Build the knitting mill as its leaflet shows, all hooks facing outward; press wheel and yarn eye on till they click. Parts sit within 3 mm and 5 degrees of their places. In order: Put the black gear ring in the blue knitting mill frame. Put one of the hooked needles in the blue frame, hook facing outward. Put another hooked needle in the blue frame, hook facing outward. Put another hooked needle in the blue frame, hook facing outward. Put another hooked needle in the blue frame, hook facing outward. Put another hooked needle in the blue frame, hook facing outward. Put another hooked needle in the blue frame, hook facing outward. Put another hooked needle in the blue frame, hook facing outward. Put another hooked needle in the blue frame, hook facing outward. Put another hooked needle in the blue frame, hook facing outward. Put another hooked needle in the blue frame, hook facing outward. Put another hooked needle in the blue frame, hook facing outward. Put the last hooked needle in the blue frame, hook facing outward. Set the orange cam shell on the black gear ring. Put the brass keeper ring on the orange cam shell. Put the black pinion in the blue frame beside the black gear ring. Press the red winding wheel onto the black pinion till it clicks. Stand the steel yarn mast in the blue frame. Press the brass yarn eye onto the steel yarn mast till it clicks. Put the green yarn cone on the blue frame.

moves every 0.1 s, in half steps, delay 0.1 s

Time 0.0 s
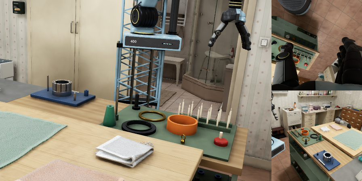C515 R622532641500600500600500503152t500408676i530590678m500590678r470590678e545398698

hold
B505500500
B518500500
B531500500
B535500500
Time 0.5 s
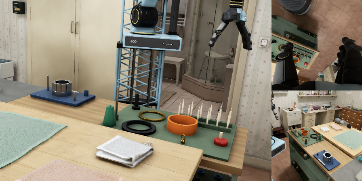C515 R622532634500600499600500503152t500408676i530590678m500590678r470590678e545398691

B528500500
B514500500
hold
hold
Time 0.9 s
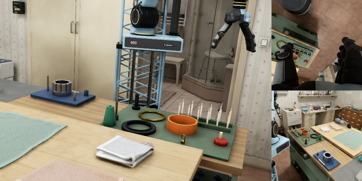C515 R623532626500600500600500503152t500408676i530590678m500590678r470590678e546398683

hold
hold
R490500492t500503500i500497500m500497500r500497500
R476502482t500506502i500497501m500497501r500497501
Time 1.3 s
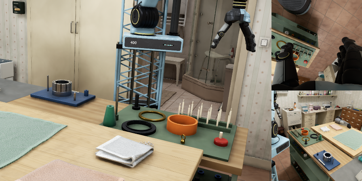C515 R621532625500600499600500503152t500410676i530588678m500588678r470588678e545398683

R453516461500498500500t500501500i500499500m500499500r500499500
R433532445t500502501i500499500m500499500r500499500
R417544433500496500500t500511504i500494502m500494502r500494502
R409548427t500499500i500501500m500501500r500501500
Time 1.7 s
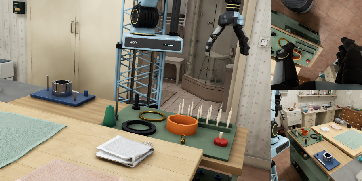C515 R608538614500600500600500505150t500413678i530586679m500586679r470586679e542399678

R407552425500498500500t500506502i500497501m500497501r500497501
R407552425500498500500t500512503i500494502m500494502r500494502
R407552425500496500500t500517504i500491502m500491502r500491502
R407552425t500512503
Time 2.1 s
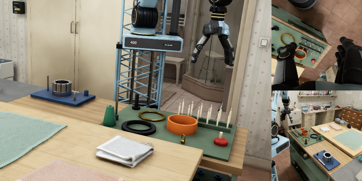C515 R585551596500600501600500507129t500427682i530579681m500579681r470579681e536404666

R407552425498498500500t500486495i500507497m500507497r500507497
R407552425498496500500
R407552423
R407552425498498500500
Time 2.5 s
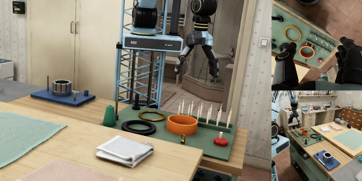C515 R565563579500600501600500509151t500412677i530586678m500586678r470586678e528411653

R407552425498496500500
R407552425t500499499
R407552425498498500500
R407552425498498500500
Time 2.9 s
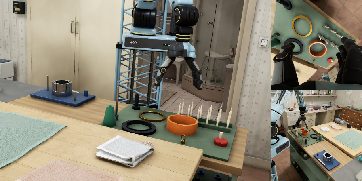C515 R545574563500600501599500512152t500411676i530587678m500587678r470587678e518422640

R407552425498496500500
R407554425
R411558427498498500500
R415564431498498500500
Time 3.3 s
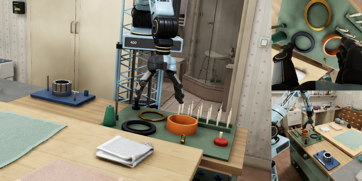C515 R527585548500600501599499514152t500411676i530587678m500587678r470587678e507435628

R429572443498498500500
R449576457498498502500
R474560478e498548472
R492540492e504526484
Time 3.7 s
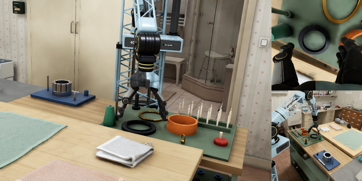C515 R515601539500600501599500516152t500411676i530587678m500587678r470587678e501450620

R500516498498500500500e504510494
hold
hold
hold
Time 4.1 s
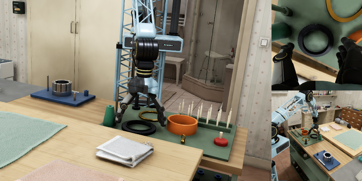C515 R515602539500600500599500516152t500411676i530587678m500587678r470587678e501452619

hold
hold
hold
R498514502
R496528504498500502500t500502500i500498500m500498500r500498500
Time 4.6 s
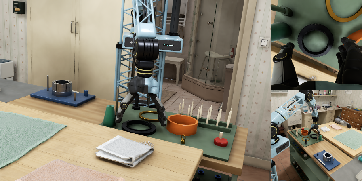C515 R515603539500600500599500516152t500411676i530587678m500587678r470587678e501452618

R496532502t500505500i500495500m500495500r500495500
R500522500t500505500i500495500m500495500r500495500
R500512500t500504500i500495500m500495500r500495500
Rt500501500i500501500m500501500r500501500
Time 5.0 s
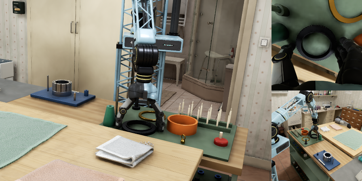C515 R514609539499600500599501516141t500416676i530581678m500581678r470581678e502455617

Rt500507502i500496501m500496501r500496501
Rt500516504i500491502m500491502r500491502
Rt500528504i500484503m500484503r500484503
Rt500533503i500482503m500483503r500483503
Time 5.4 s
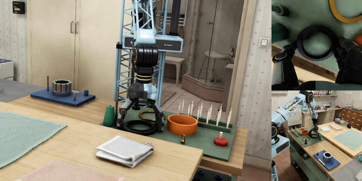C515 R514608539499600499599501516131t500424678i530575679m500578679r470575680e502455617

Ri500486502m500481503r500487502
Rt500530501i500487501m500475503r500488501
Rt500530500i500486501m500474503r500487501
Rt500530500r500486501
Ri500486501
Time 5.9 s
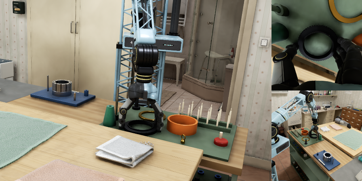C515 R515608539500600499599501516129t500427678i530572680m500579679r470572680e502455617

hold
R498498500
R498486500
R500474500
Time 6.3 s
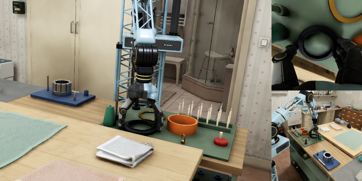C515 R514607539499600499599501516129t500426678i530572679m500579679r470571680e502454617

R500468500
R500474500
hold
hold
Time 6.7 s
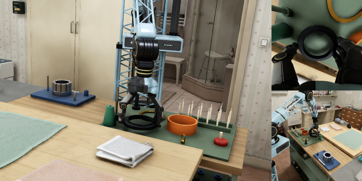C515 R514602539499600499599501516129t500426678i530572679m500579679r470571680e502451619

Rr500488501
hold
R500492500
R500478500
R500454500
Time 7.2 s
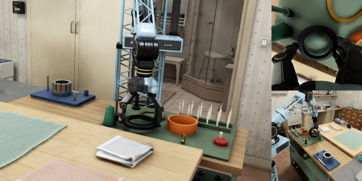C515 R514602539499600499599501516129t500426678i530572679m500579679r470571680e502450620

R500424500
R498400502
R496384504
R484380512
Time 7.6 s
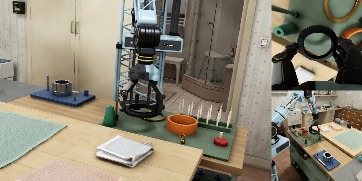C515 R514581539499600499599501516129t500426678i530572679m500579679r470571680e501437628

R466386528
R443410549502500500500
R423440567
R411470577
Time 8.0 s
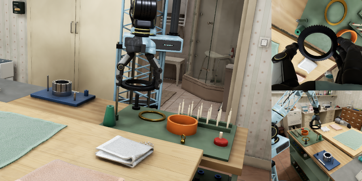C515 R505562547499600499599501516129t500426678i530572679m500579679r470571680e495422642

R407488583
R405498585
R405502585t500532501m500474503r500489501
R405504585
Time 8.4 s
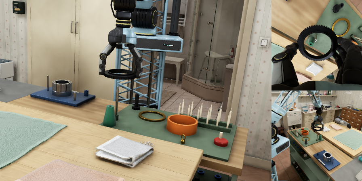C515 R485560565499600499599501516129t500426678i530572679m500579679r470571680e486414654

R405506585e465478546
R405506583504500500500e467480544
R407508583
R407510583
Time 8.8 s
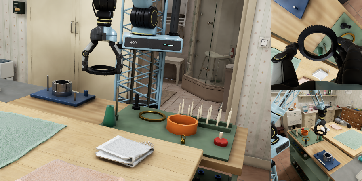C515 R464562583499600500599501516129t500426678i530572679m500578679r470571680e478409664

R407512583
R407514583
R407518583
R407520583
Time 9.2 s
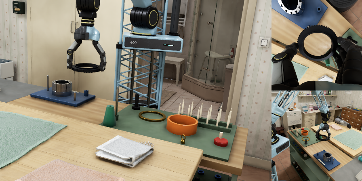C515 R444565602499600501599501516129t500426678i530572679m500578679r470571680e468408673

R407520583
R409526581
R411536579
R425550567
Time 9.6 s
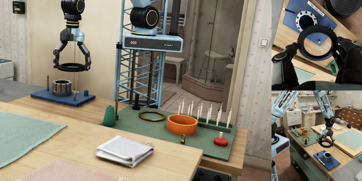C515 R424570620499600501599500516129t500426678i530572679m500578679r470571680e457410681

R447564549
R470562528
R488548510
R498526502
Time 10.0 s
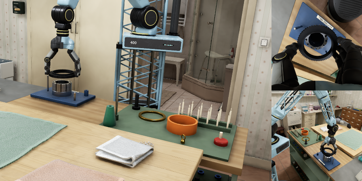C515 R413583629500600501599500516129t500426678i530572679m500578679r470571680e447417679

R502508500
hold
hold
hold
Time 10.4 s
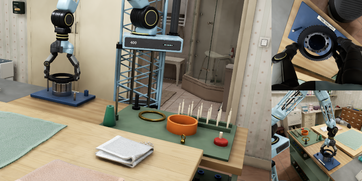C515 R413586629499600501599501516129t500426678i530572679m500578679r470571680e447418678

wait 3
R500506502
R498512502496500502500i500488501m500473503
R498518502
R500520502
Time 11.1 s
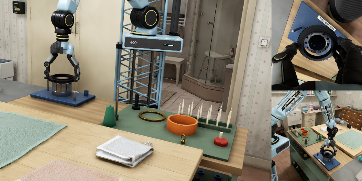C515 R413588629498600500599502516129t500426678i530572679m500578679r470571680e446419677

R500518500
R500512500
R500506502
hold
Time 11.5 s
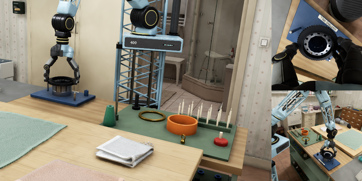C515 R413591629498600500599502516129t500426678i530572679m500578678r470571680e445420676

hold
hold
hold
hold
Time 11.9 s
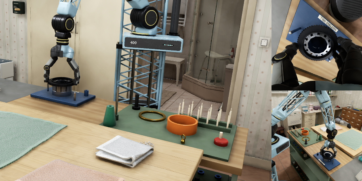C515 R413591630498600499599502516129t500426678i530572679m500578678r470571680e445421676

R500510500
R500522500
R500536500
R500546500498500498500
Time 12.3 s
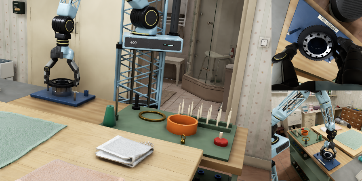C515 R413595629498600499599502516129t500426678i530572679m500578678r470571680e443424673

R500548500
R500544500
R502532500498500500500
R502518500
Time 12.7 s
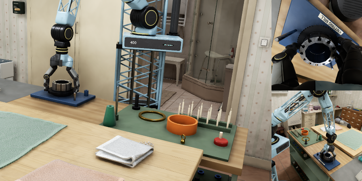C515 R413605629500600499599501516129t500426678i530571679m500578679r470571680e438430670

R500506500
hold
hold
Rt500516502i500494501m500486503r500495501
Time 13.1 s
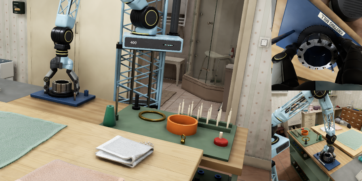C515 R413606630500600498599500515130t500426678i530572679m500579678r470571680e437431670

R500500500t500499500i500499500m500500501r500499500
Ri500501500m500501500r500501500
Ri500501500
Rt500500501i500501500m500501500r500501500
Ri500502500r500502500
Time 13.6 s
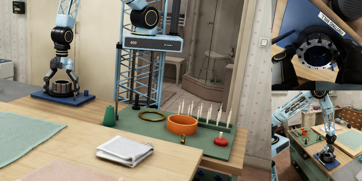C515 R413606629500600498599501516134t500423678i530573679m500580678r470572679e437431670

R500490502t500496500i500506500m500505500r500505500
R500478500t500490499i500513500m500508500r500510500
R500458500t500489498r500510499e522470514
R500442500502500500500t500493499i500505500r500507499e528460522
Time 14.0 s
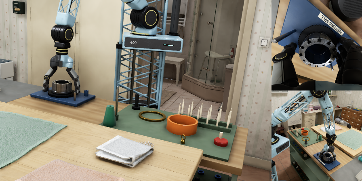C515 R413601630499600498599501516151t500415677i530585679m500589678r470582679e440427672

R502432498t500498499m500499500e528458528
R500434500504500498500i500500499e526460530
R500450500m500497499
R500470500m500498500
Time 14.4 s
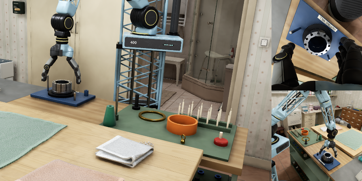C515 R413587630500600500599500516149t500413676i530586678m500586678r470585679e445419678

R500486500
hold
hold
hold
Rt500499500i500502500r500503499
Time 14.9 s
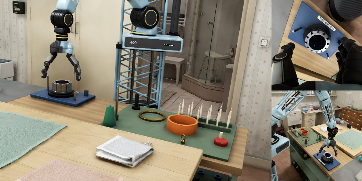C515 R413586630500600500599500515149t500413676i530586678m500586678r470585679e446418679

Rt500498500i500510497m500501500r500513495
Rt500496500i500521491m500503500r500526489
Rt500496500i500533482m500504500r500528486
Rt500497500i500525485m500503500r500520488
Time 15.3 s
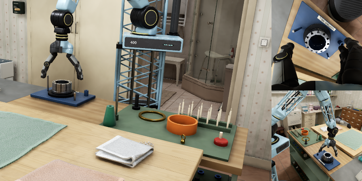C515 R413586630500600500599500515152t500409676i530607669m500589678r470608669e446418679

Ri500516489r500515489
Ri500507494r500511492
hold
hold
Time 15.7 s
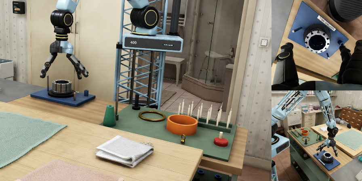C515 R413586630500600500599500515152t500407676i530624658m500590678r470625657e446418679

R512494494500504500500t500503500i500501499m500497500
R528490488500512500500t500507500m500493500
R556490477500524500500t500509500m500491500
R582494465500534500500t500510499m500490499
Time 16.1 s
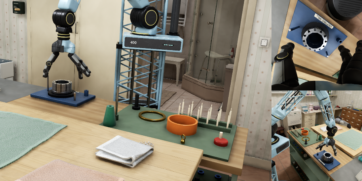C515 R419585627500600500600500506145t500414677i530624657m500583679r470623658e451416676

R599496459502540500500t500509499m500490499
R605498459502542500500t500508499m500490499
R603498457500542500500t500507500m500490500
R601498457500540500500t500507500m500490500
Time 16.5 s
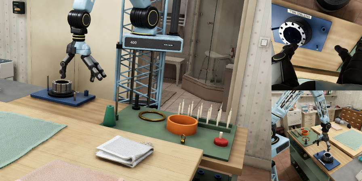C515 R441584618500600500597500474122t500425676i530624657m500570678r470623658e466413666

R599498459500540500500t500507500m500489501
R599500459502540500500t500507499m500489500
R601500459502540500500t500508500m500489500
R601500457500540500500t500508500m500489500
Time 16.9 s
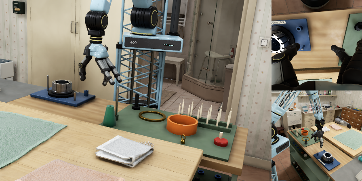C515 R463584608500600501584501445101t500433676i530624657m500557678r470623658e484412657

R601500459500540500500t500509500m500488500e582502469
R599500459500540500500t500509500m500488500e584504473
R599500459500540500500t500509500m500488500e582506477
R599500459500540498500t500509500m500489500e582506479
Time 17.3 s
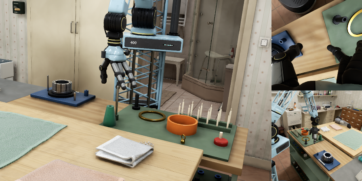C515 R485584599499600501563501422077t500442676i530624657m500542678r470623658e502413651

R601498457500542498500t500509500m500489500e582508481
R605500455500542500500t500509500m500488500
R607500455500542500500t500510500m500488500
R607500455500544500500t500511500m500488500
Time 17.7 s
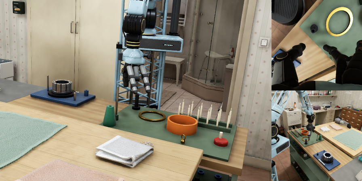C515 R507584590500600501534501406053t500452676i530624657m500529678r470623658e521416647

R609500453498546500500t500512500m500495500
R613500454498546500500t500512500m500495500
R615500454500546500500t500512500m500498500
R617500452500548500500t500512500
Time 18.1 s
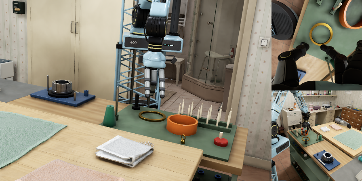C515 R532584579500600500499500400032t500466676i530624657m500521678r470623658e541421646

R613502454500546500500t500505500m500499500
R603504457500542500500t500507498i500498502m500488496r500499500
R578506467498532500500t500502500i500501500m500499500r500501499
R550510479498520500500t500505500m500502501r500502498
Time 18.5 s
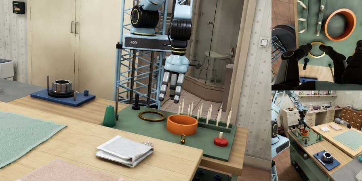C515 R555585569500600501466501406019t500474676i530624657m500516677r470621661e558428645

R524508488498510500500t500507498i500498501m500495498r500503497
R506504494t500514495i500493506m500480491r500499501
Rt500501501i500501499m500503501r500505496
Rt500497502r500505496
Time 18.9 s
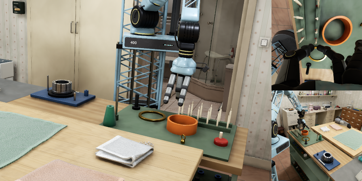C515 R557586568500600500464500407001t500483673i530621660m500507673r470620661e561430645

Rm500514505
hold
hold
hold
R502508502498498500500
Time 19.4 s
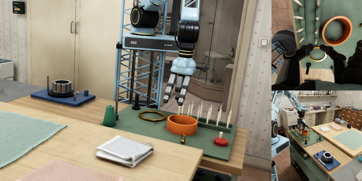C515 R557586568500600500464500407019t500478676i530625657m500520678r470624657e561430645

R504520502496496500500e508508496
R504534502e508518486
R502542500t500502500m500498500e504524480
R498536500t500505500m500495500e500522482
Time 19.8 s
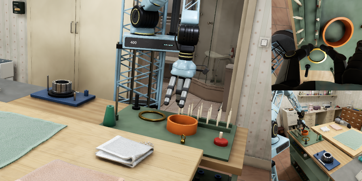C515 R558591569500600498465498406020t500477676i530625657m500520678r470625657e562433642

R500522500e500512490
R500510502t500505500m500495500e500506494
Rt500505500m500495500e500500498
Rt500505500m500495500
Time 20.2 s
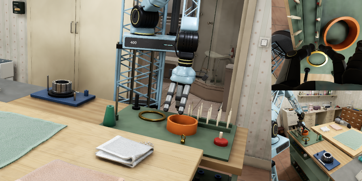C515 R558595569500600498465498406009t500483676i530625657m500515678r470625657e562435641

Rt500505500m500495500
Rt500501500m500499500
Rt500504498i500498502m500492496r500498502
Rt500508496i500493506m500486493r500494505
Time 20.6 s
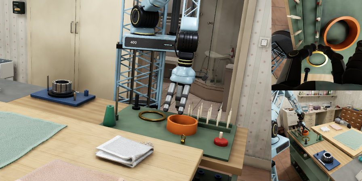C515 R558595569500600498465498406004t500485676i530625657m500513679r470625657e562435641

Rt500511495m500482492r500493506
Ri500492506m500484493r500492506
Ri500492506m500484493r500492506
Ri500492506r500492506
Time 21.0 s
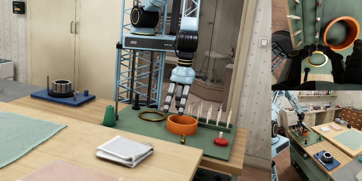C515 R558595569500600498465498406000t500487675i530616664m500511677r470616664e562435641

Ri500492505r500492505
R500496500i500492505r500492505
R500484500i500492505r500492505
R500472500i500492505r500492505
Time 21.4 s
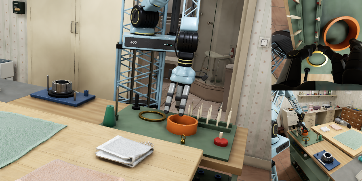C515 R558595568500600498465498406000t500487675i530606670m500511677r470606670e562434641

R500466502i500492504r500493504
R500468502
R500480500i500496502
R500494500i500496501
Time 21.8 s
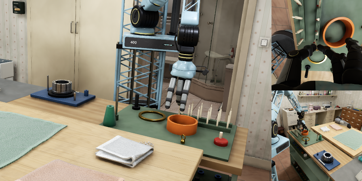C515 R558588569500600498465498406000t500487675i530598675m500510677r470599675e561430644

hold
hold
R496484502
R490468504
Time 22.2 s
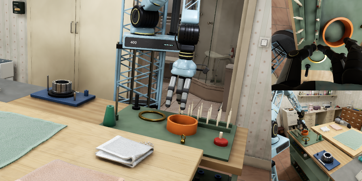C515 R558587569500600498465498406000t500487675i530594676m500510677r470599675e561430645

R468452518
R440446531498500500500
R411454545
R391470555498500500500e444452531
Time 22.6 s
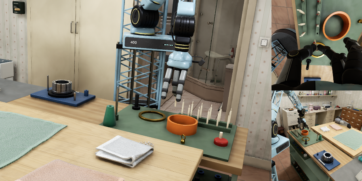C515 R548577573500600497465497406000t500487675i530594676m500510677r470599675e553419652

R385482558498500502500e442460525
R385488558498502502500e438464521
R383490558498502502500
R381492558
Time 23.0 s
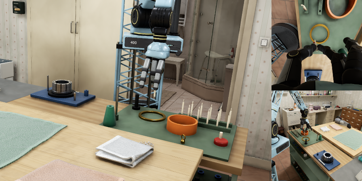C515 R520573588499600494465494407000t500487675i530594676m500510677r470599675e539411657

R383492560498500502500
R385492560
R385492560498502502500
R383494558
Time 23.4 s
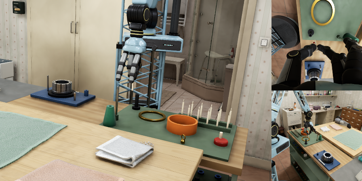C515 R498572599499600493465493407000t500487675i530594676m500510677r470599675e522405662

R387496558500502502500
R393496555498500502500e446490515
R397496553498500502500
R399498553498502502500
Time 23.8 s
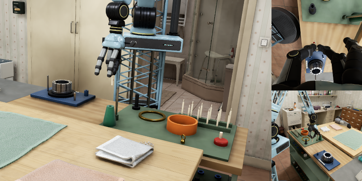C515 R474571612498600491464491407000t500487675i530594676m500510677r470599675e508402666

R393498553498502502500e452498511
R389500557e466504500
R391500557498502502500e472510490
R393500555498502504500e464510492
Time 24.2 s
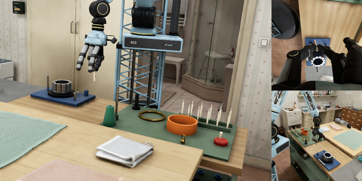C515 R450571624497599489463489408000t500487675i530594676m500510677r470599675e498403667

R397502553e448508501
R399504553498500502500e436508509
R403504549
R423508539498502502500
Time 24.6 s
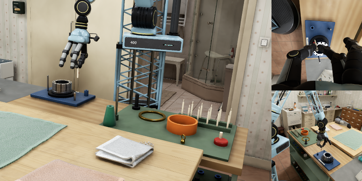C515 R427571635496599487463487408000t500487675i530594676m500510677r470599675e485405668

R450514525
R476520514
R494522504
hold
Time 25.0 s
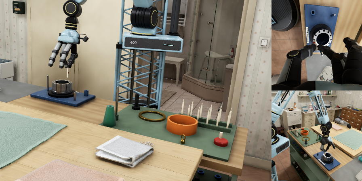C515 R418575640496599487463486408000t500487675i530594676m500510677r470599675e477407668

hold
hold
hold
R500502500
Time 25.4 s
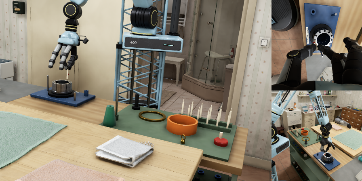C515 R418576640495599487462486408000t500487675i530594676m500510677r470599675e477407668

hold
hold
hold
R500504500
R500508498500498502500
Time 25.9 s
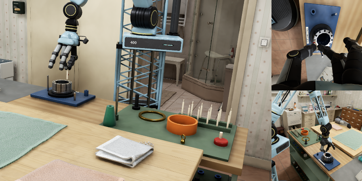C515 R418576640495599487463486408000t500487675i530594676m500510677r470599675e476408668

R500510498
R500510500
hold
hold
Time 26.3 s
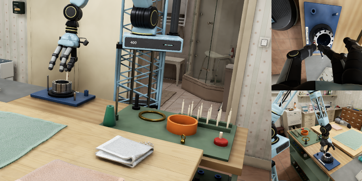C515 R418578640494599487463486408000t500487675i530594676m500510677r470599675e475409667

hold
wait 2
R500510500
R502522502498502500500
R500532502
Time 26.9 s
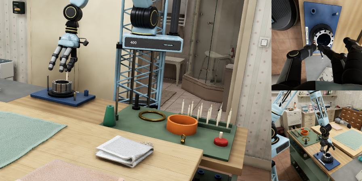C515 R418580640494599486463485408000t500487675i530594676m500510677r470599675e473410667

R500536502
R500530500e472516494
R500518500e482510496
R502508500e492504500
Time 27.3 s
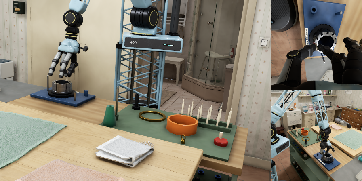C515 R418587640494599486463485409000t500487675i530594676m500510677r470599675e467413666

Re496500502
hold
hold
R500498500t500508497m500489496r500499500
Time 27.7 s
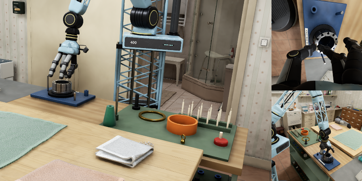C515 R418587640494599486463485409000t500487675i530594676m500510677r470599675e466413666

R500496500t500503499m500496499
Rt500499500m500500499r500501500
R500496500m500500499r500501500
R500488500t500499500m500500499
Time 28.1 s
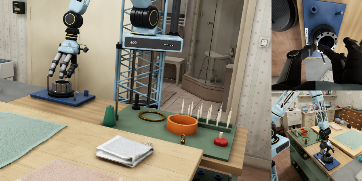C515 R418587640494599486463485409002t500486675i530594676m500512678r470599675e467413666

R500476500502502498500t500499500m500501500
R500470498508500496500t500497500i500504498m500503500r500503498
R500470496516500494500t500492500i500512494m500508500r500511494e557504461
R500474496518500492500i500516491r500515491e551508461
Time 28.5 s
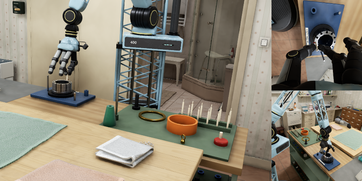C515 R418581640496599489462489408007t500484675i530596675m500514677r470600674e475411662

R498478500516500494500i500520488r500513491e541512463
R498486500512500496500i500514491m500502501r500507494e528510472
Ri500509494r500506495e514506486
R498498500504500500500i500507495
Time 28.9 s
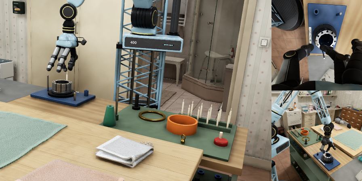C515 R418577640500600499462499408019t500478676i530617663m500520678r470611668e481413657

Ri500506495r500515488
Ri500505496
R506498498r500510491
R516494492
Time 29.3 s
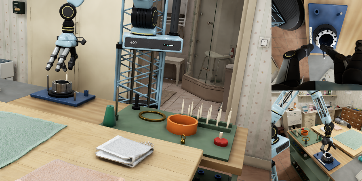C515 R418577640500600500462500408020t500478676i530624657m500521678r470623659e483413656

R538492481
R566494467r500503497
R591500455r500503497
R605504449
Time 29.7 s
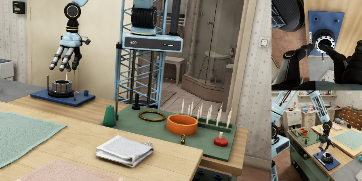C515 R429576634500600500462500408020t500478676i530625657m500521678r470621660e492411656

R611504445
R615504444r500503497
R615506444e576500489
R613506444500498500500r500503497e576504489
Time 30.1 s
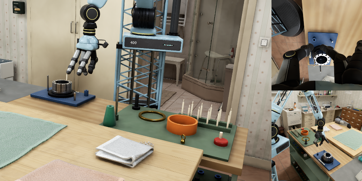C515 R453577622500600501461500408020t500478676i530625657m500521678r470620661e508410654

R613506444r500503497e574504491
R613506444r500503497e572506493
R613506444r500506495e572510495
R613506444r500507494e574512495
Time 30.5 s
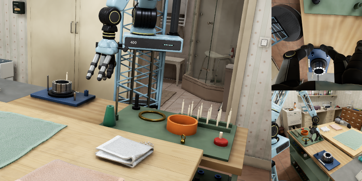C515 R478578610499600501462501407020t500478676i530625657m500521678r470618663e525412652

R613506444498498498500r500505496e574514495
R613506444r500503497e572516497
R613506444e570520499
R613506444
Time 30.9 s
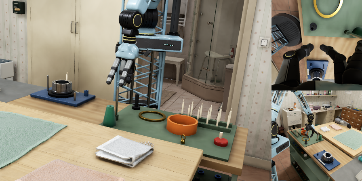C515 R503580597500600500463500407020t500478676i530625657m500521678r470624658e542416651

R613506444
R613506444
R613506444
R613506444e568534499
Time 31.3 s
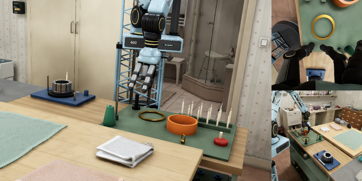C515 R528581585500600501463500407020t500478676i530625657m500521678r470625657e557422651

R613508444
R615508444
R607508447
R597508451
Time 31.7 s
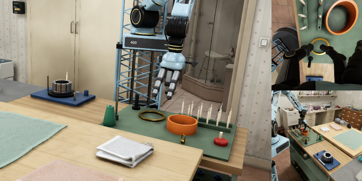C515 R555583571500600501463500407020t500478676i530625657m500521678r470625657e571431650

R575510463
R546512477e524526494
R522510488e514516496
hold
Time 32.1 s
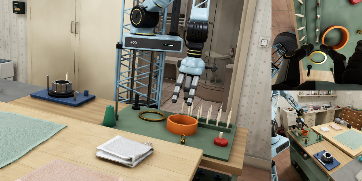C515 R567585565500600501463500407020t500478676i530625657m500521678r470625657e577437649

hold
hold
R498500500500498500500
hold
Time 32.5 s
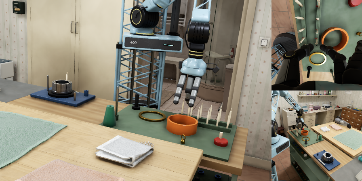C515 R567585565500600500463500407020t500478676i530625657m500521678r470625657e577437649

R500500500
hold
hold
R500510498500502500500
R500522496502504500500
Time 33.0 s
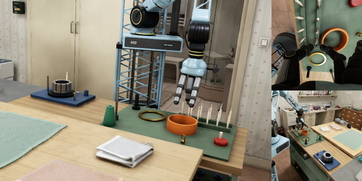C515 R567586565500600500463500407020t500478676i530625657m500521678r470625657e577438648

R500536496
R500544498500502500500t500501500m500498500
R500536502t500504500m500495500
R500522500m500495500
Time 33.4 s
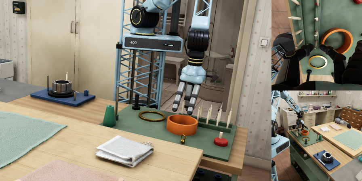C515 R567594565500600501462501408015t500479676i530625657m500518678r470625657e578443644

R500510500t500504501m500495500
Rt500504501m500494500
Rt500505500m500495500
Rt500506500m500494500
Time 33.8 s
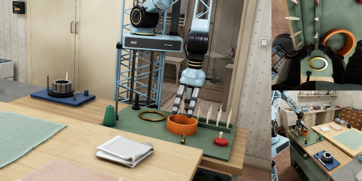C515 R568595564500600501462501408006t500483676i530625657m500512678r470625657e578444644

Rt500506500m500494500
Rt500503499i500499501m500495498r500499501
Rt500506497i500494505m500488494r500494505
Rt500510494i500493506m500482490r500493506
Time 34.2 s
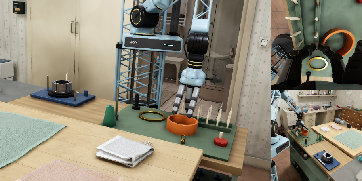C515 R567595564500600501462501408002t500486676i530623658m500511679r470623658e578443644

Rt500511494i500492506m500482491r500492506
Rt500512495i500492506m500482492r500492506
Ri500492506r500492506
R500500502i500492505r500492505
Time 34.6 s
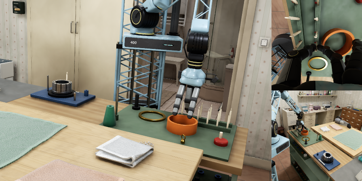C515 R567595564500600501462500408000t500487675i530613666m500510678r470613666e578443644

R500498502i500492505r500492505
R500486502i500492505r500492505
R500472500i500492505r500492505
R500464500i500492505r500492505
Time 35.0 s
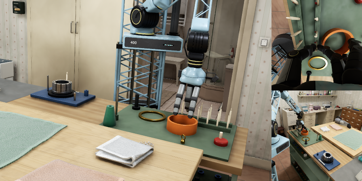C515 R567592564500600500462500408000t500487676i530603672m500510678r470603672e578442645

R500466502
R500480500
R500494500
hold
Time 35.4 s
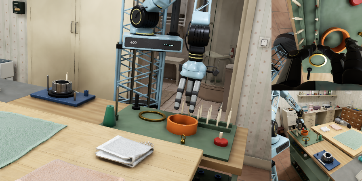C515 R567588565500600501462501408000t500487675i530598676m500510678r470598675e577439647

hold
R498486502
R492470504e498482514
R472448514500496500500e486462526
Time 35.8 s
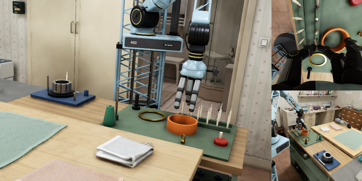C515 R566583565500600501462501407000t500487675i530598676m500510678r470598676e577437648

R448436525500494500500e470444532
R419436539498492500500e454434533
R399446547498492502500e444434533
R391458553498490502500e440440529
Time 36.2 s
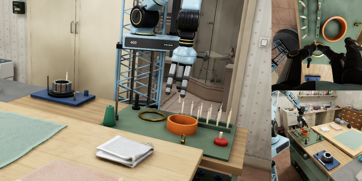C515 R551572573500600499467499406000t500487675i530598676m500510678r470598676e567423656

R387466554498490502500e438444527
R387468554498490502500e436448525
R387468554500490502500e434454527
R387470556500488502500e434458527
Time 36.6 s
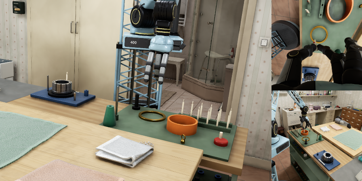C515 R526565585499600497475497403000t500487675i530598676m500510678r470598676e552411662

R387474556498490502500e434460527
R385474556498490502500e434464527
R385476554498490502500e434468527
R387478554498490500500e434472527
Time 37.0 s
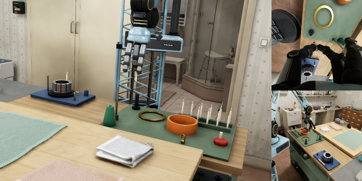C515 R498558598499600494484494402000t500487675i530598676m500510678r470598676e537403668

R387480554500490502500
R385482556500490502500
R385484556498490502500
R383486556498490502500
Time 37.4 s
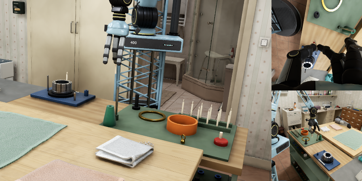C515 R476555609499600492491492401000t500487675i530598676m500510678r470598676e522398674

R385490554498488500500e444492513
R391494553498490500500e452496505
R393496553498490502500e452498501
R393498553498490502500
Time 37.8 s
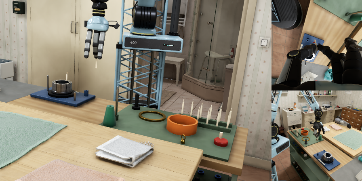C515 R452553621500599490499490401000t500487675i530598676m500510678r470598676e509397676

R395500551498492500500
R397502551498492502500
R399506549498492502500
R403516547498492502500
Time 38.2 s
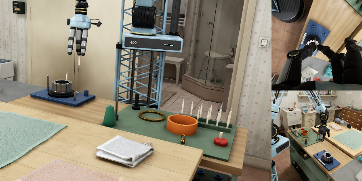C515 R430554632501599488506488401000t500487675i530598676m500510678r470598676e496398676

R413538541498492500500e432526475
R425554537498494500500e428534469
R450572525498496502500e426540467
R472582516e430542467
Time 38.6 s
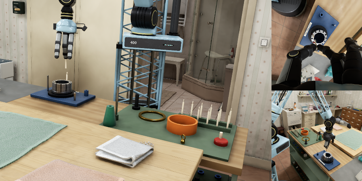C515 R414565640502599487511487401000t500487675i530598676m500510678r470598676e480405670

R488570508500498502500e448534473
R496544502
R502520500
hold
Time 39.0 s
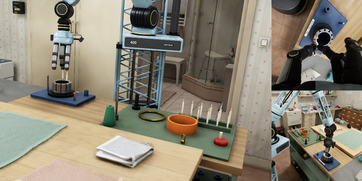C515 R412576641501599487512487402000t500487675i530598676m500510678r470598676e472411666

hold
hold
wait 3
R500504500
R500508500498502500500
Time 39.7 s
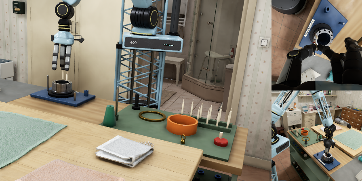C515 R412577641501599487512487402000t500487675i530598676m500510678r470598676e471411666

R500510500
R500508500
R502504500
hold
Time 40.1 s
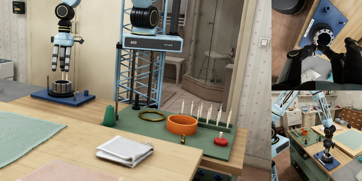C515 R412578640501599486511486402000t500487675i530598676m500510678r470598676e470411666

R500500502
hold
R500502500
R500510500
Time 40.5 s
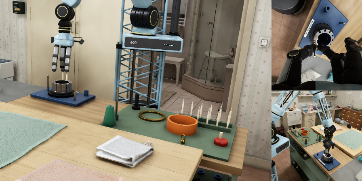C515 R412578641501599486511486402000t500487675i530598676m500510678r470598676e470411666

R500520502
R500532502498502500500
R502538500
R500530502
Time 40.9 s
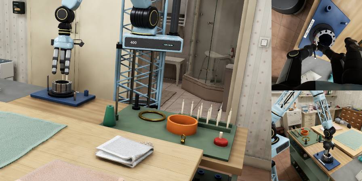C515 R412584641501599485510485402000t500487675i530598676m500510678r470598676e464415665

R500518500
hold
hold
hold
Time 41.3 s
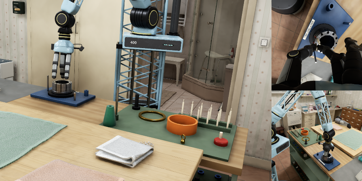C515 R412587641501599485510485402000t500487675i530598676m500510678r470598676e462416665

Rt500505498m500490496
R500498500t500500499m500499500
Rt500499500m500501500
R500496500
R500486500t500499500m500501499
R502474500502500500500
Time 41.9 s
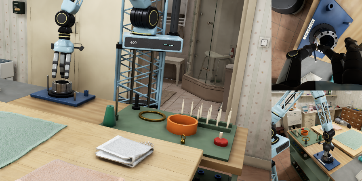C515 R412585641501599485510485402004t500485676i530598676m500512678r470598676e463415665

R502466498512500500500t500495500i500502499m500505500r500502499
R500464498520500500500t500491500i500514492m500509500r500514492e565498461
R500470494520500500500t500493500i500519487m500508500r500520487e557502463
R498478500516500502500t500496500i500517488r500518488e544504467
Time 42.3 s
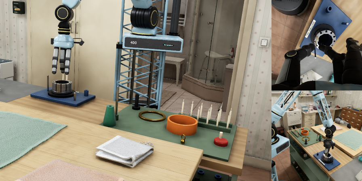C515 R412578641501600495510495401017t500479676i530609669m500519678r470610669e474414660

R498488500510500502500i500514489r500511492e526504478
Rr500508493e510504490
Ri500506495r500505495
Rr500505496
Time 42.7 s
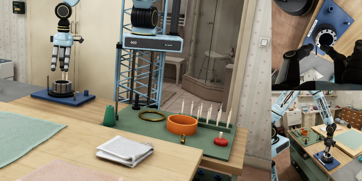C515 R412577641500600500510500401020t500478676i530623659m500521678r470620661e478414657

hold
R506498498
R516490492500502500500
R538486483500504500500
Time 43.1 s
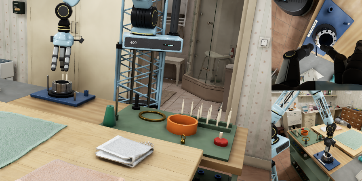C515 R413576640500600500510500400020t500477676i530624657m500521678r470623659e479413658

R568488467500506500500
R591492455502506500500
R609496447502508500500
R617498444500510500500
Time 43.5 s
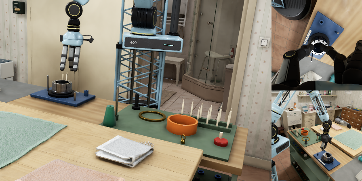C515 R432574631500600500504500400020t500477676i530624657m500521678r470623659e493410656

R619498444500510500500e584494491
R619500444500508500500e586498489
R621502444500508498500e584500493
R619500444500510498500e580502495
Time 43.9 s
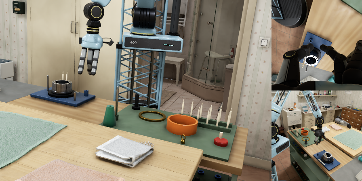C515 R458574618500600500497500400020t500477676i530624657m500521678r470623659e512409655

R617498444500510498500e580504497
R619500442500510500500
R619502442498510500500
R619500444498508498500
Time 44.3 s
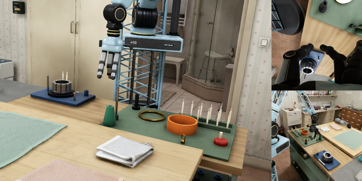C515 R488574604499600500488500401020t500477676i530624657m500521678r470623659e530411654

R617500444500508498500e578516501
R617500442500510500500e582520501
R619500442500510500500e578522503
R617500444498508498500e574524503
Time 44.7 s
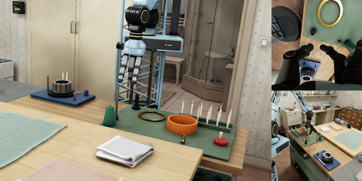C515 R510574593499600501482501402020t500477676i530624657m500521678r470623658e548415655

R617500444498508498500e572526505
R619500444500510498500
R619500442500510500500
R617500442498510500500
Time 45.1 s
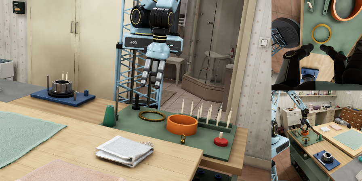C515 R536574580499600501474501403020t500477676i530624657m500521678r470623658e564422655

R619502444498510498500e564538501
R619504444498508498500e562544499
R619508442498508498500e558548495
R609518447500508498500
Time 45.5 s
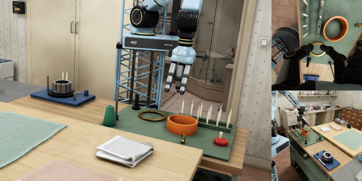C515 R566575566500600500467500406020t500477676i530624657m500521678r470623658e579432655

R591536455500508500500
R564548467498506500500
R532544484
R508528496
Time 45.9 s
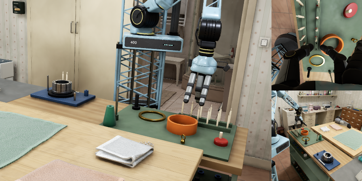C515 R577584561499600501464500407020t500477676i530624657m500521678r470623658e586443651

R496512500
hold
hold
hold
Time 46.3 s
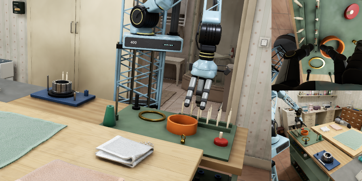C515 R577585561500600500464500407020t500477676i530624657m500521678r470623658e586444650

R500500500
hold
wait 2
R500510500502498500500
R500522502502496500500
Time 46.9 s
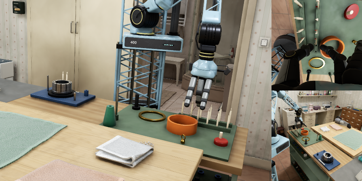C515 R577586561500600501464500407020t500477676i530624657m500521678r470623658e586444650

R500536500
R500542500500498498500t500501500m500499500e506526486
R498536500t500505500m500495500e506524488
R500524500e502514492
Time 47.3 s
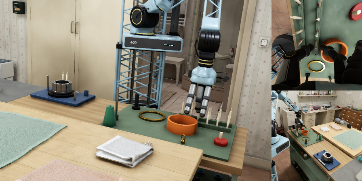C515 R578594561500600501466501406018t500479676i530624657m500520678r470623658e587449647

Rt500505500m500495500e500504496
Rt500505500m500495500
R500500500t500505500m500495500
Rt500505500m500495500
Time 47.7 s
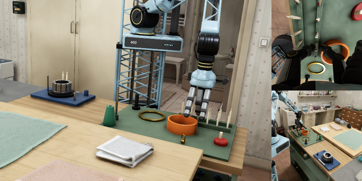C515 R577595561500600501466501406006t500485676i530624657m500514678r470623658e587450646

Rt500505500m500498500
Rt500502499m500496498r500501499
Rt500505497i500495504m500489495r500498502
Rt500509495i500493506m500482492r500494505
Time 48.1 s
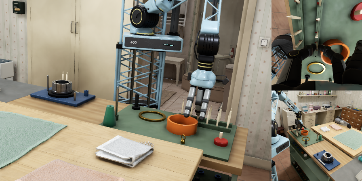C515 R577595560500600501466501406002t500487676i530623658m500512678r470622659e587450646

Rt500510495i500492506r500491507
Ri500492506r500491507
Ri500492506r500492506
Ri500492505r500492505
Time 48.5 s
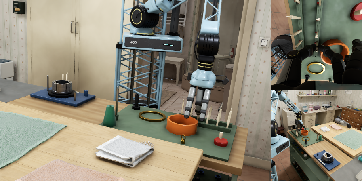C515 R577595560500600501466501406000t500488675i530613666m500511677r470612667e587450646

R500496502i500492505
R500484502i500492505r500495503
R500472500i500492505r500494503
R498466500i500492505r500494503
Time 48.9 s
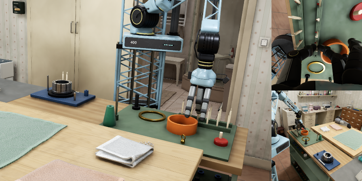C515 R578592560500600501466501406000t500488675i530603672m500511677r470605672e586448647

R498468500
R498480500r500495503
Ri500499500r500495502
R500500500
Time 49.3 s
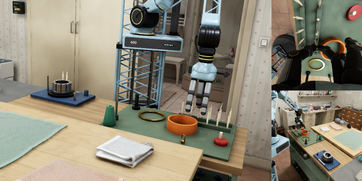C515 R577588561501600501466501406000t500488675i530598676m500511677r470598675e586445649

hold
R500496500i500498501r500498501
R498486500
R492470504
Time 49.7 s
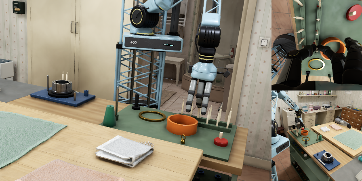C515 R577587561500600501466501406000t500488675i530596676m500511677r470595676e586445649

R470450514500494502500
R446436525498490502500
R419438537498486500500e458432529
R399448545498484500500e446432527
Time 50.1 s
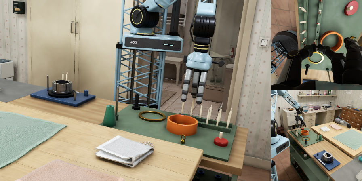C515 R563573567500600499474499403000t500488675i530596676m500511677r470594677e579433655

R389460551498482500500e438434523
R387468552498480502500
R385470552498480502500
R385472552500482502500
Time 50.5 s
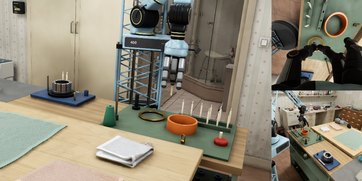C515 R542567577500600497487497401000t500488675i530596676m500511677r470594677e564418660

R385472552500482502500
R385474552498482500500e430456521
R385474552498480500500
R385476552498480502500
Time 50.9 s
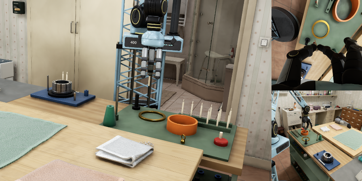C515 R517561588501600495501495400000t500488675i530596676m500511677r470594677e547408665

R383478552498482502500
R383480552498482500500
R385480552500482500500e430476521
R383482552500480500500e436482519
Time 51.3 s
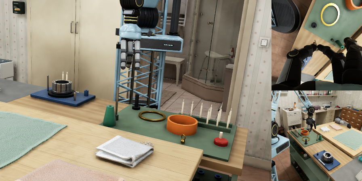C515 R491557600502600493516493401000t500488675i530596676m500511677r470594677e529401670

R385486552498480500500e434484517
R385488552498482500500e438488513
R387490550498482500500e446494507
R391494549498482500500e446498503
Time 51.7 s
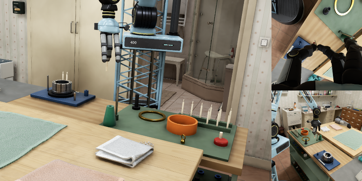C515 R466554612504600491530490405000t500488675i530596676m500511677r470594677e515398673

R393496549498482500500e444500501
R393498549498484500500
R393500549498484500500
R393500549498482500500
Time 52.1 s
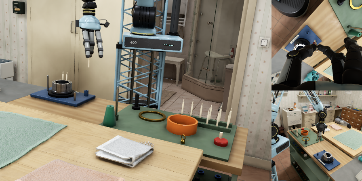C515 R443554622506599490542488410000t500488675i530596676m500511677r470594677e502399673

R393500549498482500500
R393504549500484500500e436518487
R395516547498484500500e432526481
R403542543498484500500
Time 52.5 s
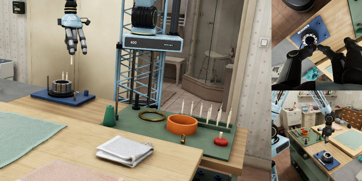C515 R417556634509599489555486418000t500488675i530596676m500511677r470594677e487402671

R415564539498488500500
R446580525500492500500
R474582512
R492562504
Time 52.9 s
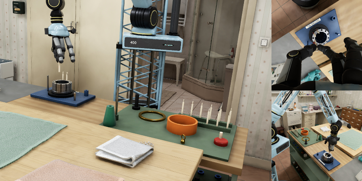C515 R407571639510599490560486421000t500488675i530596676m500511677r470594677e470413664

R500536502e480518486
R502516502e494508492
Re498502498
R502498500498500500500
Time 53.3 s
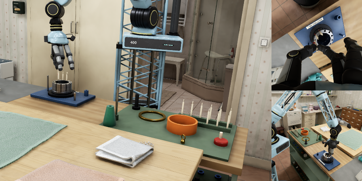C515 R407576639509599490560486421000t500488675i530596676m500511677r470594677e467415662

R500498500
hold
hold
hold
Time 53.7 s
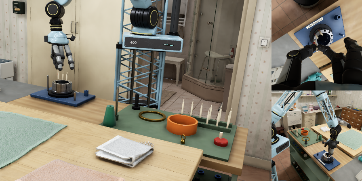C515 R407576639510599489560485421000t500488675i530596676m500511677r470594677e467415663

R502504500
R502510498
R502512498500502500500
R502510500
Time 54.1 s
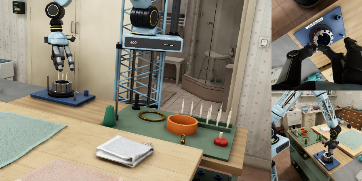C515 R407578639510599489559485421000t500488675i530596676m500511677r470594677e466416662

R502506500
R500502500
hold
hold
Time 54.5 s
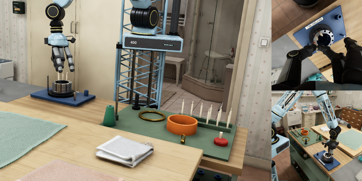C515 R407579639509599489559485421000t500488675i530596676m500511677r470594677e465416662

R500510500
R500522500
R500534500498502498500
R500538500498504498500e478524488
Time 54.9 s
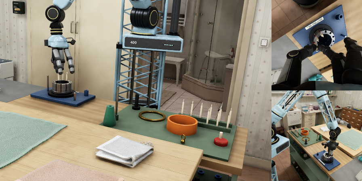C515 R407584639510599488558484420000t500488675i530596676m500511677r470594677e462419661

R500530502e486520486
R500518500e490510494
R500506500
hold
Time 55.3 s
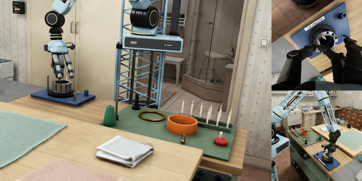C515 R407587639510599488557484420000t500488675i530596676m500511677r470594677e460421659

hold
R500500500t500506498i500499500m500487495
Rt500502499i500499500m500496498
R500500500t500499500i500501500m500501500
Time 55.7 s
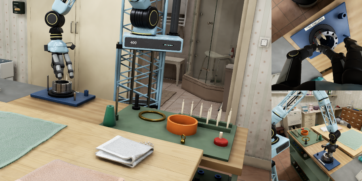C515 R407587639510599488557484420000t500488675i530595676m500511677r470594677e460421659

R500498500i500501500
R500486500t500499500
R500474500504500502500t500499500m500500499
R502464500510500508500t500497500m500502500
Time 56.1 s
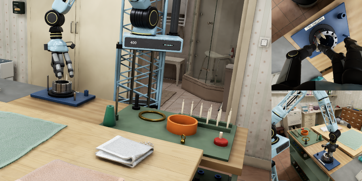C515 R407584639509599490558487419004t500486675i530596676m500513677r470594677e462420660

R504462496516500514500t500492500i500509495m500508500r500510495
R504468496516500514500t500492500i500516491r500519490
R502476498512500510500i500520487r500523486
R498488500508500506500t500497501i500516489r500516489
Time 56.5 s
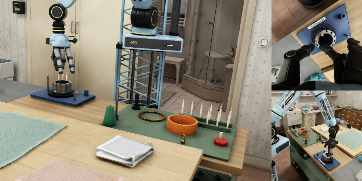C515 R407578639501600498558498419018t500479675i530610668m500520678r470611668e475417655

R498496500i500513490r500511491
Ri500509493r500507494
Rr500505496
R502498500i500502498r500503497
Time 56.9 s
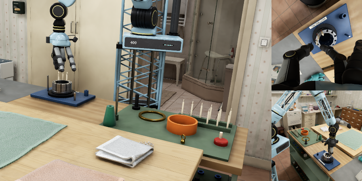C515 R407577639500600500558500419020t500477676i530624658m500521678r470623658e476417654

R508488496500502500500
R520478490500504500500i500501499
R550474477500508500500i500504497
R581476463500512500500r500503497e572480497
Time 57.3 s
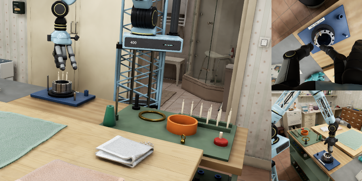C515 R412573636500600500555500417020t500477676i530623659m500521678r470619662e482414655

R603484453500516500500i500502498r500503497e584482491
R615494450502518500500r500503497e586488491
R615498450502518500500r500506494e584492493
R615500450500516498500e584494495
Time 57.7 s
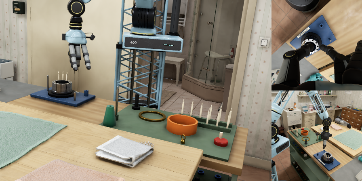C515 R436571625499600500544501410020t500477676i530625656m500521678r470617663e501411654

R615500448500518498500
R617502448500518500500
R617502448500518500500
R619500448500518498500e584504499
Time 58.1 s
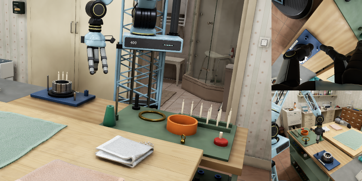C515 R461571614499600500531500405020t500477676i530625656m500521678r470619662e519410654

R621500446500518498500e588508501
R621502444500518500500e586510503
R621502446500518500500e584514505
R621500446498518498500e582516507
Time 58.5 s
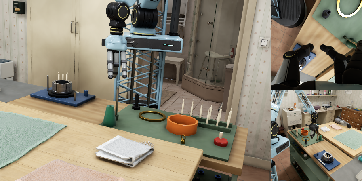C515 R488572602499600501517501401020t500477676i530625656m500521678r470619662e539413654

R621502446498518498500
R621502446500518500500
R619502444500520500500
R621502446500520498500e578530507
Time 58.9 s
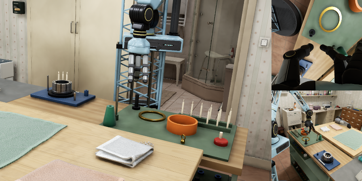C515 R518572588499600501500501400020t500477676i530625656m500521678r470619662e557418656

R621504446498518498500e576534507
R621504446498518498500e572536509
R621504446498518500500e568540507
R621504446500518500500e566542505
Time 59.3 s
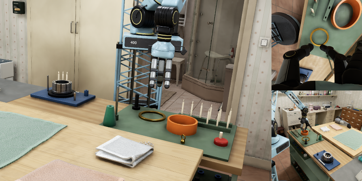C515 R541572578499600500488500401020t500477676i530625656m500521678r470619662e574427657

R621504446500518498500e562546503
R619504444498518498500e558548503
R619508446498518498500e554552499
R619512446498518498500e552558495
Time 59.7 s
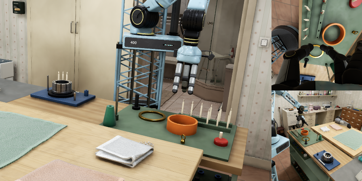C515 R567573566499600501474501403020t500477676i530625656m500521678r470619662e588438658

R607530451498518498500
R587548459498514498500
R554550475498508498500
R522542488
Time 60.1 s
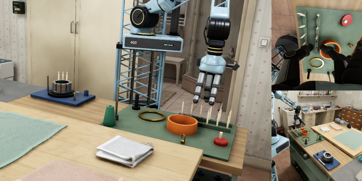C515 R587582557499600501464501407020t500477676i530625656m500521678r470619662e596452654

R504524498
R498508500
R498500500
R498500500500500500500
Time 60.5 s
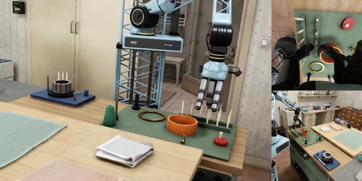C515 R587585557500600500464500407020t500477676i530625656m500521678r470619662e596453653

R498500500
hold
hold
R498508500500498500500
R498520500502494500500
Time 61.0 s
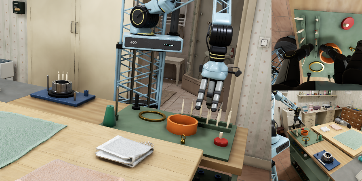C515 R587585557500600500464500407020t500477676i530625656m500521678r470619662e596453653

R498536500e504524488
R498544500t500502500m500499501e506528488
R498536502t500505500m500496501e504522490
R498522500t500505500
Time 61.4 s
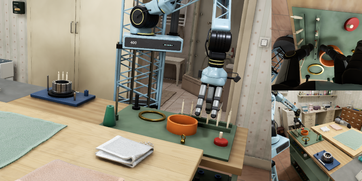C515 R587594557500600501466501406018t500479676i530625656m500520678r470619662e597459650

Rt500505500m500494500
Rt500505500m500494499
Rt500505500m500494499
Rt500505500m500494500
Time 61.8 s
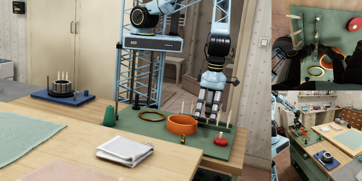C515 R587595557500600501466501406006t500484676i530625656m500514678r470619662e597459650

Rt500501500m500499500
Rt500504498i500497502m500493497r500505496
Rt500508496i500493506m500487493r500501499
Rt500511495i500493506m500483492r500496503
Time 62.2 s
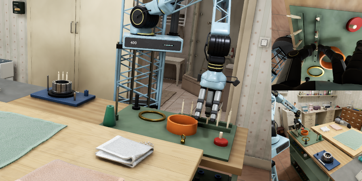C515 R587595557500600501466501406002t500486676i530622659m500511678r470620661e597459650

Ri500492506r500492506
Rt500511495i500492506r500494505
Ri500492506r500497502
Ri500492505r500499501
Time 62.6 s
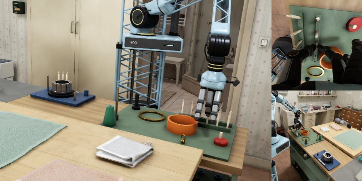C515 R587595557500600501466501406000t500487675i530613666m500510677r470610669e597459650

R500498500i500492505
R500486500i500492505r500497502
R500472502i500492505r500498501
R500464502i500492504
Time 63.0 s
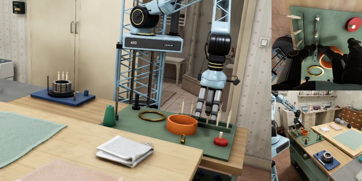C515 R587591557500600501466501406000t500487675i530601673m500510677r470607671e597457651

R500466500r500498501
R498480498i500496502r500497502
Ri500497501r500496502
hold
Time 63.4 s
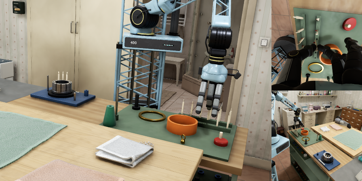C515 R587588557500600501466501406000t500487675i530595676m500510677r470603673e596455652

hold
R498484502500498500500r500497501
R490468504r500496502
R466448514500492500500e488458518
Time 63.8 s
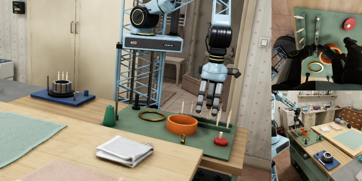C515 R586584557500600501467501406000t500487675i530595676m500510677r470600674e595452653

R440440525500486500500r500496502e476440524
R411444539498478500500e458426521
R389458547498474500500e446424517
R381468550498472500500e440430511
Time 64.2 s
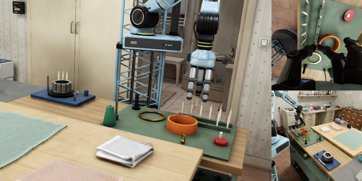C515 R565572566501600499484499401000t500487675i530595676m500510677r470596676e586437657

R379476550500472502500
R379478550500472502500r500498500
R379478550498472500500
R379478550498472500500e426446507
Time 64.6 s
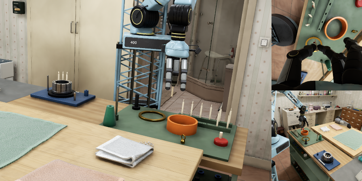C515 R542568576501600497503497400000t500487675i530595676m500510677r470594676e570422659

R379480550500472502500e428454507
R381482550500472502500e422458507
R377484550498470500500e418460507
R377484552498470500500
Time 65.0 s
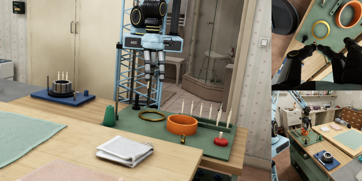C515 R515564587502600495525495403000t500487675i530595676m500510677r470594676e552412661

R379484550500472500500
R379486550500472500500
R379488550498472500500e418478507
R381488550498472500500e424482507
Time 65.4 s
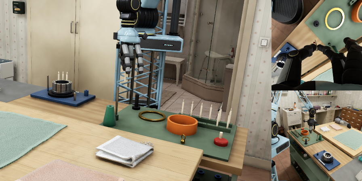C515 R489561598504600494546493411000t500487675i530595676m500510677r470594676e532405663

R383490548500474500500e426488505
R385492546500474500500e434496499
R387494546500474498500e438498497
R391496545498474498500e432500497
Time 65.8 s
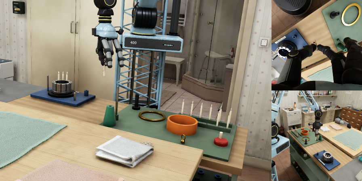C515 R464560608506600494563492423000t500487675i530595676m500510677r470594676e516404663

R389498545498474500500e430502497
R387498546500474500500e430506495
R389500547500474500500e428510495
R389502547500474498500e426514495
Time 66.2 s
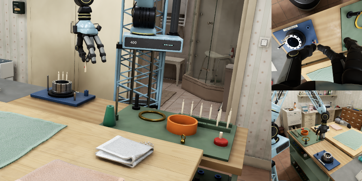C515 R440559619508600495577490437000t500487675i530595676m500510677r470594676e500405663

R385500546500474498500e424516495
R383504546498474500500e422520495
R385520546498474500500e416530489
R395538545500476500500e414540483
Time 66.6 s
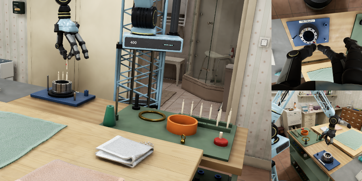C515 R414561629511599496588489454000t500487675i530595676m500510677r470594676e482410661

R424560533500482500500e422546477
R456570519498490500500e438544475
R484558508
R498536502500500502500
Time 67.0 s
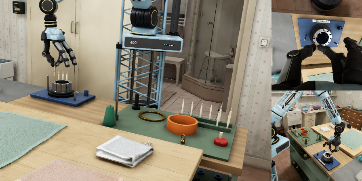C515 R403574634512599497592487463000t500487675i530595676m500510677r470594676e468419656

R502514500
hold
hold
R500500500
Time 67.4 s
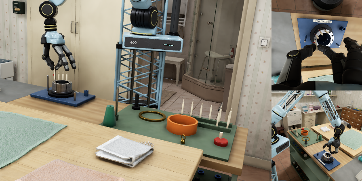C515 R403576634512599497592488463000t500487675i530595676m500510677r470594676e468420655

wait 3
R502504500
R504508500498500500500
R502512500
R500510502m500486494
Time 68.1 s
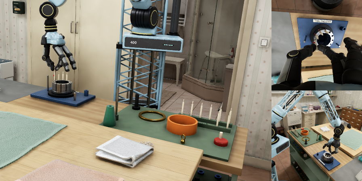C515 R403577634511599496592488463000t500487675i530595676m500510677r470594676e467420655

R502506500
hold
hold
hold
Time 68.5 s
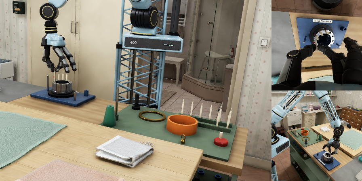C515 R403579634511599496592488463000t500487675i530595676m500510677r470594676e466421655

R500510500
R500522500500502498500
R498534500
R498538502
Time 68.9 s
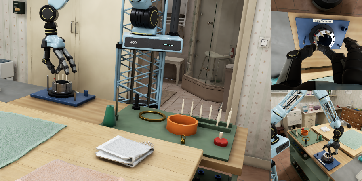C515 R403583634512599496592487462000t500487675i530595676m500510677r470594676e464423654

R500530500
R502518500
hold
hold
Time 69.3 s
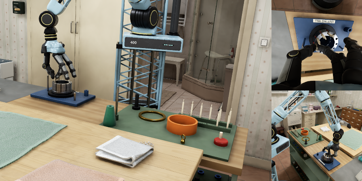C515 R403587634512599496592487462000t500487675i530595676m500510677r470594676e461426653

Rt500508497m500489496
R500498500t500503499m500496499
Rt500499500m500500499
R500498500m500500499
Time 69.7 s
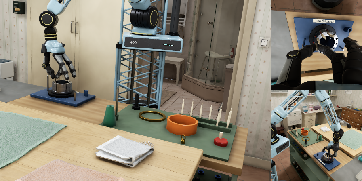C515 R403587634512599496592487462002t500487675i530595676m500511677r470594676e461426653

R500488500t500499500m500500499
R500476500502500502500m500501500e522488498
R502464500504500510500t500497499i500502499m500503500r500502499e542480497
R504462498506498516500t500492500i500511494m500508501r500511495e556474497
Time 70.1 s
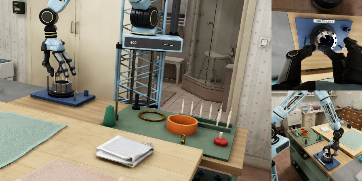C515 R403583634509600497592490462005t500485675i530595676m500513677r470595676e466423653

R502466500506500516500i500517491r500516491e552476497
R500474500504500512500i500517490r500520488e542484495
R500486498i500515490r500518488e524492496
R502496498502500502500i500513491r500513490e508500498
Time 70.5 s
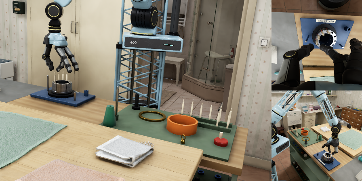C515 R403577634501600499592499462019t500478675i530614665m500520678r470616664e474419653

Ri500510492r500508494
hold
R502498500r500502498
R508490498i500502499
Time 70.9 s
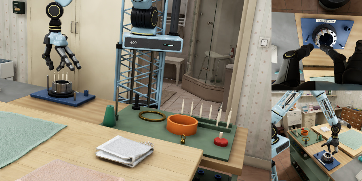C515 R404577634500600500592500462019t500478676i530624658m500520678r470624658e475419653

R518480492500504500500r500501499
R548474481500512500500r500503497
R580476467500518500500r500503497
R603484459502524500500r500505496e586482489
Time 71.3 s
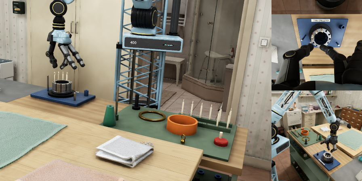C515 R417572628500600499588500453019t500478676i530625657m500520678r470620661e484415654

R611492453502526500500r500503497e592488485
R615498452500526500500r500504496e590492487
R615500454500526500500
R617500452500526500500r500501499
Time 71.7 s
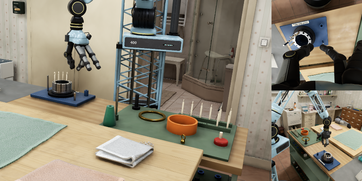C515 R438571619500600500578500437019t500478676i530625657m500520678r470624657e504412651

R615502452500526500500
R615500454500526498500e586502497
R615500454500526498500
R617500452500526500500
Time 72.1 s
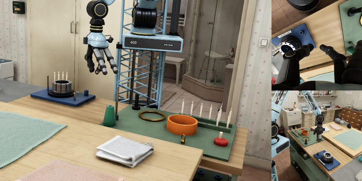C515 R464571609500600500564500423019t500478676i530625657m500520678r470625657e523412651

R619502450500526500500e590512503
R621502450500528498500e590516503
R621502450500528498500e588518507
R619500450500526500500e586520509
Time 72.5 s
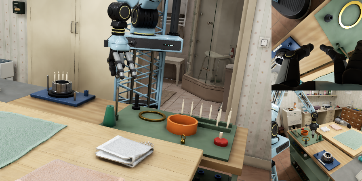C515 R493571596500600500543500410019t500478676i530625657m500520678r470625657e543416652

R621502450500526500500e584522509
R621502450500528498500e582526511
R621502450498528498500e580530513
R621502450498528500500e578532513
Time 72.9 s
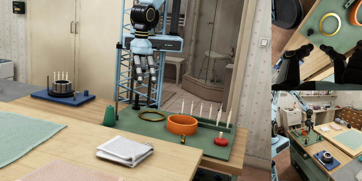C515 R516572586500600500526500403019t500478676i530625657m500520678r470625657e562422655

R621502450500526500500e576536511
R619504450500526498500e572540511
R619504450498528498500e568542511
R621504450498528498500e566544511
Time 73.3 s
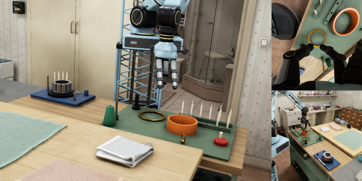C515 R543572575500600501505501400019t500478676i530625657m500520678r470625657e579431657

R621504450498528500500e562548509
R621504450500526500500e558550507
R621504450500526498500e554552503
R619508450498528498500e550558499
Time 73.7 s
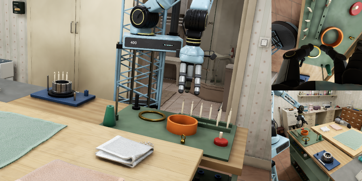C515 R570573564499600501484501401019t500478676i530625657m500520678r470625657e593442659

R617514450498528498500e544562497
R607526455498524498500e538566491
R589544463498520498500
R558550475498514498500
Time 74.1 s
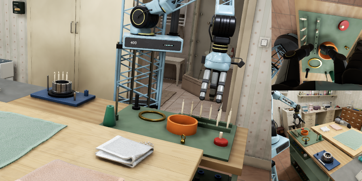C515 R593579555499600501466500406019t500478676i530625657m500520678r470625657e602457657

R524544488
R502526496
R496510500
hold
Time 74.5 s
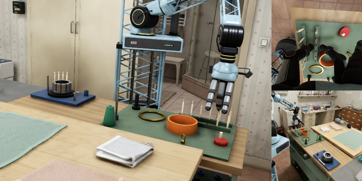C515 R596585553500600500463500407019t500478676i530625657m500520678r470625657e603462655

hold
hold
hold
hold
R502508500498498500500
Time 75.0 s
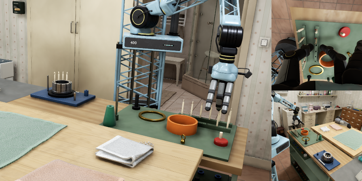C515 R596585553500600500464500407019t500478676i530625657m500520678r470625657e603461655

R504520502498494500500
R504534502
R500540500498498500500t500501500m500498500e510526494
R498534500t500504500m500495500e508522494
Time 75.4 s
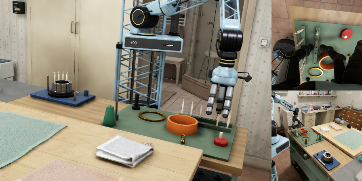C515 R597593553500600499467499406018t500478675i530625657m500519678r470625657e604465654

R500520500
R498510500t500504500m500495500
Rt500504500m500495500
Rt500504500m500495500
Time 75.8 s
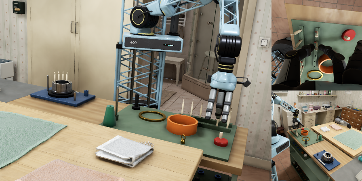C515 R597595553500600498466498406009t500482675i530625657m500514678r470625657e604466653

Rt500504500m500495500
R500498500t500501500m500499500
Rt500503499i500498501m500494497r500498502
Rt500507497i500494505m500487494r500493506
Rt500510495i500493506m500482491r500493506
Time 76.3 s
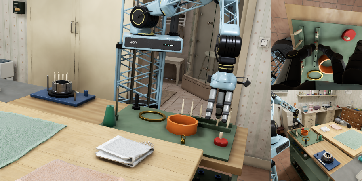C515 R597595553500600498466498406004t500484676i530623658m500511678r470624658e604466653

Ri500492506m500484493r500492506
Rt500510496i500492506r500492506
Rt500510496i500492506r500492506
Ri500492505r500492505
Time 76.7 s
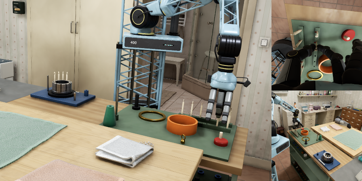C515 R597595553500600498466498406000t500485675i530614666m500509676r470614666e604466653

R500498502i500492505r500492505
R500486502i500492505r500492505
R500472500i500492505r500492505
R500464500i500492504m500487495r500492504
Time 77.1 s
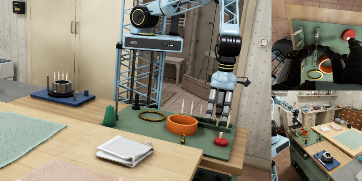C515 R597593553500600498466498406000t500485675i530604672m500509676r470604672e604464654

R500466500
R498478500
Ri500497501r500497501
hold
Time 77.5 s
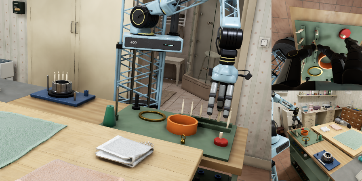C515 R597587553500600498466498406000t500486675i530597675m500509677r470597675e603461655

hold
R498486500
R490470504500498500500e500484510
R468454514500490500500
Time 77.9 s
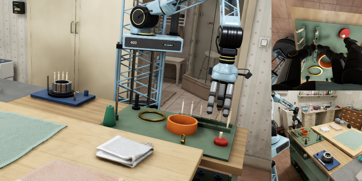C515 R596584553500600498467498406000t500486675i530595676m500509677r470595676e603460656

R442448525500482500500
R410456533498474500500
R389470543498466502500e456428511
R383484546498464502500e450434505
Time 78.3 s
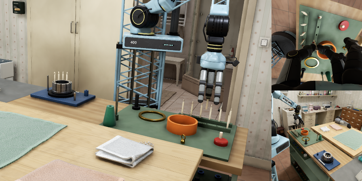C515 R578575560501600496486497401000t500486675i530595676m500509677r470595676e595445659

R381490546498464500500e440436499
R379492546498464500500e434438495
R379492546498464500500e428442491
R381492546498464502500
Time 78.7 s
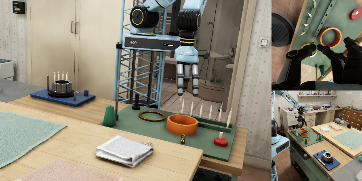C515 R549573572503600494517493402000t500486675i530595676m500509677r470595676e580431658

R379494546498466502500
R381494546500466500500e412454487
R381494546500464498500e410460487
R381494546498464500500e408462489
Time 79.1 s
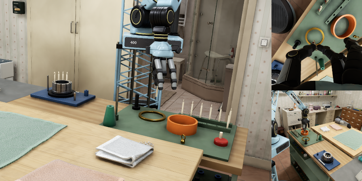C515 R526572581505600493539492408000t500486675i530595676m500509677r470595676e560420656

R381494546498464500500e406466491
R381494544500466498500e406472491
R383496542500466498500e408480491
R387496542498466498500e410482493
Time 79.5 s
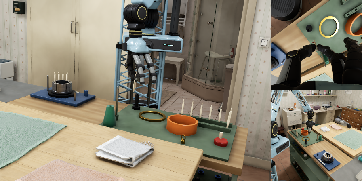C515 R497571591508599493565489424000t500486675i530595676m500509677r470595676e539413654

R387496544498466498500e412486495
R387496544500466498500e414492495
R385498542500466498500e416496495
R385498542500466498500e416500495
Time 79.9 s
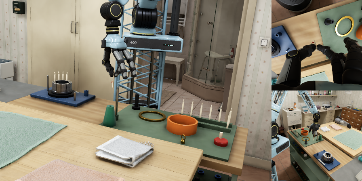C515 R476571600511599494580488441000t500486675i530595676m500509677r470595676e519411653

R381498544498466498500e416504495
R379498544498466498500e416508495
R381500544500464498500e416512495
R381500544500464498500e418516495
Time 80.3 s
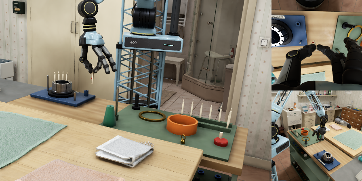C515 R450570610514599497593485465000t500486675i530595676m500509677r470595676e501412652

R381500546500466498500e420518495
R381500544500466498500e420522497
R381502544500464498500e420526497
R383502542500466498500e422528499
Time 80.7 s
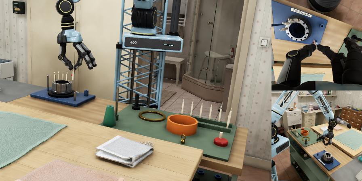C515 R424570620517599501598483492000t500486675i530595676m500509677r470595676e483417652

R389504541500468498500e426530499
R412510535500474498500e432524507
R438514525500482500500e440516515
R466518514500490502500e458510515
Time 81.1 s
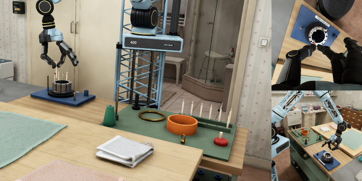C515 R404572628519598505598481511000t500486675i530595676m500509677r470595676e467422653

R490522504e472508510
R502516500
hold
R500500500500500500500t500511495m500488495
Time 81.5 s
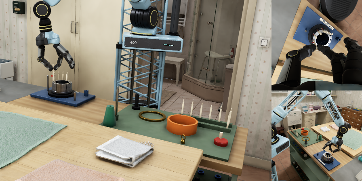C515 R403576628518598505597482513000t500486675i530595676m500509677r470595676e463423654

hold
hold
hold
hold
R500504500e492500506
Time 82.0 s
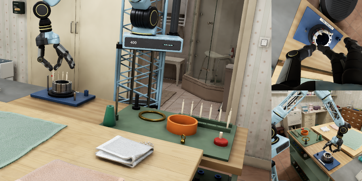C515 R403576628518598505597481513000t500486675i530595676m500509677r470595676e463423654

R502508500500500498500e482502512
R500508502e480502512
R500508500e484502508
R500506500e490502506
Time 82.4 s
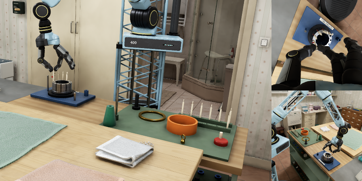C515 R403577628519598505597481513000t500486675i530595676m500509677r470595676e460424656

Re496502502
hold
hold
R500510500498500498500
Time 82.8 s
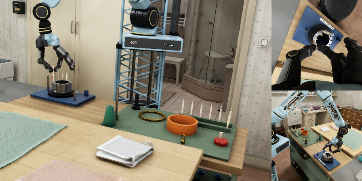C515 R403578628519598505597481513000t500486675i530595676m500509677r470595676e459424657

R500522500500502498500e480510504
R500534500500504498500e468516508
R500538500500504498500e464518510
R500530500e468514510
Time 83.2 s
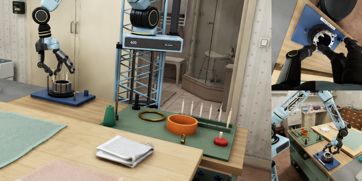C515 R403584628521598505597479511000t500486675i530595676m500509677r470595676e453427658

R500516498e480506510
R500506500
R500502502
hold
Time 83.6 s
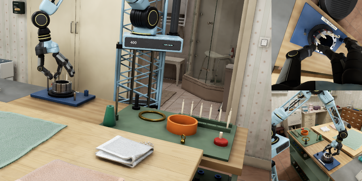C515 R402587628521598505597479511000t500486675i530595676m500509677r470595676e450428659

hold
R500498500t500508497m500490496
Rt500503499m500497499e492496512
R500498500t500499500m500501500
R500496500
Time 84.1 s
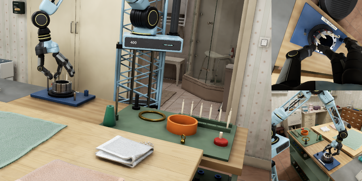C515 R402587628521598505597479511001t500486675i530595676m500510677r470595676e449428660

R502488498t500499500
R502480500500502502500t500499500m500500499e504484518
R500476502498502508500t500497500m500503500e510474524
R500474502496500514500t500492500i500510495m500509500r500510495e520468524
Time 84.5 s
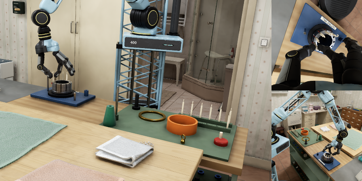C515 R402584628519598504598480510004t500484675i530595676m500511677r470595676e451424663

R504474500496500520500i500517491r500519489e532460524
R504472500496500524500t500495501i500517490m500506501r500520488
R504476500496500520500t500499501i500516489r500518488
R504486500498500514500i500513490
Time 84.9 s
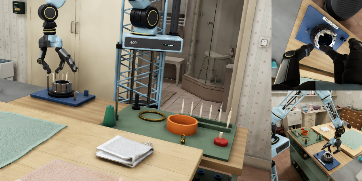C515 R403578628505600501599495511019t500477676i530611667m500520678r470614665e458417667

Ri500510492r500507494
R498498500i500506495r500504497
hold
Ri500502499
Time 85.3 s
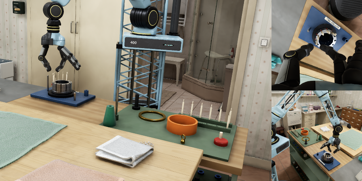C515 R402577628500600500599500510019t500477676i530623658m500520678r470624658e460416667

R504498498
R512492496500498500500
R524486492500496500500
R552486481500492500500
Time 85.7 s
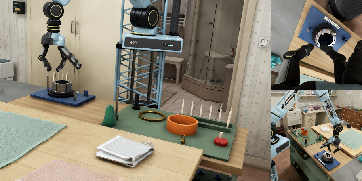C515 R404576628500600500599500512019t500477676i530625657m500520678r470624657e462414668

R580488469500488500500
R603492459500484500500
R615496458500482500500
R619500456500482500500e564486483
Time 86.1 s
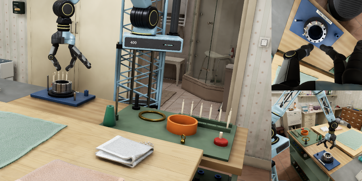C515 R426574619500600500597500523019t500477676i530625657m500520678r470624657e473410666

R619500456500482500500e564488481
R621500456500482500500e560490483
R621498456500482498500e556492485
R619500456500482498500
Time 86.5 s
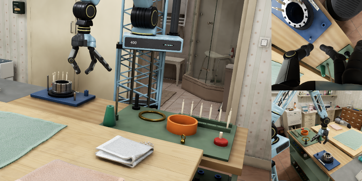C515 R449574611500600500594500534019t500478676i530625657m500520678r470624657e487408662

R619500454500480500500
R619500454500480500500
R619500456500482498500
R619500456500482498500
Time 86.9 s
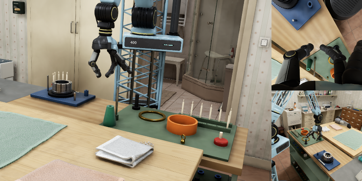C515 R478574599500600500587500549019t500478676i530625657m500520678r470624657e499408659

R619500456500482498500e560506481
R619500456500482500500
R619500454500482500500
R619500456500482498500
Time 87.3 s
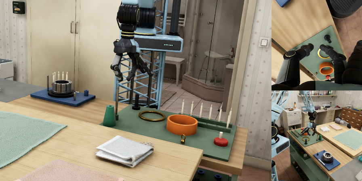C515 R505574589499600501580500561019t500478676i530625657m500520678r470624657e513409654

R619500456498482498500
R619500456498480500500
R619498454500482500500e558520481
R619500454500482498500e558524479
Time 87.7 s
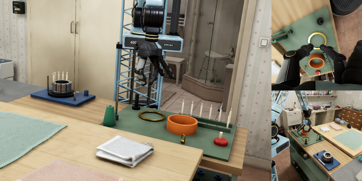C515 R527573581499600500571500570019t500478676i530625657m500520678r470624657e524413650

R619500456500482498500
R619500456500482500500
R619500454498482500500
R619502456498482498500
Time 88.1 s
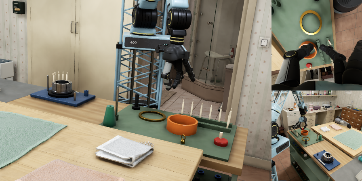C515 R557573569499600501560500580019t500478676i530625657m500520678r470624657e536420645

R619500456498482498500e552538477
R619500454498480498500e558542479
R619502456500480500500
R617506456500482500500
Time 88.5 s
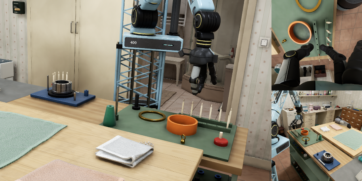C515 R580574560500600501549500587019t500478676i530625657m500520678r470624657e548429639

R615514456498484498500
R599532463498486498500
R576546473498488498500
R542546483
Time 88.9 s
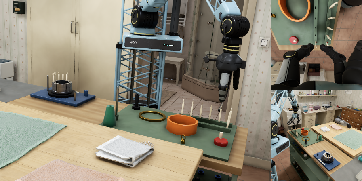C515 R603578552499600501538499592019t500478676i530625657m500520678r470624657e559443633

R514534494498498498500
R500518500
hold
hold
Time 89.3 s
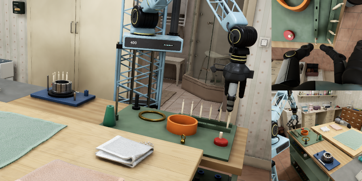C515 R606585550500600500537500593019t500478676i530625657m500520678r470624657e560447631

hold
hold
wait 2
R502510498498502500500
R502524496498504502500
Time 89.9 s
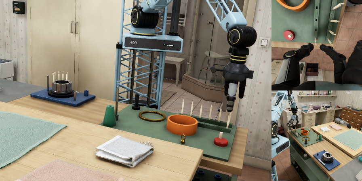C515 R606586550500600499538500593019t500478676i530625657m500520678r470624657e560447631

R502540498
R500548500t500502500m500498500e514526490
R498538500t500506500m500495500e512520494
R498524500m500495500
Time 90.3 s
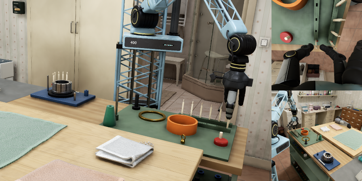C515 R607594550499600500538501592016t500479676i530625657m500518678r470624657e563453629

R500510500t500506500m500495500
Rt500506500m500495500
Rt500505500m500495500
Rt500506500m500494500
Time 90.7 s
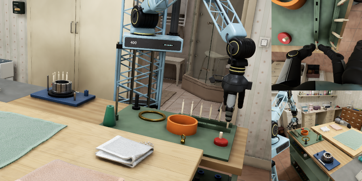C515 R607596550499600499538501592004t500486676i530625657m500512678r470624657e563453628

R500500500t500500499m500494500
Rt500504498m500495498
Rt500508496i500497503m500489494r500496503
Rt500513494i500492506m500484491r500493506
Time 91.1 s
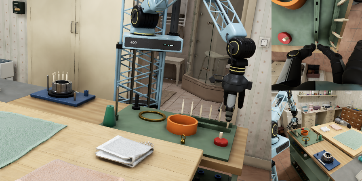C515 R607596550500600499538501592000t500486676i530623658m500510678r470622659e563453628

Ri500491507m500484492r500492506
Rt500512495i500492506r500492506
Ri500492506r500492506
Ri500492505r500492505
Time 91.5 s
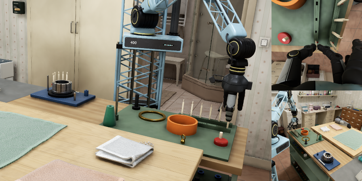C515 R607596550500600499538501592000t500487675i530613666m500510678r470613666e563453628

R500496500i500492505m500484492r500492505
R500484500i500492505r500492505
R498472500i500492505r500492505
R498466500i500492505r500492505
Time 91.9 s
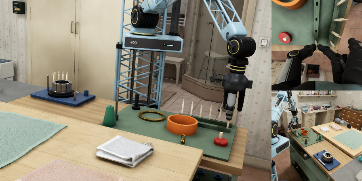C515 R607593550500600499538501592000t500488675i530603672m500510678r470604672e563451629

R500468500
R500480500500500500500
hold
hold
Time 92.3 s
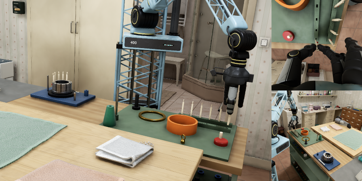C515 R607588550500600499538501592000t500488675i530598676m500510678r470598675e562449630

hold
R496486502500502500500
R490468504500506500500
R464452512500518500500
R434446523500534500500
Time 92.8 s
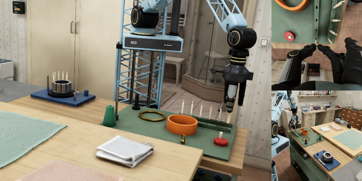C515 R605584550500600499542501591000t500488675i530598676m500510678r470598675e560443633

R406456535502548498500
R387472542502558498500e462436535
R377484542504564500500e466444536
R377488544504564500500e464450532
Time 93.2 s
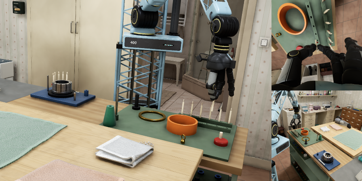C515 R583576558501600499573500568000t500488675i530598676m500510678r470598675e551429641

R375492544502564500500e462456527
R375494544502564500500e462460525
R375494544502564500500e462464523
R377494544502564498500e462468523
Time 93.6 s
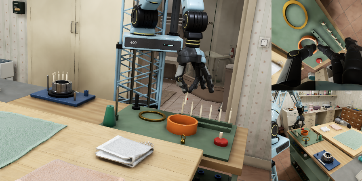C515 R553574569502600499598498520000t500488675i530598676m500510678r470598675e542420647

R377492544502564498500e462470521
R377492544502564500500e462474521
R375494544502564500500e462476519
R375496546502562500500e462480515
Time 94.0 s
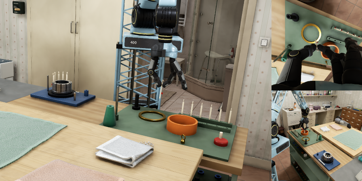C515 R530573578503600499597497477000t500488675i530598676m500510678r470598675e533413652

R375494544500562500500e462482513
R377496544500564500500e464484514
R379496546500564500500e464488510
R377496544500564500500e462490507
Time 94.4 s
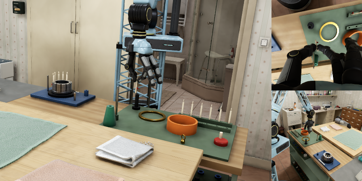C515 R499572589503600497571495429000t500488675i530598676m500510678r470598675e524410655

R377496544500564500500e462494503
R377498546500564500500e462498501
R377498544498564500500e464500498
R377500546498562502500
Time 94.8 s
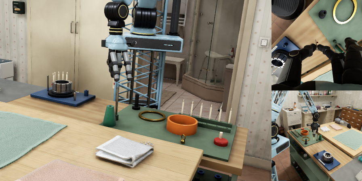C515 R476571597502600495534494406000t500488675i530598676m500510678r470598675e515409655

R377500544500562502500
R377500544500564502500
R377500544498564502500
R377498544498564502500e462518481
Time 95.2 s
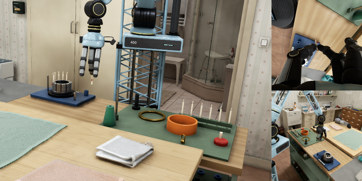C515 R449571607499600493486493401000t500488675i530598676m500510678r470598675e505411653

R377500544500564502500e464524474
R379502544500564502500e460528471
R383502542498560502500e460532471
R391504541498556502500
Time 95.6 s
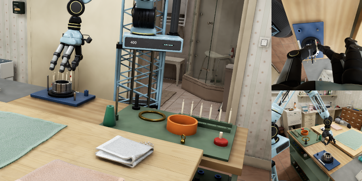C515 R422571617495600494442492419000t500488675i530598676m500510678r470598675e496417647

R418508531500544502500
R446512519500528502500
R472518510500514504500
R492520504
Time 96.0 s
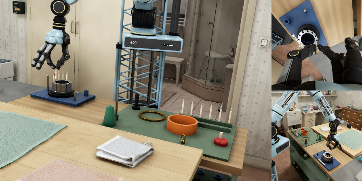C515 R406573623493600495421492439000t500488675i530598676m500510678r470598675e490423643

R500514500
R502504500
hold
hold
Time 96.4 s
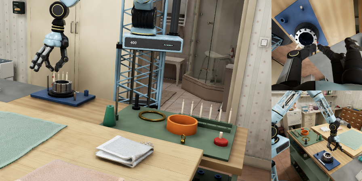C515 R405576623492600495421491440000t500488675i530598676m500510678r470598675e489423642

hold
hold
hold
R500504500
R500510500498498500500
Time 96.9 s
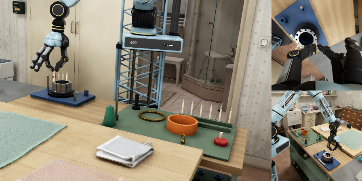C515 R405576623492600495421491440000t500488675i530598676m500510678r470598675e489424642

R500512500
R500510502
R502506502
hold
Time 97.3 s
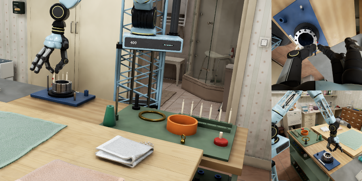C515 R406578623492600494421490439000t500488675i530598676m500510678r470598675e487424642

R500500500
hold
R500502500
R500510500
R500520500
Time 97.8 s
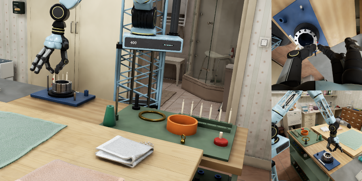C515 R405580623492600494421490439000t500488675i530598676m500510678r470598675e487424642

R500532500
R500538500500502500500e486522484
R500530500e490518486
R502518500e492510492
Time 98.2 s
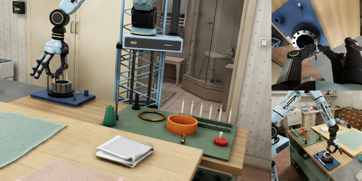C515 R405586623492600495421491440000t500488675i530598676m500510678r470598675e484429639

R500506500
hold
R500500500
hold
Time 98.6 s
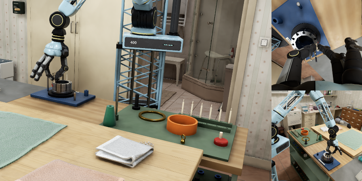C515 R405587623492600494421490440000t500488675i530598676m500510678r470598675e483429638

Rt500508497m500487494
R500498500t500503499m500495498
Rt500499500m500501500
R500498500
R500496500t500499500
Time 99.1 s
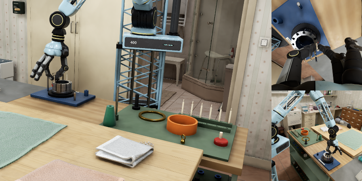C515 R405587623492600494421490440003t500486676i530598676m500512678r470598675e484429638

R500490500t500499500m500500499
R500480500t500497500m500502500
R500468498504500494500t500493500i500509495m500507500r500509495
R500460498508500488500t500492500i500515491m500508500r500515491
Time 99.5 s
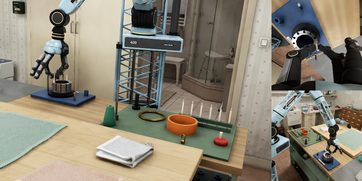C515 R406583623494600495420492440008t500483676i530600675m500515678r470600675e486427639

R498464498508500488500t500494500i500519487r500519487
R498474500506500492500i500516488r500516488
R498486502504500496500i500512491r500512491
Ri500507494r500507494
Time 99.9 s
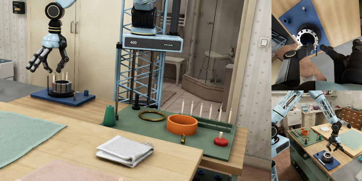C515 R405577623500600500420500440020t500478676i530620661m500521678r470621660e487427639

Ri500504497r500504497
Ri500502498
R502500498500498500500r500501499
R512496496500492500500
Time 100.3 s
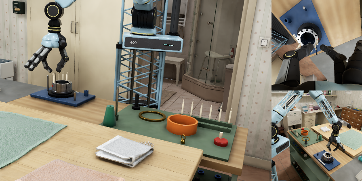C515 R406577623500600500421500439020t500477676i530624657m500521678r470624657e487427639

R524492494500484500500
R548492489500470500500
R572496483500454500500e534472518
R590500477500440500500e540470523
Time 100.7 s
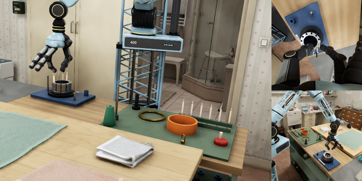C515 R415575620500600500436500423020t500477676i530624657m500521678r470624657e492423642

R600504477500434500500e538470525
R602504475500432498500
R602504475502432498500
R602504475502432500500
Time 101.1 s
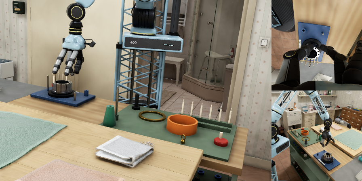C515 R440577615500600500489500401020t500477676i530624657m500521678r470624657e500416647

R604506473500432500500
R604504475500432498500e532482518
R602504475500432498500e532486514
R602506473500432498500e530488514
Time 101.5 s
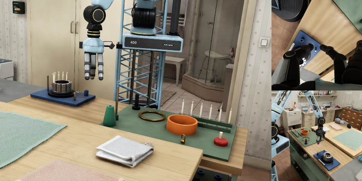C515 R460578609500600500535500406020t500477676i530624657m500521678r470624657e508412652

R604506475500432498500e528490512
R604504475500432498500e528492508
R602504475500432500500
R602506475500432500500
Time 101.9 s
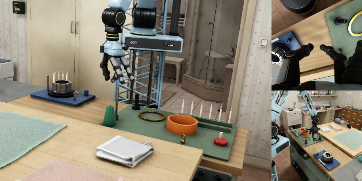C515 R483579604499600501577501436020t500477676i530624657m500521678r470624657e515410653

R604506473500432498500
R602504473500432498500
R602504475498432498500
R602506475498432498500e530506496
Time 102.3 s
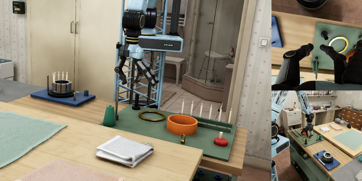C515 R508580598500600500600500490020t500477676i530624657m500521678r470624657e521410653

R602506475500432498500
R604506475500432498500
R602504473500432498500
R602504475500432498500
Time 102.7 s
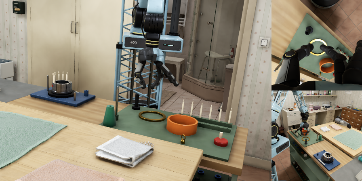C515 R528581593500600501593500536020t500477676i530624657m500521678r470624657e527413651

R604506475500432498500
R602506475498432500500e532518484
R600506475498434500500e532520484
R594508477500440498500e526522482
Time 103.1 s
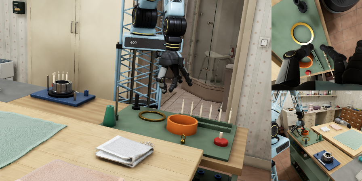C515 R550582587499600500563500578020t500477676i530624657m500521678r470624657e534417648

R580510479500448498500
R554510487500462498500
R532510492498478498500
R514508498
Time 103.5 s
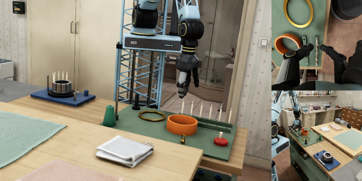C515 R564585584500600500537500593020t500477676i530624657m500521678r470624657e538421644

hold
R498500500500500500500
R498498500
hold
hold
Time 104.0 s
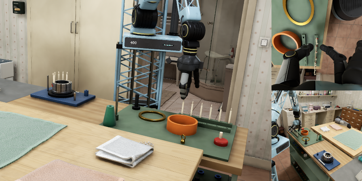C515 R564585584500600500536500593020t500477676i530624657m500521678r470624657e538421644

hold
R498510500
R498522502498502500500
R500538502
R500546502t500502500m500499500
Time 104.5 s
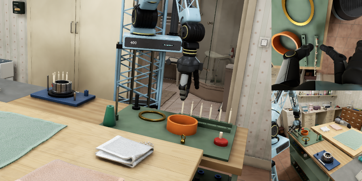C515 R564588584500600499537501593020t500477676i530624657m500521678r470624657e539423642

R500538500t500505500m500496500
R500522500t500505500
R500510502t500505500m500496500
Rt500505500m500496500
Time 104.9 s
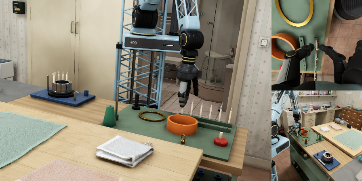C515 R564595584500600499537501593013t500481676i530624657m500517678r470624657e540427639

Rt500505500m500496500
Rt500505500m500496500
Rt500505500m500495500
Rt500502500m500495500
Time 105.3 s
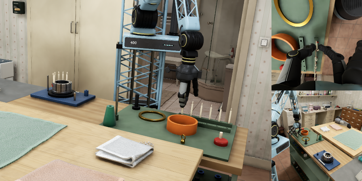C515 R564596584500600499537501593003t500487676i530624657m500513678r470624657e540427639

Rt500502499m500497499
Rt500506497i500496504m500491496r500496504
Rt500511495i500493506m500485493r500493506
Rt500512495i500493506m500484492r500493506
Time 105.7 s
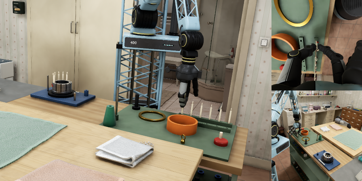C515 R564596584500600499537501593000t500488676i530621660m500511678r470621660e540427639

Rt500512495i500492506m500483492r500492506
Ri500492506r500492506
R500496500i500492506r500492506
R500484500i500492505r500492505
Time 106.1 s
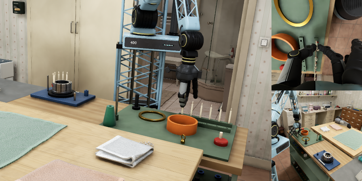C515 R564595584500600499537501593000t500488676i530611668m500511678r470611668e540427639

R500472500i500492505r500492505
R500466500i500493504r500493504
R500468500i500493504r500493504
R500480500
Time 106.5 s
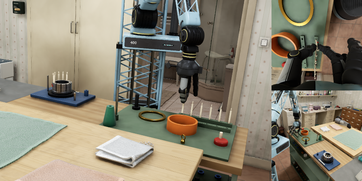C515 R564589584500600499537501593000t500488676i530603673m500511678r470603673e538423642

Ri500495502r500496502
hold
Ri500497501r500497501
R498498500i500497501r500497501
R498486500
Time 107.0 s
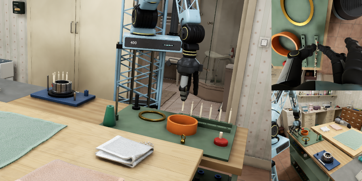C515 R564588584500600499537501593000t500488676i530597675m500511678r470598675e538422643

R494468502500504500500i500498501r500497501e498478520
R478444506500514500500e489462538
R458428509500524500500
R424436517502544500500
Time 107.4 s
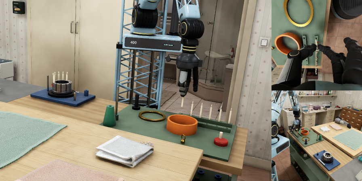C515 R561579585500600499544501590000t500488676i530595676m500511678r470594676e535415650

R394456525502560500500
R382478526502568498500
R380492526504570498500e464480520
R378500526504572498500
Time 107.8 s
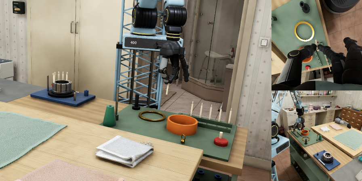C515 R538571590501600500579499561000t500489676i530595676m500511678r470594676e526408658

R380502526502572500500
R378500530502570500500
R378498528502568500500
R380500528502570500500e466496506
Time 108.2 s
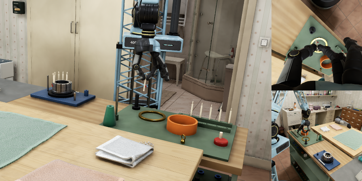C515 R508571597503600500600497505000t500489676i530595676m500511678r470594676e517406660

R380502528500570500500e466498504
R380500528500570500500e464500502
R378498528500570498500e462502499
R378500528500570498500
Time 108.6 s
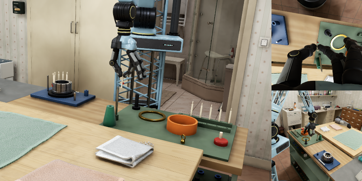C515 R485571603504600499591496459000t500489676i530595676m500511678r470594676e508405661

R380502528500570500500
R380500528500570502500
R380500528498570502500
R380500528498570500500e462514487
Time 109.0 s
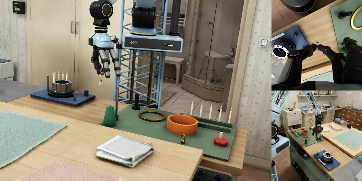C515 R458571609503600496557495418000t500489676i530595676m500511678r470594676e499407659

R380500530498570500500e464518482
R380500528498570500500e464520482
R382500528498570502500
R386502526498566502500
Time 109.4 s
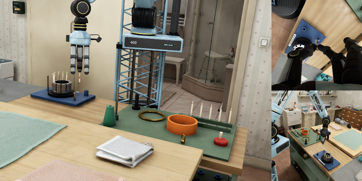C515 R432571615501600493506493400000t500489676i530595676m500511678r470594676e491412655

R396504525498560502500
R418508519500546502500
R446512513500532502500
R476518506500516502500
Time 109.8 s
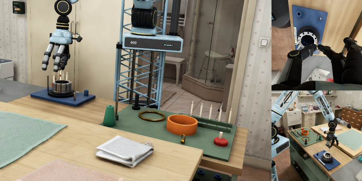C515 R411572620498600493466493406000t500489676i530595676m500511678r470594676e484417651

R494520502
R500512500
hold
hold
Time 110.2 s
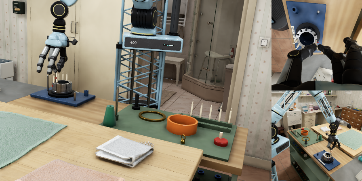C515 R410576620497600493462492408000t500489676i530595676m500511678r470594676e482419650

hold
hold
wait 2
R500506500
R500512498498498500500e494508492
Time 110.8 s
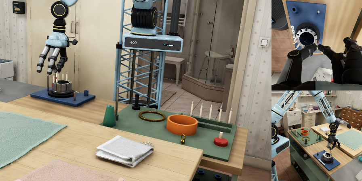C515 R410576620497600493462492408000t500489676i530595676m500511678r470594676e482419650

R498514498e494508492
R500510500500500500500e494506494
R500506500e496504498
hold
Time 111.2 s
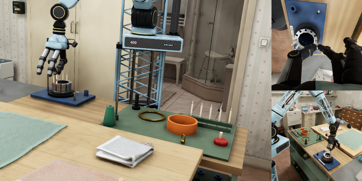C515 R409579620497600492463492407000t500489676i530595676m500511678r470594676e481420648

hold
hold
R502508502
R502520502
R500532500500502500500
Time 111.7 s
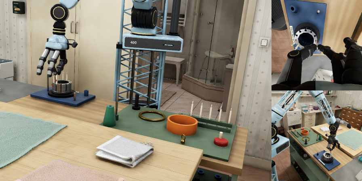C515 R410580620497600492463492407000t500489676i530595676m500511678r470594676e480421648

R500538500
R500532502
R500518500
hold
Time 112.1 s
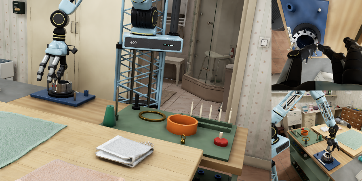C515 R410587620497600493462492408000t500489676i530595676m500511678r470594676e476425645

R500502500
hold
hold
R500500500t500508497m500487495
Rt500503499m500495498
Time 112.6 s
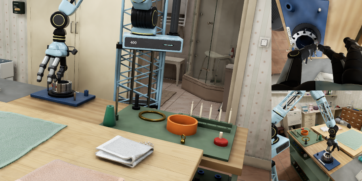C515 R410587620497600492462492408000t500488676i530595676m500511678r470594676e476425646

Rt500499500m500501500
R500498502
R500492502t500499500
R500482500t500499500m500500499
R500466498506500498500t500497499m500502499
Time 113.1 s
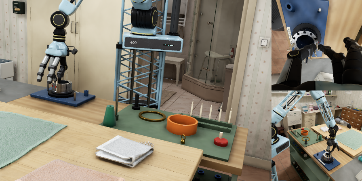C515 R410585620497600492462492408003t500487676i530595676m500513678r470594676e477423646

R500456496510500496500t500492500i500510495m500507500r500510495
R500462496510500496500t500490500i500517491m500508500r500519489
R500474500508500496500t500493500i500517490m500505500r500520488
R498486500506500498500i500516489m500502500r500519488
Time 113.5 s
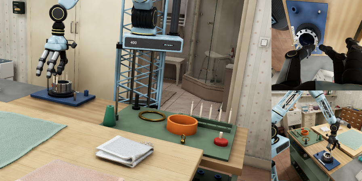C515 R410578620499600498462498408017t500479676i530607670m500520678r470607670e483422645

Rt500499500i500514490r500513491
Ri500511492r500508494
Ri500506495r500503497
Rr500501499
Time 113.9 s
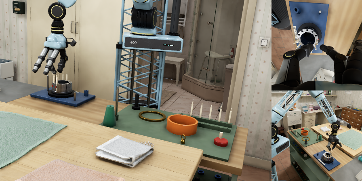C515 R409577620500600500462500407020t500477676i530624658m500520678r470624658e484423644

R506498500500498500500i500502498r500502498
R516494496500492500500e514494500
R536492490500480500500e524488506
R568496483500464500500e532478514
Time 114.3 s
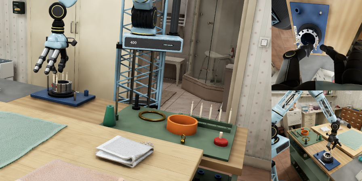C515 R412576620500600500466500406020t500477676i530622659m500520678r470622659e487421645

R594498479500448500500e540472521
R614500474500438500500
R622504472500434500500
R624506470500432500500
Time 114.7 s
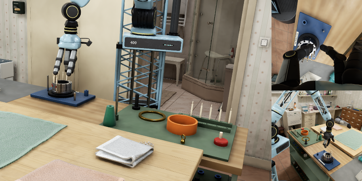C515 R433576614500600500507500400020t500477676i530623659m500520678r470623659e496415650

R624506470500430498500
R624506470502430498500e546486509
R624506470500432500500e548488507
R626506470500432500500e544490507
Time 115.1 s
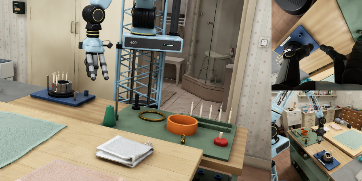C515 R460577608500600500556500417020t500477676i530623659m500520678r470623659e506411653

R624506472500432498500e540494507
R624506470500432498500
R624506470500432498500
R624506470500432498500
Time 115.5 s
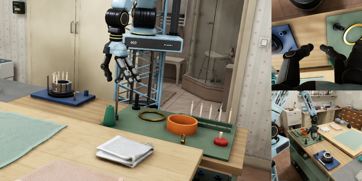C515 R488579601499600500590501457020t500477676i530623659m500520678r470623659e515410654

R624506470500432498500
R624506470500432498500e544508493
R624506470500432498500
R626506470498432498500
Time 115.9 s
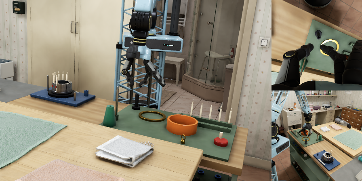C515 R519580593500600501599500515020t500477676i530623659m500520678r470623659e525412652

R624506472498432498500
R624506470500432498500
R624506470500432498500e540522483
R624508470500432498500
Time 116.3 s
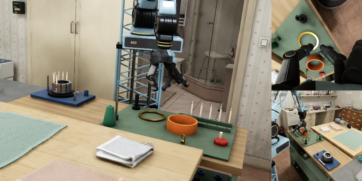C515 R543582588500600501582500557020t500477676i530623659m500520678r470623659e534416649

R620508472498434498500
R606510473498442498500
R588510479498452498500
R558512487500468500500
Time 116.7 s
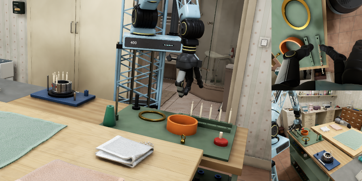C515 R570584581500600500543500590020t500477676i530623659m500520678r470623659e540422644

R530510492500484500500
R510506498498494498500
hold
hold
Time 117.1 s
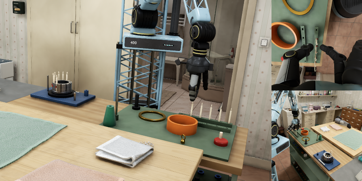C515 R574585580500600500536500593020t500477676i530623659m500520678r470623659e542424642

hold
hold
hold
hold
R500510500
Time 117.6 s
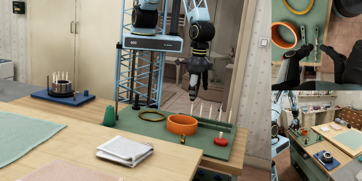C515 R574585580500600500536500593020t500477676i530623659m500520678r470623659e542424642

R500522502498502500500
R500536502
R500544502t500501500i500502498r500502498e518526480
R498538500t500505500m500496500
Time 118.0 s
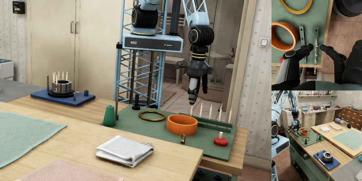C515 R574592580500600499537501593020t500477676i530623659m500520678r470623659e544428639

R498522500
R498510500t500505500
Rt500505500m500496500
Rt500504500
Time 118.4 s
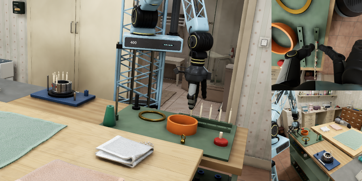C515 R573596580500600499537501593009t500484676i530622660m500516678r470622660e545430638

Rt500504500m500496500
Rt500504500m500496500
Rt500504500m500496500
Rt500499500m500499500
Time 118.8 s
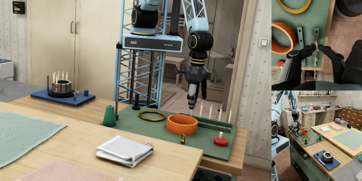C515 R573596580500600499537501593002t500487676i530622660m500513678r470622660e545430638

Rt500503498i500502498m500495497r500502498
Rt500508497i500498501m500488495r500498501
Rt500512495i500494505m500484493r500494505
Ri500493506r500493506
Ri500494504r500494504
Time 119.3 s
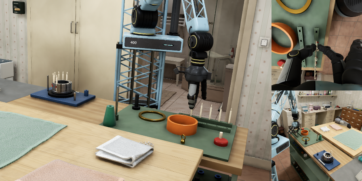C515 R573596580500600499537501593000t500488675i530615665m500511677r470615665e545430638

R500496500i500495503r500495503
R500484500i500495503r500495503
R500472500i500493504r500493505
R500466500i500492505r500492505
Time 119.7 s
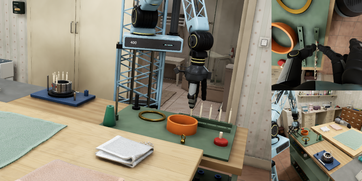C515 R574592580500600499537501593000t500488675i530607670m500511677r470608670e544428639

R500468502i500493504r500495503
R500480500i500495503r500501499
Rr500500499
Ri500497501r500498501
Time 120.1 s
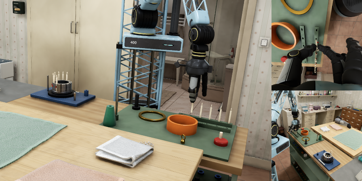C515 R574588580500600499537501593000t500488675i530600674m500511677r470604672e543425641

Ri500499500r500496502
R498498502i500499500r500495502
R496486502500502500500i500497501
R492472502500504500500r500497501
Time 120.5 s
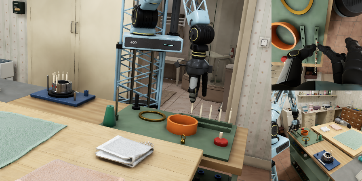C515 R573588580500600499537501593000t500488675i530598675m500511677r470599675e543424642

R468456508502516500500i500497501r500497501
R440446515502528500500
R408454521502542500500e465454542
R388468526502552500500
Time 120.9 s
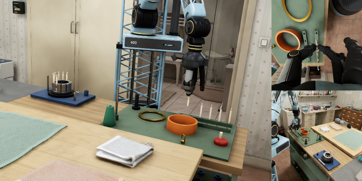C515 R564578583500600499551501586000t500488675i530595676m500511677r470595676e537416649

R382482528502556500500
R376490530502558500500
R376492530502558498500
R378492530502558498500
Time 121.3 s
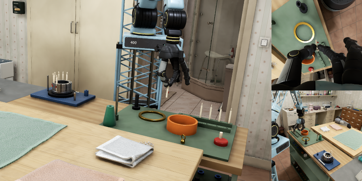C515 R538574589501600500583499556000t500488675i530595676m500511677r470595676e526410655

R378492530502558500500e462484517
R378494530502558500500e464488516
R378494530502558500500e460490513
R376494530502558500500e458492509
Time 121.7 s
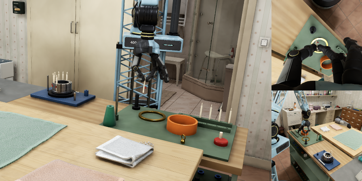C515 R508573597503600500600497509000t500488675i530595676m500511677r470595676e516407659

R378494528502558498500e456494509
R378496530500556498500e456496507
R378496530500556500500
R378496530500558500500
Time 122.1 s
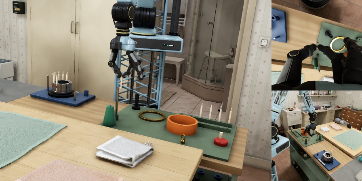C515 R484572602504600499596496471000t500488675i530595676m500511677r470595676e506406661

R378498530500558500500
R378500530500558500500
R378500530500558500500
R378500530500558500500e458514491
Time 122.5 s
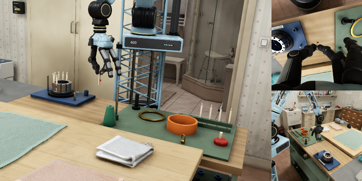C515 R457571609504600497574495433000t500488675i530595676m500511677r470595676e495407661

R378500530498558500500e458516489
R380500528498556500500e456518489
R384502528500554500500e456520487
R396506527500550502500e458522485
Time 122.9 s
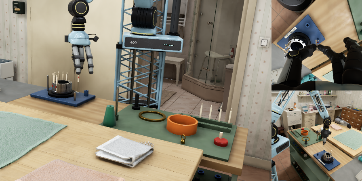C515 R430571616503600494538493408000t500488675i530595676m500511677r470595676e485411658

R422508519498536502500e468520488
R450512513498524502500
R476516508500512502500
R494520502
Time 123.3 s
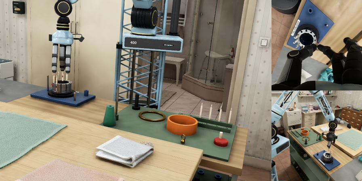C515 R415574620501600493513493401000t500488675i530595676m500511677r470595676e479415655

R500514500
hold
hold
hold
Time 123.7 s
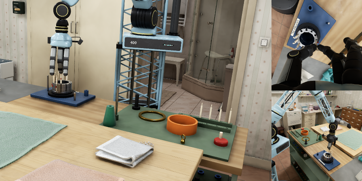C515 R415576620501600493514493401000t500488675i530595676m500511677r470595676e478416655

hold
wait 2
R500504498
R502510496
R502512498
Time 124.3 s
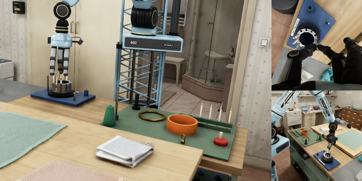C515 R415577619501600493514493401000t500488675i530595676m500511677r470595676e478416654

R500510500
hold
R500504500
R500504500
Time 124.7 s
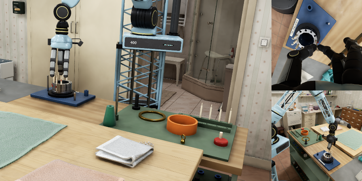C515 R415578619501600493514493401000t500489675i530595676m500511677r470595676e477417654

hold
hold
R500512502
R500524502
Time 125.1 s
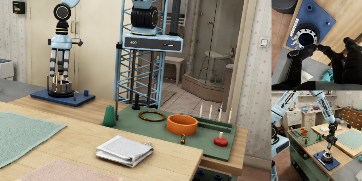C515 R415579619501600493514493401000t500489675i530595676m500511677r470595676e477417654

R500540502498502500500
R500544500
R500530502
R502516500
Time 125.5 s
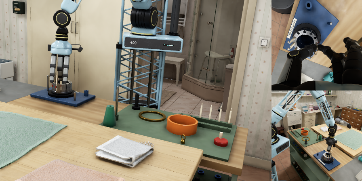C515 R415587619501600493513492401000t500489675i530595676m500511677r470595676e472421651

R500506500
hold
hold
hold
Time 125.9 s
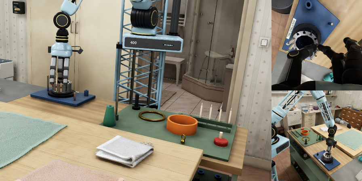C515 R415587619501600492513492401000t500489675i530595676m500512677r470595676e472422651

Rt500505498m500492497
R500498500t500499500m500499500
Rm500501500
R500498500
R500490500t500499500m500501500
R500480500
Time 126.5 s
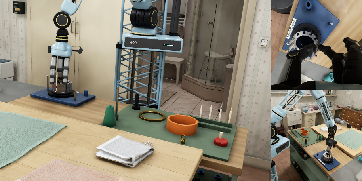C515 R415586619501600492513492401003t500487675i530595676m500514678r470595676e472421652

R500466498506500502500t500494500i500502499m500505500r500502499
R500456498512500502500t500492500i500515492m500507500r500514492
R502462498512500500500i500517491r500520489
R500474500508500500500t500495500i500516490m500503500r500518489
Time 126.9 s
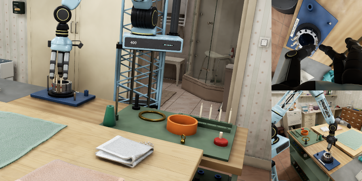C515 R415578619500600498513498401016t500480675i530606670m500519678r470607670e480418651

R498488500i500515490r500513491e520502488
R502496498502500500500i500512491r500511492e512504490
Ri500509493r500508494
hold
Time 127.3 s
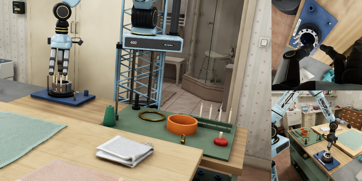C515 R415577619500600500513500401019t500478675i530621660m500520678r470623658e482419650

Ri500505496r500501499
Ri500503497
R504500500r500501499
R514496496500494500500
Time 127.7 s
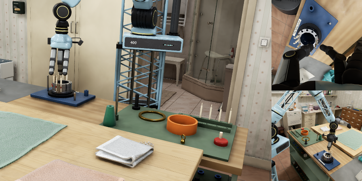C515 R416577619500600500513500401019t500478675i530624657m500520678r470622659e483419650

R536492490500484500500r500503497
R568494483500470500500
R594498477500458500500
R614502472500448500500r500503497
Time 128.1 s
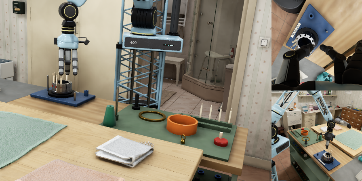C515 R429576616500600500534500406019t500478675i530625657m500520678r470622659e488415652

R624504468500444500500e552480509
R628504468500442500500e554484507
R628506468500442500500e550488507
R626506470502444498500e548492505
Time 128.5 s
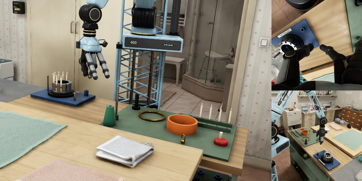C515 R456577609499600500570500429019t500478675i530625657m500520678r470622659e500411654

R626506468500444498500e548494503
R628506468500442498500e546494501
R626506470500444500500e546498499
R626506468500444500500e546500497
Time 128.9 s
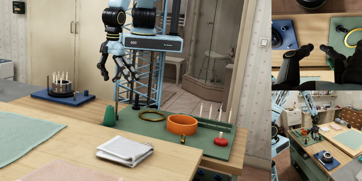C515 R484578602499600500594501465019t500478675i530625657m500520678r470622659e511410654

R626506468500444498500e546504495
R626506468500444498500e546506493
R628506468500442498500e546508491
R628506468500442498500e544510491
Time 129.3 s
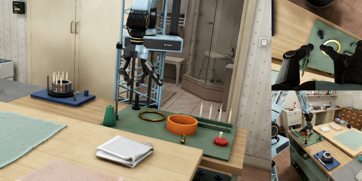C515 R512580594499600501600501509019t500478675i530625657m500520678r470622659e522411652

R626506468500444498500e544514489
R626506468498444498500e544516487
R626506468498444498500e544518485
R626506468500444498500
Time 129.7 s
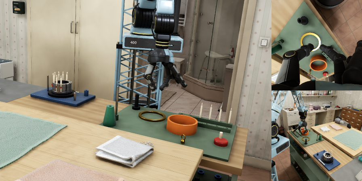C515 R540581587500600500587500550019t500478675i530625657m500520678r470622659e533415649

R626508468500444498500
R626506468498442498500
R624506470498444498500
R614508474500450500500e544534481
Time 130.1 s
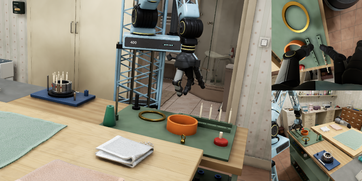C515 R568582580500600500558500582019t500478675i530625657m500520678r470622659e541421645

R596512477500458500500e540532483
R564512485498472498500e524524484
R534510490498484498500e510514490
Re502508494
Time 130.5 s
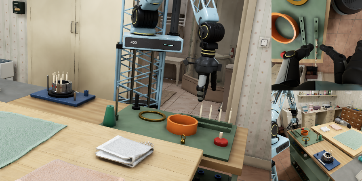C515 R583585576499600500536500593019t500478675i530625657m500520678r470622659e548427641

R502502500
hold
hold
hold
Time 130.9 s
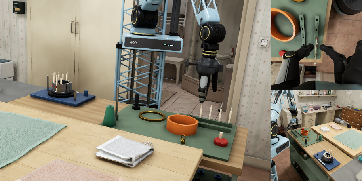C515 R583585576500600500537500593019t500478675i530625657m500520678r470622659e548427641

hold
hold
R500510500498502500500
R502522502496504502500
R502538502496502502500
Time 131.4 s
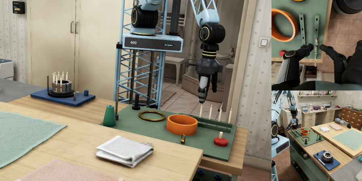C515 R583588576499600499538502592019t500478675i530625657m500520678r470622659e549428641

R500546502t500501500m500499500r500503497
R498540500t500504500m500496500
R500524500
Rt500504500m500496500r500503497
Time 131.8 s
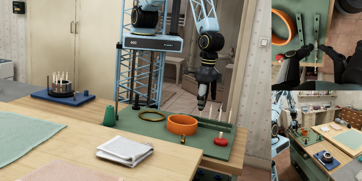C515 R584596577499600498538502592014t500480675i530625657m500517678r470621660e552433638

R500502500t500504500m500496500
Rm500496500
Rt500504500m500496500
Rt500504500m500495500
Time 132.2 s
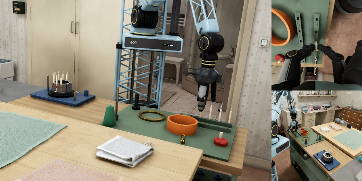C515 R584596577499600498538503592006t500484675i530625657m500513678r470621660e552433637

Rm500495500
Rt500499500m500495500
Rt500502499i500499501m500496498
Rt500507497i500494505m500490495r500500499
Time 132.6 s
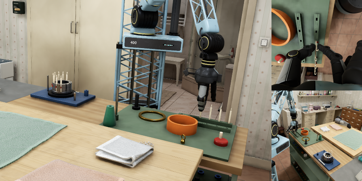C515 R584596577499600498538503592002t500484676i530625657m500510678r470621660e552433637

Rt500512495i500493506m500485492r500496503
Ri500492506r500494505
Ri500492506m500485493r500495504
R500496500t500511496i500492506r500496503
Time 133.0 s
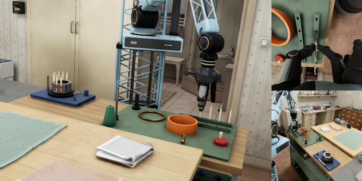C515 R584596577499600498538503592000t500486675i530616664m500509677r470613667e552433637

R500484500i500492505r500496502
R500472500i500492505r500497502
R498466500i500492505r500498501
R498468500i500492505r500495503e500480518
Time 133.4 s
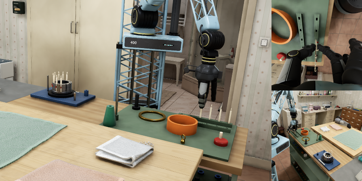C515 R583590577499600497538503592000t500487675i530605671m500509677r470608670e550430640

R500480500i500492505r500495503e504488512
Ri500493503r500495503e502496504
hold
hold
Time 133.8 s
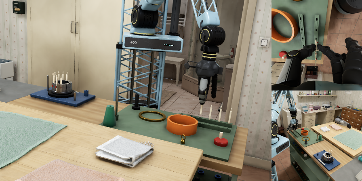C515 R584589577499600497538503592000t500487675i530597675m500509678r470603673e551428641

R498484500500502500500i500498501r500498501
R490470502500504500500
R462454509500512500500
R434446517502524500500
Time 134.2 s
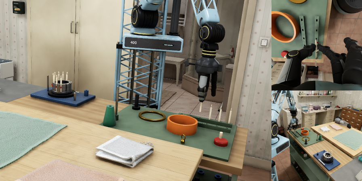C515 R578581578499600497544503590000t500487675i530595676m500509678r470601674e548424644

R404454527502536500500r500499500
R384472530502542500500
R376484532502544498500r500498501
R374490534504546498500r500497501e452472521
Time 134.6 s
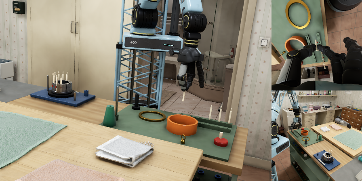C515 R557576584499600498567502574000t500487675i530595676m500509678r470600674e536414651

R374492534504546500500
R376492532504546500500
R374494532502546500500r500497501
R372494532502546498500
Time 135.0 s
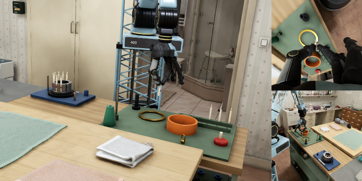C515 R529574591500600500589500546000t500487675i530595676m500509678r470596675e525409656

R376494534502546498500
R374494534502546500500e454488515
R374496534502546500500e456492513
R376496532502546498500e450494511
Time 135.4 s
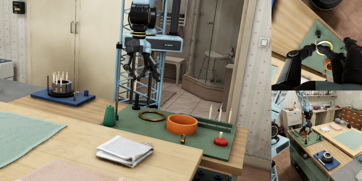C515 R502573599502600501599498513000t500487675i530595676m500509678r470595676e513406659

R374496534502546498500e448494509
R374496534500546500500e448496507
R374498534500546500500e448500507
R376498532500544500500e448504505
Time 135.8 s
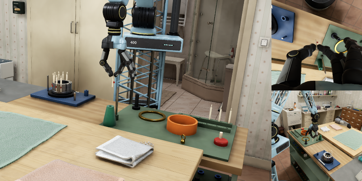C515 R470572607504600500596496473000t500487675i530595676m500509678r470595676e501406661

R374498532500544498500e446506503
R374498534500546498500
R374500534500546500500
R376502534500546500500
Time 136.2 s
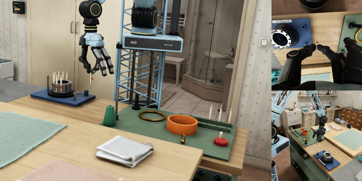C515 R446572614505600498584494446000t500487675i530595676m500509678r470595676e488408662

R382502532500544500500
R390504531498540500500e452518495
R418508523498530500500
R446512515500520500500
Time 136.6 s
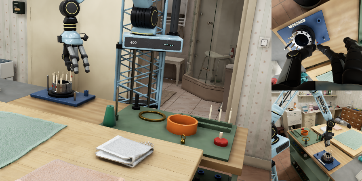C515 R423573620506600495564493424000t500487675i530595676m500509678r470595676e477411661

R474516508500510502500
R492520502
hold
R502504500
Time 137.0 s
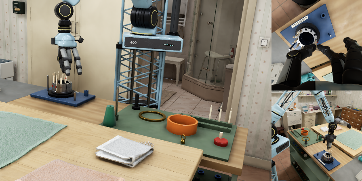C515 R420576621505600495561493421000t500487675i530595676m500509678r470595676e474414659

hold
hold
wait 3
R500504498500500498500
R500508498498500498500
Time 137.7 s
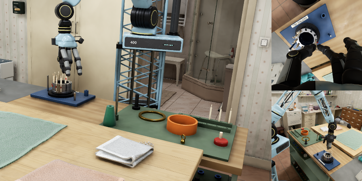C515 R420576621505600495561493421000t500487675i530595676m500509678r470595676e474414659

R500510500
R500510502
hold
R500502500
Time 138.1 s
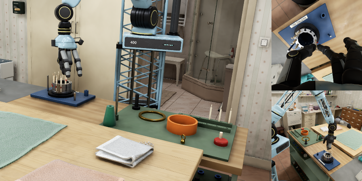C515 R420579621505600494561492421000t500487675i530595676m500509678r470595676e472415659

R500500500
hold
R500502500
R500510500
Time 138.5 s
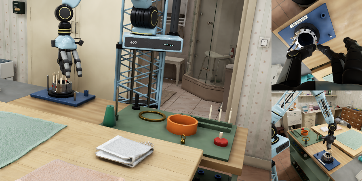C515 R420579621505600494561492421000t500487675i530595676m500509678r470595676e472415659

R500520500
R500532500500502498500
R502538500
R500530502
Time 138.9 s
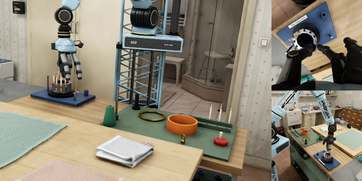C515 R420584621506600495560492421000t500487675i530595676m500509678r470595676e468419656

R500518500
hold
hold
hold
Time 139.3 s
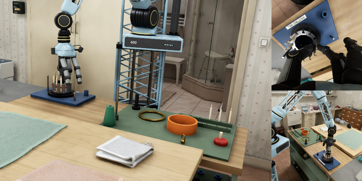C515 R420588621506600494560492421000t500487675i530595676m500509678r470595676e467420656

Rt500508497m500489495
R500500500t500503499m500496499
Rt500499500m500501500
R500498500
R500490500t500499500
R500480500500500502500t500499500m500500499
R502464500504500506500t500497500m500502500
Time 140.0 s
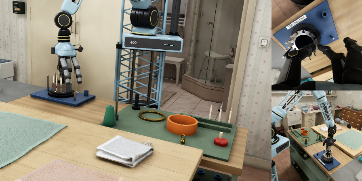C515 R420586621506600494560492421003t500485676i530595676m500511678r470595676e468419657

R502454498508500508500t500492500i500510495m500508500r500510495e560480491
R502460498508500508500t500492500i500517491m500509500r500519489
R500474498508500506500t500495500i500519488r500520488
R498486500i500516489m500503500r500518488
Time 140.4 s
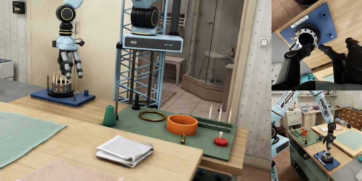C515 R420578621501600499560498420017t500478676i530607670m500519678r470608669e479415656

Ri500514490r500512491
Rr500508494
Ri500505496
R502498500i500502498r500502498
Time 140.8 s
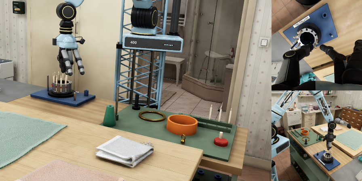C515 R420577621500600500560500420020t500477676i530623658m500520678r470624658e479415655

R508490498500498500500
R522482494500492500500r500501499
R554478485500482500500r500503497
R584480477500470500500
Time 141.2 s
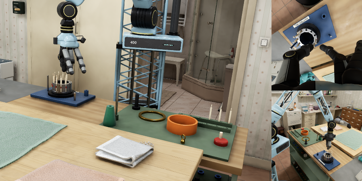C515 R423574620500600500564500423020t500477676i530624657m500520678r470621660e483412657

R608486471500462500500r500504496
R620494468500458500500e560482509
R626500466500456500500
R626500466500456500500
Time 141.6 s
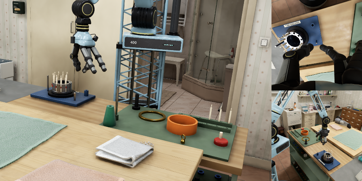C515 R447572613500600500583500445020t500477676i530624657m500520678r470621660e496407660

R624498466500456498500
R624500468500456498500
R624500466500456500500e554496497
R626500466500456500500e554500495
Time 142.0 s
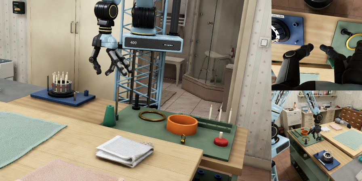C515 R475572606500600500597500476020t500477676i530624657m500520678r470621660e507406660

R626502466500456498500e548502495
R624502466500456498500
R624502466500458498500
R624502466500458498500
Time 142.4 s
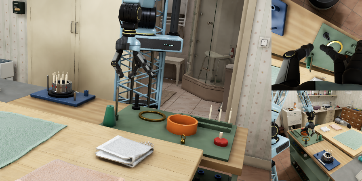C515 R502572598499600500600501509020t500477676i530624657m500520678r470621660e518406659

R624502466500456498500
R624502466500456498500e548514489
R626502466500456498500e552516487
R626502466498456498500
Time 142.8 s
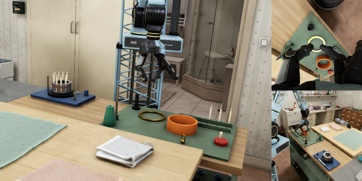C515 R530573590500600501591500541020t500477676i530624657m500520678r470621660e529410656

R624504466498456500500
R624504466500456500500
R626504466500456498500
R624506466498456498500
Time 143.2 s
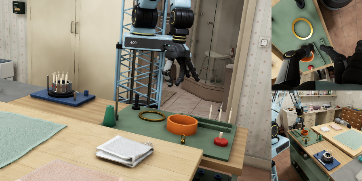C515 R558573583499600501572500569020t500477676i530624657m500520678r470621660e539415651

R622510468498458498500e550536475
R620516468500458498500e550542471
R604534471500464498500
R578550477498472498500
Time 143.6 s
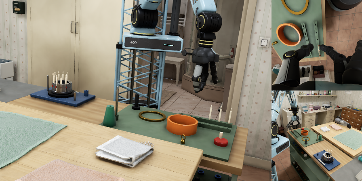C515 R584576575499600501546499589020t500477676i530624657m500520678r470621660e550425644

R544548489498484498500
R518536496
R502518500
hold
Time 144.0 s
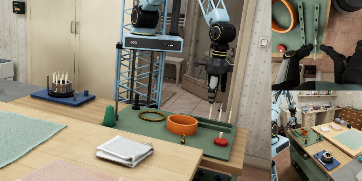C515 R593586573500600500537500593020t500477676i530624657m500520678r470621660e553431640

hold
R498500500
hold
hold
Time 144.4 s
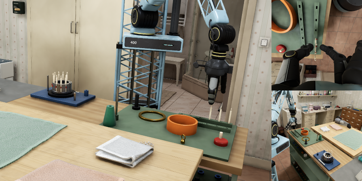C515 R593586573500600500537500593020t500477676i530624657m500520678r470621660e553431640

hold
R502510498498500502500
R502522496498502504500
R502536496
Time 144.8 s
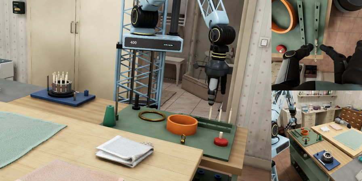C515 R593588573499600499538501593020t500477676i530624657m500520678r470621660e555433639

R500542498t500501500m500499500r500503497
R498536500t500505500m500496500
R500522502
R500508500t500505500m500496500r500504496
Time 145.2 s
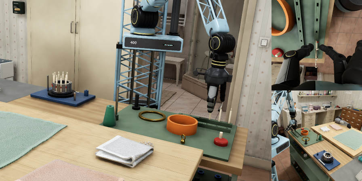C515 R593596572498600499538501593013t500481676i530624657m500517678r470620661e557437636

R500502500t500505500m500496500
Rt500505500m500496500
Rt500505500m500496500
Rt500505500m500496500
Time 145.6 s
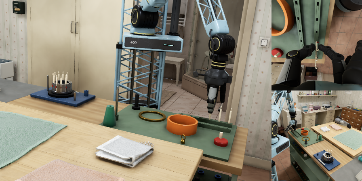C515 R593596572498600499538501593003t500486676i530624657m500513678r470620661e557437636

Rt500505500m500496500
Rt500502499m500496498
Rt500505497i500495505m500490495r500502499
Rt500509495i500493506m500484492r500497502
Rt500510495i500493506m500484493r500493505
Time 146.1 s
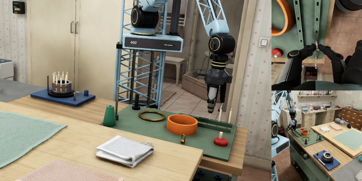C515 R593596572498600499538501593000t500488676i530622659m500511677r470620661e557437636

Rt500510495i500492506m500484493r500492506
Rt500510496i500492506r500492506
R500498500i500492506r500492505
R500486500i500492505r500492505
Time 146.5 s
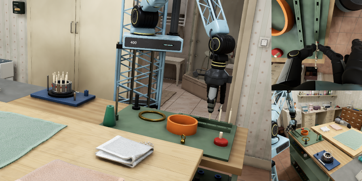C515 R593596572498600499538501593000t500488675i530613667m500511677r470611668e557437636

R500472500i500492505r500492505
R498464500i500494504r500492504
R500466500i500494503e498480516
R500480500
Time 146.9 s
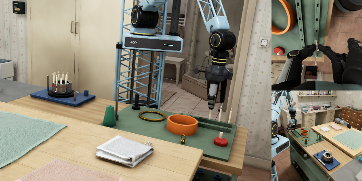C515 R593590572499600499538501593000t500488675i530604672m500511677r470600674e556433639

Ri500498501r500495502
Ri500496502
hold
R500498502
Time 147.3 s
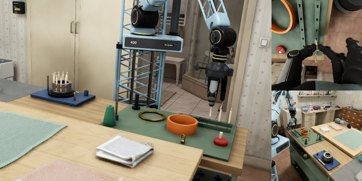C515 R593588572498600499538501593000t500488675i530599675m500511677r470595676e556433639

R498486502500502500500
R490472502
R466454510500508500500
R438448519502516500500
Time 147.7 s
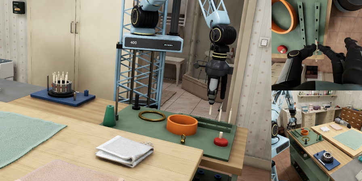C515 R592584573498600499539501592000t500488675i530597676m500511677r470595676e553428642

R410454527502524498500
R390470533502530498500e450450531
R380482536502532500500e452458529
R379490538504532500500e448464523
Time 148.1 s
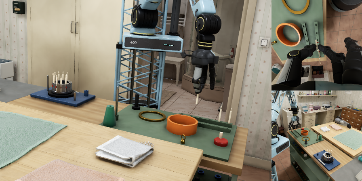C515 R568575580500600500559500581000t500488675i530597676m500511677r470595676e542417649

R376492536504532500500
R376492536502532500500
R377494538502532500500
R379494538502532500500
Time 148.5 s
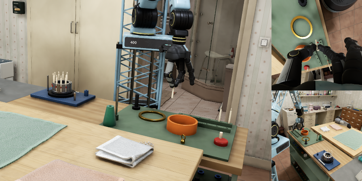C515 R544574588500600501575499567000t500488675i530597676m500511677r470595676e529411654

R380494536504532500500
R380494536504532500500e450484519
R380494536502532498500e450486519
R377494538502532498500
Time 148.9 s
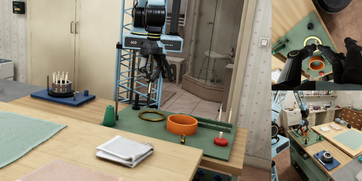C515 R518573596502600503589497546000t500488675i530597676m500511677r470595676e517407658

R377496538502532500500
R378496536502532500500
R380496536502532500500
R377498538502532500500e450496513
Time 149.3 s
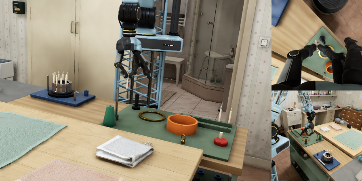C515 R488572605504600503598495520000t500488675i530597676m500511677r470595676e504405662

R377498538500532500500e450500511
R380498536500532498500e446502509
R379500538500532498500
R379502538502532500500
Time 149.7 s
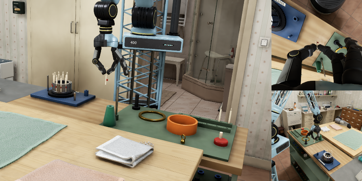C515 R464571612506600502600494499000t500488675i530597676m500511677r470595676e491405664

R377500538502532500500
R380500536500530500500
R386502534500530500500e448514505
R398504533500528500500e454516499
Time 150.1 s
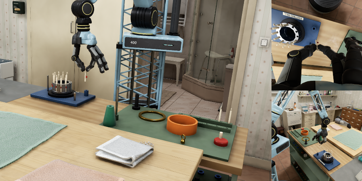C515 R438572621508600500597493475000t500488675i530597676m500511677r470595676e479408666

R424508523500520500500e462516497
R448510517500514500500e472514496
R474516508e482512492
R494520502e488510492
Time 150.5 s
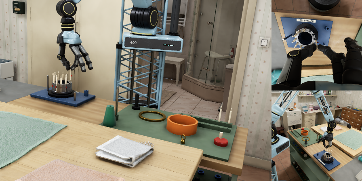C515 R423574626509600499592492462000t500488675i530597676m500511677r470595676e471411665

R502514500e496506494
Re500502498
hold
hold
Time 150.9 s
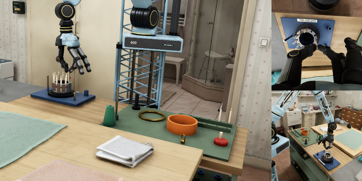C515 R423576626508600499592492462000t500488675i530597676m500511677r470595676e471412664

hold
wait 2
R500506500498500500500
R502510500
R500512502
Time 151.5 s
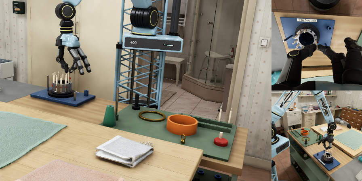C515 R423577626508600499592492462000t500488675i530597676m500511677r470595676e470413664

R500510500
R502506500
hold
hold
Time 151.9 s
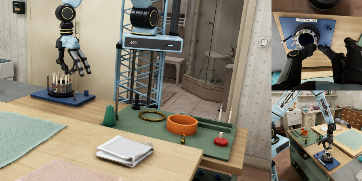C515 R423579626508600499592492462000t500488675i530597676m500511677r470595676e469413664

hold
R498510500
R498522500
R500534500
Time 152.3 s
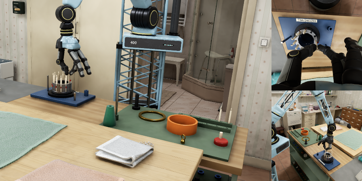C515 R423581626508600499592492462000t500488675i530597676m500511677r470595676e468415663

R500538500500502498500
R500530500
R498518500
hold
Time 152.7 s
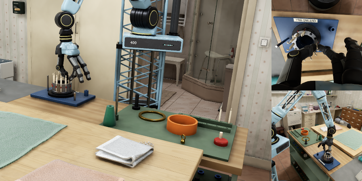C515 R423587626509600499592491461000t500488675i530597676m500511677r470595676e464419660

hold
Rt500507497i500499500m500488495
R502498500t500503499m500496499
Rt500499500i500501500m500501500
R500498500i500501500
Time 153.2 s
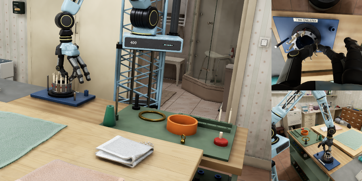C515 R423587626509600498592491461002t500488675i530597676m500512678r470595676e464418660

R500492500t500499500
R500480500500500502500t500499500m500500499
R502464500502500508500t500497500m500502500e540478503
R502456500502500512500t500491500i500509495m500507500r500510495e556472501
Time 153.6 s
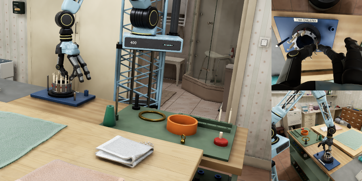C515 R423584626508600499592492461004t500486676i530597676m500513677r470595676e468416661

R502462500502500512500t500491500i500515491m500508500r500519489
R500474500502500508500t500494500i500520487m500505500r500520488
R498488500502500504500t500497500i500515489r500518488
Ri500512490r500512491
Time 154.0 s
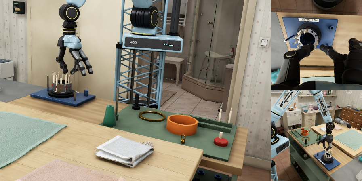C515 R423577625500600499592499461019t500478676i530614666m500520677r470614665e475412662

Ri500508494r500508494
hold
Rr500502498
R504496500i500501499
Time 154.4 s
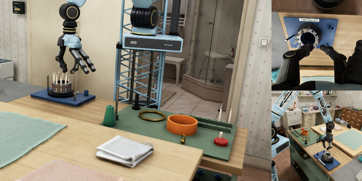C515 R423577626500600500592500461020t500477676i530624657m500520677r470624657e476412662

R510486498500498500500
R528478492500492500500
R558476481500484500500
R588480471500478500500
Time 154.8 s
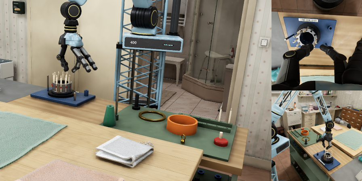C515 R427574624500600500594500465020t500477676i530625657m500520677r470624657e480409664

R610488465500474500500
R620494464500470500500
R623498462500470500500e562490495
R621500460500470500500e562494491
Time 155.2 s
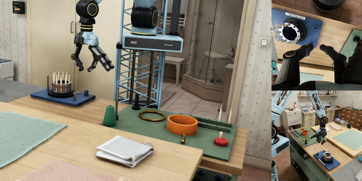C515 R455571615500600500599500488020t500477676i530625657m500520677r470624657e493405664

R623500462502468500500e556496493
R623500462500468498500e552496495
R621500462500470498500
R623500462500470498500
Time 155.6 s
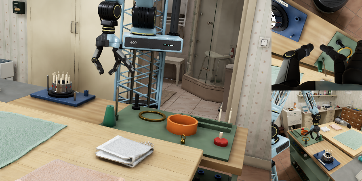C515 R478572608500600500600500509020t500477676i530625657m500520677r470624657e506404663

R623500462500470498500
R621502462500468498500
R621502462500468500500
R623502462498470500500e556510487
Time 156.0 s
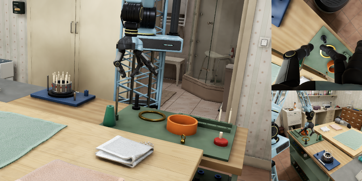C515 R505572600500600501595500532020t500477676i530625657m500520677r470624657e517406660

R623502462498470498500e554512487
R620502464500470498500
R621502462500470498500
R623502462500468498500
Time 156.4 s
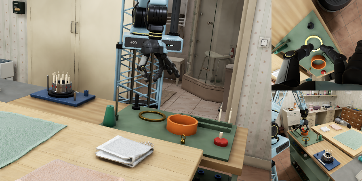C515 R531572591500600500585500553020t500477676i530625657m500520677r470624657e529409656

R623502462500468500500
R621504462498470500500e554526479
R621504462498470498500e552528479
R621504462500470498500e550532477
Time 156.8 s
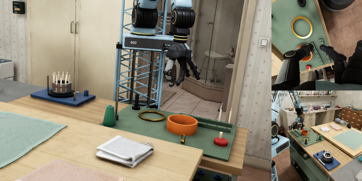C515 R558573583499600500570500571020t500477676i530625657m500520677r470624657e540415652

R621504462500470498500e548536477
R623506462498470498500
R623512462498470498500
R612522466498470498500
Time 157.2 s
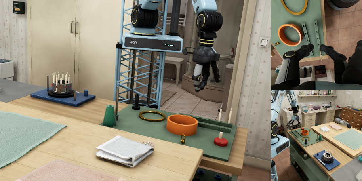C515 R585574574500600500552500586020t500477676i530625657m500520677r470624657e551424646

R592540471500476498500
R564550479498484500500
R534546488498492498500
R510530498
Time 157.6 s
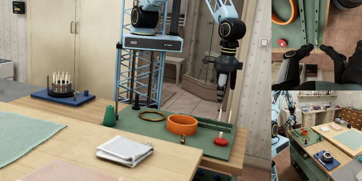C515 R604584568499600501537500593020t500477676i530625657m500520677r470624657e559435639

R498512500
hold
hold
R498500500
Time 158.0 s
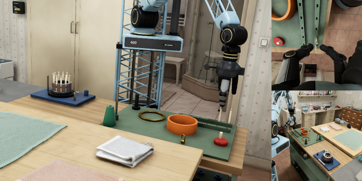C515 R604585568500600500537500593020t500477676i530625657m500520677r470624657e559436638

hold
hold
hold
R496508502498500502500e514504504
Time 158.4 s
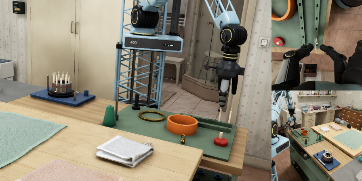C515 R604586568500600500537500593020t500477676i530625657m500520677r470624657e559436638

R494520502498502502500e518508502
R498536504
R498546502t500501500
R498540500t500505500m500497500
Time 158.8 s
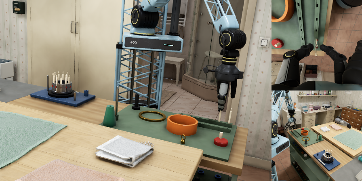C515 R603594569499600500538501593019t500478676i530625657m500520677r470624657e562440637

R500522500
R498508502t500505500m500496500
R498502500t500505500m500496500
Rt500504500
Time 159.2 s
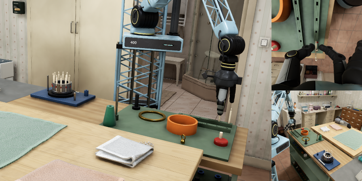C515 R603596568500600499538501593009t500484676i530625657m500516677r470624657e562441636

R500500500t500504500m500496500
Rt500504500
Rt500504500m500496500
Rt500499500m500496500
Rt500502499m500498499
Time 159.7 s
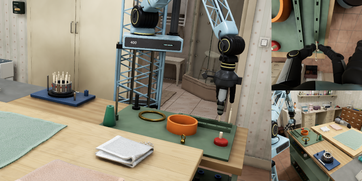C515 R603596568500600499538501593002t500487676i530625657m500513678r470624657e562442636

Rt500506497i500496504m500492496r500496503
Rt500511496i500493506m500487494r500493506
Rt500512495i500493506m500485493r500492506
Ri500492506r500492506
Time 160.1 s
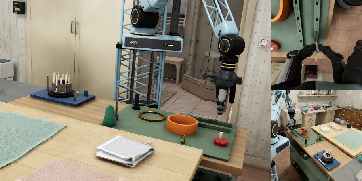C515 R603596568500600499538501593000t500488675i530620661m500511677r470620661e562442636

R500498500i500492506r500492506
R500484500i500492506r500492505
R500470500i500492505r500492505
R500464502i500492505r500492505
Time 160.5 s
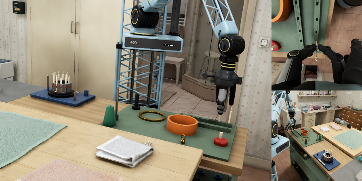C515 R603594568500600499538501593000t500488675i530611668m500511677r470610668e561440637

R498468500500500502500i500492505r500492505
R500480500i500492504r500492504
R500494500i500494503r500492504
Ri500496502r500493503
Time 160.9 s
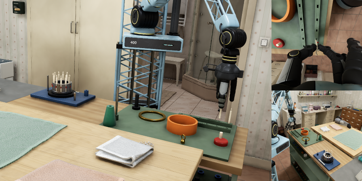C515 R603588569499600499538501593000t500489675i530601674m500511677r470600673e561437638

Ri500495502
R500498502
R498484502
R490468504500502500500
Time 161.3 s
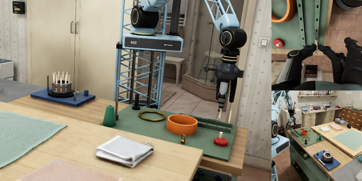C515 R603588569499600499538501593000t500489675i530595676m500511677r470595676e561436639

R464450512500506500500
R434440521502510498500
R406446531502516498500e445436537
R385460538502520500500e445438539
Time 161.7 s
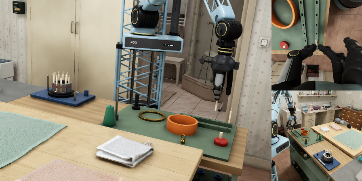C515 R589576573500600499545501589000t500489675i530595676m500511677r470595676e552425645

R379472544502520500500e440446535
R375478542504520500500e438452531
R371480542504520500500
R373482542502520500500
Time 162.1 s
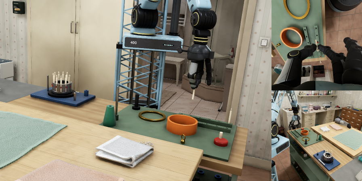C515 R566571581500600500557500582000t500489675i530595676m500511677r470595676e538413653

R375482544502522500500
R375482542504522500500
R375484542504520500500e448472531
R373486542502520500500e450474531
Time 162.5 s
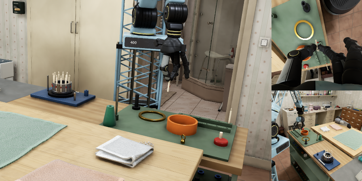C515 R539567591501600501569498572000t500489675i530595676m500511677r470595676e525406660

R373486544502522500500e448478531
R373488544502522500500e448482529
R375490542502520500500e450484527
R375490542502520500500e450486525
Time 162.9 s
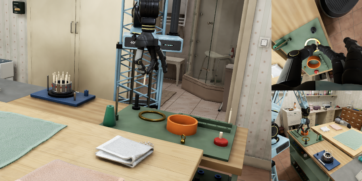C515 R511565600502600502580497560000t500489675i530595676m500511677r470595676e513401667

R373490542502522500500e450490521
R373492542502522500500e452492519
R373494542502520500500e452496517
R375498544502520500500e452500513
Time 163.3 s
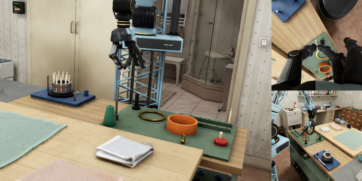C515 R484563610504600502588496547000t500489675i530595676m500511677r470595676e501399672

R373500544502522500500e450502509
R375500542502522500500e448506507
R373500542502520500500e448508505
R373500542502520500500e448510503
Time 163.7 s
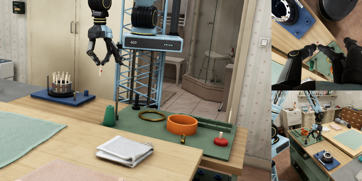C515 R456563620505600502594494532000t500489675i530595676m500511677r470595676e489400674

R375508544500522500500e442516497
R381520540500520500500e438522491
R406542533500516500500e438532479
R434558523500512500500
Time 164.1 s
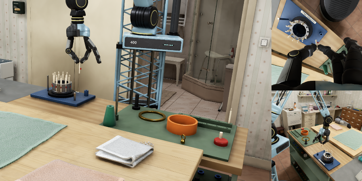C515 R428567629507600502598493516000t500489675i530595676m500511677r470595676e476405672

R468554512
R490538504
R502518500
R504506500
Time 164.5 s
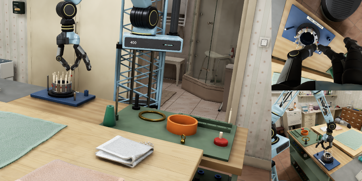C515 R423576631507600502599493514000t500489675i530595676m500511677r470595676e469411668

hold
hold
hold
hold
hold
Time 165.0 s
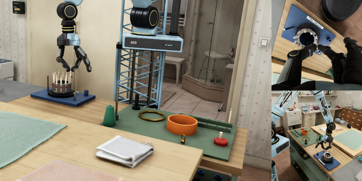C515 R423576631507600502599493514000t500489675i530595676m500511677r470595676e469410668

R500502500500502500500
R502508502500504498500
R502510502
R500510500
R500506500
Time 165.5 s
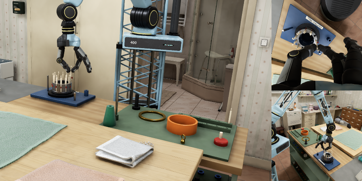C515 R424578631508600502599492512000t500489675i530595676m500511677r470595676e468412667

hold
hold
R500510500
R500522500
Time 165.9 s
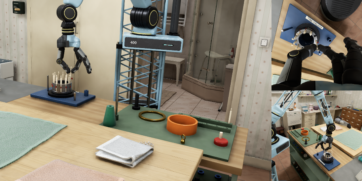C515 R424578631508600501599492512000t500489675i530595676m500511677r470595676e467412667

R500534500500502498500
R500538500e466522494
R500530500e470518498
R500518500e484510498
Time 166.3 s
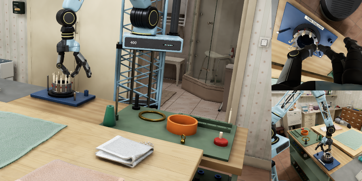C515 R424586631509600502599491511000t500489675i530595676m500511677r470595676e461416665

hold
R500502500
hold
hold
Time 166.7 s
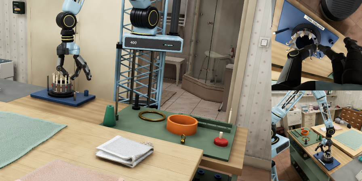C515 R424587631509600502599491512000t500489675i530595676m500511677r470595676e461417665

R500498500t500507497m500488495
Rt500502499m500496499
R500498500t500499500m500501500
R500498500
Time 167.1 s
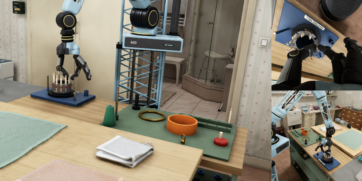C515 R424587631509600501599491512001t500488675i530595676m500512677r470595676e461417665

R500490500t500499500
R500480500m500500499
R502466500500500506500t500496500i500502499m500503500r500502499
R502456500498500512500t500491500i500511494m500508500r500511495
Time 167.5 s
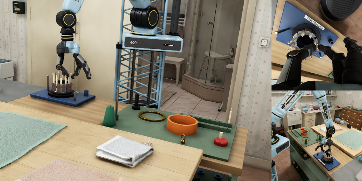C515 R423584631508600501599492511004t500486676i530595676m500514677r470595676e464414667

R504462500498500512500t500491500i500519489r500516491
R502474502498500508500t500494500i500520488r500520488
R500488500500500504500i500517488m500501501r500518488
Ri500511492r500513490
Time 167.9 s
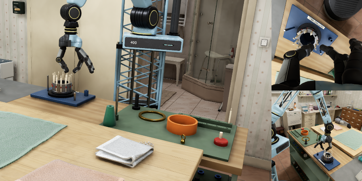C515 R424577631500600500599500511020t500478676i530617663m500521678r470616664e470409669

Ri500507494r500508494
R500500500i500504497
R502498500i500502498
R510488496500498500500
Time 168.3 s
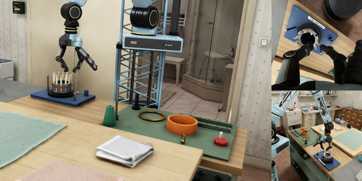C515 R424577631500600500599500511019t500478676i530625657m500520678r470625657e471409669

R522478492500496500500
R554476483500490500500
R586480471500486500500i500503497r500500499
R611486461500482500500i500503497
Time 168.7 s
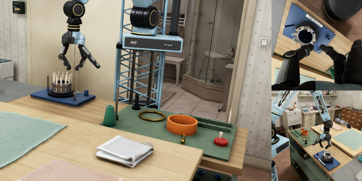C515 R432573628500600500599500517019t500478676i530620661m500520678r470624658e478405671

R623494456500480500500i500503497r500502498e568486487
R627498456500480500500i500503497
R629500456502480500500i500503497
R627500456500478500500i500507494
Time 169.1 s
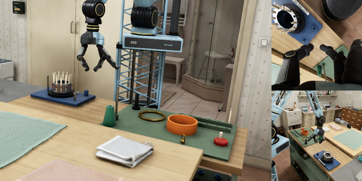C515 R462571617499600500595501533019t500478676i530618663m500520678r470623659e493403668

R627500456500478498500
R627500458500480498500i500508493
R627502456500480498500i500503497e562504483
R627502456500480498500
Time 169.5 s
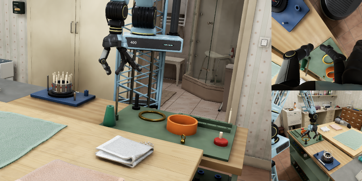C515 R486571609499600500589500545019t500478676i530625657m500520678r470623659e506403664

R627500456500480498500
R627500456500478500500
R627502456500478500500
R627502456498480498500
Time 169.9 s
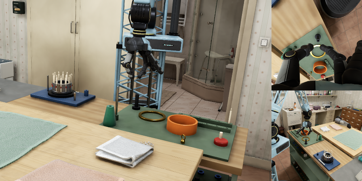C515 R518572598499600501580500561019t500478676i530625657m500520678r470623659e519406660

R625502456498480498500e556518479
R625502456500480498500e560522477
R629504456500478498500e558524477
R627502456498478498500
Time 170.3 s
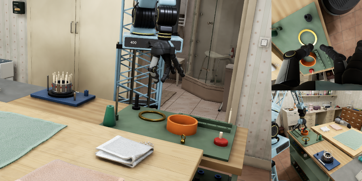C515 R546572588500600501569500572019t500478676i530625657m500520678r470623659e532411655

R625502458498480500500
R627504458500480500500
R629504454500480498500
R627504454498480498500e556542475
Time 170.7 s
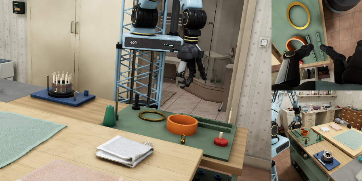C515 R570573580499600501559500581019t500478676i530625657m500520678r470623659e544418649

R625504456498478498500e560544477
R627508458498478498500
R623516458498480498500
R607534463498484500500
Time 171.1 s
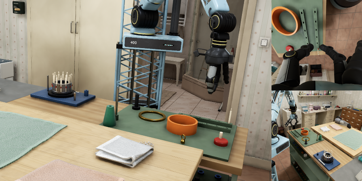C515 R598574570500600501545500589019t500478676i530625657m500520678r470623659e557429643

R584550471498486500500
R548550483
R516538492
R500518498498498498500
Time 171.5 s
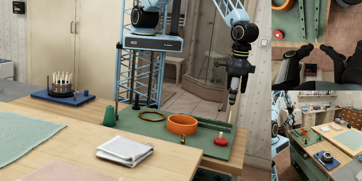C515 R613584564499600500537500593019t500478676i530625657m500520678r470623659e565441637

R498506502
R498502502500500498500
hold
hold
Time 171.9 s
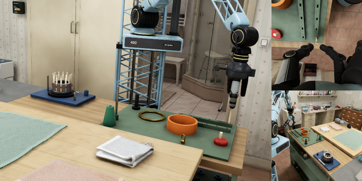C515 R613585564500600500537500593019t500478676i530625657m500520678r470623659e564441637

hold
hold
R498508500498500500500
R496520502
R496536502
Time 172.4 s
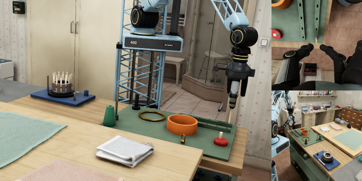C515 R613587564500600499537501593019t500478676i530625657m500520678r470623659e564442637

R498544500t500501500m500498500r500502498
R500536500t500504500m500495500e514520494
R500522502m500495500e512512498
R500508502t500504500m500495500r500502498
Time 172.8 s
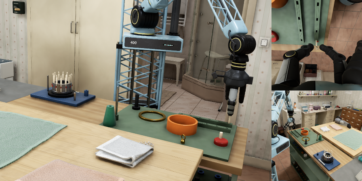C515 R613595565500600500537500593015t500479676i530625657m500517678r470622659e567446635

R498502498498502500500t500504500m500495500
R498500498t500504500m500495500
R500498500500500500500t500504500m500494500
Rt500504501m500494500
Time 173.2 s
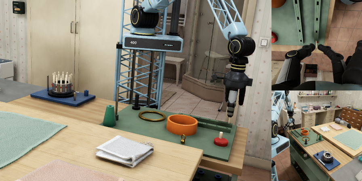C515 R613596565500600499537501593004t500484676i530625657m500511678r470622660e567446635

R498500500t500501500m500499499
Rt500503498i500498502m500493496r500502498
Rt500508496i500493506m500487493r500498501
Rt500511495i500493506m500482492r500494505
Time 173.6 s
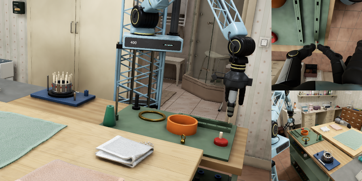C515 R613596565500600499537501593001t500485675i530623659m500509678r470620661e567446635

Ri500492506r500493505
Ri500492506m500484493r500494504
Ri500492506r500496503
R500496500i500492505r500499500
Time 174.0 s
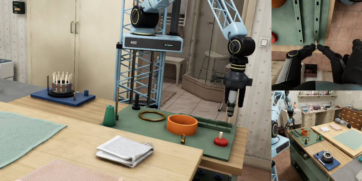C515 R613596565500600499537501593000t500486675i530614665m500509678r470608670e567446635

R500484500i500492505
R500472500i500492505r500501499
R498466500i500492505r500494503
R498468500i500492504r500493504
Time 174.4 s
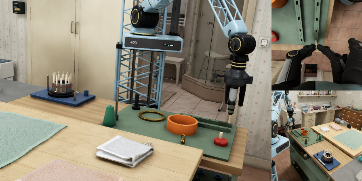C515 R613591565500600499537501593000t500486675i530604672m500509678r470608670e566443636

R500480500
Ri500496502r500494503
Ri500496501
hold
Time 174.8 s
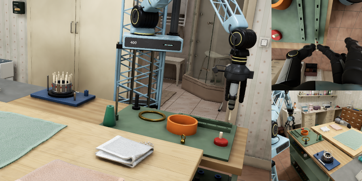C515 R613588565500600499537501593000t500486675i530596676m500509678r470599675e565442637

R500496500r500497501
R498486502
R490470504
R468450512500502500500
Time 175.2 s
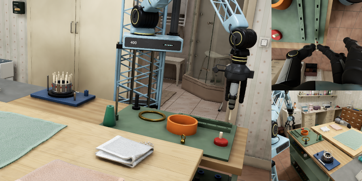C515 R612586565500600499537501593000t500486675i530594676m500509678r470596676e564439638

R444436521502504500500
R416438531502508500500
R393450539502510500500e439430539
R383462544502510500500e437434539
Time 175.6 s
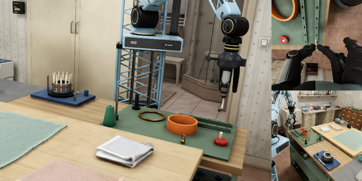C515 R595573571500600499542501591000t500486675i530594676m500509678r470596676e553425646

R381468544502508500500e435442537
R381472542504508500500e435448537
R379472544504510500500e437452537
R379472544504510500500e437454539
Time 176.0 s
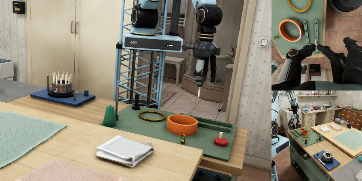C515 R572567580501600500547500588000t500486675i530594676m500509678r470596676e539413654

R379474544504510500500
R381476542502510500500
R381478544502510500500
R379478546504510500500
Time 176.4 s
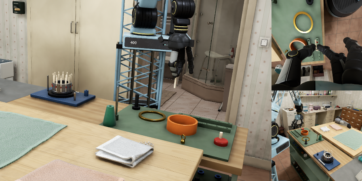C515 R546561589502600501554498584000t500486675i530594676m500509678r470596676e525404664

R379478544504510502500
R379480542502510502500e459476541
R381482544502510500500e461478539
R379484544502510500500
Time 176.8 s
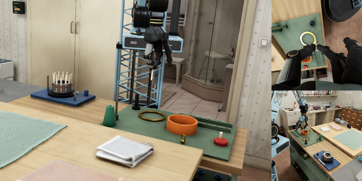C515 R517556601503600502561497579000t500486675i530594676m500509678r470596676e514398673

R377486544502510500500
R379488544502510500500
R379490544502510500500
R379492544504510500500
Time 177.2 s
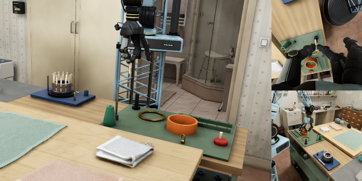C515 R493554609504600502566496575000t500486675i530594676m500509678r470596676e504395680

R379494544504510500500
R379496544502508502500
R379498544502508502500e468502508
R379500544502510500500e466506502
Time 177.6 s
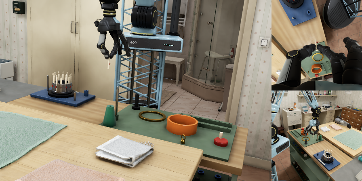C515 R463553621504600504571494570000t500486675i530594676m500509678r470596676e496395684

R383502542502510500500
R399502537500508502500
R420504529500506502500
R432506525502506500500e456508505
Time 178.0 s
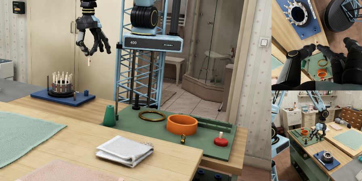C515 R443553628505600504575494566000t500486675i530594676m500509678r470596676e487397684

R434516523502506500500e442512507
R432534525500506502500e434518503
R434546525500506502500e428526497
R448562519e422534493
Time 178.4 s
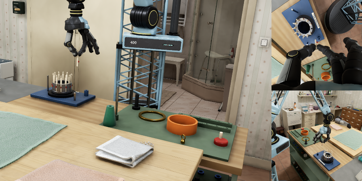C515 R429559634505600504578493563000t500486675i530594676m500509678r470596676e473401684

R468582514500502500500e414542489
R486574506500502500500e426540493
R496550502e448528499
R500524500t500511495m500485493r500499500e474514502
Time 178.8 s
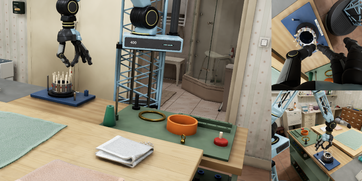C515 R422574636506600505579492561000t500486675i530594676m500509678r470596676e457409683

R502508500
hold
hold
hold
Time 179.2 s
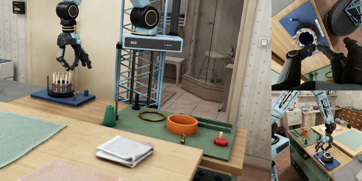C515 R422576636505600505579493561000t500486675i530594676m500509678r470594676e456410683

hold
hold
R500504502500500498500
R498510502e482508506
R498512502e478510506
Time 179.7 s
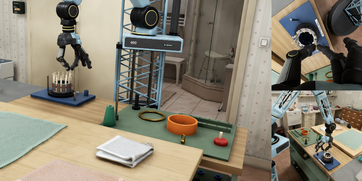C515 R422577636506600505579492561000t500486675i530594676m500509678r470594676e454410683

R500510502e482508504
R502506500
hold
hold
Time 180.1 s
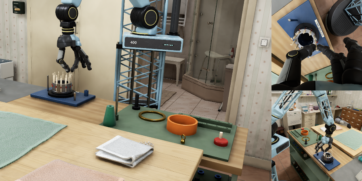C515 R422578637506600505579492561000t500486675i530594676m500509678r470594676e452411684

hold
R500510500
R500520500502500498500e478516498
R500532500e466526500
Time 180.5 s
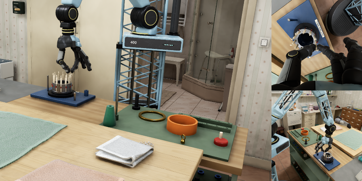C515 R422581637507600505579491561000t500486675i530594676m500509678r470594676e450413683

R498538500e462528497
R498530500e468522500
R500518498e480514502
R500508500e490506502
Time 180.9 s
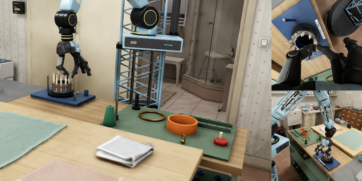C515 R422587636507600506579491561000t500486675i530594676m500509678r470594676e443418683

Re498502500
hold
hold
Rt500508497m500489496
R500498500t500503499m500496499
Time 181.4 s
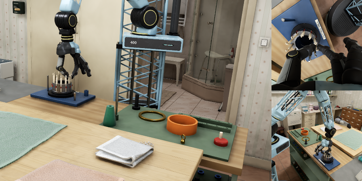C515 R422587636507600506579491561000t500486675i530594676m500509678r470594676e443418683

Rt500499500m500500499
R502496500m500500499
R502488500t500499500m500500499
R500476500t500499500m500501500
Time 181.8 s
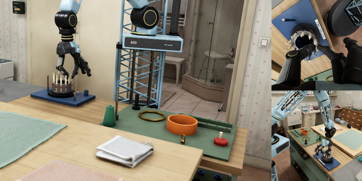C515 R422585636507600506579491561003t500484675i530594676m500511678r470594676e444417684

R500458502496500506500t500497500i500504498m500503500r500504498
R500444502492500510500t500492500i500512494m500509500r500513494
R504450502492500510500t500492500i500516491m500509500r500520489
R502468502496500506500t500495500i500520488r500519488
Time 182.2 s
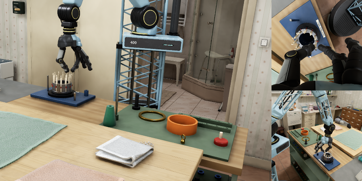C515 R422576637501600501579499561016t500479675i530604671m500518678r470607670e452409690

R500486500498500502500t500499500r500515489
Ri500510493r500511492
Ri500508494
Rr500504497
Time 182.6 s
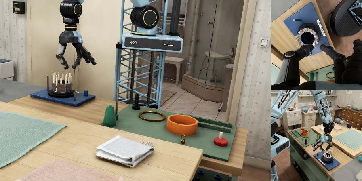C515 R422574637500600500579500561020t500477675i530620660m500521678r470623658e453408691

Rt500500501i500504497r500501499
Rt500490504i500497502m500510503r500496503
Rt500469507i500485511m500531506r500485511
Rt500444503i500476516m500552504r500475516
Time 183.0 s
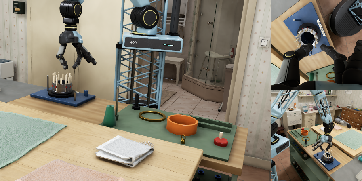C515 R422574637500600500579500561042t500467680i530618662m500532682r470619662e453408691

Rt500444498i500473516m500553498r500473516
Rt500456493i500480510m500536494r500480510
Rt500477494i500489505m500521494
Rt500489496r500496502
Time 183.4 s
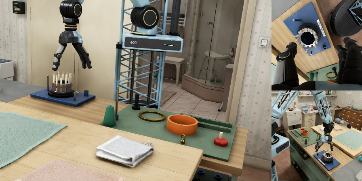C515 R422574637500600500579500561150t500412678i530592677m500585679r470592677e453408691

hold
R502498498t500499499i500497501m500499500r500497501
R510496492500502500500t500503499i500494500m500495500r500495500
R524494482500504500500t500504500m500495500r500495500
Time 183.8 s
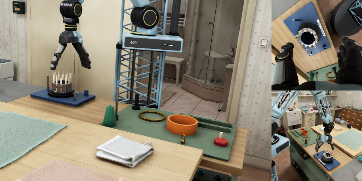C515 R423574636500600500579500561152t500410676i530588678m500587678r470588679e454407690

R550496467500508500500t500504500i500496500m500496500r500496500
R575498451500512500500t500504500i500495500m500496500r500496500
R593504439500514500500i500496500r500496500
R601506435500516500500t500503500
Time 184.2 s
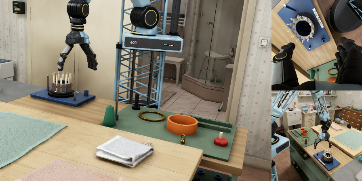C515 R438573626500600500584500554143t500415676i530581678m500581678r470582679e461406683

R603508433502516500500t500501500r500500499
R603508431500516500500t500499500
R605510431500516500500t500499500
R607510431500516500500t500505501i500497501m500497501r500497501e561510441
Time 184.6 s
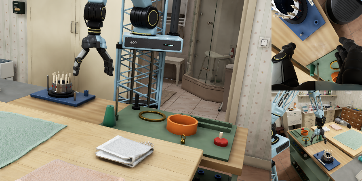C515 R460575611500600500591500543142t500415676i530580678m500581678r470581678e473408670

R607510427500516500500t500501500i500501500m500501500r500499501e565512441
R607508427500516500500t500501499m500501499e563516445
R607508429500516498500i500501499m500501499e561518449
R607510429498516498500r500500499e561520451
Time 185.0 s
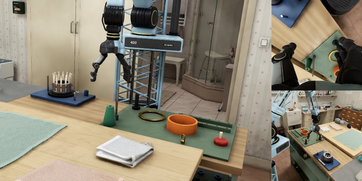C515 R484577595500600501595500531140t500417676i530581678m500581678r470581679e488411657

R607510427498516500500
R607510429500516500500
R607508429500516500500
R607510429498516500500
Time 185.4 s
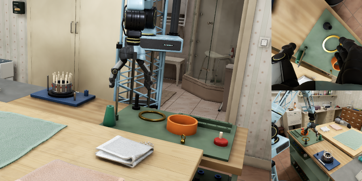C515 R510580577500600501599500516140t500417676i530580678m500580678r470580678e502417646

R609510429498516500500
R607510429500518500500
R607510427498518498500
R607510427498516498500
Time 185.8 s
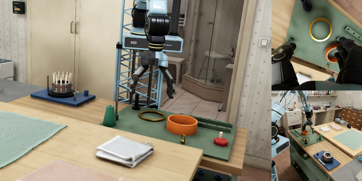C515 R534582561500600500600500503140t500417676i530580678m500580678r470580678e516425637

R607514429498516500500
R605520431498516500500
R591536441498514500500
R571552453498510500500
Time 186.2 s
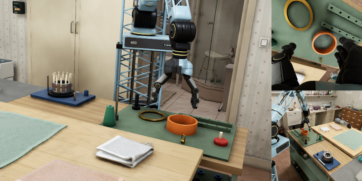C515 R553586549500600501600500492140t500417676i530580678m500580678r470580678e530437628

R542552471498506500500
R516540486
R502520498498500498500
hold
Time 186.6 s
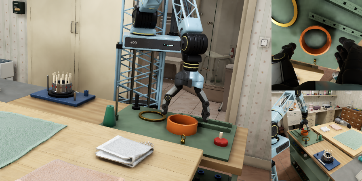C515 R559595545500600501599500490140t500417676i530580678m500580678r470580678e535445623

hold
hold
hold
hold
hold
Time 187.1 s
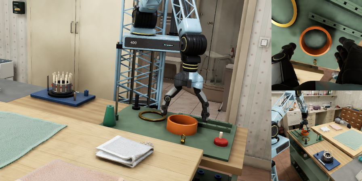C515 R559595545500600500599500490140t500417676i530580678m500580678r470580678e534445624

R498508502
R496516502498500502500
R496528502
R500532502500500502500t500502500i500497500m500498500r500497500e514518492
R498528500t500505500i500494500m500494500r500494500e512518492
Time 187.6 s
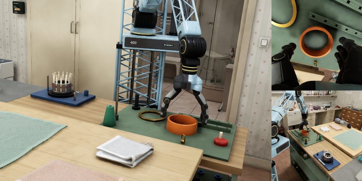C515 R558601545499600499599501490139t500418676i530580678m500580678r470580678e536448622

R500518500t500505500i500494500r500494500
R500508502m500496500
Rt500502500m500498500
Rt500498500
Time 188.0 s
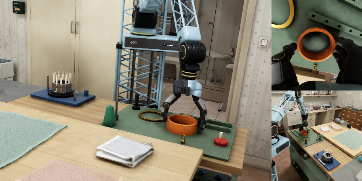C515 R559603545499600500599501490129t500422676i530574678m500574678r470574678e537450621

Rt500504501i500495501m500496501r500495501
Rt500501500i500497500m500498500r500497500
Rt500504500i500495500m500495500r500495500
Rt500504500i500495500m500496500r500495500
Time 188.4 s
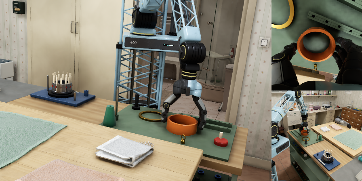C515 R559603545499600500599501490123t500424676i530570678m500571678r470570678e537450621

Rt500504500i500495500m500495500r500495500
Rt500499500i500494500m500499500r500494500
Ri500495500r500495500
Ri500495500r500494500
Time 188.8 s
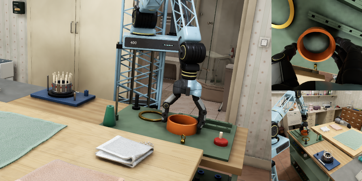C515 R559603545499600500599501490122t500424676i530563678m500570678r470562678e537450621

Ri500494500r500494500
Ri500499500r500494500
Rt500515501i500495501m500494501
Rt500529501i500489500m500488501r500490500
Rt500541499i500482500m500482501r500483500
Ri500481500m500481501r500481500
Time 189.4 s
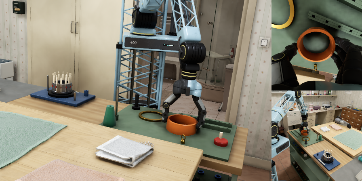C515 R558603545499600500599501490117t500428676i530562678m500568678r470561678e537450621

Rt500539498i500478499m500478500r500479499
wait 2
R500486500
R500474500
R498468500
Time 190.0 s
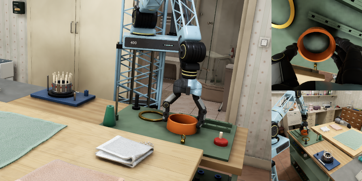C515 R559600545499600499599501490117t500428676i530562678m500568678r470561678e537448622

R498472500
R500484498
hold
R500498500
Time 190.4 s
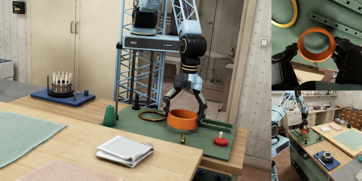C515 R558597545499600499599501490117t500428676i530562678m500568678r470561678e536446624

hold
hold
hold
R500484500
R500464500
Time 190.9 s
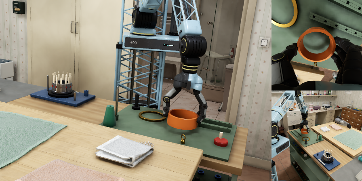C515 R558596545499600500599501490117t500428676i530562678m500568678r470561678e536445624

R500432500
R498406502
R486386508
R470382518
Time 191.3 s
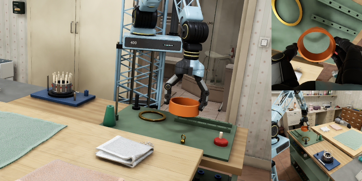C515 R557577546499600499599501490117t500428676i530562678m500568678r470561678e533434632

R442400533
R415426549
R395458559e449442551
R387482564e449452545
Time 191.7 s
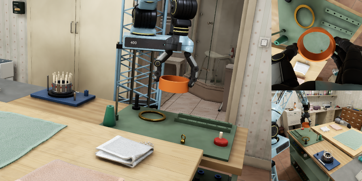C515 R541561556499600499599501490117t500428676i530562678m500568678r470561678e523418644

R385496566e445460541
R385500566e445466539
R385500566502500500500e447470539
R385498566e449472539
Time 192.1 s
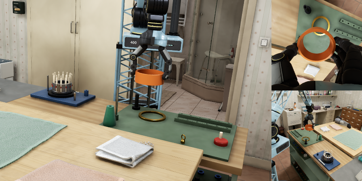C515 R513560572499600499599501490117t500428676i530562678m500568678r470561678e511410653

R385498566e449474539
R387498566e449478539
R387498566e451482537
R387498566e451484537
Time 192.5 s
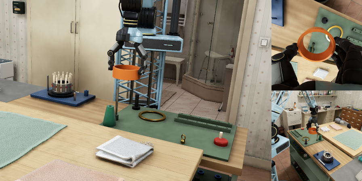C515 R491560585499600499599501490117t500428676i530562678m500568678r470561678e500405662

R385498566e452486535
R385500566e454488533
R387500564e454492533
R387500566e454494531
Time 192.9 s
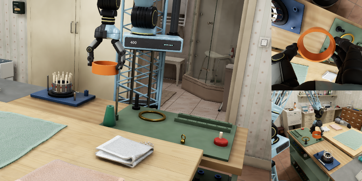C515 R466560599499600500599500490117t500428676i530562678m500568678r470561678e489403670

R385498566e454496531
R387498566500500498500e454498531
R387498564
R385498564
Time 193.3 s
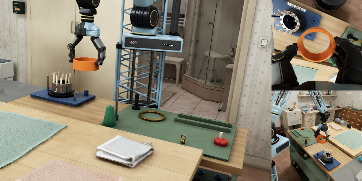C515 R441560614501600499600499490117t500428676i530562678m500568678r470561678e478402677

R387504566502502502500
R391512565
R411528551
R435542537
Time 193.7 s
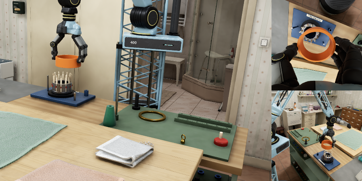C515 R416565628501600500599499489117t500428676i530562678m500568678r470561678e466405681

R466544520
R490536506
R502518500
hold
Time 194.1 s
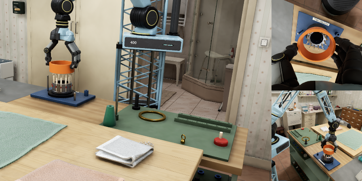C515 R413571630500600500599500489117t500428676i530562678m500568678r470561678e461409679

hold
hold
hold
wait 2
R502514500
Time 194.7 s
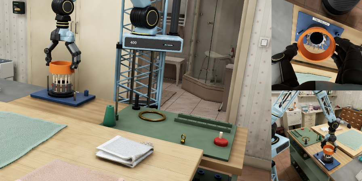C515 R413571630500600500599500489117t500428676i530562678m500568678r470561678e461409679

R502532498500500502500
R502554498
R502566500
R500558502
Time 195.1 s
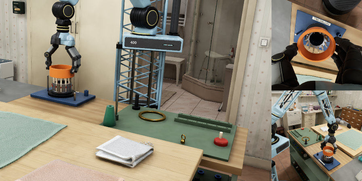C515 R414580629499600500599501489117t500428676i530562678m500568678r470561678e456414673

R500540502
R500524502
R500514500
R500506500
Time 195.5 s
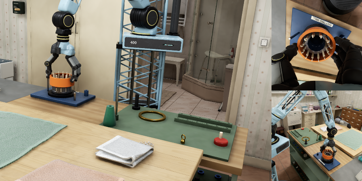C515 R414588630499600500599501489117t500428676i530562678m500568678r470561678e453418670

hold
hold
hold
R500510500
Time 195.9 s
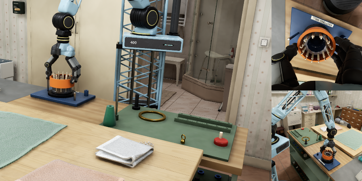C515 R414589630499600500599501489117t500428676i530562678m500568678r470561678e453418670

R500520500
R500532500500500498500
R500538500
R500532500
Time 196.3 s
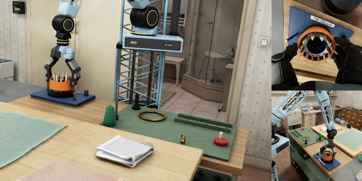C515 R414594630500600501599500489117t500428676i530562678m500568678r470561678e449423667

R500518500
R500506500
hold
hold
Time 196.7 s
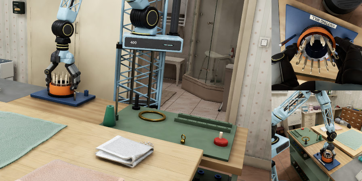C515 R414598630500600500599500489117t500428675i530562678m500568678r470561678e448424666

Rt500520501i500489500m500489501r500489500
R500498500t500500501i500500501m500500501r500500501
Rt500499500i500501500m500501500r500501500
hold
Ri500501500m500501500r500501500
R500498500t500500501i500501500r500501500
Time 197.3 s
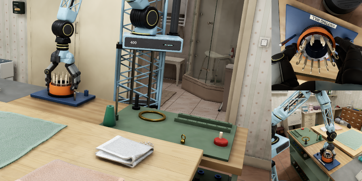C515 R414598630500600500599500489121t500425675i530564678m500570678r470563678e448424666

R500488500t500496500i500505500m500505500r500505500
R500472500t500495500i500511500m500507500r500513500e516482510
R502450500t500494500i500513500m500510500r500514500e526468520
R502434500t500495500i500510500m500509500r500511500e532458530
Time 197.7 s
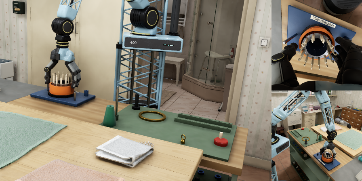C515 R414592630500600500599500489134t500421675i530574678m500578678r470574678e451420669

R500424500m500504500e536454534
R500426500t500499501e536458534
R500444500m500498500e528470526
R500464500m500497500e518482516
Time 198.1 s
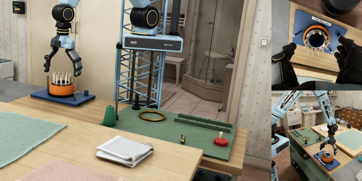C515 R414577630500600500599500489140t500418676i530579678m500582678r470579678e458412676

R500484500t500501500
R500494500
hold
hold
R512496494t500501500i500499500m500499500r500498500
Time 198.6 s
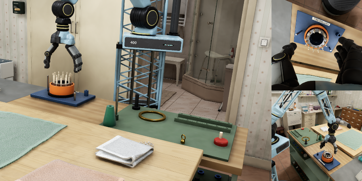C515 R414574630500600500599500489137t500419676i530579678m500579678r470579678e459410677

R530492486t500504500i500496500m500495500r500495500
R558494473t500507500i500492500m500492500r500492500
R585498461t500510500i500490500m500490500r500490500
R605500451t500509500i500489500m500490500r500489500
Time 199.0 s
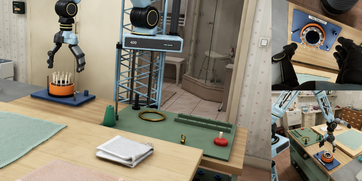C515 R423573625500600500599500489125t500424676i530573678m500573678r470573678e466408674

R615502448t500507500i500489500m500489500r500489500
R619504446t500506500i500496500m500496500r500495500
R621506446t500506500i500496500m500496500r500496500
R621504446t500499500i500498500e565500463
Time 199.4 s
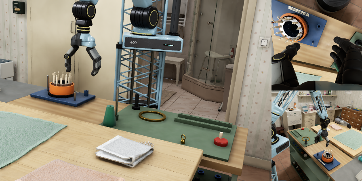C515 R448574614500600500599500489107t500432676i530563678m500563678r470562678e479407667

R619504446t500509501i500491500m500491500r500491500e566502465
R619506446t500500499i500499500m500499500r500499500
R619506446t500503499
R619504446m500503500r500504500
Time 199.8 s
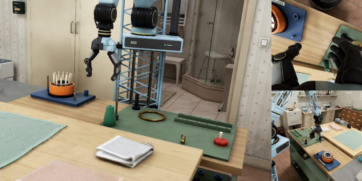C515 R474575602500600500599500489099t500436676i530558678m500558678r470558678e494408659

R619504446r500502500
R619506446t500501500
R619506446
R619512448
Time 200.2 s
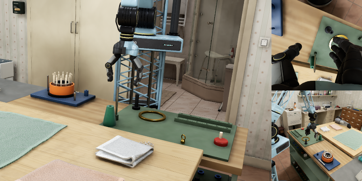C515 R500577590500600500599500489100t500437676i530560678m500560678r470560678e508412652

R615524448e567530459
R601552453e563546445
R583580461e551562437
R552596475e533568434
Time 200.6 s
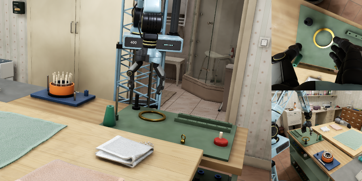C515 R526587578500600501599501489100t500437676i530560678m500560678r470560678e521422640

R524596488e517566440
R506572498
R498546500
R498520502
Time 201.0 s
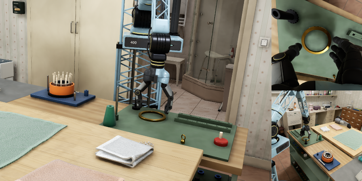C515 R529603576500600501599500489100t500437676i530560678m500560678r470560678e524433631

R498506502
hold
hold
hold
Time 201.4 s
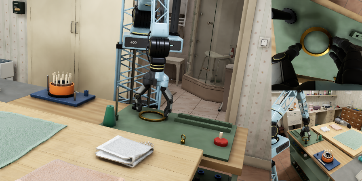C515 R529604576500600500599500489100t500437676i530560678m500560678r470560678e524433630

hold
hold
R500506500
R502514500498500500500
R502518500
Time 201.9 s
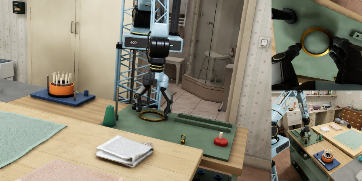C515 R529606576500600499599500489100t500437676i530560678m500560678r470560678e524434630

R500514502
R500508502
hold
hold
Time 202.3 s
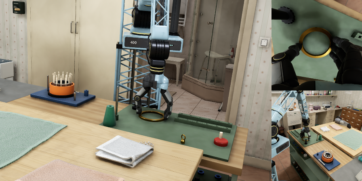C515 R529607576500600499599500489100t500437676i530560678m500561678r470560678e524435629

Rt500502500i500499500m500499500r500498500
Rt500505500i500496500m500495500r500495500
hold
Rt500505500i500495500m500495500r500495500
Ri500495500m500495500r500495500
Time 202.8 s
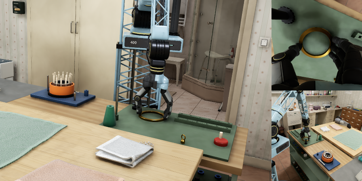C515 R529607576500600499599500489097t500439675i530557678m500560678r470555678e524435629

Rm500495500r500495500
Rt500504500i500501500m500494500r500495500
Rt500505500r500495500
Rm500494501r500495500
Rt500505501m500494501r500495500
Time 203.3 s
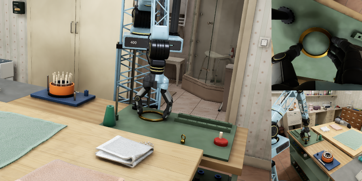C515 R530607576500600499599500489090t500442675i530556678m500556678r470551678e524435629

Rt500506501r500495500
Rr500499500
Rt500505500m500495500r500500499
Rt500506500i500497500m500497500r500497500
Rt500519498i500490499m500490499r500490499
Rt500531495i500484499m500483499r500483499
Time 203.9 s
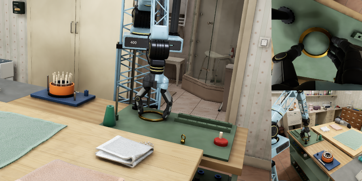C515 R529607576500600499599500489088t500445676i530553678m500556678r470551678e524435629

Rt500535494i500484499m500480499r500481498
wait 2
R500494500
R500482500
R500470500
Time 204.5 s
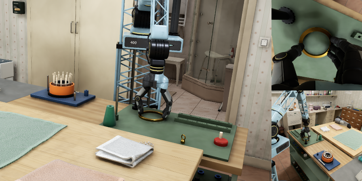C515 R529606576500600499599500489088t500445676i530553678m500556678r470552678e524434630

R500470502
R500478500
hold
hold
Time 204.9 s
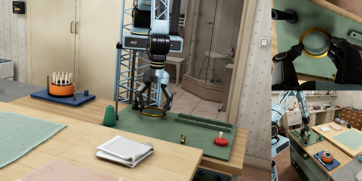C515 R529601576500600499599500489088t500445676i530553678m500556678r470552678e524431632

hold
R498484500
R498464500
R496434502
R488410506
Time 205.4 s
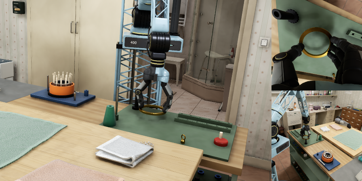C515 R529596576500600499599500489088t500445676i530553678m500556678r470552678e523426637

R466396516
R440402527e463434572
R409430541e451448561
R391460549e441462549
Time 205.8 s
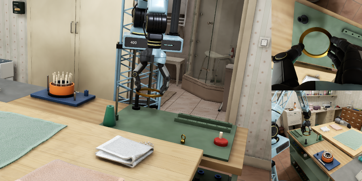C515 R520576581500600499599500489087t500445676i530553678m500556678r470552678e515412651

R383482552e437474537
R381492554e438482531
R381496556e438486527
R379496554e438488529
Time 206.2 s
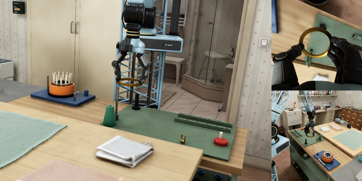C515 R494572593500600499599500489087t500445676i530553678m500556678r470552678e501407659

R379496554500502500500e438492529
R381496554e440494531
R381496554e442496529
R381496554502500500500e442500529
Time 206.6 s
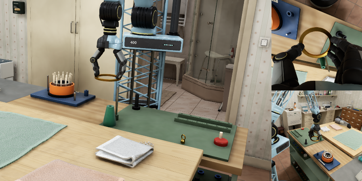C515 R468572604501600499599499489087t500445676i530553678m500556678r470552678e487406666

R383496554e442502529
R383496554500502500500e442502529
R381496554e442504529
R381498552
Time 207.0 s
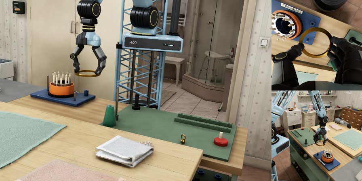C515 R439571618502600499599498488087t500445676i530553678m500556678r470552678e473406672

R387500550
R397500547
R422504535
R448508525
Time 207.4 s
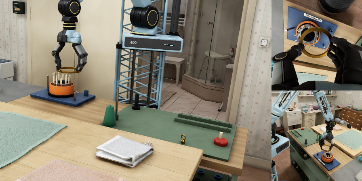C515 R418572627502600499599498488087t500445676i530553678m500556678r470552678e461409678

R476514512
R494518504
R502512500
hold
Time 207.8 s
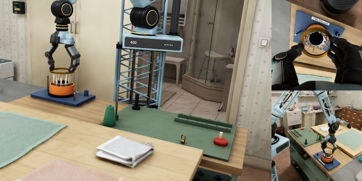C515 R414576630502600499599498488087t500445676i530553678m500556678r470552678e458411677

R502498500
R500498500
hold
hold
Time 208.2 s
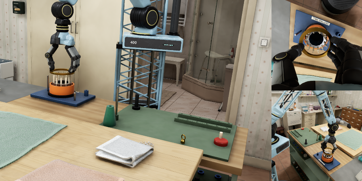C515 R414576630501600499599499488087t500445676i530553678m500556678r470552678e458411677

hold
R502502500
R502506500500500502500
R502506502
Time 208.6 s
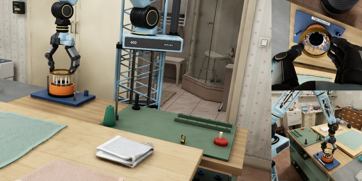C515 R414577630501600499599499488087t500445676i530553678m500556678r470552678e458411676

R502506500
R500504500
hold
hold
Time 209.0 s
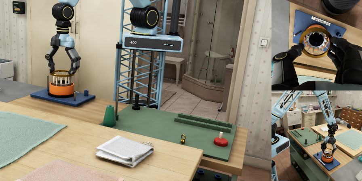C515 R414578630500600499599500488087t500445676i530553678m500556678r470552678e458412676

hold
R500508500
R500518500
R500528500
R500532502
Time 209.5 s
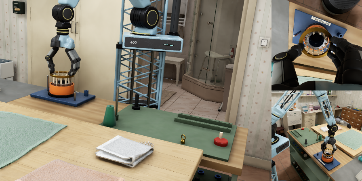C515 R414582630500600499599500488087t500445676i530553678m500556678r470552678e456414674

R500534502
R500530500
R500520500
R500512500
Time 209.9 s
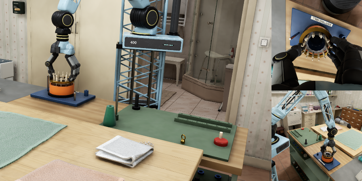C515 R414589630500600499599500488087t500445676i530553678m500556678r470552678e452418671

hold
hold
hold
hold
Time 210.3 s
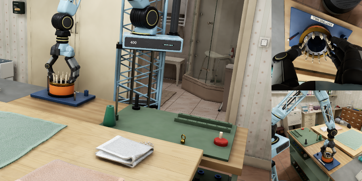C515 R413589630500600499599500488087t500445676i530553678m500556678r470552678e452419670

hold
R500502500
R502504500
R502506500
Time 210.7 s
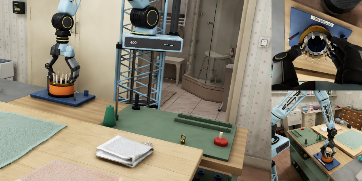C515 R414590630500600499599500488087t500445676i530553678m500556678r470552678e451419670

R500506500t500533494i500485499m500480499
Rt500523497i500492499m500487499r500488499
Rt500503500i500504500m500499500r500503500
Rt500488500i500512500m500508500r500513500
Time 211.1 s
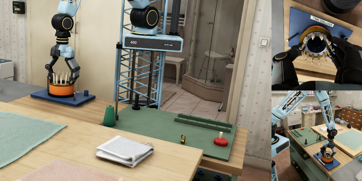C515 R414590630500600499599499488088t500446676i530553678m500557678r470552678e451420670

Rt500485500i500513500m500510500r500515500
Rt500483500i500511500m500511500
R502500502t500487499i500504500r500504500
R500488502t500492499m500501500
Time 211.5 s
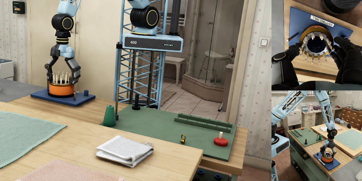C515 R414591630500600499599500488113t500430676i530566678m500567678r470566678e451419670

R500470500t500499500m500499500
R500448500t500503500m500498500e530470520
R500434500t500504500
R502440500502500500500
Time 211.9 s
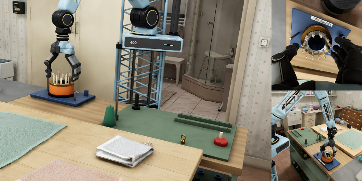C515 R414582630500600499599500488113t500430676i530566678m500566678r470566678e457413674

R500460500
R498482498
R498494500
hold
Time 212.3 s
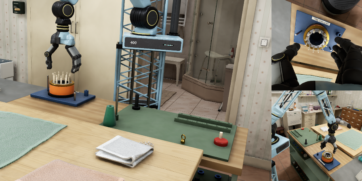C515 R414575630500600500599500488111t500432676i530566678m500566678r470566678e460411676

hold
hold
Rt500497502i500509500m500503501r500509500
Rt500490502i500529495m500512501r500529496
Rt500482501i500543488m500519500r500543488
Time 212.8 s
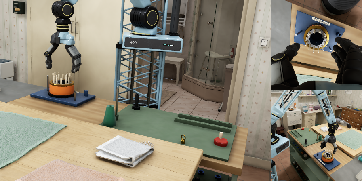C515 R414575630500600500599500488120t500428677i530577678m500571679r470577678e460411676

Rt500484500i500542483m500519499r500542483
Rt500485499i500528485m500513499r500527485
Rt500491499r500513491
Ri500508494r500508494
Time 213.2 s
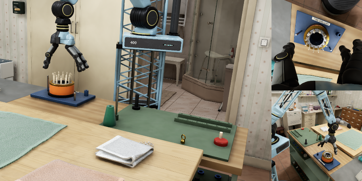C515 R414575630500600500599500488152t500408677i530620661m500591678r470619661e460411676

Ri500505496
R502500500500502500500t500502499m500498500r500503497
R512496496500506500500t500506500m500494500r500501499
R526492492500512500500t500508500m500491500
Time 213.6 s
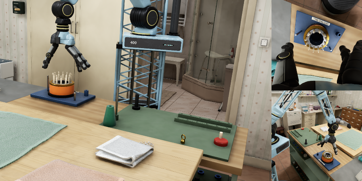C515 R414575629500600500599500486152t500410676i530623658m500588678r470624657e460410676

R552492485500524500500t500509500m500490500
R576496475500534500500t500510499m500490499
R592500471502540500500t500509499m500490499
R600502469502544500500t500507499m500490499
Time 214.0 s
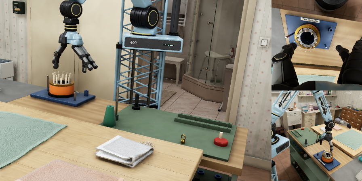C515 R429574625500600500593500463129t500422676i530623659m500574678r470625657e471408672

R602504469500546500500t500506500m500490500
R602504469500546500500t500506500m500490501
R600504469500546500500t500507500m500489501
R598506469500546500500t500508500m500489500e574498469
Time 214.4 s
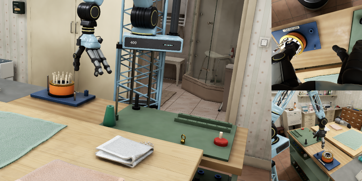C515 R452575618500600500574500433109t500429676i530623659m500562678r470625657e486406666

R596506469500544500500t500509500m500489500e574500471
R598504469500544498500t500509500m500489500e572502477
R598504471500544498500t500509500m500489500
R596504471500544500500t500509500m500488500
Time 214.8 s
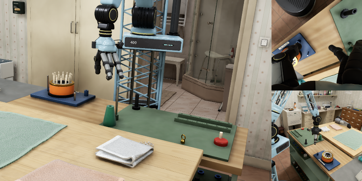C515 R476576610500600500543500410083t500440676i530623659m500546678r470625657e503406660

R596504471500542500500t500509500m500488500
R598506469500544500500t500509500m500488500
R600512469500546500500t500509500m500489500
R600520469500546500500t500510500m500494500
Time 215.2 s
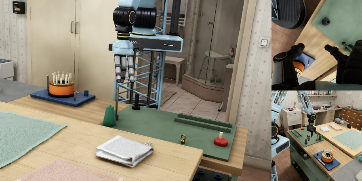C515 R495578604500600500514500401062t500449676i530623659m500534678r470625657e520408656

R588534473500540500500t500511500m500494500
R568544479500530498500t500511500m500495500
R538542487500518498500t500512500
R514532496t500512500
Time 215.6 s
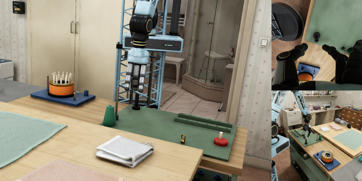C515 R510586600500600501490501401044t500461676i530623659m500528678r470625657e531415649

R502516500t500504499m500494499r500499501
R500504500t500512497i500499501m500481494r500495505
R500500500498500500500t500503500i500502498m500501500r500501500
Rt500503500r500501499
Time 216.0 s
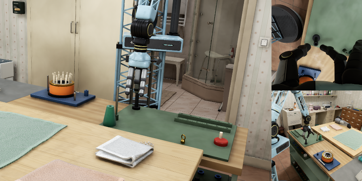C515 R510588600500600500489500401022t500471675i530622659m500516675r470623659e531416648

Rt500500501
Ri500503497r500501499
Rr500503497
hold
Ri500504496
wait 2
R500508502
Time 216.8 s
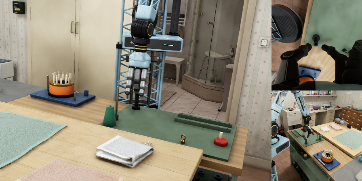C515 R510588600500600500489500401032t500471676i530622659m500527678r470622659e531416648

R500518504500500498500
R500530504
R498536504t500502500i500503498m500498500r500502498
R500530500498500500500t500505500m500495500
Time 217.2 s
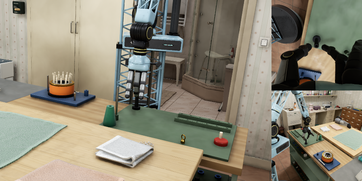C515 R510594600501600500490500401032t500471676i530623659m500526678r470622659e528419644

R500518500t500505500
R498508502t500505500m500495500r500503497
Rt500505500m500495500
Rt500505500m500495500
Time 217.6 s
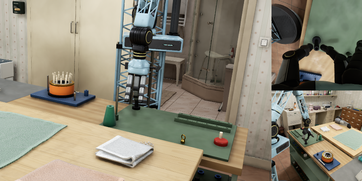C515 R510597600501600499489499401020t500477676i530624657m500520678r470621661e527421642

Rt500505500m500495500
Rt500505500m500495500
Rt500505498i500499501m500492497
Rt500516493i500494505m500475488r500501499
Rt500526487i500493506m500460477r500497502
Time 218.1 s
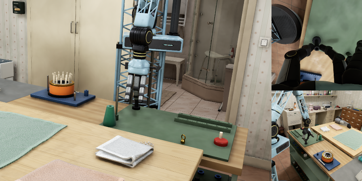C515 R510596600501600499489499401012t500481676i530623658m500516678r470620661e527421642

Rt500528485i500492506m500457473r500494505
Rt500529485i500492506r500493505
Rt500526487i500492506m500460476r500495503
Rt500520491i500492505m500467483r500494504
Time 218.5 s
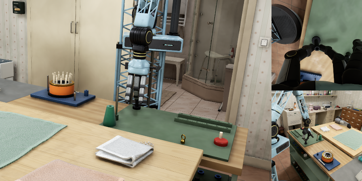C515 R510597600501600499489499401009t500483675i530614665m500515677r470612668e527421642

R500498500t500515494i500492505m500474488r500492505
R500488500t500512496i500492505m500479491r500492505
R500476500i500492505
R500470500i500492504
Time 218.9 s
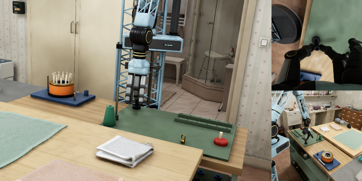C515 R510595600501600499489499401011t500482675i530605671m500516678r470603673e527419644

R500472500t500513495i500492504e516486520
R500484500
hold
hold
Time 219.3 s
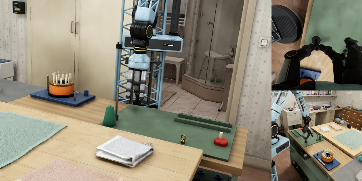C515 R511590600501600499489499401011t500481675i530596676m500516678r470602674e529417647

hold
R498486500
R492468502
R470448510
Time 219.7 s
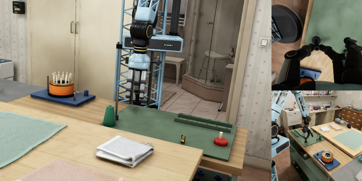C515 R510588600501600499490499401011t500481675i530595676m500516678r470602674e530415649

R446434517
R418434525t500515494i500499500m500477490
R396444533500500500500t500518492m500473487
R386456536t500521491m500469484
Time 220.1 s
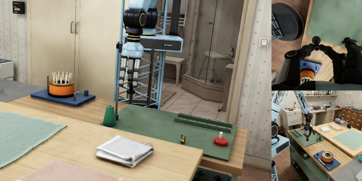C515 R496575605501600499490499401011t500482675i530595676m500516678r470602674e521406660

R382462536500500500500t500523489m500465481
R381466538t500526487m500461477e448484527
R381468538t500528485m500457473e452488523
R381472538500500500500e450492519
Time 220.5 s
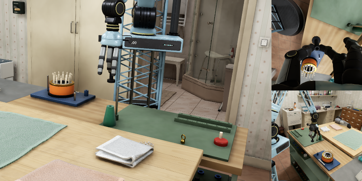C515 R470567613501600498490498401009t500483675i530594676m500516677r470602674e508402667

R380476536t500527486
R379480538498500502500
R379484538
R377486538
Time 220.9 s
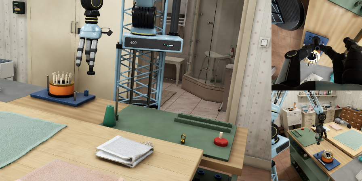C515 R441561623501600497490497401009t500483674i530594676m500516677r470602674e495401670

R377492538
R377496538
R377500540498502500500
R377506538t500525488m500459476e430526491
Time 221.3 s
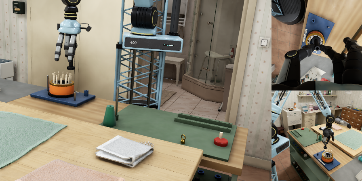C515 R417560630501600497490497401009t500483674i530594676m500516677r470602674e481405670

R384516536498500502500m500459475e430532487
R408534529t500527486m500457473
R436548523t500524489i500499500m500460477r500499500
R468546512t500527486m500457473
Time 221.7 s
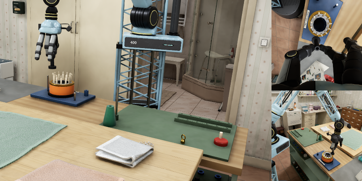C515 R394565638502600496490496401009t500483674i530594676m500516677r470602674e466413667

R492536502r500499500
R502518498i500501500r500497501
Rt500525488m500459476r500496502
Rt500519491i500497502m500466482r500494503
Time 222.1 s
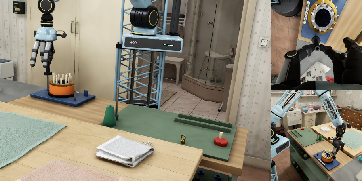C515 R392572638501600496490496401009t500483674i530594676m500516677r470598675e463415666

Rt500514494i500494503m500474487r500493503
Rt500511496i500496502m500479491r500496502
Ri500501500r500498500
Ri500503499r500500499
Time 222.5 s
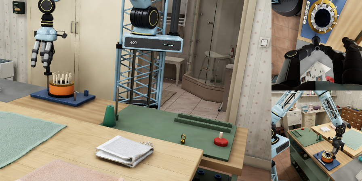C515 R392572638501600496490496401010t500482675i530590678m500516678r470592678e463415666

hold
Ri500502499r500502499
hold
R500500502
R500504502
R500508502498500500500
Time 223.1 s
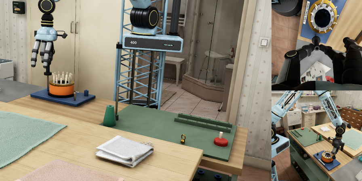C515 R392572638501600496490496401010t500482675i530594677m500516678r470593676e462415666

R500510502
R500510502
R500506502
hold
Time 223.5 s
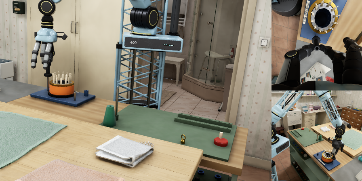C515 R392574639501600495490495401010t500482675i530594677m500516678r470593676e461416666

hold
hold
R500510500
R500522500
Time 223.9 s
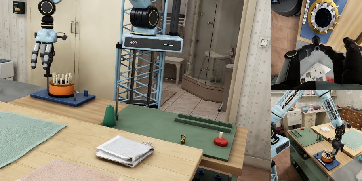C515 R392574639501600495490495401010t500482675i530594677m500516678r470593676e461416666

R500536500
R500546500
R500550500498500500500
R500550502t500514494i500501499m500477489r500501500
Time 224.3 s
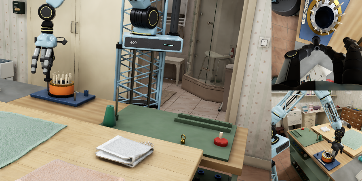C515 R392583639501600495490495401010t500482675i530594677m500516678r470593676e455421663

R500546502t500517493m500472486e474528488
R500542502t500520491m500468483
R500530500t500522490m500464480
R500518500i500499500m500465481r500499500
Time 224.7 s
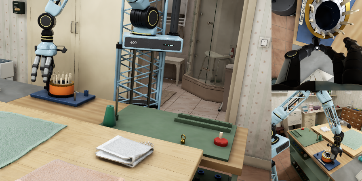C515 R392593639501600494489494401009t500483675i530595676m500515677r470595676e450427661

Rt500518492i500499501m500469484
R502502500t500513495i500497501m500477490r500497501
Rt500512496i500499501m500479491r500499501
hold
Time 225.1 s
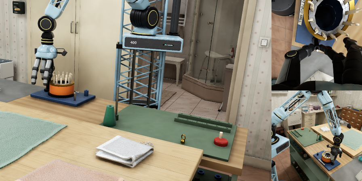C515 R392594639501600494490494401010t500482675i530592677m500515678r470592677e450427661

R500500502500500498500t500510496i500501500m500482492r500501500
Rt500504499m500494498
R500500500t500500499i500499500m500500499r500499500
R500498500t500499500m500500499
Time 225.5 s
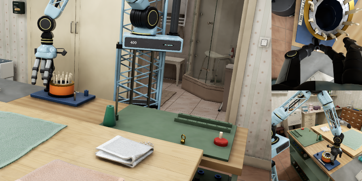C515 R392594639502600494489494401012t500482675i530593677m500517678r470593677e449427661

R500498500m500500499
R500492500t500499500
R500484500t500497500i500502499m500502500r500503499
R500472500504500502500t500492500i500513494m500507500r500513494
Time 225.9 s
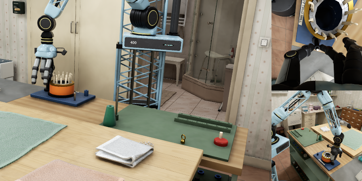C515 R392592639502600494489494401016t500480676i530592677m500519678r470592677e450426662

R500466500508500502500t500492500i500520489m500508500r500520490
R502470498508500502500t500495500i500520488m500505500r500519489
R500480498508500502500i500518488r500515490
R500490500i500513490r500511491
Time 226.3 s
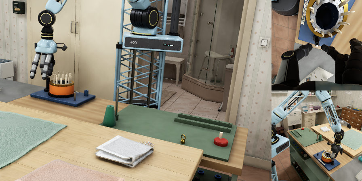C515 R392586639500600500489500401029t500473676i530618663m500525678r470616664e457424659

Ri500509493r500510492
hold
hold
R502484498r500501499
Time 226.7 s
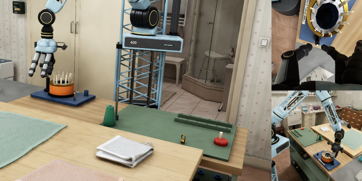C515 R392586639500600500489500401029t500473676i530624657m500525678r470624657e458424658

R506466496t500504499i500498501m500494499r500499500
R520442488500498500500t500501500i500500499m500500501r500501499
R542428477t500503499i500501500m500496499r500502498
R573436457500496500500t500499501i500502499m500501501e580456505
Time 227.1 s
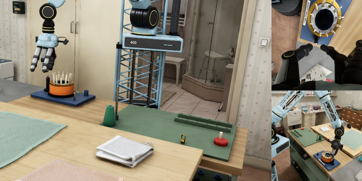C515 R398573635500600499490499400024t500475675i530624657m500522677r470622660e466416661

R601458443500494500500r500504496
R613480434502494500500m500502501
R615494434502494498500m500501500
R615502436502494498500r500504496
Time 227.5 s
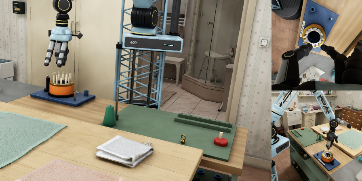C515 R420569623500600500495500400027t500473676i530625657m500524678r470622659e483411660

R615502434500494500500
R617500434500494500500e570496483
R617502434500494498500e568500483
R615504434500494498500e564502483
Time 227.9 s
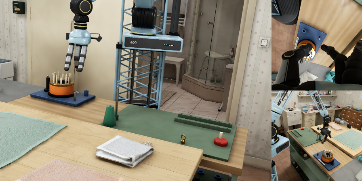C515 R448569606500600500499500400027t500473676i530625657m500524678r470622659e499410656

R613504436500492500500e562504485
R615504436500492500500e562506485
R615504434498494498500e562510483
R615504434498494498500e562512483
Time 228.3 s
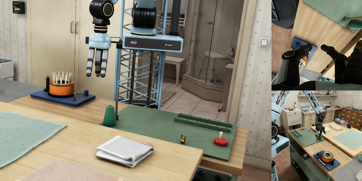C515 R470570594500600500504500400027t500473676i530625657m500524678r470622659e513411652

R615506434500494500500e560516483
R615508436500494500500e558520481
R615508434498494498500e558522481
R615510434498494498500
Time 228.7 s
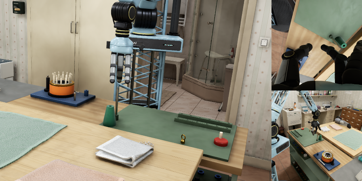C515 R495572579500600500508500400027t500473676i530625657m500524678r470622659e527415648

R615510434500494500500
R615512434500494500500
R615512436498494498500
R613514436498494498500
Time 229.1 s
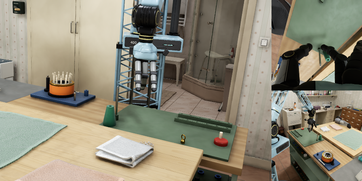C515 R521574564500600500513500401027t500473676i530625657m500524678r470622659e540423643

R613514436500492500500
R615516434498492500500e560550477
R615518434498494498500e558554477
R613518436498494498500
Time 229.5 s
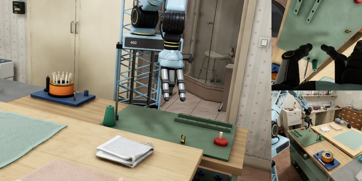C515 R546578550500600501518501402027t500473676i530625657m500524678r470622659e553434637

R611520433498494500500
R613520434498494500500
R613520434498494498500
R611524435498494498500
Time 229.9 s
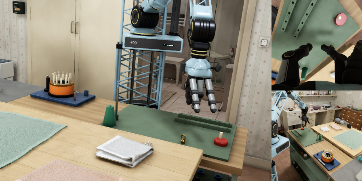C515 R571582535499600501522501403027t500473676i530625657m500524678r470622659e563449631

R607532437498494498500
R593548447498494498500
R573558459
R540554475
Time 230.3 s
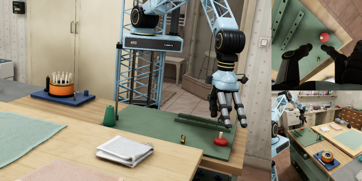C515 R592593523499600501526501403027t500473676i530625657m500524678r470622659e570470624

R514540488e510536492
R500520498
hold
hold
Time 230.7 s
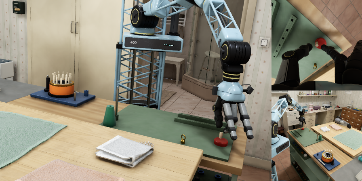C515 R593597523500600500526500403027t500473676i530625657m500524678r470622659e572475623

hold
hold
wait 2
R498494496500504500500
R498488490500510500500
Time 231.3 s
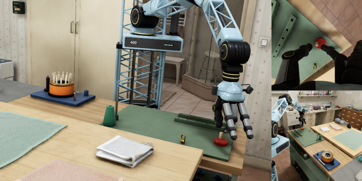C515 R593597523500600500526500403027t500473676i530625657m500524678r470622659e571474623

R496488480500524500500
R494492470500536500500
R494500466500540500500
R494504466500538500500
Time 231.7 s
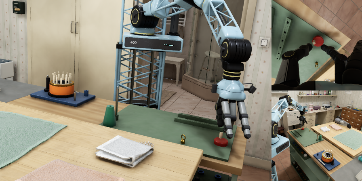C515 R592594517500600500505500400027t500473676i530625657m500524678r470622659e570480621

R496508476500526500500
R496510486500514500500
R498506496500506500500
R500500498
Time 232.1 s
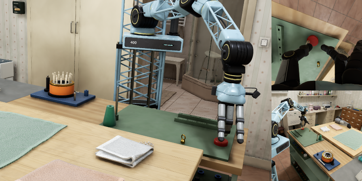C515 R591596513500600500488500401027t500473676i530625657m500524678r470622659e569486618

hold
hold
hold
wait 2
R500490502500504500500
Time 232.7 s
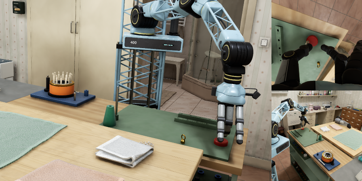C515 R592596513500600500488500401027t500473676i530625657m500524678r470622659e569486618

R500480502500512500500
R498476504500526500500
R498480506500542500500
R496488506500556500500
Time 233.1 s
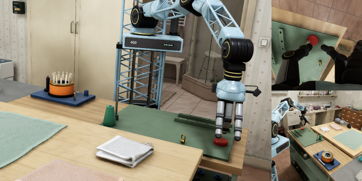C515 R591592514500600500473500404027t500473676i530625657m500524678r470622659e570482620

R496494508500564500500
R498498508500566500500
R496498510500568500500
R496498510500568500500e522498512
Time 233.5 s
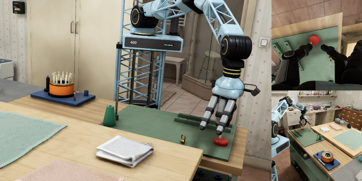C515 R591591515500600500431500427027t500473676i530625657m500524678r470622659e573480622

R496498510500568500500
R498500508500568502500
R496500508500568502500
R496502510500566500500
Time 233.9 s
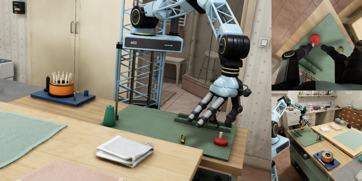C515 R590591517500600500402500478027t500473676i530625657m500524678r470622659e578480625

R498500510500566500500
R496498508500568500500
R498500508500568500500
R498500508500568500500e522508510
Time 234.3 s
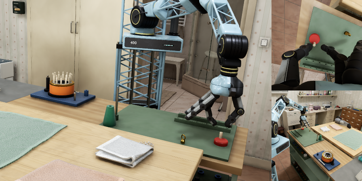C515 R589591519500600500403500523027t500473676i530625657m500524678r470622659e581480627

R496504510502566500500
R498510508502556500500
R496516506500546502500
R496520504500530502500
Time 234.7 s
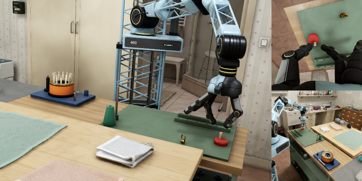C515 R589593521500600500426500567027t500473676i530625657m500524678r470622659e584482629

R498522504500516500500
hold
R500504500
hold
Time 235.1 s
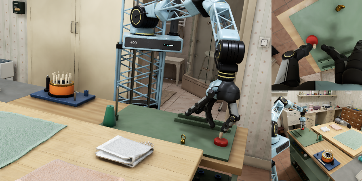C515 R589596521500600500431500573027t500473676i530625657m500524678r470622659e585484628

hold
hold
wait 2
R502494502500506500500
R504488502500516500500
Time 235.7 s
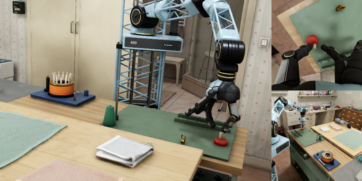C515 R589596521500600500431500573027t500473676i530625657m500524678r470622659e585484629

R508488504500530500500
R512494504500542500500
R514500506500548500500
R512502506500546500500
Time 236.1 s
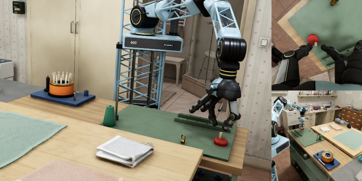C515 R591594522500600500452500588027t500473676i530625657m500524678r470622659e587484630

R508508504500534500500
R504510502500520500500
R502508500
R500502500500502500500
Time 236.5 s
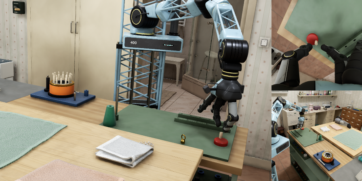C515 R593596523500600500473500596027t500473676i530625657m500524678r470622659e588485631

R500500500
hold
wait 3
R500508500
R500516500e506514504
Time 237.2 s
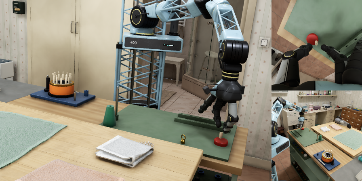C515 R593596523500600500473500596027t500473676i530625657m500524678r470622659e588486631

R500526500498500500500
R502532500t500502500m500498500r500503497
R498528500t500506500m500495500
R498518500
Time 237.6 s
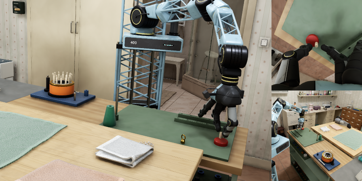C515 R593602523500600499473501596026t500474676i530625657m500523678r470622660e589490630

R500508500t500506500m500495500
Rt500506500m500495500
Rt500506500m500495500
Rt500506500m500495500
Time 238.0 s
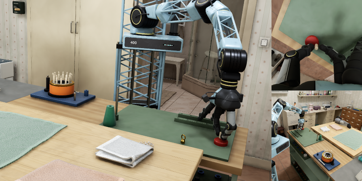C515 R593604523500600499473501596011t500482676i530625657m500516678r470621660e589490630

Rt500500499m500495500
Rt500504498m500495498r500503497
Rt500509496i500497503m500487494r500500499
Rt500515494i500493506m500480490r500497503
Rt500516493i500491508m500478489r500494505
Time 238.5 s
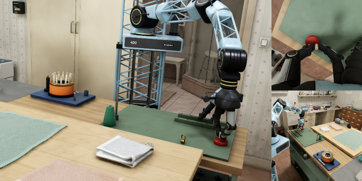C515 R593604523500600499473501596007t500483676i530623659m500514678r470619662e589491630

Ri500492506r500494505
Rt500513495i500492506m500482492r500493505
Rt500508497i500493505m500489495r500494504
R500496502t500507498m500491497r500495503
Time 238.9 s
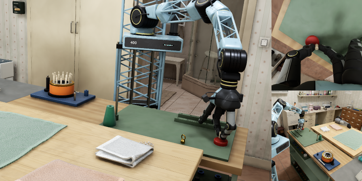C515 R593604523500600499473501596006t500484676i530609669m500514678r470611668e589491630

R500486502r500495503
R500476500i500501499m500490496r500495503
R500470500r500495503
R498472500
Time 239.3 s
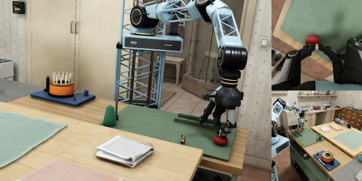C515 R593600523500600499473501596007t500484676i530605672m500514678r470605672e589488631

hold
R500494500r500498501
hold
hold
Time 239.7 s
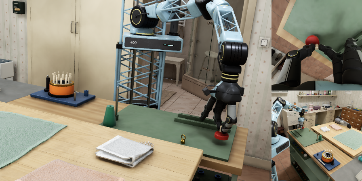C515 R593598523500600499473501596007t500484676i530603674m500514678r470602674e589486631

R496484502r500498501
R490468506500498500500
R468448520500494500500
R440438535502490500500
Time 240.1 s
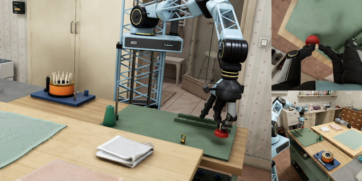C515 R591593524500600499472501596007t500484676i530603674m500514678r470600674e589480633

R413444549502486500500m500488495r500498500e496416530
R395458561500482502500t500509496m500486494e492416530
R387470566500480502500t500511496m500484493r500498501e482418526
R383474566502478502500t500512495m500482492r500497501e472424520
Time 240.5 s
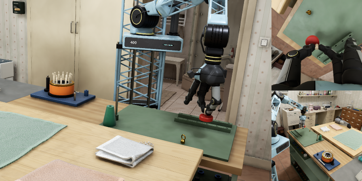C515 R569582537501600498459502591007t500484676i530603674m500514678r470598675e587461639

R381478566502478502500t500513494m500479490e466432514
R383480566502480502500t500515493m500477489
R385480568502480502500
R383480566502480502500t500514494
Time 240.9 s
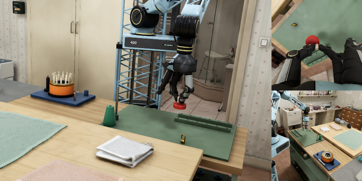C515 R547578550501600499447502585006t500485675i530603674m500514678r470595676e578445643

R383480566502480502500
R383482566502480502500e444450505
R383482566502480502500e442454505
R383482566502480502500e438456503
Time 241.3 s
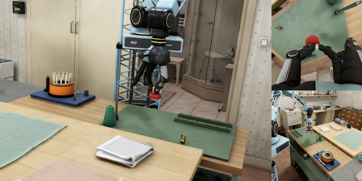C515 R518574566500600499433501574006t500485676i530603674m500514678r470595676e565433644

R383484564502480500500e434456503
R383486566502480500500e430460503
R383486566502480502500e428464505
R385486566500480502500e426466505
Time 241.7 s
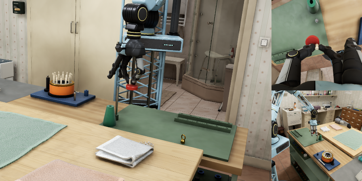C515 R493570580500600499422501563006t500485676i530603674m500514678r470595676e548423645

R385488566500480500500e424470505
R385490566502480500500
R383490566502480502500
R385490566500480502500
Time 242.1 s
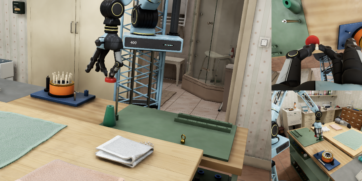C515 R471569593501600499414501551006t500485676i530603674m500514678r470595676e531417647

R385494566500480500500
R383496566502480500500
R383498566502480502500
R385496566500480502500
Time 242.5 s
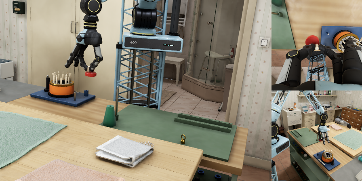C515 R445567608501600500407501537006t500485676i530603674m500514678r470595676e512414648

R385498566500480500500e418500507
R383500564500480500500e418506505
R385500564500480502500e416508509
R385500566500480502500e414508513
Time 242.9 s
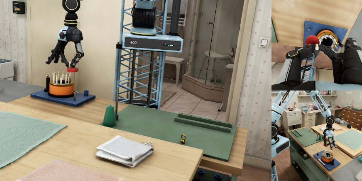C515 R420567622501600499402501522006t500485676i530603674m500514678r470595676e493415650

R385504568500480500500e412514513
R389514565500482500500
R409532553500484502500
R435546537500488502500
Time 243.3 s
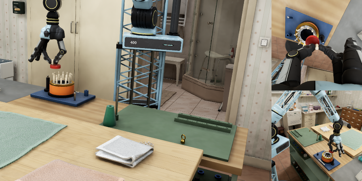C515 R393571638501600499400501506006t500485676i530603674m500514678r470595676e473420652

R466546520
R490538506
R502520500
hold
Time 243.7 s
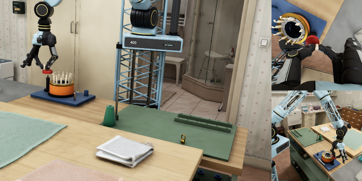C515 R389579640501600500400501503006t500485676i530603674m500514678r470595676e466425651

Rt500510496m500484493r500499501
Rt500506498m500490496
hold
Rm500489496
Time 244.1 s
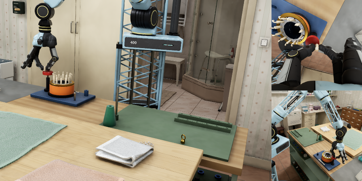C515 R389579640500600500400500504007t500484676i530603674m500515678r470594677e466425651

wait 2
R500504500
R500510500
R500514500
R500512500
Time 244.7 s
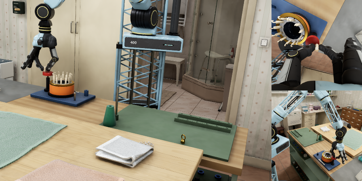C515 R389580640500600500400500504007t500484676i530603674m500515678r470594677e465426650

hold
hold
hold
R500504500
R500508502t500505498i500504498m500492497
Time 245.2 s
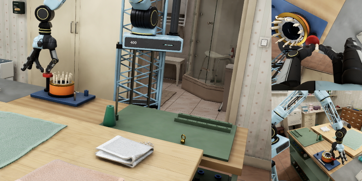C515 R389582640500600500400500504007t500484676i530603674m500515678r470594677e465426650

R500508502t500502499i500502499m500497499
Rt500499500i500499500m500501500
Ri500498501
R500502500t500499500m500501500
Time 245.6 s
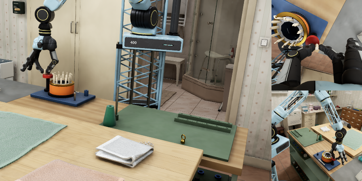C515 R389583640500600499400500504010t500483676i530603673m500516678r470594677e464427650

R500506500t500498500i500497502
R502512500t500496500i500501500m500503500r500504498
R502516500t500495500i500502499
R500520500t500494501i500504498
R500524500t500493502m500500499
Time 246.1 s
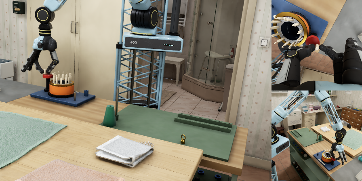C515 R389584640500600499400500504012t500483674i530603673m500519678r470597675e463427650

R500526500t500493503m500499500
Rt500492504
Rt500491505
R500518500t500490505
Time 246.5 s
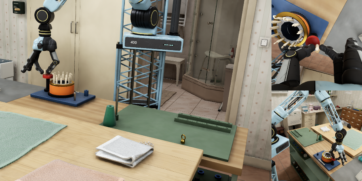C515 R389584640501600499400501504012t500483673i530604673m500518678r470597675e463428650

R500510500t500492505i500518486m500498500r500527482
R500502500t500498503i500521484m500495500
R502498500t500495502m500495500
R502498500m500495500
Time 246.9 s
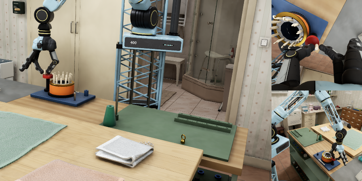C515 R389583640501600499400501504011t500481675i530620661m500515679r470622659e464427650

Rt500501500m500496498
Rt500508497i500499501m500487494r500496503
Rt500514495i500494505m500479490r500493506
R502496500t500514495i500490508m500477489r500492506
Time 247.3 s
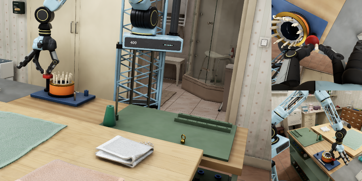C515 R389583640500600499400500504008t500482675i530623658m500513678r470622659e464427650

R502492500r500492506
Ri500492506r500492506
Ri500492505r500492505
Ri500492505m500477489r500492505
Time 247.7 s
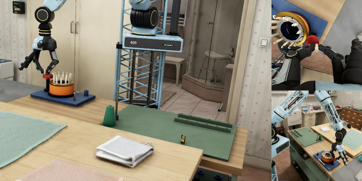C515 R389583640500600500400500504006t500484675i530613667m500513678r470612667e464427650

Ri500492505r500492505
Ri500492505r500492505
Ri500492504r500492505
Rt500509496i500497502m500483492r500495503
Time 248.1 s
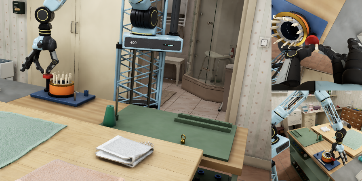C515 R389583640500600500400500504006t500484675i530601674m500513678r470601674e464427650

R502492500t500503499i500502499m500494498r500502499
Rt500499500i500505497m500501500r500505497
R502492500
R502492500t500499500m500500499
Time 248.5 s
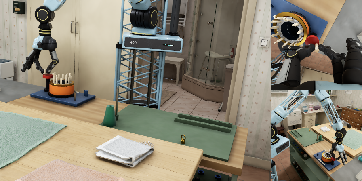C515 R389582640500600500400500504009t500482675i530603673m500515679r470603673e465426650

R500488500t500499500m500500499
R500478500t500497500m500502499
R500472500t500493500i500507496m500507499r500507496
R502472500i500513491m500507500r500514491
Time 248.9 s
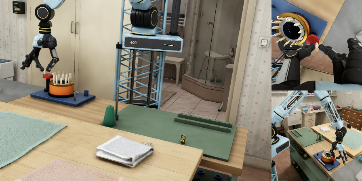C515 R389579640500600499400500504013t500481675i530605671m500517678r470604672e467424652

R500484500i500515489r500515489
Rt500498501i500512491r500512491
Ri500508494r500508494
Rr500505496
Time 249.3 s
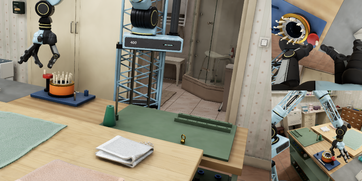C515 R389576640500600499400500504024t500475676i530622660m500523678r470621660e468423652

R502498500i500502498
R502486498
R506474494500502500500r500501499
R526458480500508500500i500503497e544480499
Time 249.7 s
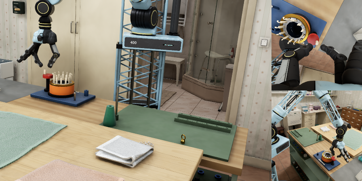C515 R389573640500600499400500504025t500475676i530622659m500523678r470624658e469421653

R549452463500512500500e566474495
R573462441500516500500
R589478427500522500500r500502498
R595492421502524500500
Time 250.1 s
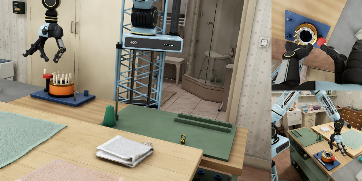C515 R404565628499600499401500517025t500475676i530622659m500523678r470623658e485416651

R597498421502522500500
R597500421500522500500
R597500421500524498500
R597500423500524498500
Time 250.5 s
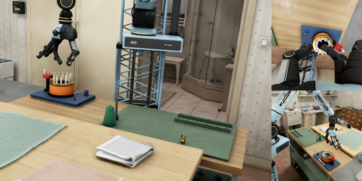C515 R425565611499600500406500535025t500475676i530622659m500523678r470623659e503417646

R595500423500522500500e578514479
R595500421500522500500e580518479
R597502421500522500500e576520481
R595502423500522498500e572520485
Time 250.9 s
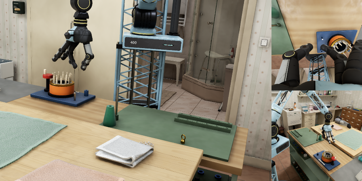C515 R446565594499600500414499551025t500475676i530622659m500523678r470623659e520420642

R595500423500522498500
R595500421500522500500
R597500421498522500500
R597502421498524498500
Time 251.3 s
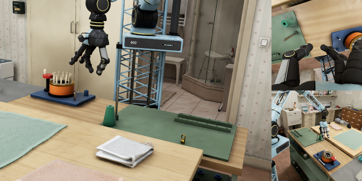C515 R467565576499600500424499565025t500475676i530622659m500523678r470623659e536426639

R593504425500524498500
R583508431500520500500
R571512441498516500500
R549516463498510498500
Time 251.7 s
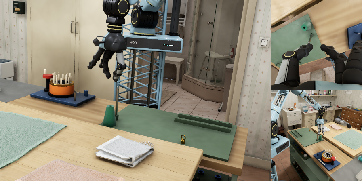C515 R487567560499600500436499577025t500475676i530622659m500523678r470623659e548434635

R524518480498506498500
R508512492e508512494
hold
hold
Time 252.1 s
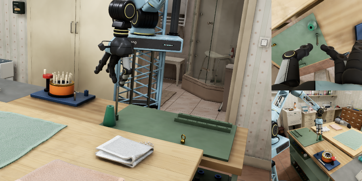C515 R490569559500600500437500578025t500475676i530622659m500523678r470623659e550437634

hold
hold
hold
hold
hold
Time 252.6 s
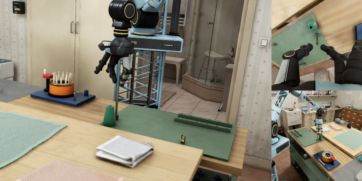C515 R489569559500600500437500578025t500475676i530622659m500523678r470623659e550436634

R500512504
R500528510500500498500
R498550508
R498566504
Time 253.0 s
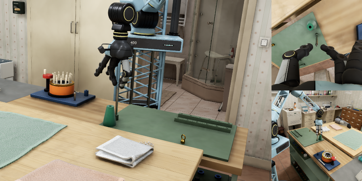C515 R489575560501600500437501578025t500475676i530622659m500523678r470623659e549438632

R500574500
R502568500t500502500i500503498m500499500r500502498
R500550502t500506500m500495500
R500530502
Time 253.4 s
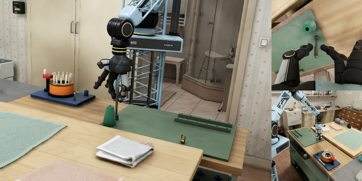C515 R489589560501600500437501578021t500477676i530623658m500522678r470622659e547446626

R498514500t500506500m500495500
R500504500t500506500m500495500
Rt500505500m500495500
Rt500506500m500495500
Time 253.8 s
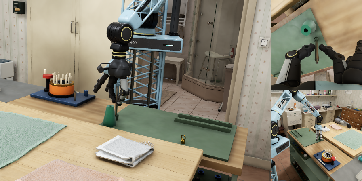C515 R489591560501600500437501578009t500483676i530624657m500515678r470622659e547447626

Rt500501500m500495500
Rt500508496i500497502m500488495r500501499
Rt500516492i500493506m500476488r500498502
Rt500523488i500492506m500468481r500494505
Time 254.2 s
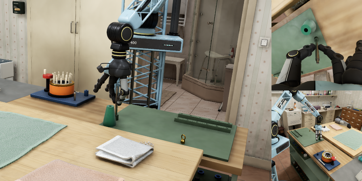C515 R489591560501600500437501578004t500485676i530621659m500513678r470621661e547447626

Ri500492506m500469482r500492506
Ri500492506m500468482r500492506
Ri500492505r500494504
Ri500492505r500498501
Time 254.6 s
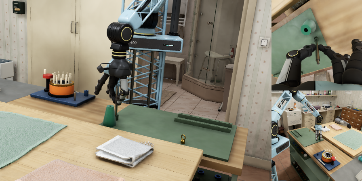C515 R489591560501600500437501578003t500486675i530610668m500512677r470607671e547447626

R500498500i500492505
R500492500i500493504r500503498
R500484500i500493504
R500472500i500493504r500504497
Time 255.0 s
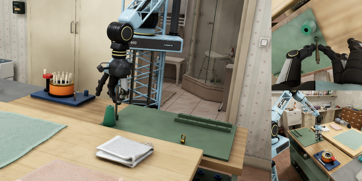C515 R489589560501600500437501578003t500486675i530602672m500512677r470605672e547446626

R500464500i500494503
R500468500i500494503e508486512
R500478500e508492508
R500490500
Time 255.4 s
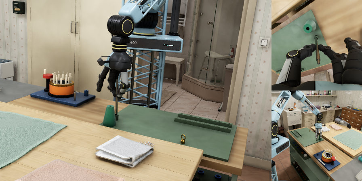C515 R489583560501600500437501578003t500486675i530595676m500513677r470602674e548443629

hold
hold
hold
R500486502
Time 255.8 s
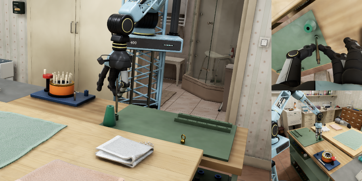C515 R489583560501600500437501578003t500486675i530595676m500513677r470602674e548443629

R496468508
R482450528
R467444554
R449450579502500502500
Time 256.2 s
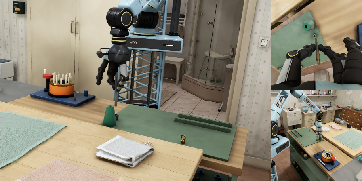C515 R486574566501600499437501578003t500486675i530595676m500513677r470602674e547434635

R439464597504500502500
R435478605504500502500e474456530
R431486607504500502500e472462526
R433490609506500502500
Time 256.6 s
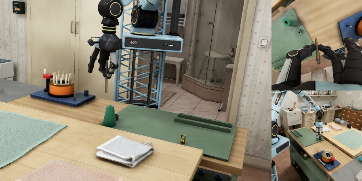C515 R471568588500600501437499578003t500486675i530595676m500513677r470602674e540424642

R433492609
R431494609504500502500
R431498609506500504500
R435508607
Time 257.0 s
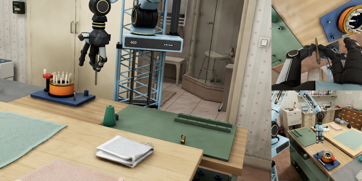C515 R456567612498600503437496578003t500486675i530595676m500513677r470602674e530416647

R439520601504500502500
R449538579504500502500
R465552552e458524469
R484550524
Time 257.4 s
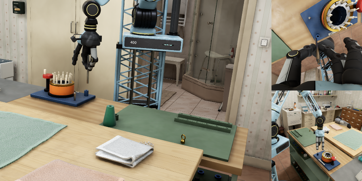C515 R446575630497600505437494578003t500486675i530595676m500513677r470602674e518417646

R496536508
R500518504
hold
hold
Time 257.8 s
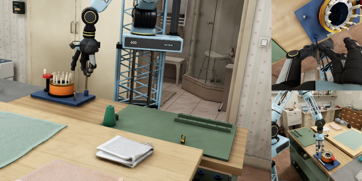C515 R445580631497600506437494577003t500486675i530595676m500513677r470602674e516419643

hold
hold
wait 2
R502504496
R502508494
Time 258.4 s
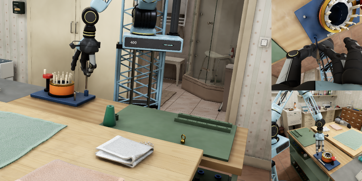C515 R445580630497600506437494578003t500486675i530595676m500513677r470602674e516420642

R502508496
R500508500
R500508500
R500508500
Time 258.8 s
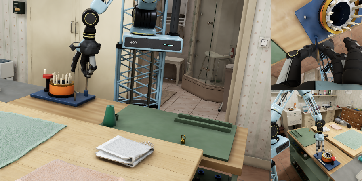C515 R445582630497600506437494578003t500486675i530595676m500513677r470602674e515421641

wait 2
R500500500
R500500500
R500500500
R500506500
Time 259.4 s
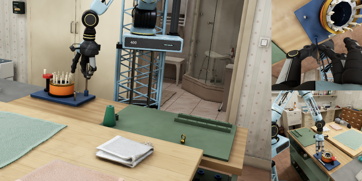C515 R445583630497600506437494578003t500486675i530595676m500513677r470602674e515421641

R500514500
R500522500500500502500
R502524500
R502520500500500502500
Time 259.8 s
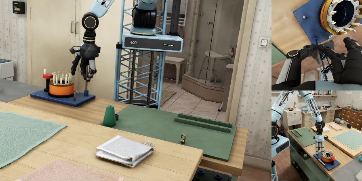C515 R446587630496600506437493577003t500486675i530595676m500513677r470602674e513424638

R500514500
hold
hold
hold
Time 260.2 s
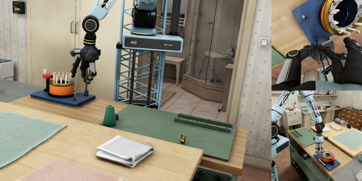C515 R446589630496600506437493578003t500486675i530595676m500513677r470602674e513425637

hold
Rt500511496m500482492r500503498
R500498500t500501500m500499500r500501500
Rt500499500m500501500
R500498500r500501499
R500488500t500499499
R500476500t500499499i500502499m500500499
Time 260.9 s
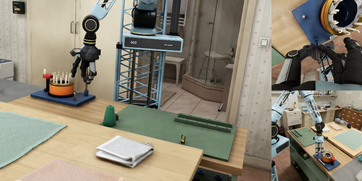C515 R446588630496600506437493578008t500484676i530595676m500515678r470601674e513424638

R500454502496500498500t500495500i500507497m500504500r500506497
R500438502494500496500t500492500i500518490m500507500r500514491
R500428500494500494500i500520488r500517488
R498430500496500496500t500496500i500518488m500503500r500514490
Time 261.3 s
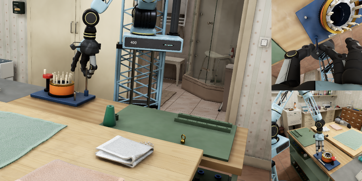C515 R446575630498600502437497578020t500478675i530610668m500521678r470614666e515415647

R498446500496500496500i500513491r500509492
R500466500i500508493
R498484498i500505496r500505496
R500496498
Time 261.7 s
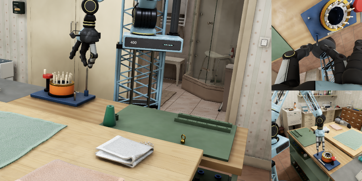C515 R445567630500600500437500578022t500476675i530622659m500521678r470622659e517410654

hold
hold
R506492492500496500500t500501500m500499500
R518484480500492500500m500497499
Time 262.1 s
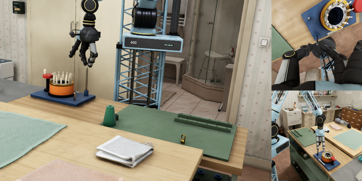C515 R446567630500600500437500578022t500476675i530625657m500521678r470625657e517410654

R541482459500484500500t500507498i500497502m500489496r500497502
R561486437502476502500t500499500i500500499m500499500r500500499e554502503
R577492419502470502500t500504499i500499501m500493498r500498502e564510497
R587496409502466502500t500498501i500503498m500505502r500502498e562514495
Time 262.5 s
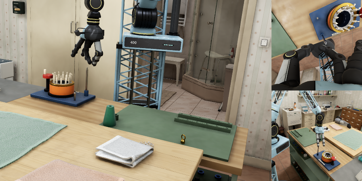C515 R458563616499600501424498565013t500479675i530624658m500516676r470623658e528410655

R589500407502464502500
R591504407502464502500
R591506405500464502500
R589508407500464502500r500503497
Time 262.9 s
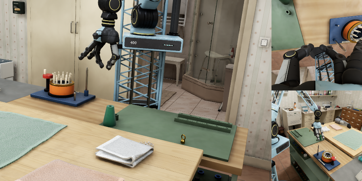C515 R475564599496600502411496545018t500478675i530624657m500519678r470619662e540414653

R589508407500464502500r500503497
R589512407500464502500r500503497
R589514407498464502500r500503497
R587516409498464502500r500503497
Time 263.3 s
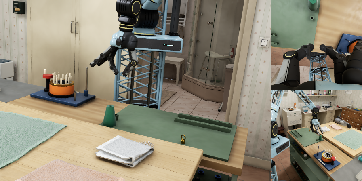C515 R497566575493600502402493516018t500478675i530624658m500520678r470617664e549421648

R589518407498466502500r500504496
R589522407498466502500
R587526409498464502500r500506495e534552466
R585528409498464502500
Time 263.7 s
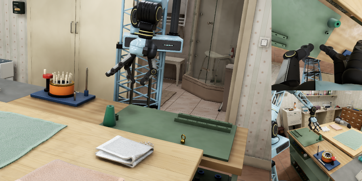C515 R515570558491600500401491493018t500478675i530624658m500520678r470615665e557432641

R587532409498466502500
R585536411498466502500r500505496
R583536411496466502500r500505496
R583538411496466500500r500505496
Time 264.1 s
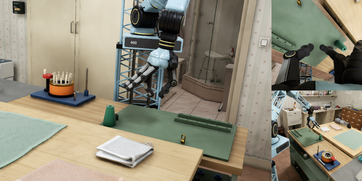C515 R534577538489599497406489467018t500478675i530624658m500520678r470620662e563446633

R583544411496466500500r500504496
R577550415496468502500
R565560431496474500500
R547568449496480500500
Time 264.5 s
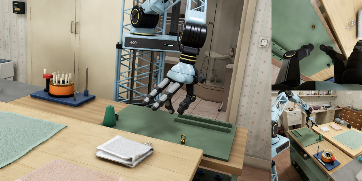C515 R553589518488599493419487443018t500478675i530624658m500520678r470624657e565465624

R522558470496488500500
R508540488
R500518498498500498500
hold
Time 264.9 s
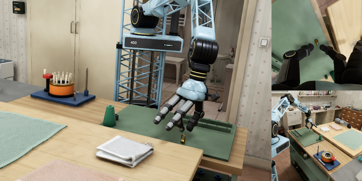C515 R557598514488599492422486439018t500478675i530624658m500520678r470624657e565473620

hold
hold
hold
hold
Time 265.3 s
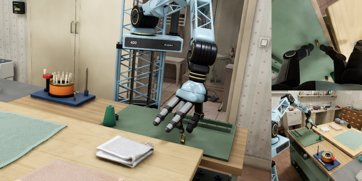C515 R557598514489599492422486439018t500478675i530624658m500520678r470624657e565473620

hold
R496506498
R494514496
R494524496502500500500
R496530498t500501500m500499500
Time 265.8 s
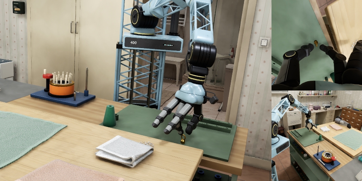C515 R556601513489599492422486439018t500478675i530624658m500520678r470624657e565476619

R498526500t500504500m500496500
R500516500e504512498
R500506500t500504500m500496500e506506502
Rt500504500m500496500
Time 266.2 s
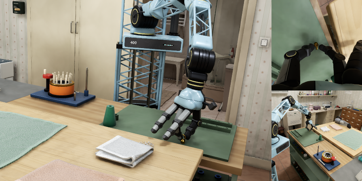C515 R556605513489599492422487439011t500482675i530624658m500516678r470624657e565479618

Rt500504500m500496500
Rt500504500m500496500
Rt500504500m500496500
Rt500504500m500496500
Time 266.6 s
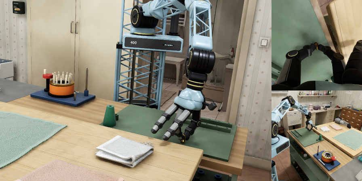C515 R556605513489599492422487439002t500486675i530624658m500511678r470624657e565479618

Rt500504500m500496500
Rt500504500m500496500
Rt500502499m500495498r500499501
Rt500507496i500497503m500487493r500494505
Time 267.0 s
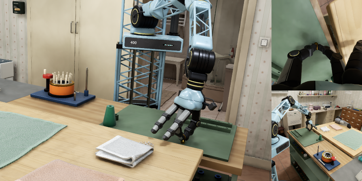C515 R556605513489599492422487439000t500488676i530624658m500509678r470624657e565479618

Rt500512494i500493506m500479489r500493506
Rt500513494i500490508m500479489r500492506
R500498500t500513494i500492507r500492506
R500488500i500492506r500492506
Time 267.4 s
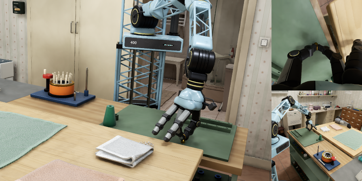C515 R556605513489599492422487439000t500490675i530615665m500507677r470614665e565479618

R500476500i500492505r500492505
R500470500i500495503r500492505
R500472500r500492505
R500482500i500503498r500492505
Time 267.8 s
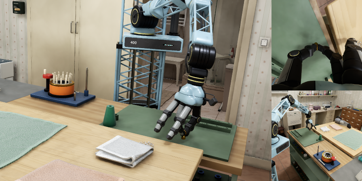C515 R556600513489599492422487439000t500490675i530603673m500507677r470606671e565475619

Rr500492504
Rr500493503
Rr500494503
R498498502
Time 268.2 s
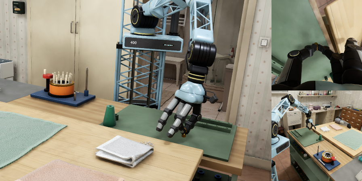C515 R556599513489599492422487439000t500490675i530604673m500507677r470596676e565475620

R498486502
R494470506
R478452524500496500500
R459440543500494500500
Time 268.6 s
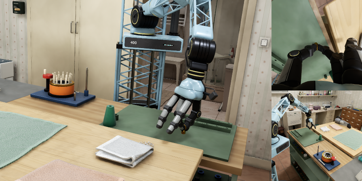C515 R553593515489599492423487438000t500490675i530604673m500507677r470595676e564468622

R439442565500492500500
R425454583500490500500
R417466591500488500500
R413472591502488502500
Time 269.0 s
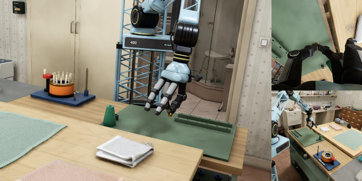C515 R538583532490599490427486433000t500490675i530604673m500507677r470595677e559446631

R413476591502488502500e461424537
R415476591502490500500e457428539
R415476593502490500500
R413476593502488502500
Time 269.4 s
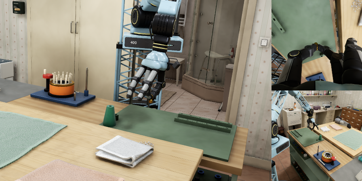C515 R519578552491599489434486427000t500490675i530604673m500507677r470595677e548429639

R413476591502488502500
R415476591500490500500
R415476591500490500500
R413476591502488500500
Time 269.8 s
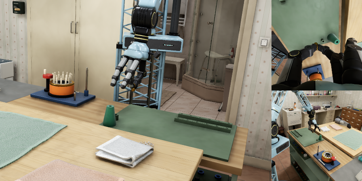C515 R501573572491599487440485421000t500490675i530604673m500507677r470595677e534416649

R415476591502488500500
R415476591502490500500
R413476591502490500500
R415478591500488500500
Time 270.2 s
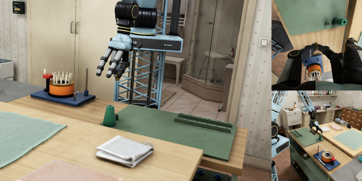C515 R482568592493599487448485416000t500490675i530604673m500507677r470595677e518405661

R413478591500488500500
R415476591502490500500
R419476587502490500500e455474555
R421478583500490500500e461478551
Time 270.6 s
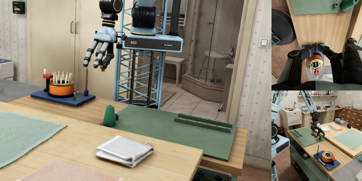C515 R463563612494599486455484412000t500490675i530604673m500507677r470595677e504398674

R423482581500490500500e459482551
R427486579502490500500e459484547
R441492561502492502500
R461500541
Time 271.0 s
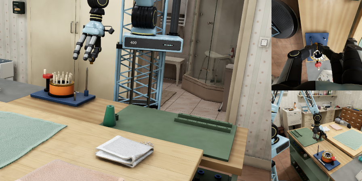C515 R448560628495599485462484409000t500490675i530604673m500507677r470595677e496395684

R480510520502498500500
R492518508
R498516500
hold
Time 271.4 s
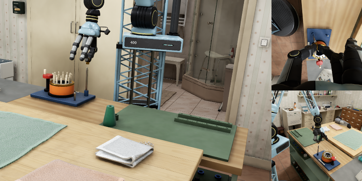C515 R446563631495599485463485408000t500490675i530604673m500507677r470595677e492396683

R502500500
hold
hold
hold
hold
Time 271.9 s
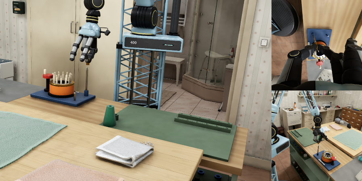C515 R446563631495599486463485408000t500490675i530604673m500507677r470595677e492396683

R498506500498500502500
R496514500498500504500
R498516502
R500516502
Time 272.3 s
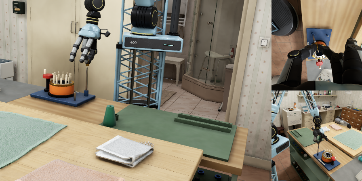C515 R445565631493599485463483408000t500490675i530604673m500507677r470595677e491397682

R500514500
R500512500
R500506500500500502500
hold
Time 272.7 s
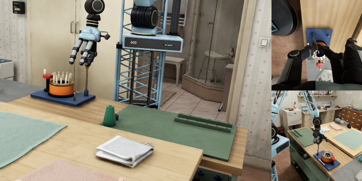C515 R445567631493599485463483409000t500490675i530604673m500507677r470595677e489398680

hold
hold
R500508500
R500516502498500500500
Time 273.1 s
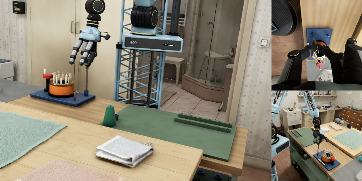C515 R445568631492599485463483409000t500490675i530604673m500507677r470595677e489398680

R500518502
R502520500
R502520500500500498500
R502518500
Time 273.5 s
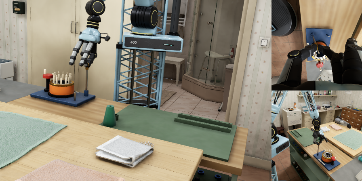C515 R445569631492598483463481409000t500491674i530604673m500508676r470595677e487398680

R500508500
R502498500
R502486500
R500478500
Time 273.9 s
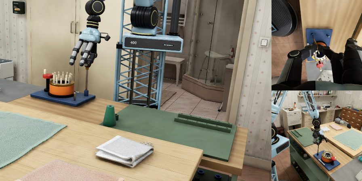C515 R445568631493598483463482409000t500491674i530604673m500508677r470595677e488398681

hold
R500494500
hold
R500498500
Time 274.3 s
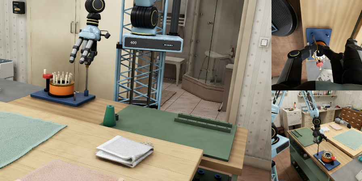C515 R445566631493598484463482409000t500491674i530604673m500508677r470595677e490397682

hold
hold
R500506500
R500510500
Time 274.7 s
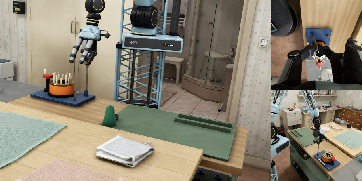C515 R445566631493598483463482409000t500491674i530604673m500508677r470595677e489397682

R500512500
R500512500t500509496i500503498m500484492
Rt500503499i500501499m500494498
R500500500t500499500i500501500m500501500
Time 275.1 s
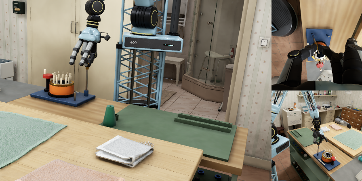C515 R445569631493598484463482409000t500490674i530604673m500508677r470595677e487398680

hold
R500496500t500499500i500502499
R500486500m500500499
R500472500t500497500i500501500m500503500r500502499
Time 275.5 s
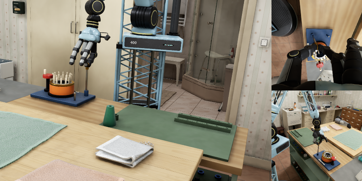C515 R445567631493598483463482409000t500488675i530605672m500510678r470595677e488397681

R500466502t500492500i500507495m500508500r500511494
R500468500t500490500i500509494m500509500r500517491
R500480500t500492501i500515489m500506500r500517490
Rt500497501m500502501r500516489
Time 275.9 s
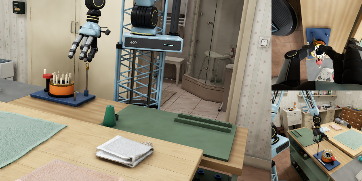C515 R445561631493598483463482409015t500480675i530612667m500519677r470610668e493395686

Ri500506495r500513490
Ri500505495r500510492
Ri500506495
hold
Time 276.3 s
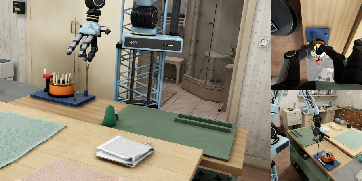C515 R445561631493598483463482409016t500479676i530621660m500519678r470623658e493395686

R502496496500498500500t500497500m500503500r500501499
R504488488500492500500t500493500m500506500r500501499
R512482470502480500500t500490500m500509500
R525482442504462498500t500489500m500511500
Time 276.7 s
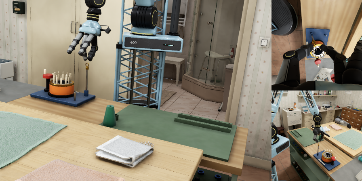C515 R447558626495599484474483405030t500472676i530625657m500526678r470625657e494394686

R535488418506448498500t500488500m500512500
R541494403506438500500t500490500m500510500
R545500397506432500500
R547504395504430500500
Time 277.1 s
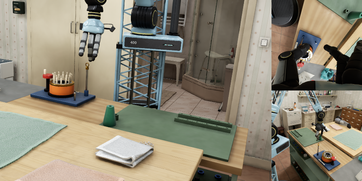C515 R455557608501599488514488402051t500462676i530625657m500536678r470625657e493398677

R545510393504430500500e491534436
R545514395504432500500
R547520393504432502500
R547526395504432504500
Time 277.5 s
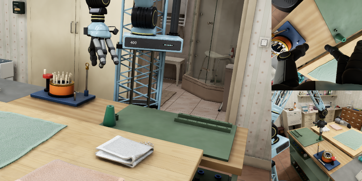C515 R465560585505600494563492422053t500461676i530625657m500537678r470625657e491407662

R549532395502432504500
R549538395502432504500
R545544395500432504500
R547554397500434504500
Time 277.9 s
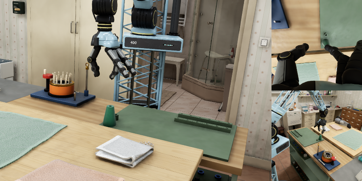C515 R476568562503600499593497464053t500461676i530625657m500537678r470625657e490420645

R543564409500440506500
R535572426498452504500
R523566452496468502500
R508550478496486502500
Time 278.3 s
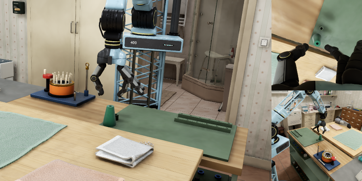C515 R483583545501600501600499501053t500461676i530625657m500537678r470625657e489436631

R504530494
R502512500498500500500
hold
hold
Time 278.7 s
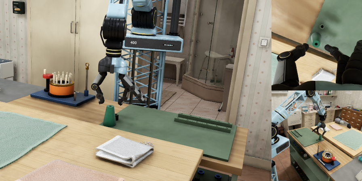C515 R484587544500600500600500503053t500461676i530625657m500537678r470625657e490439629

hold
hold
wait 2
R500504502500492500500e504500498
R498508502500484500500
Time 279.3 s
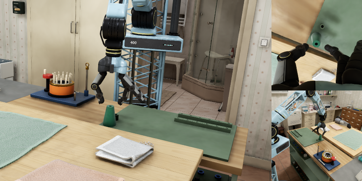C515 R484586544500600500600500503053t500461676i530625657m500537678r470625657e490439629

R498512502498478500500
R498518502498478500500
R500536502498486500500
R500552500t500502500m500497500
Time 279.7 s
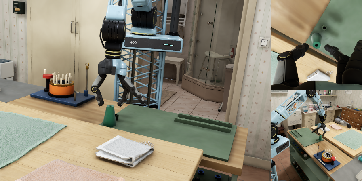C515 R483590545500600499598500518053t500461676i530625657m500537678r470625657e488441628

R500548500t500505500m500494500
R500530500
R500514502t500505500m500494500
Rt500505500m500494500
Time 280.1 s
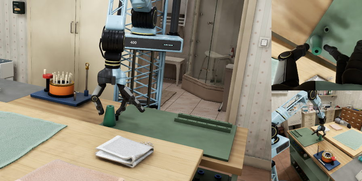C515 R484599545500600499598500519044t500465676i530625657m500532678r470625657e487446625

Rt500505500m500494500
Rt500505500m500494500
Rt500505500m500498500
Rt500503499m500494498
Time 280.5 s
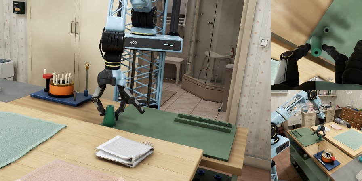C515 R483599545500600499598500519034t500470676i530625657m500527679r470625657e487446625

Rt500508497i500497503m500485495r500496504
Rt500513495i500493506m500477491r500493506
Rt500515495i500492507m500476491r500493506
Rt500516495i500492506m500476491r500492506
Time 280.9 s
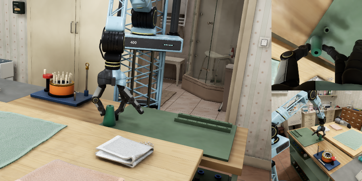C515 R483599545500600499598500519031t500471675i530619662m500525678r470619662e487446625

Ri500492506r500492506
Ri500492506r500492506
R500498500t500515495i500492505r500492505
R500488500r500492505
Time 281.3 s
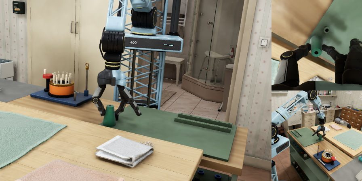C515 R483599545500600499598500519031t500471675i530609669m500525678r470610669e487446625

R500476500
R500470500i500495503r500493504
R500472502i500494503
R500484500
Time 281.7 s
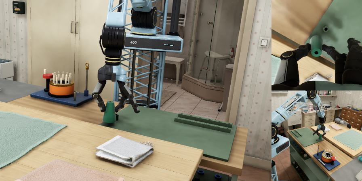C515 R483594545500600499598500519031t500471675i530602673m500525678r470601674e487442627

R500494500
Ri500496502r500498501
hold
R500496500
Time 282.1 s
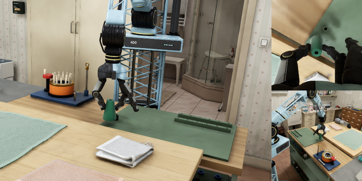C515 R483593545500600499598500519031t500471675i530598675m500525678r470599675e487442627

R500486502
R496474506
R482456524502502500500
R465446544502504500500
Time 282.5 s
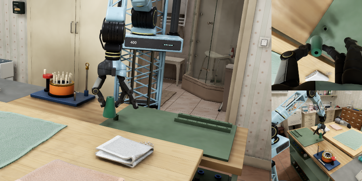C515 R482588547500600499598500519031t500471675i530597676m500525678r470599675e487437630

R447452567500506500500
R433468587500506498500
R425482595502506498500
R423490597502508498500
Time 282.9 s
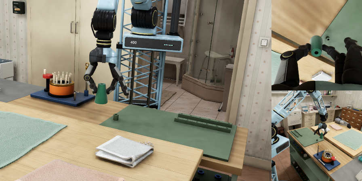C515 R468580565501600499599499514031t500471675i530597676m500525678r470599675e479426643

R425494597502508500500
R425496597502508500500e469468552
R425496597500508498500e467472552
R425498595500508498500e461476553
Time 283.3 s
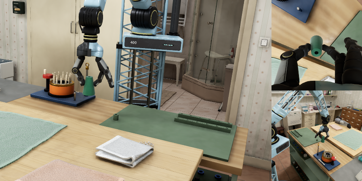C515 R452579586501600499600499508031t500471675i530597676m500525678r470599675e472419655

R425502595502506500500
R431506589502506500500
R447514569502506500500
R461522547
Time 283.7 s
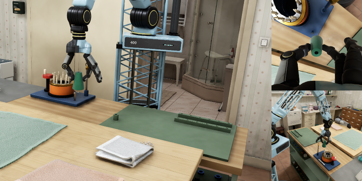C515 R437581604502600499600498503031t500471675i530597676m500525678r470599675e463416664

R482528524
R494526508
R500514502
hold
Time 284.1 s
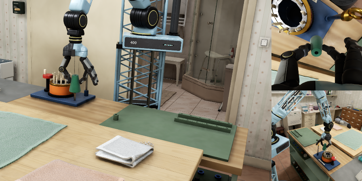C515 R435586608502600499600498503031t500471675i530596676m500525678r470599675e460418663

hold
hold
R500500498
hold
R500500500
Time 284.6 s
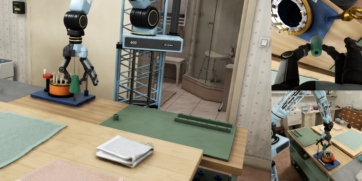C515 R435586608502600499600499503031t500471675i530596676m500525678r470599675e460418663

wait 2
R500504500
R502510500498500502500
R500512500
R500512500
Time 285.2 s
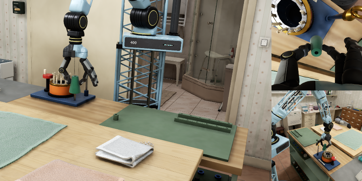C515 R435587608501600499600499503031t500471675i530596676m500525678r470599675e460419662

hold
hold
hold
hold
hold
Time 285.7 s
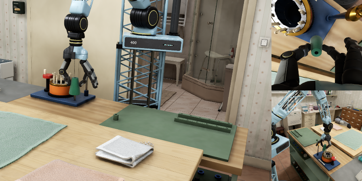C515 R435588608501600499600499503031t500471675i530596676m500525678r470599675e460420662

R500510500
R500522500
R500532500500500498500
R500536500
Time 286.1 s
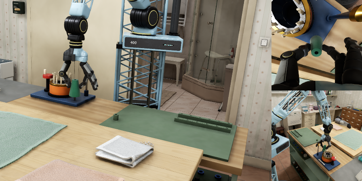C515 R435593607501600499600499503031t500471675i530596676m500525678r470599675e458423659

R500528500
R500518500
R500506500500500500500
hold
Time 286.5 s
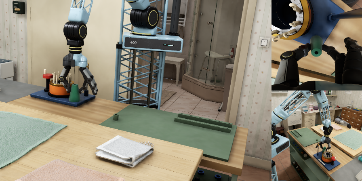C515 R435597608502600499600498503031t500471675i530596676m500525678r470599675e456426657

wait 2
Rt500511497i500499500m500482494r500499500
Rt500504499m500494498
R500498500t500499500i500501500m500501500r500501500
Ri500501500r500501500
R500490500t500499500
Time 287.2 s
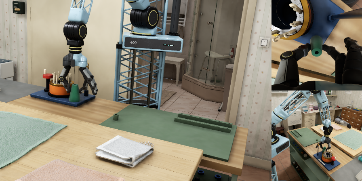C515 R435597608502600499600498503035t500469675i530597676m500528678r470599675e456425657

R500476500t500499500m500500499
R500458500t500497500m500502500
R500448500502500502500t500492500i500509495m500508500r500508495
R500454500i500516491m500508500r500514491
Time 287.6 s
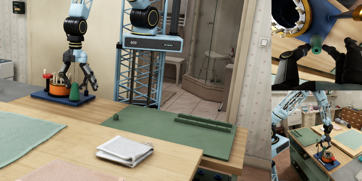C515 R435589608501600499600499503040t500466676i530598675m500530678r470600674e459420661

R502468500502500502500t500496500i500516490r500519487
R500486500i500514490m500502500r500516489
R500496500i500512491r500512491
Ri500510492
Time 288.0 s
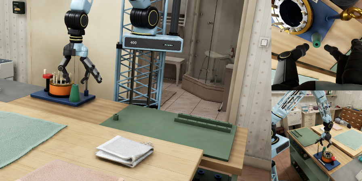C515 R435585607500600500600500503050t500462676i530618663m500535678r470621660e461418663

Ri500506495r500503497
R500498500i500502498
R500484500i500503497r500503497
R500464500r500504496
R500432500i500504496e530462532
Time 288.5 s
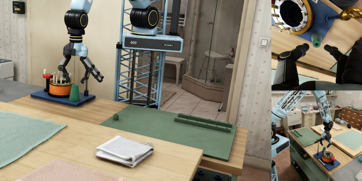C515 R435582607500600500600500503050t500462676i530622660m500536678r470621660e463416665

R500404500t500498500m500502500
R502382502t500494500m500506500r500503497
R502374508t500491500m500509500
R516384530t500489500m500511500
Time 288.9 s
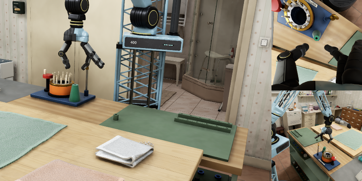C515 R435557608500600499600500503059t500458676i530622660m500540678r470621660e472403678

R533404554t500488500m500511500
R543430577t500488500m500511500r500503497
R545452581t500488500m500511500
R535470562t500488500m500512500
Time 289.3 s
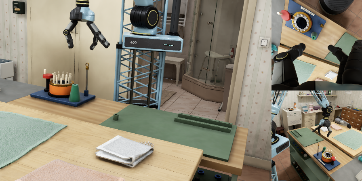C515 R442542621500600499600500503083t500446676i530622660m500552678r470620661e486393696

R523482538t500488500m500512500r500503497
R510494518t500488500m500512500
Rt500487500m500511500r500503497
R500500502t500486500m500511500r500503497
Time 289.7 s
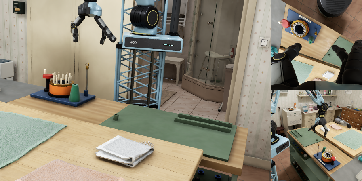C515 R446538628500600499600500503111t500433676i530622660m500567678r470619662e490391701

Rt500488500m500511500r500506494
Rt500488500m500511500
Rt500491500m500511499
Rt500490500m500511499
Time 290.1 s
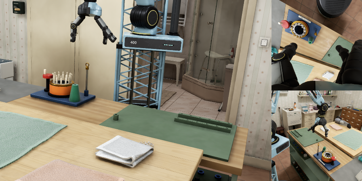C515 R446538628500600500600500503140t500418676i530622660m500581678r470619662e490391701

Rt500494501
Rt500495500m500504500
Rt500496500
hold
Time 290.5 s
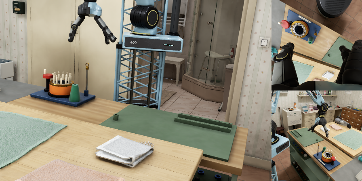C515 R446538628500600500600500503152t500409676i530622660m500591678r470619662e490391701

hold
hold
hold
hold
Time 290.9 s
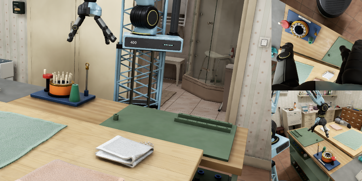C515 R446538628500600500600500503152t500407676i530622660m500591678r470619662e490391701

hold
hold
hold
hold
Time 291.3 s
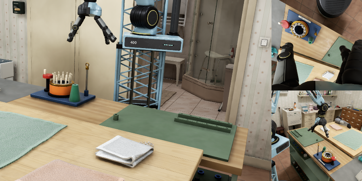C515 R446538628500600500600500503152t500407676i530622660m500591678r470619662e490391701

hold
hold
hold
hold
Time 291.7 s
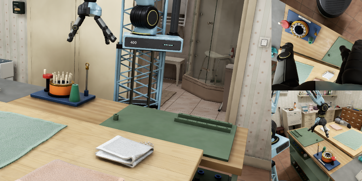C515 R446538628500600500600500503152t500407676i530622660m500591678r470619662e490391701

done
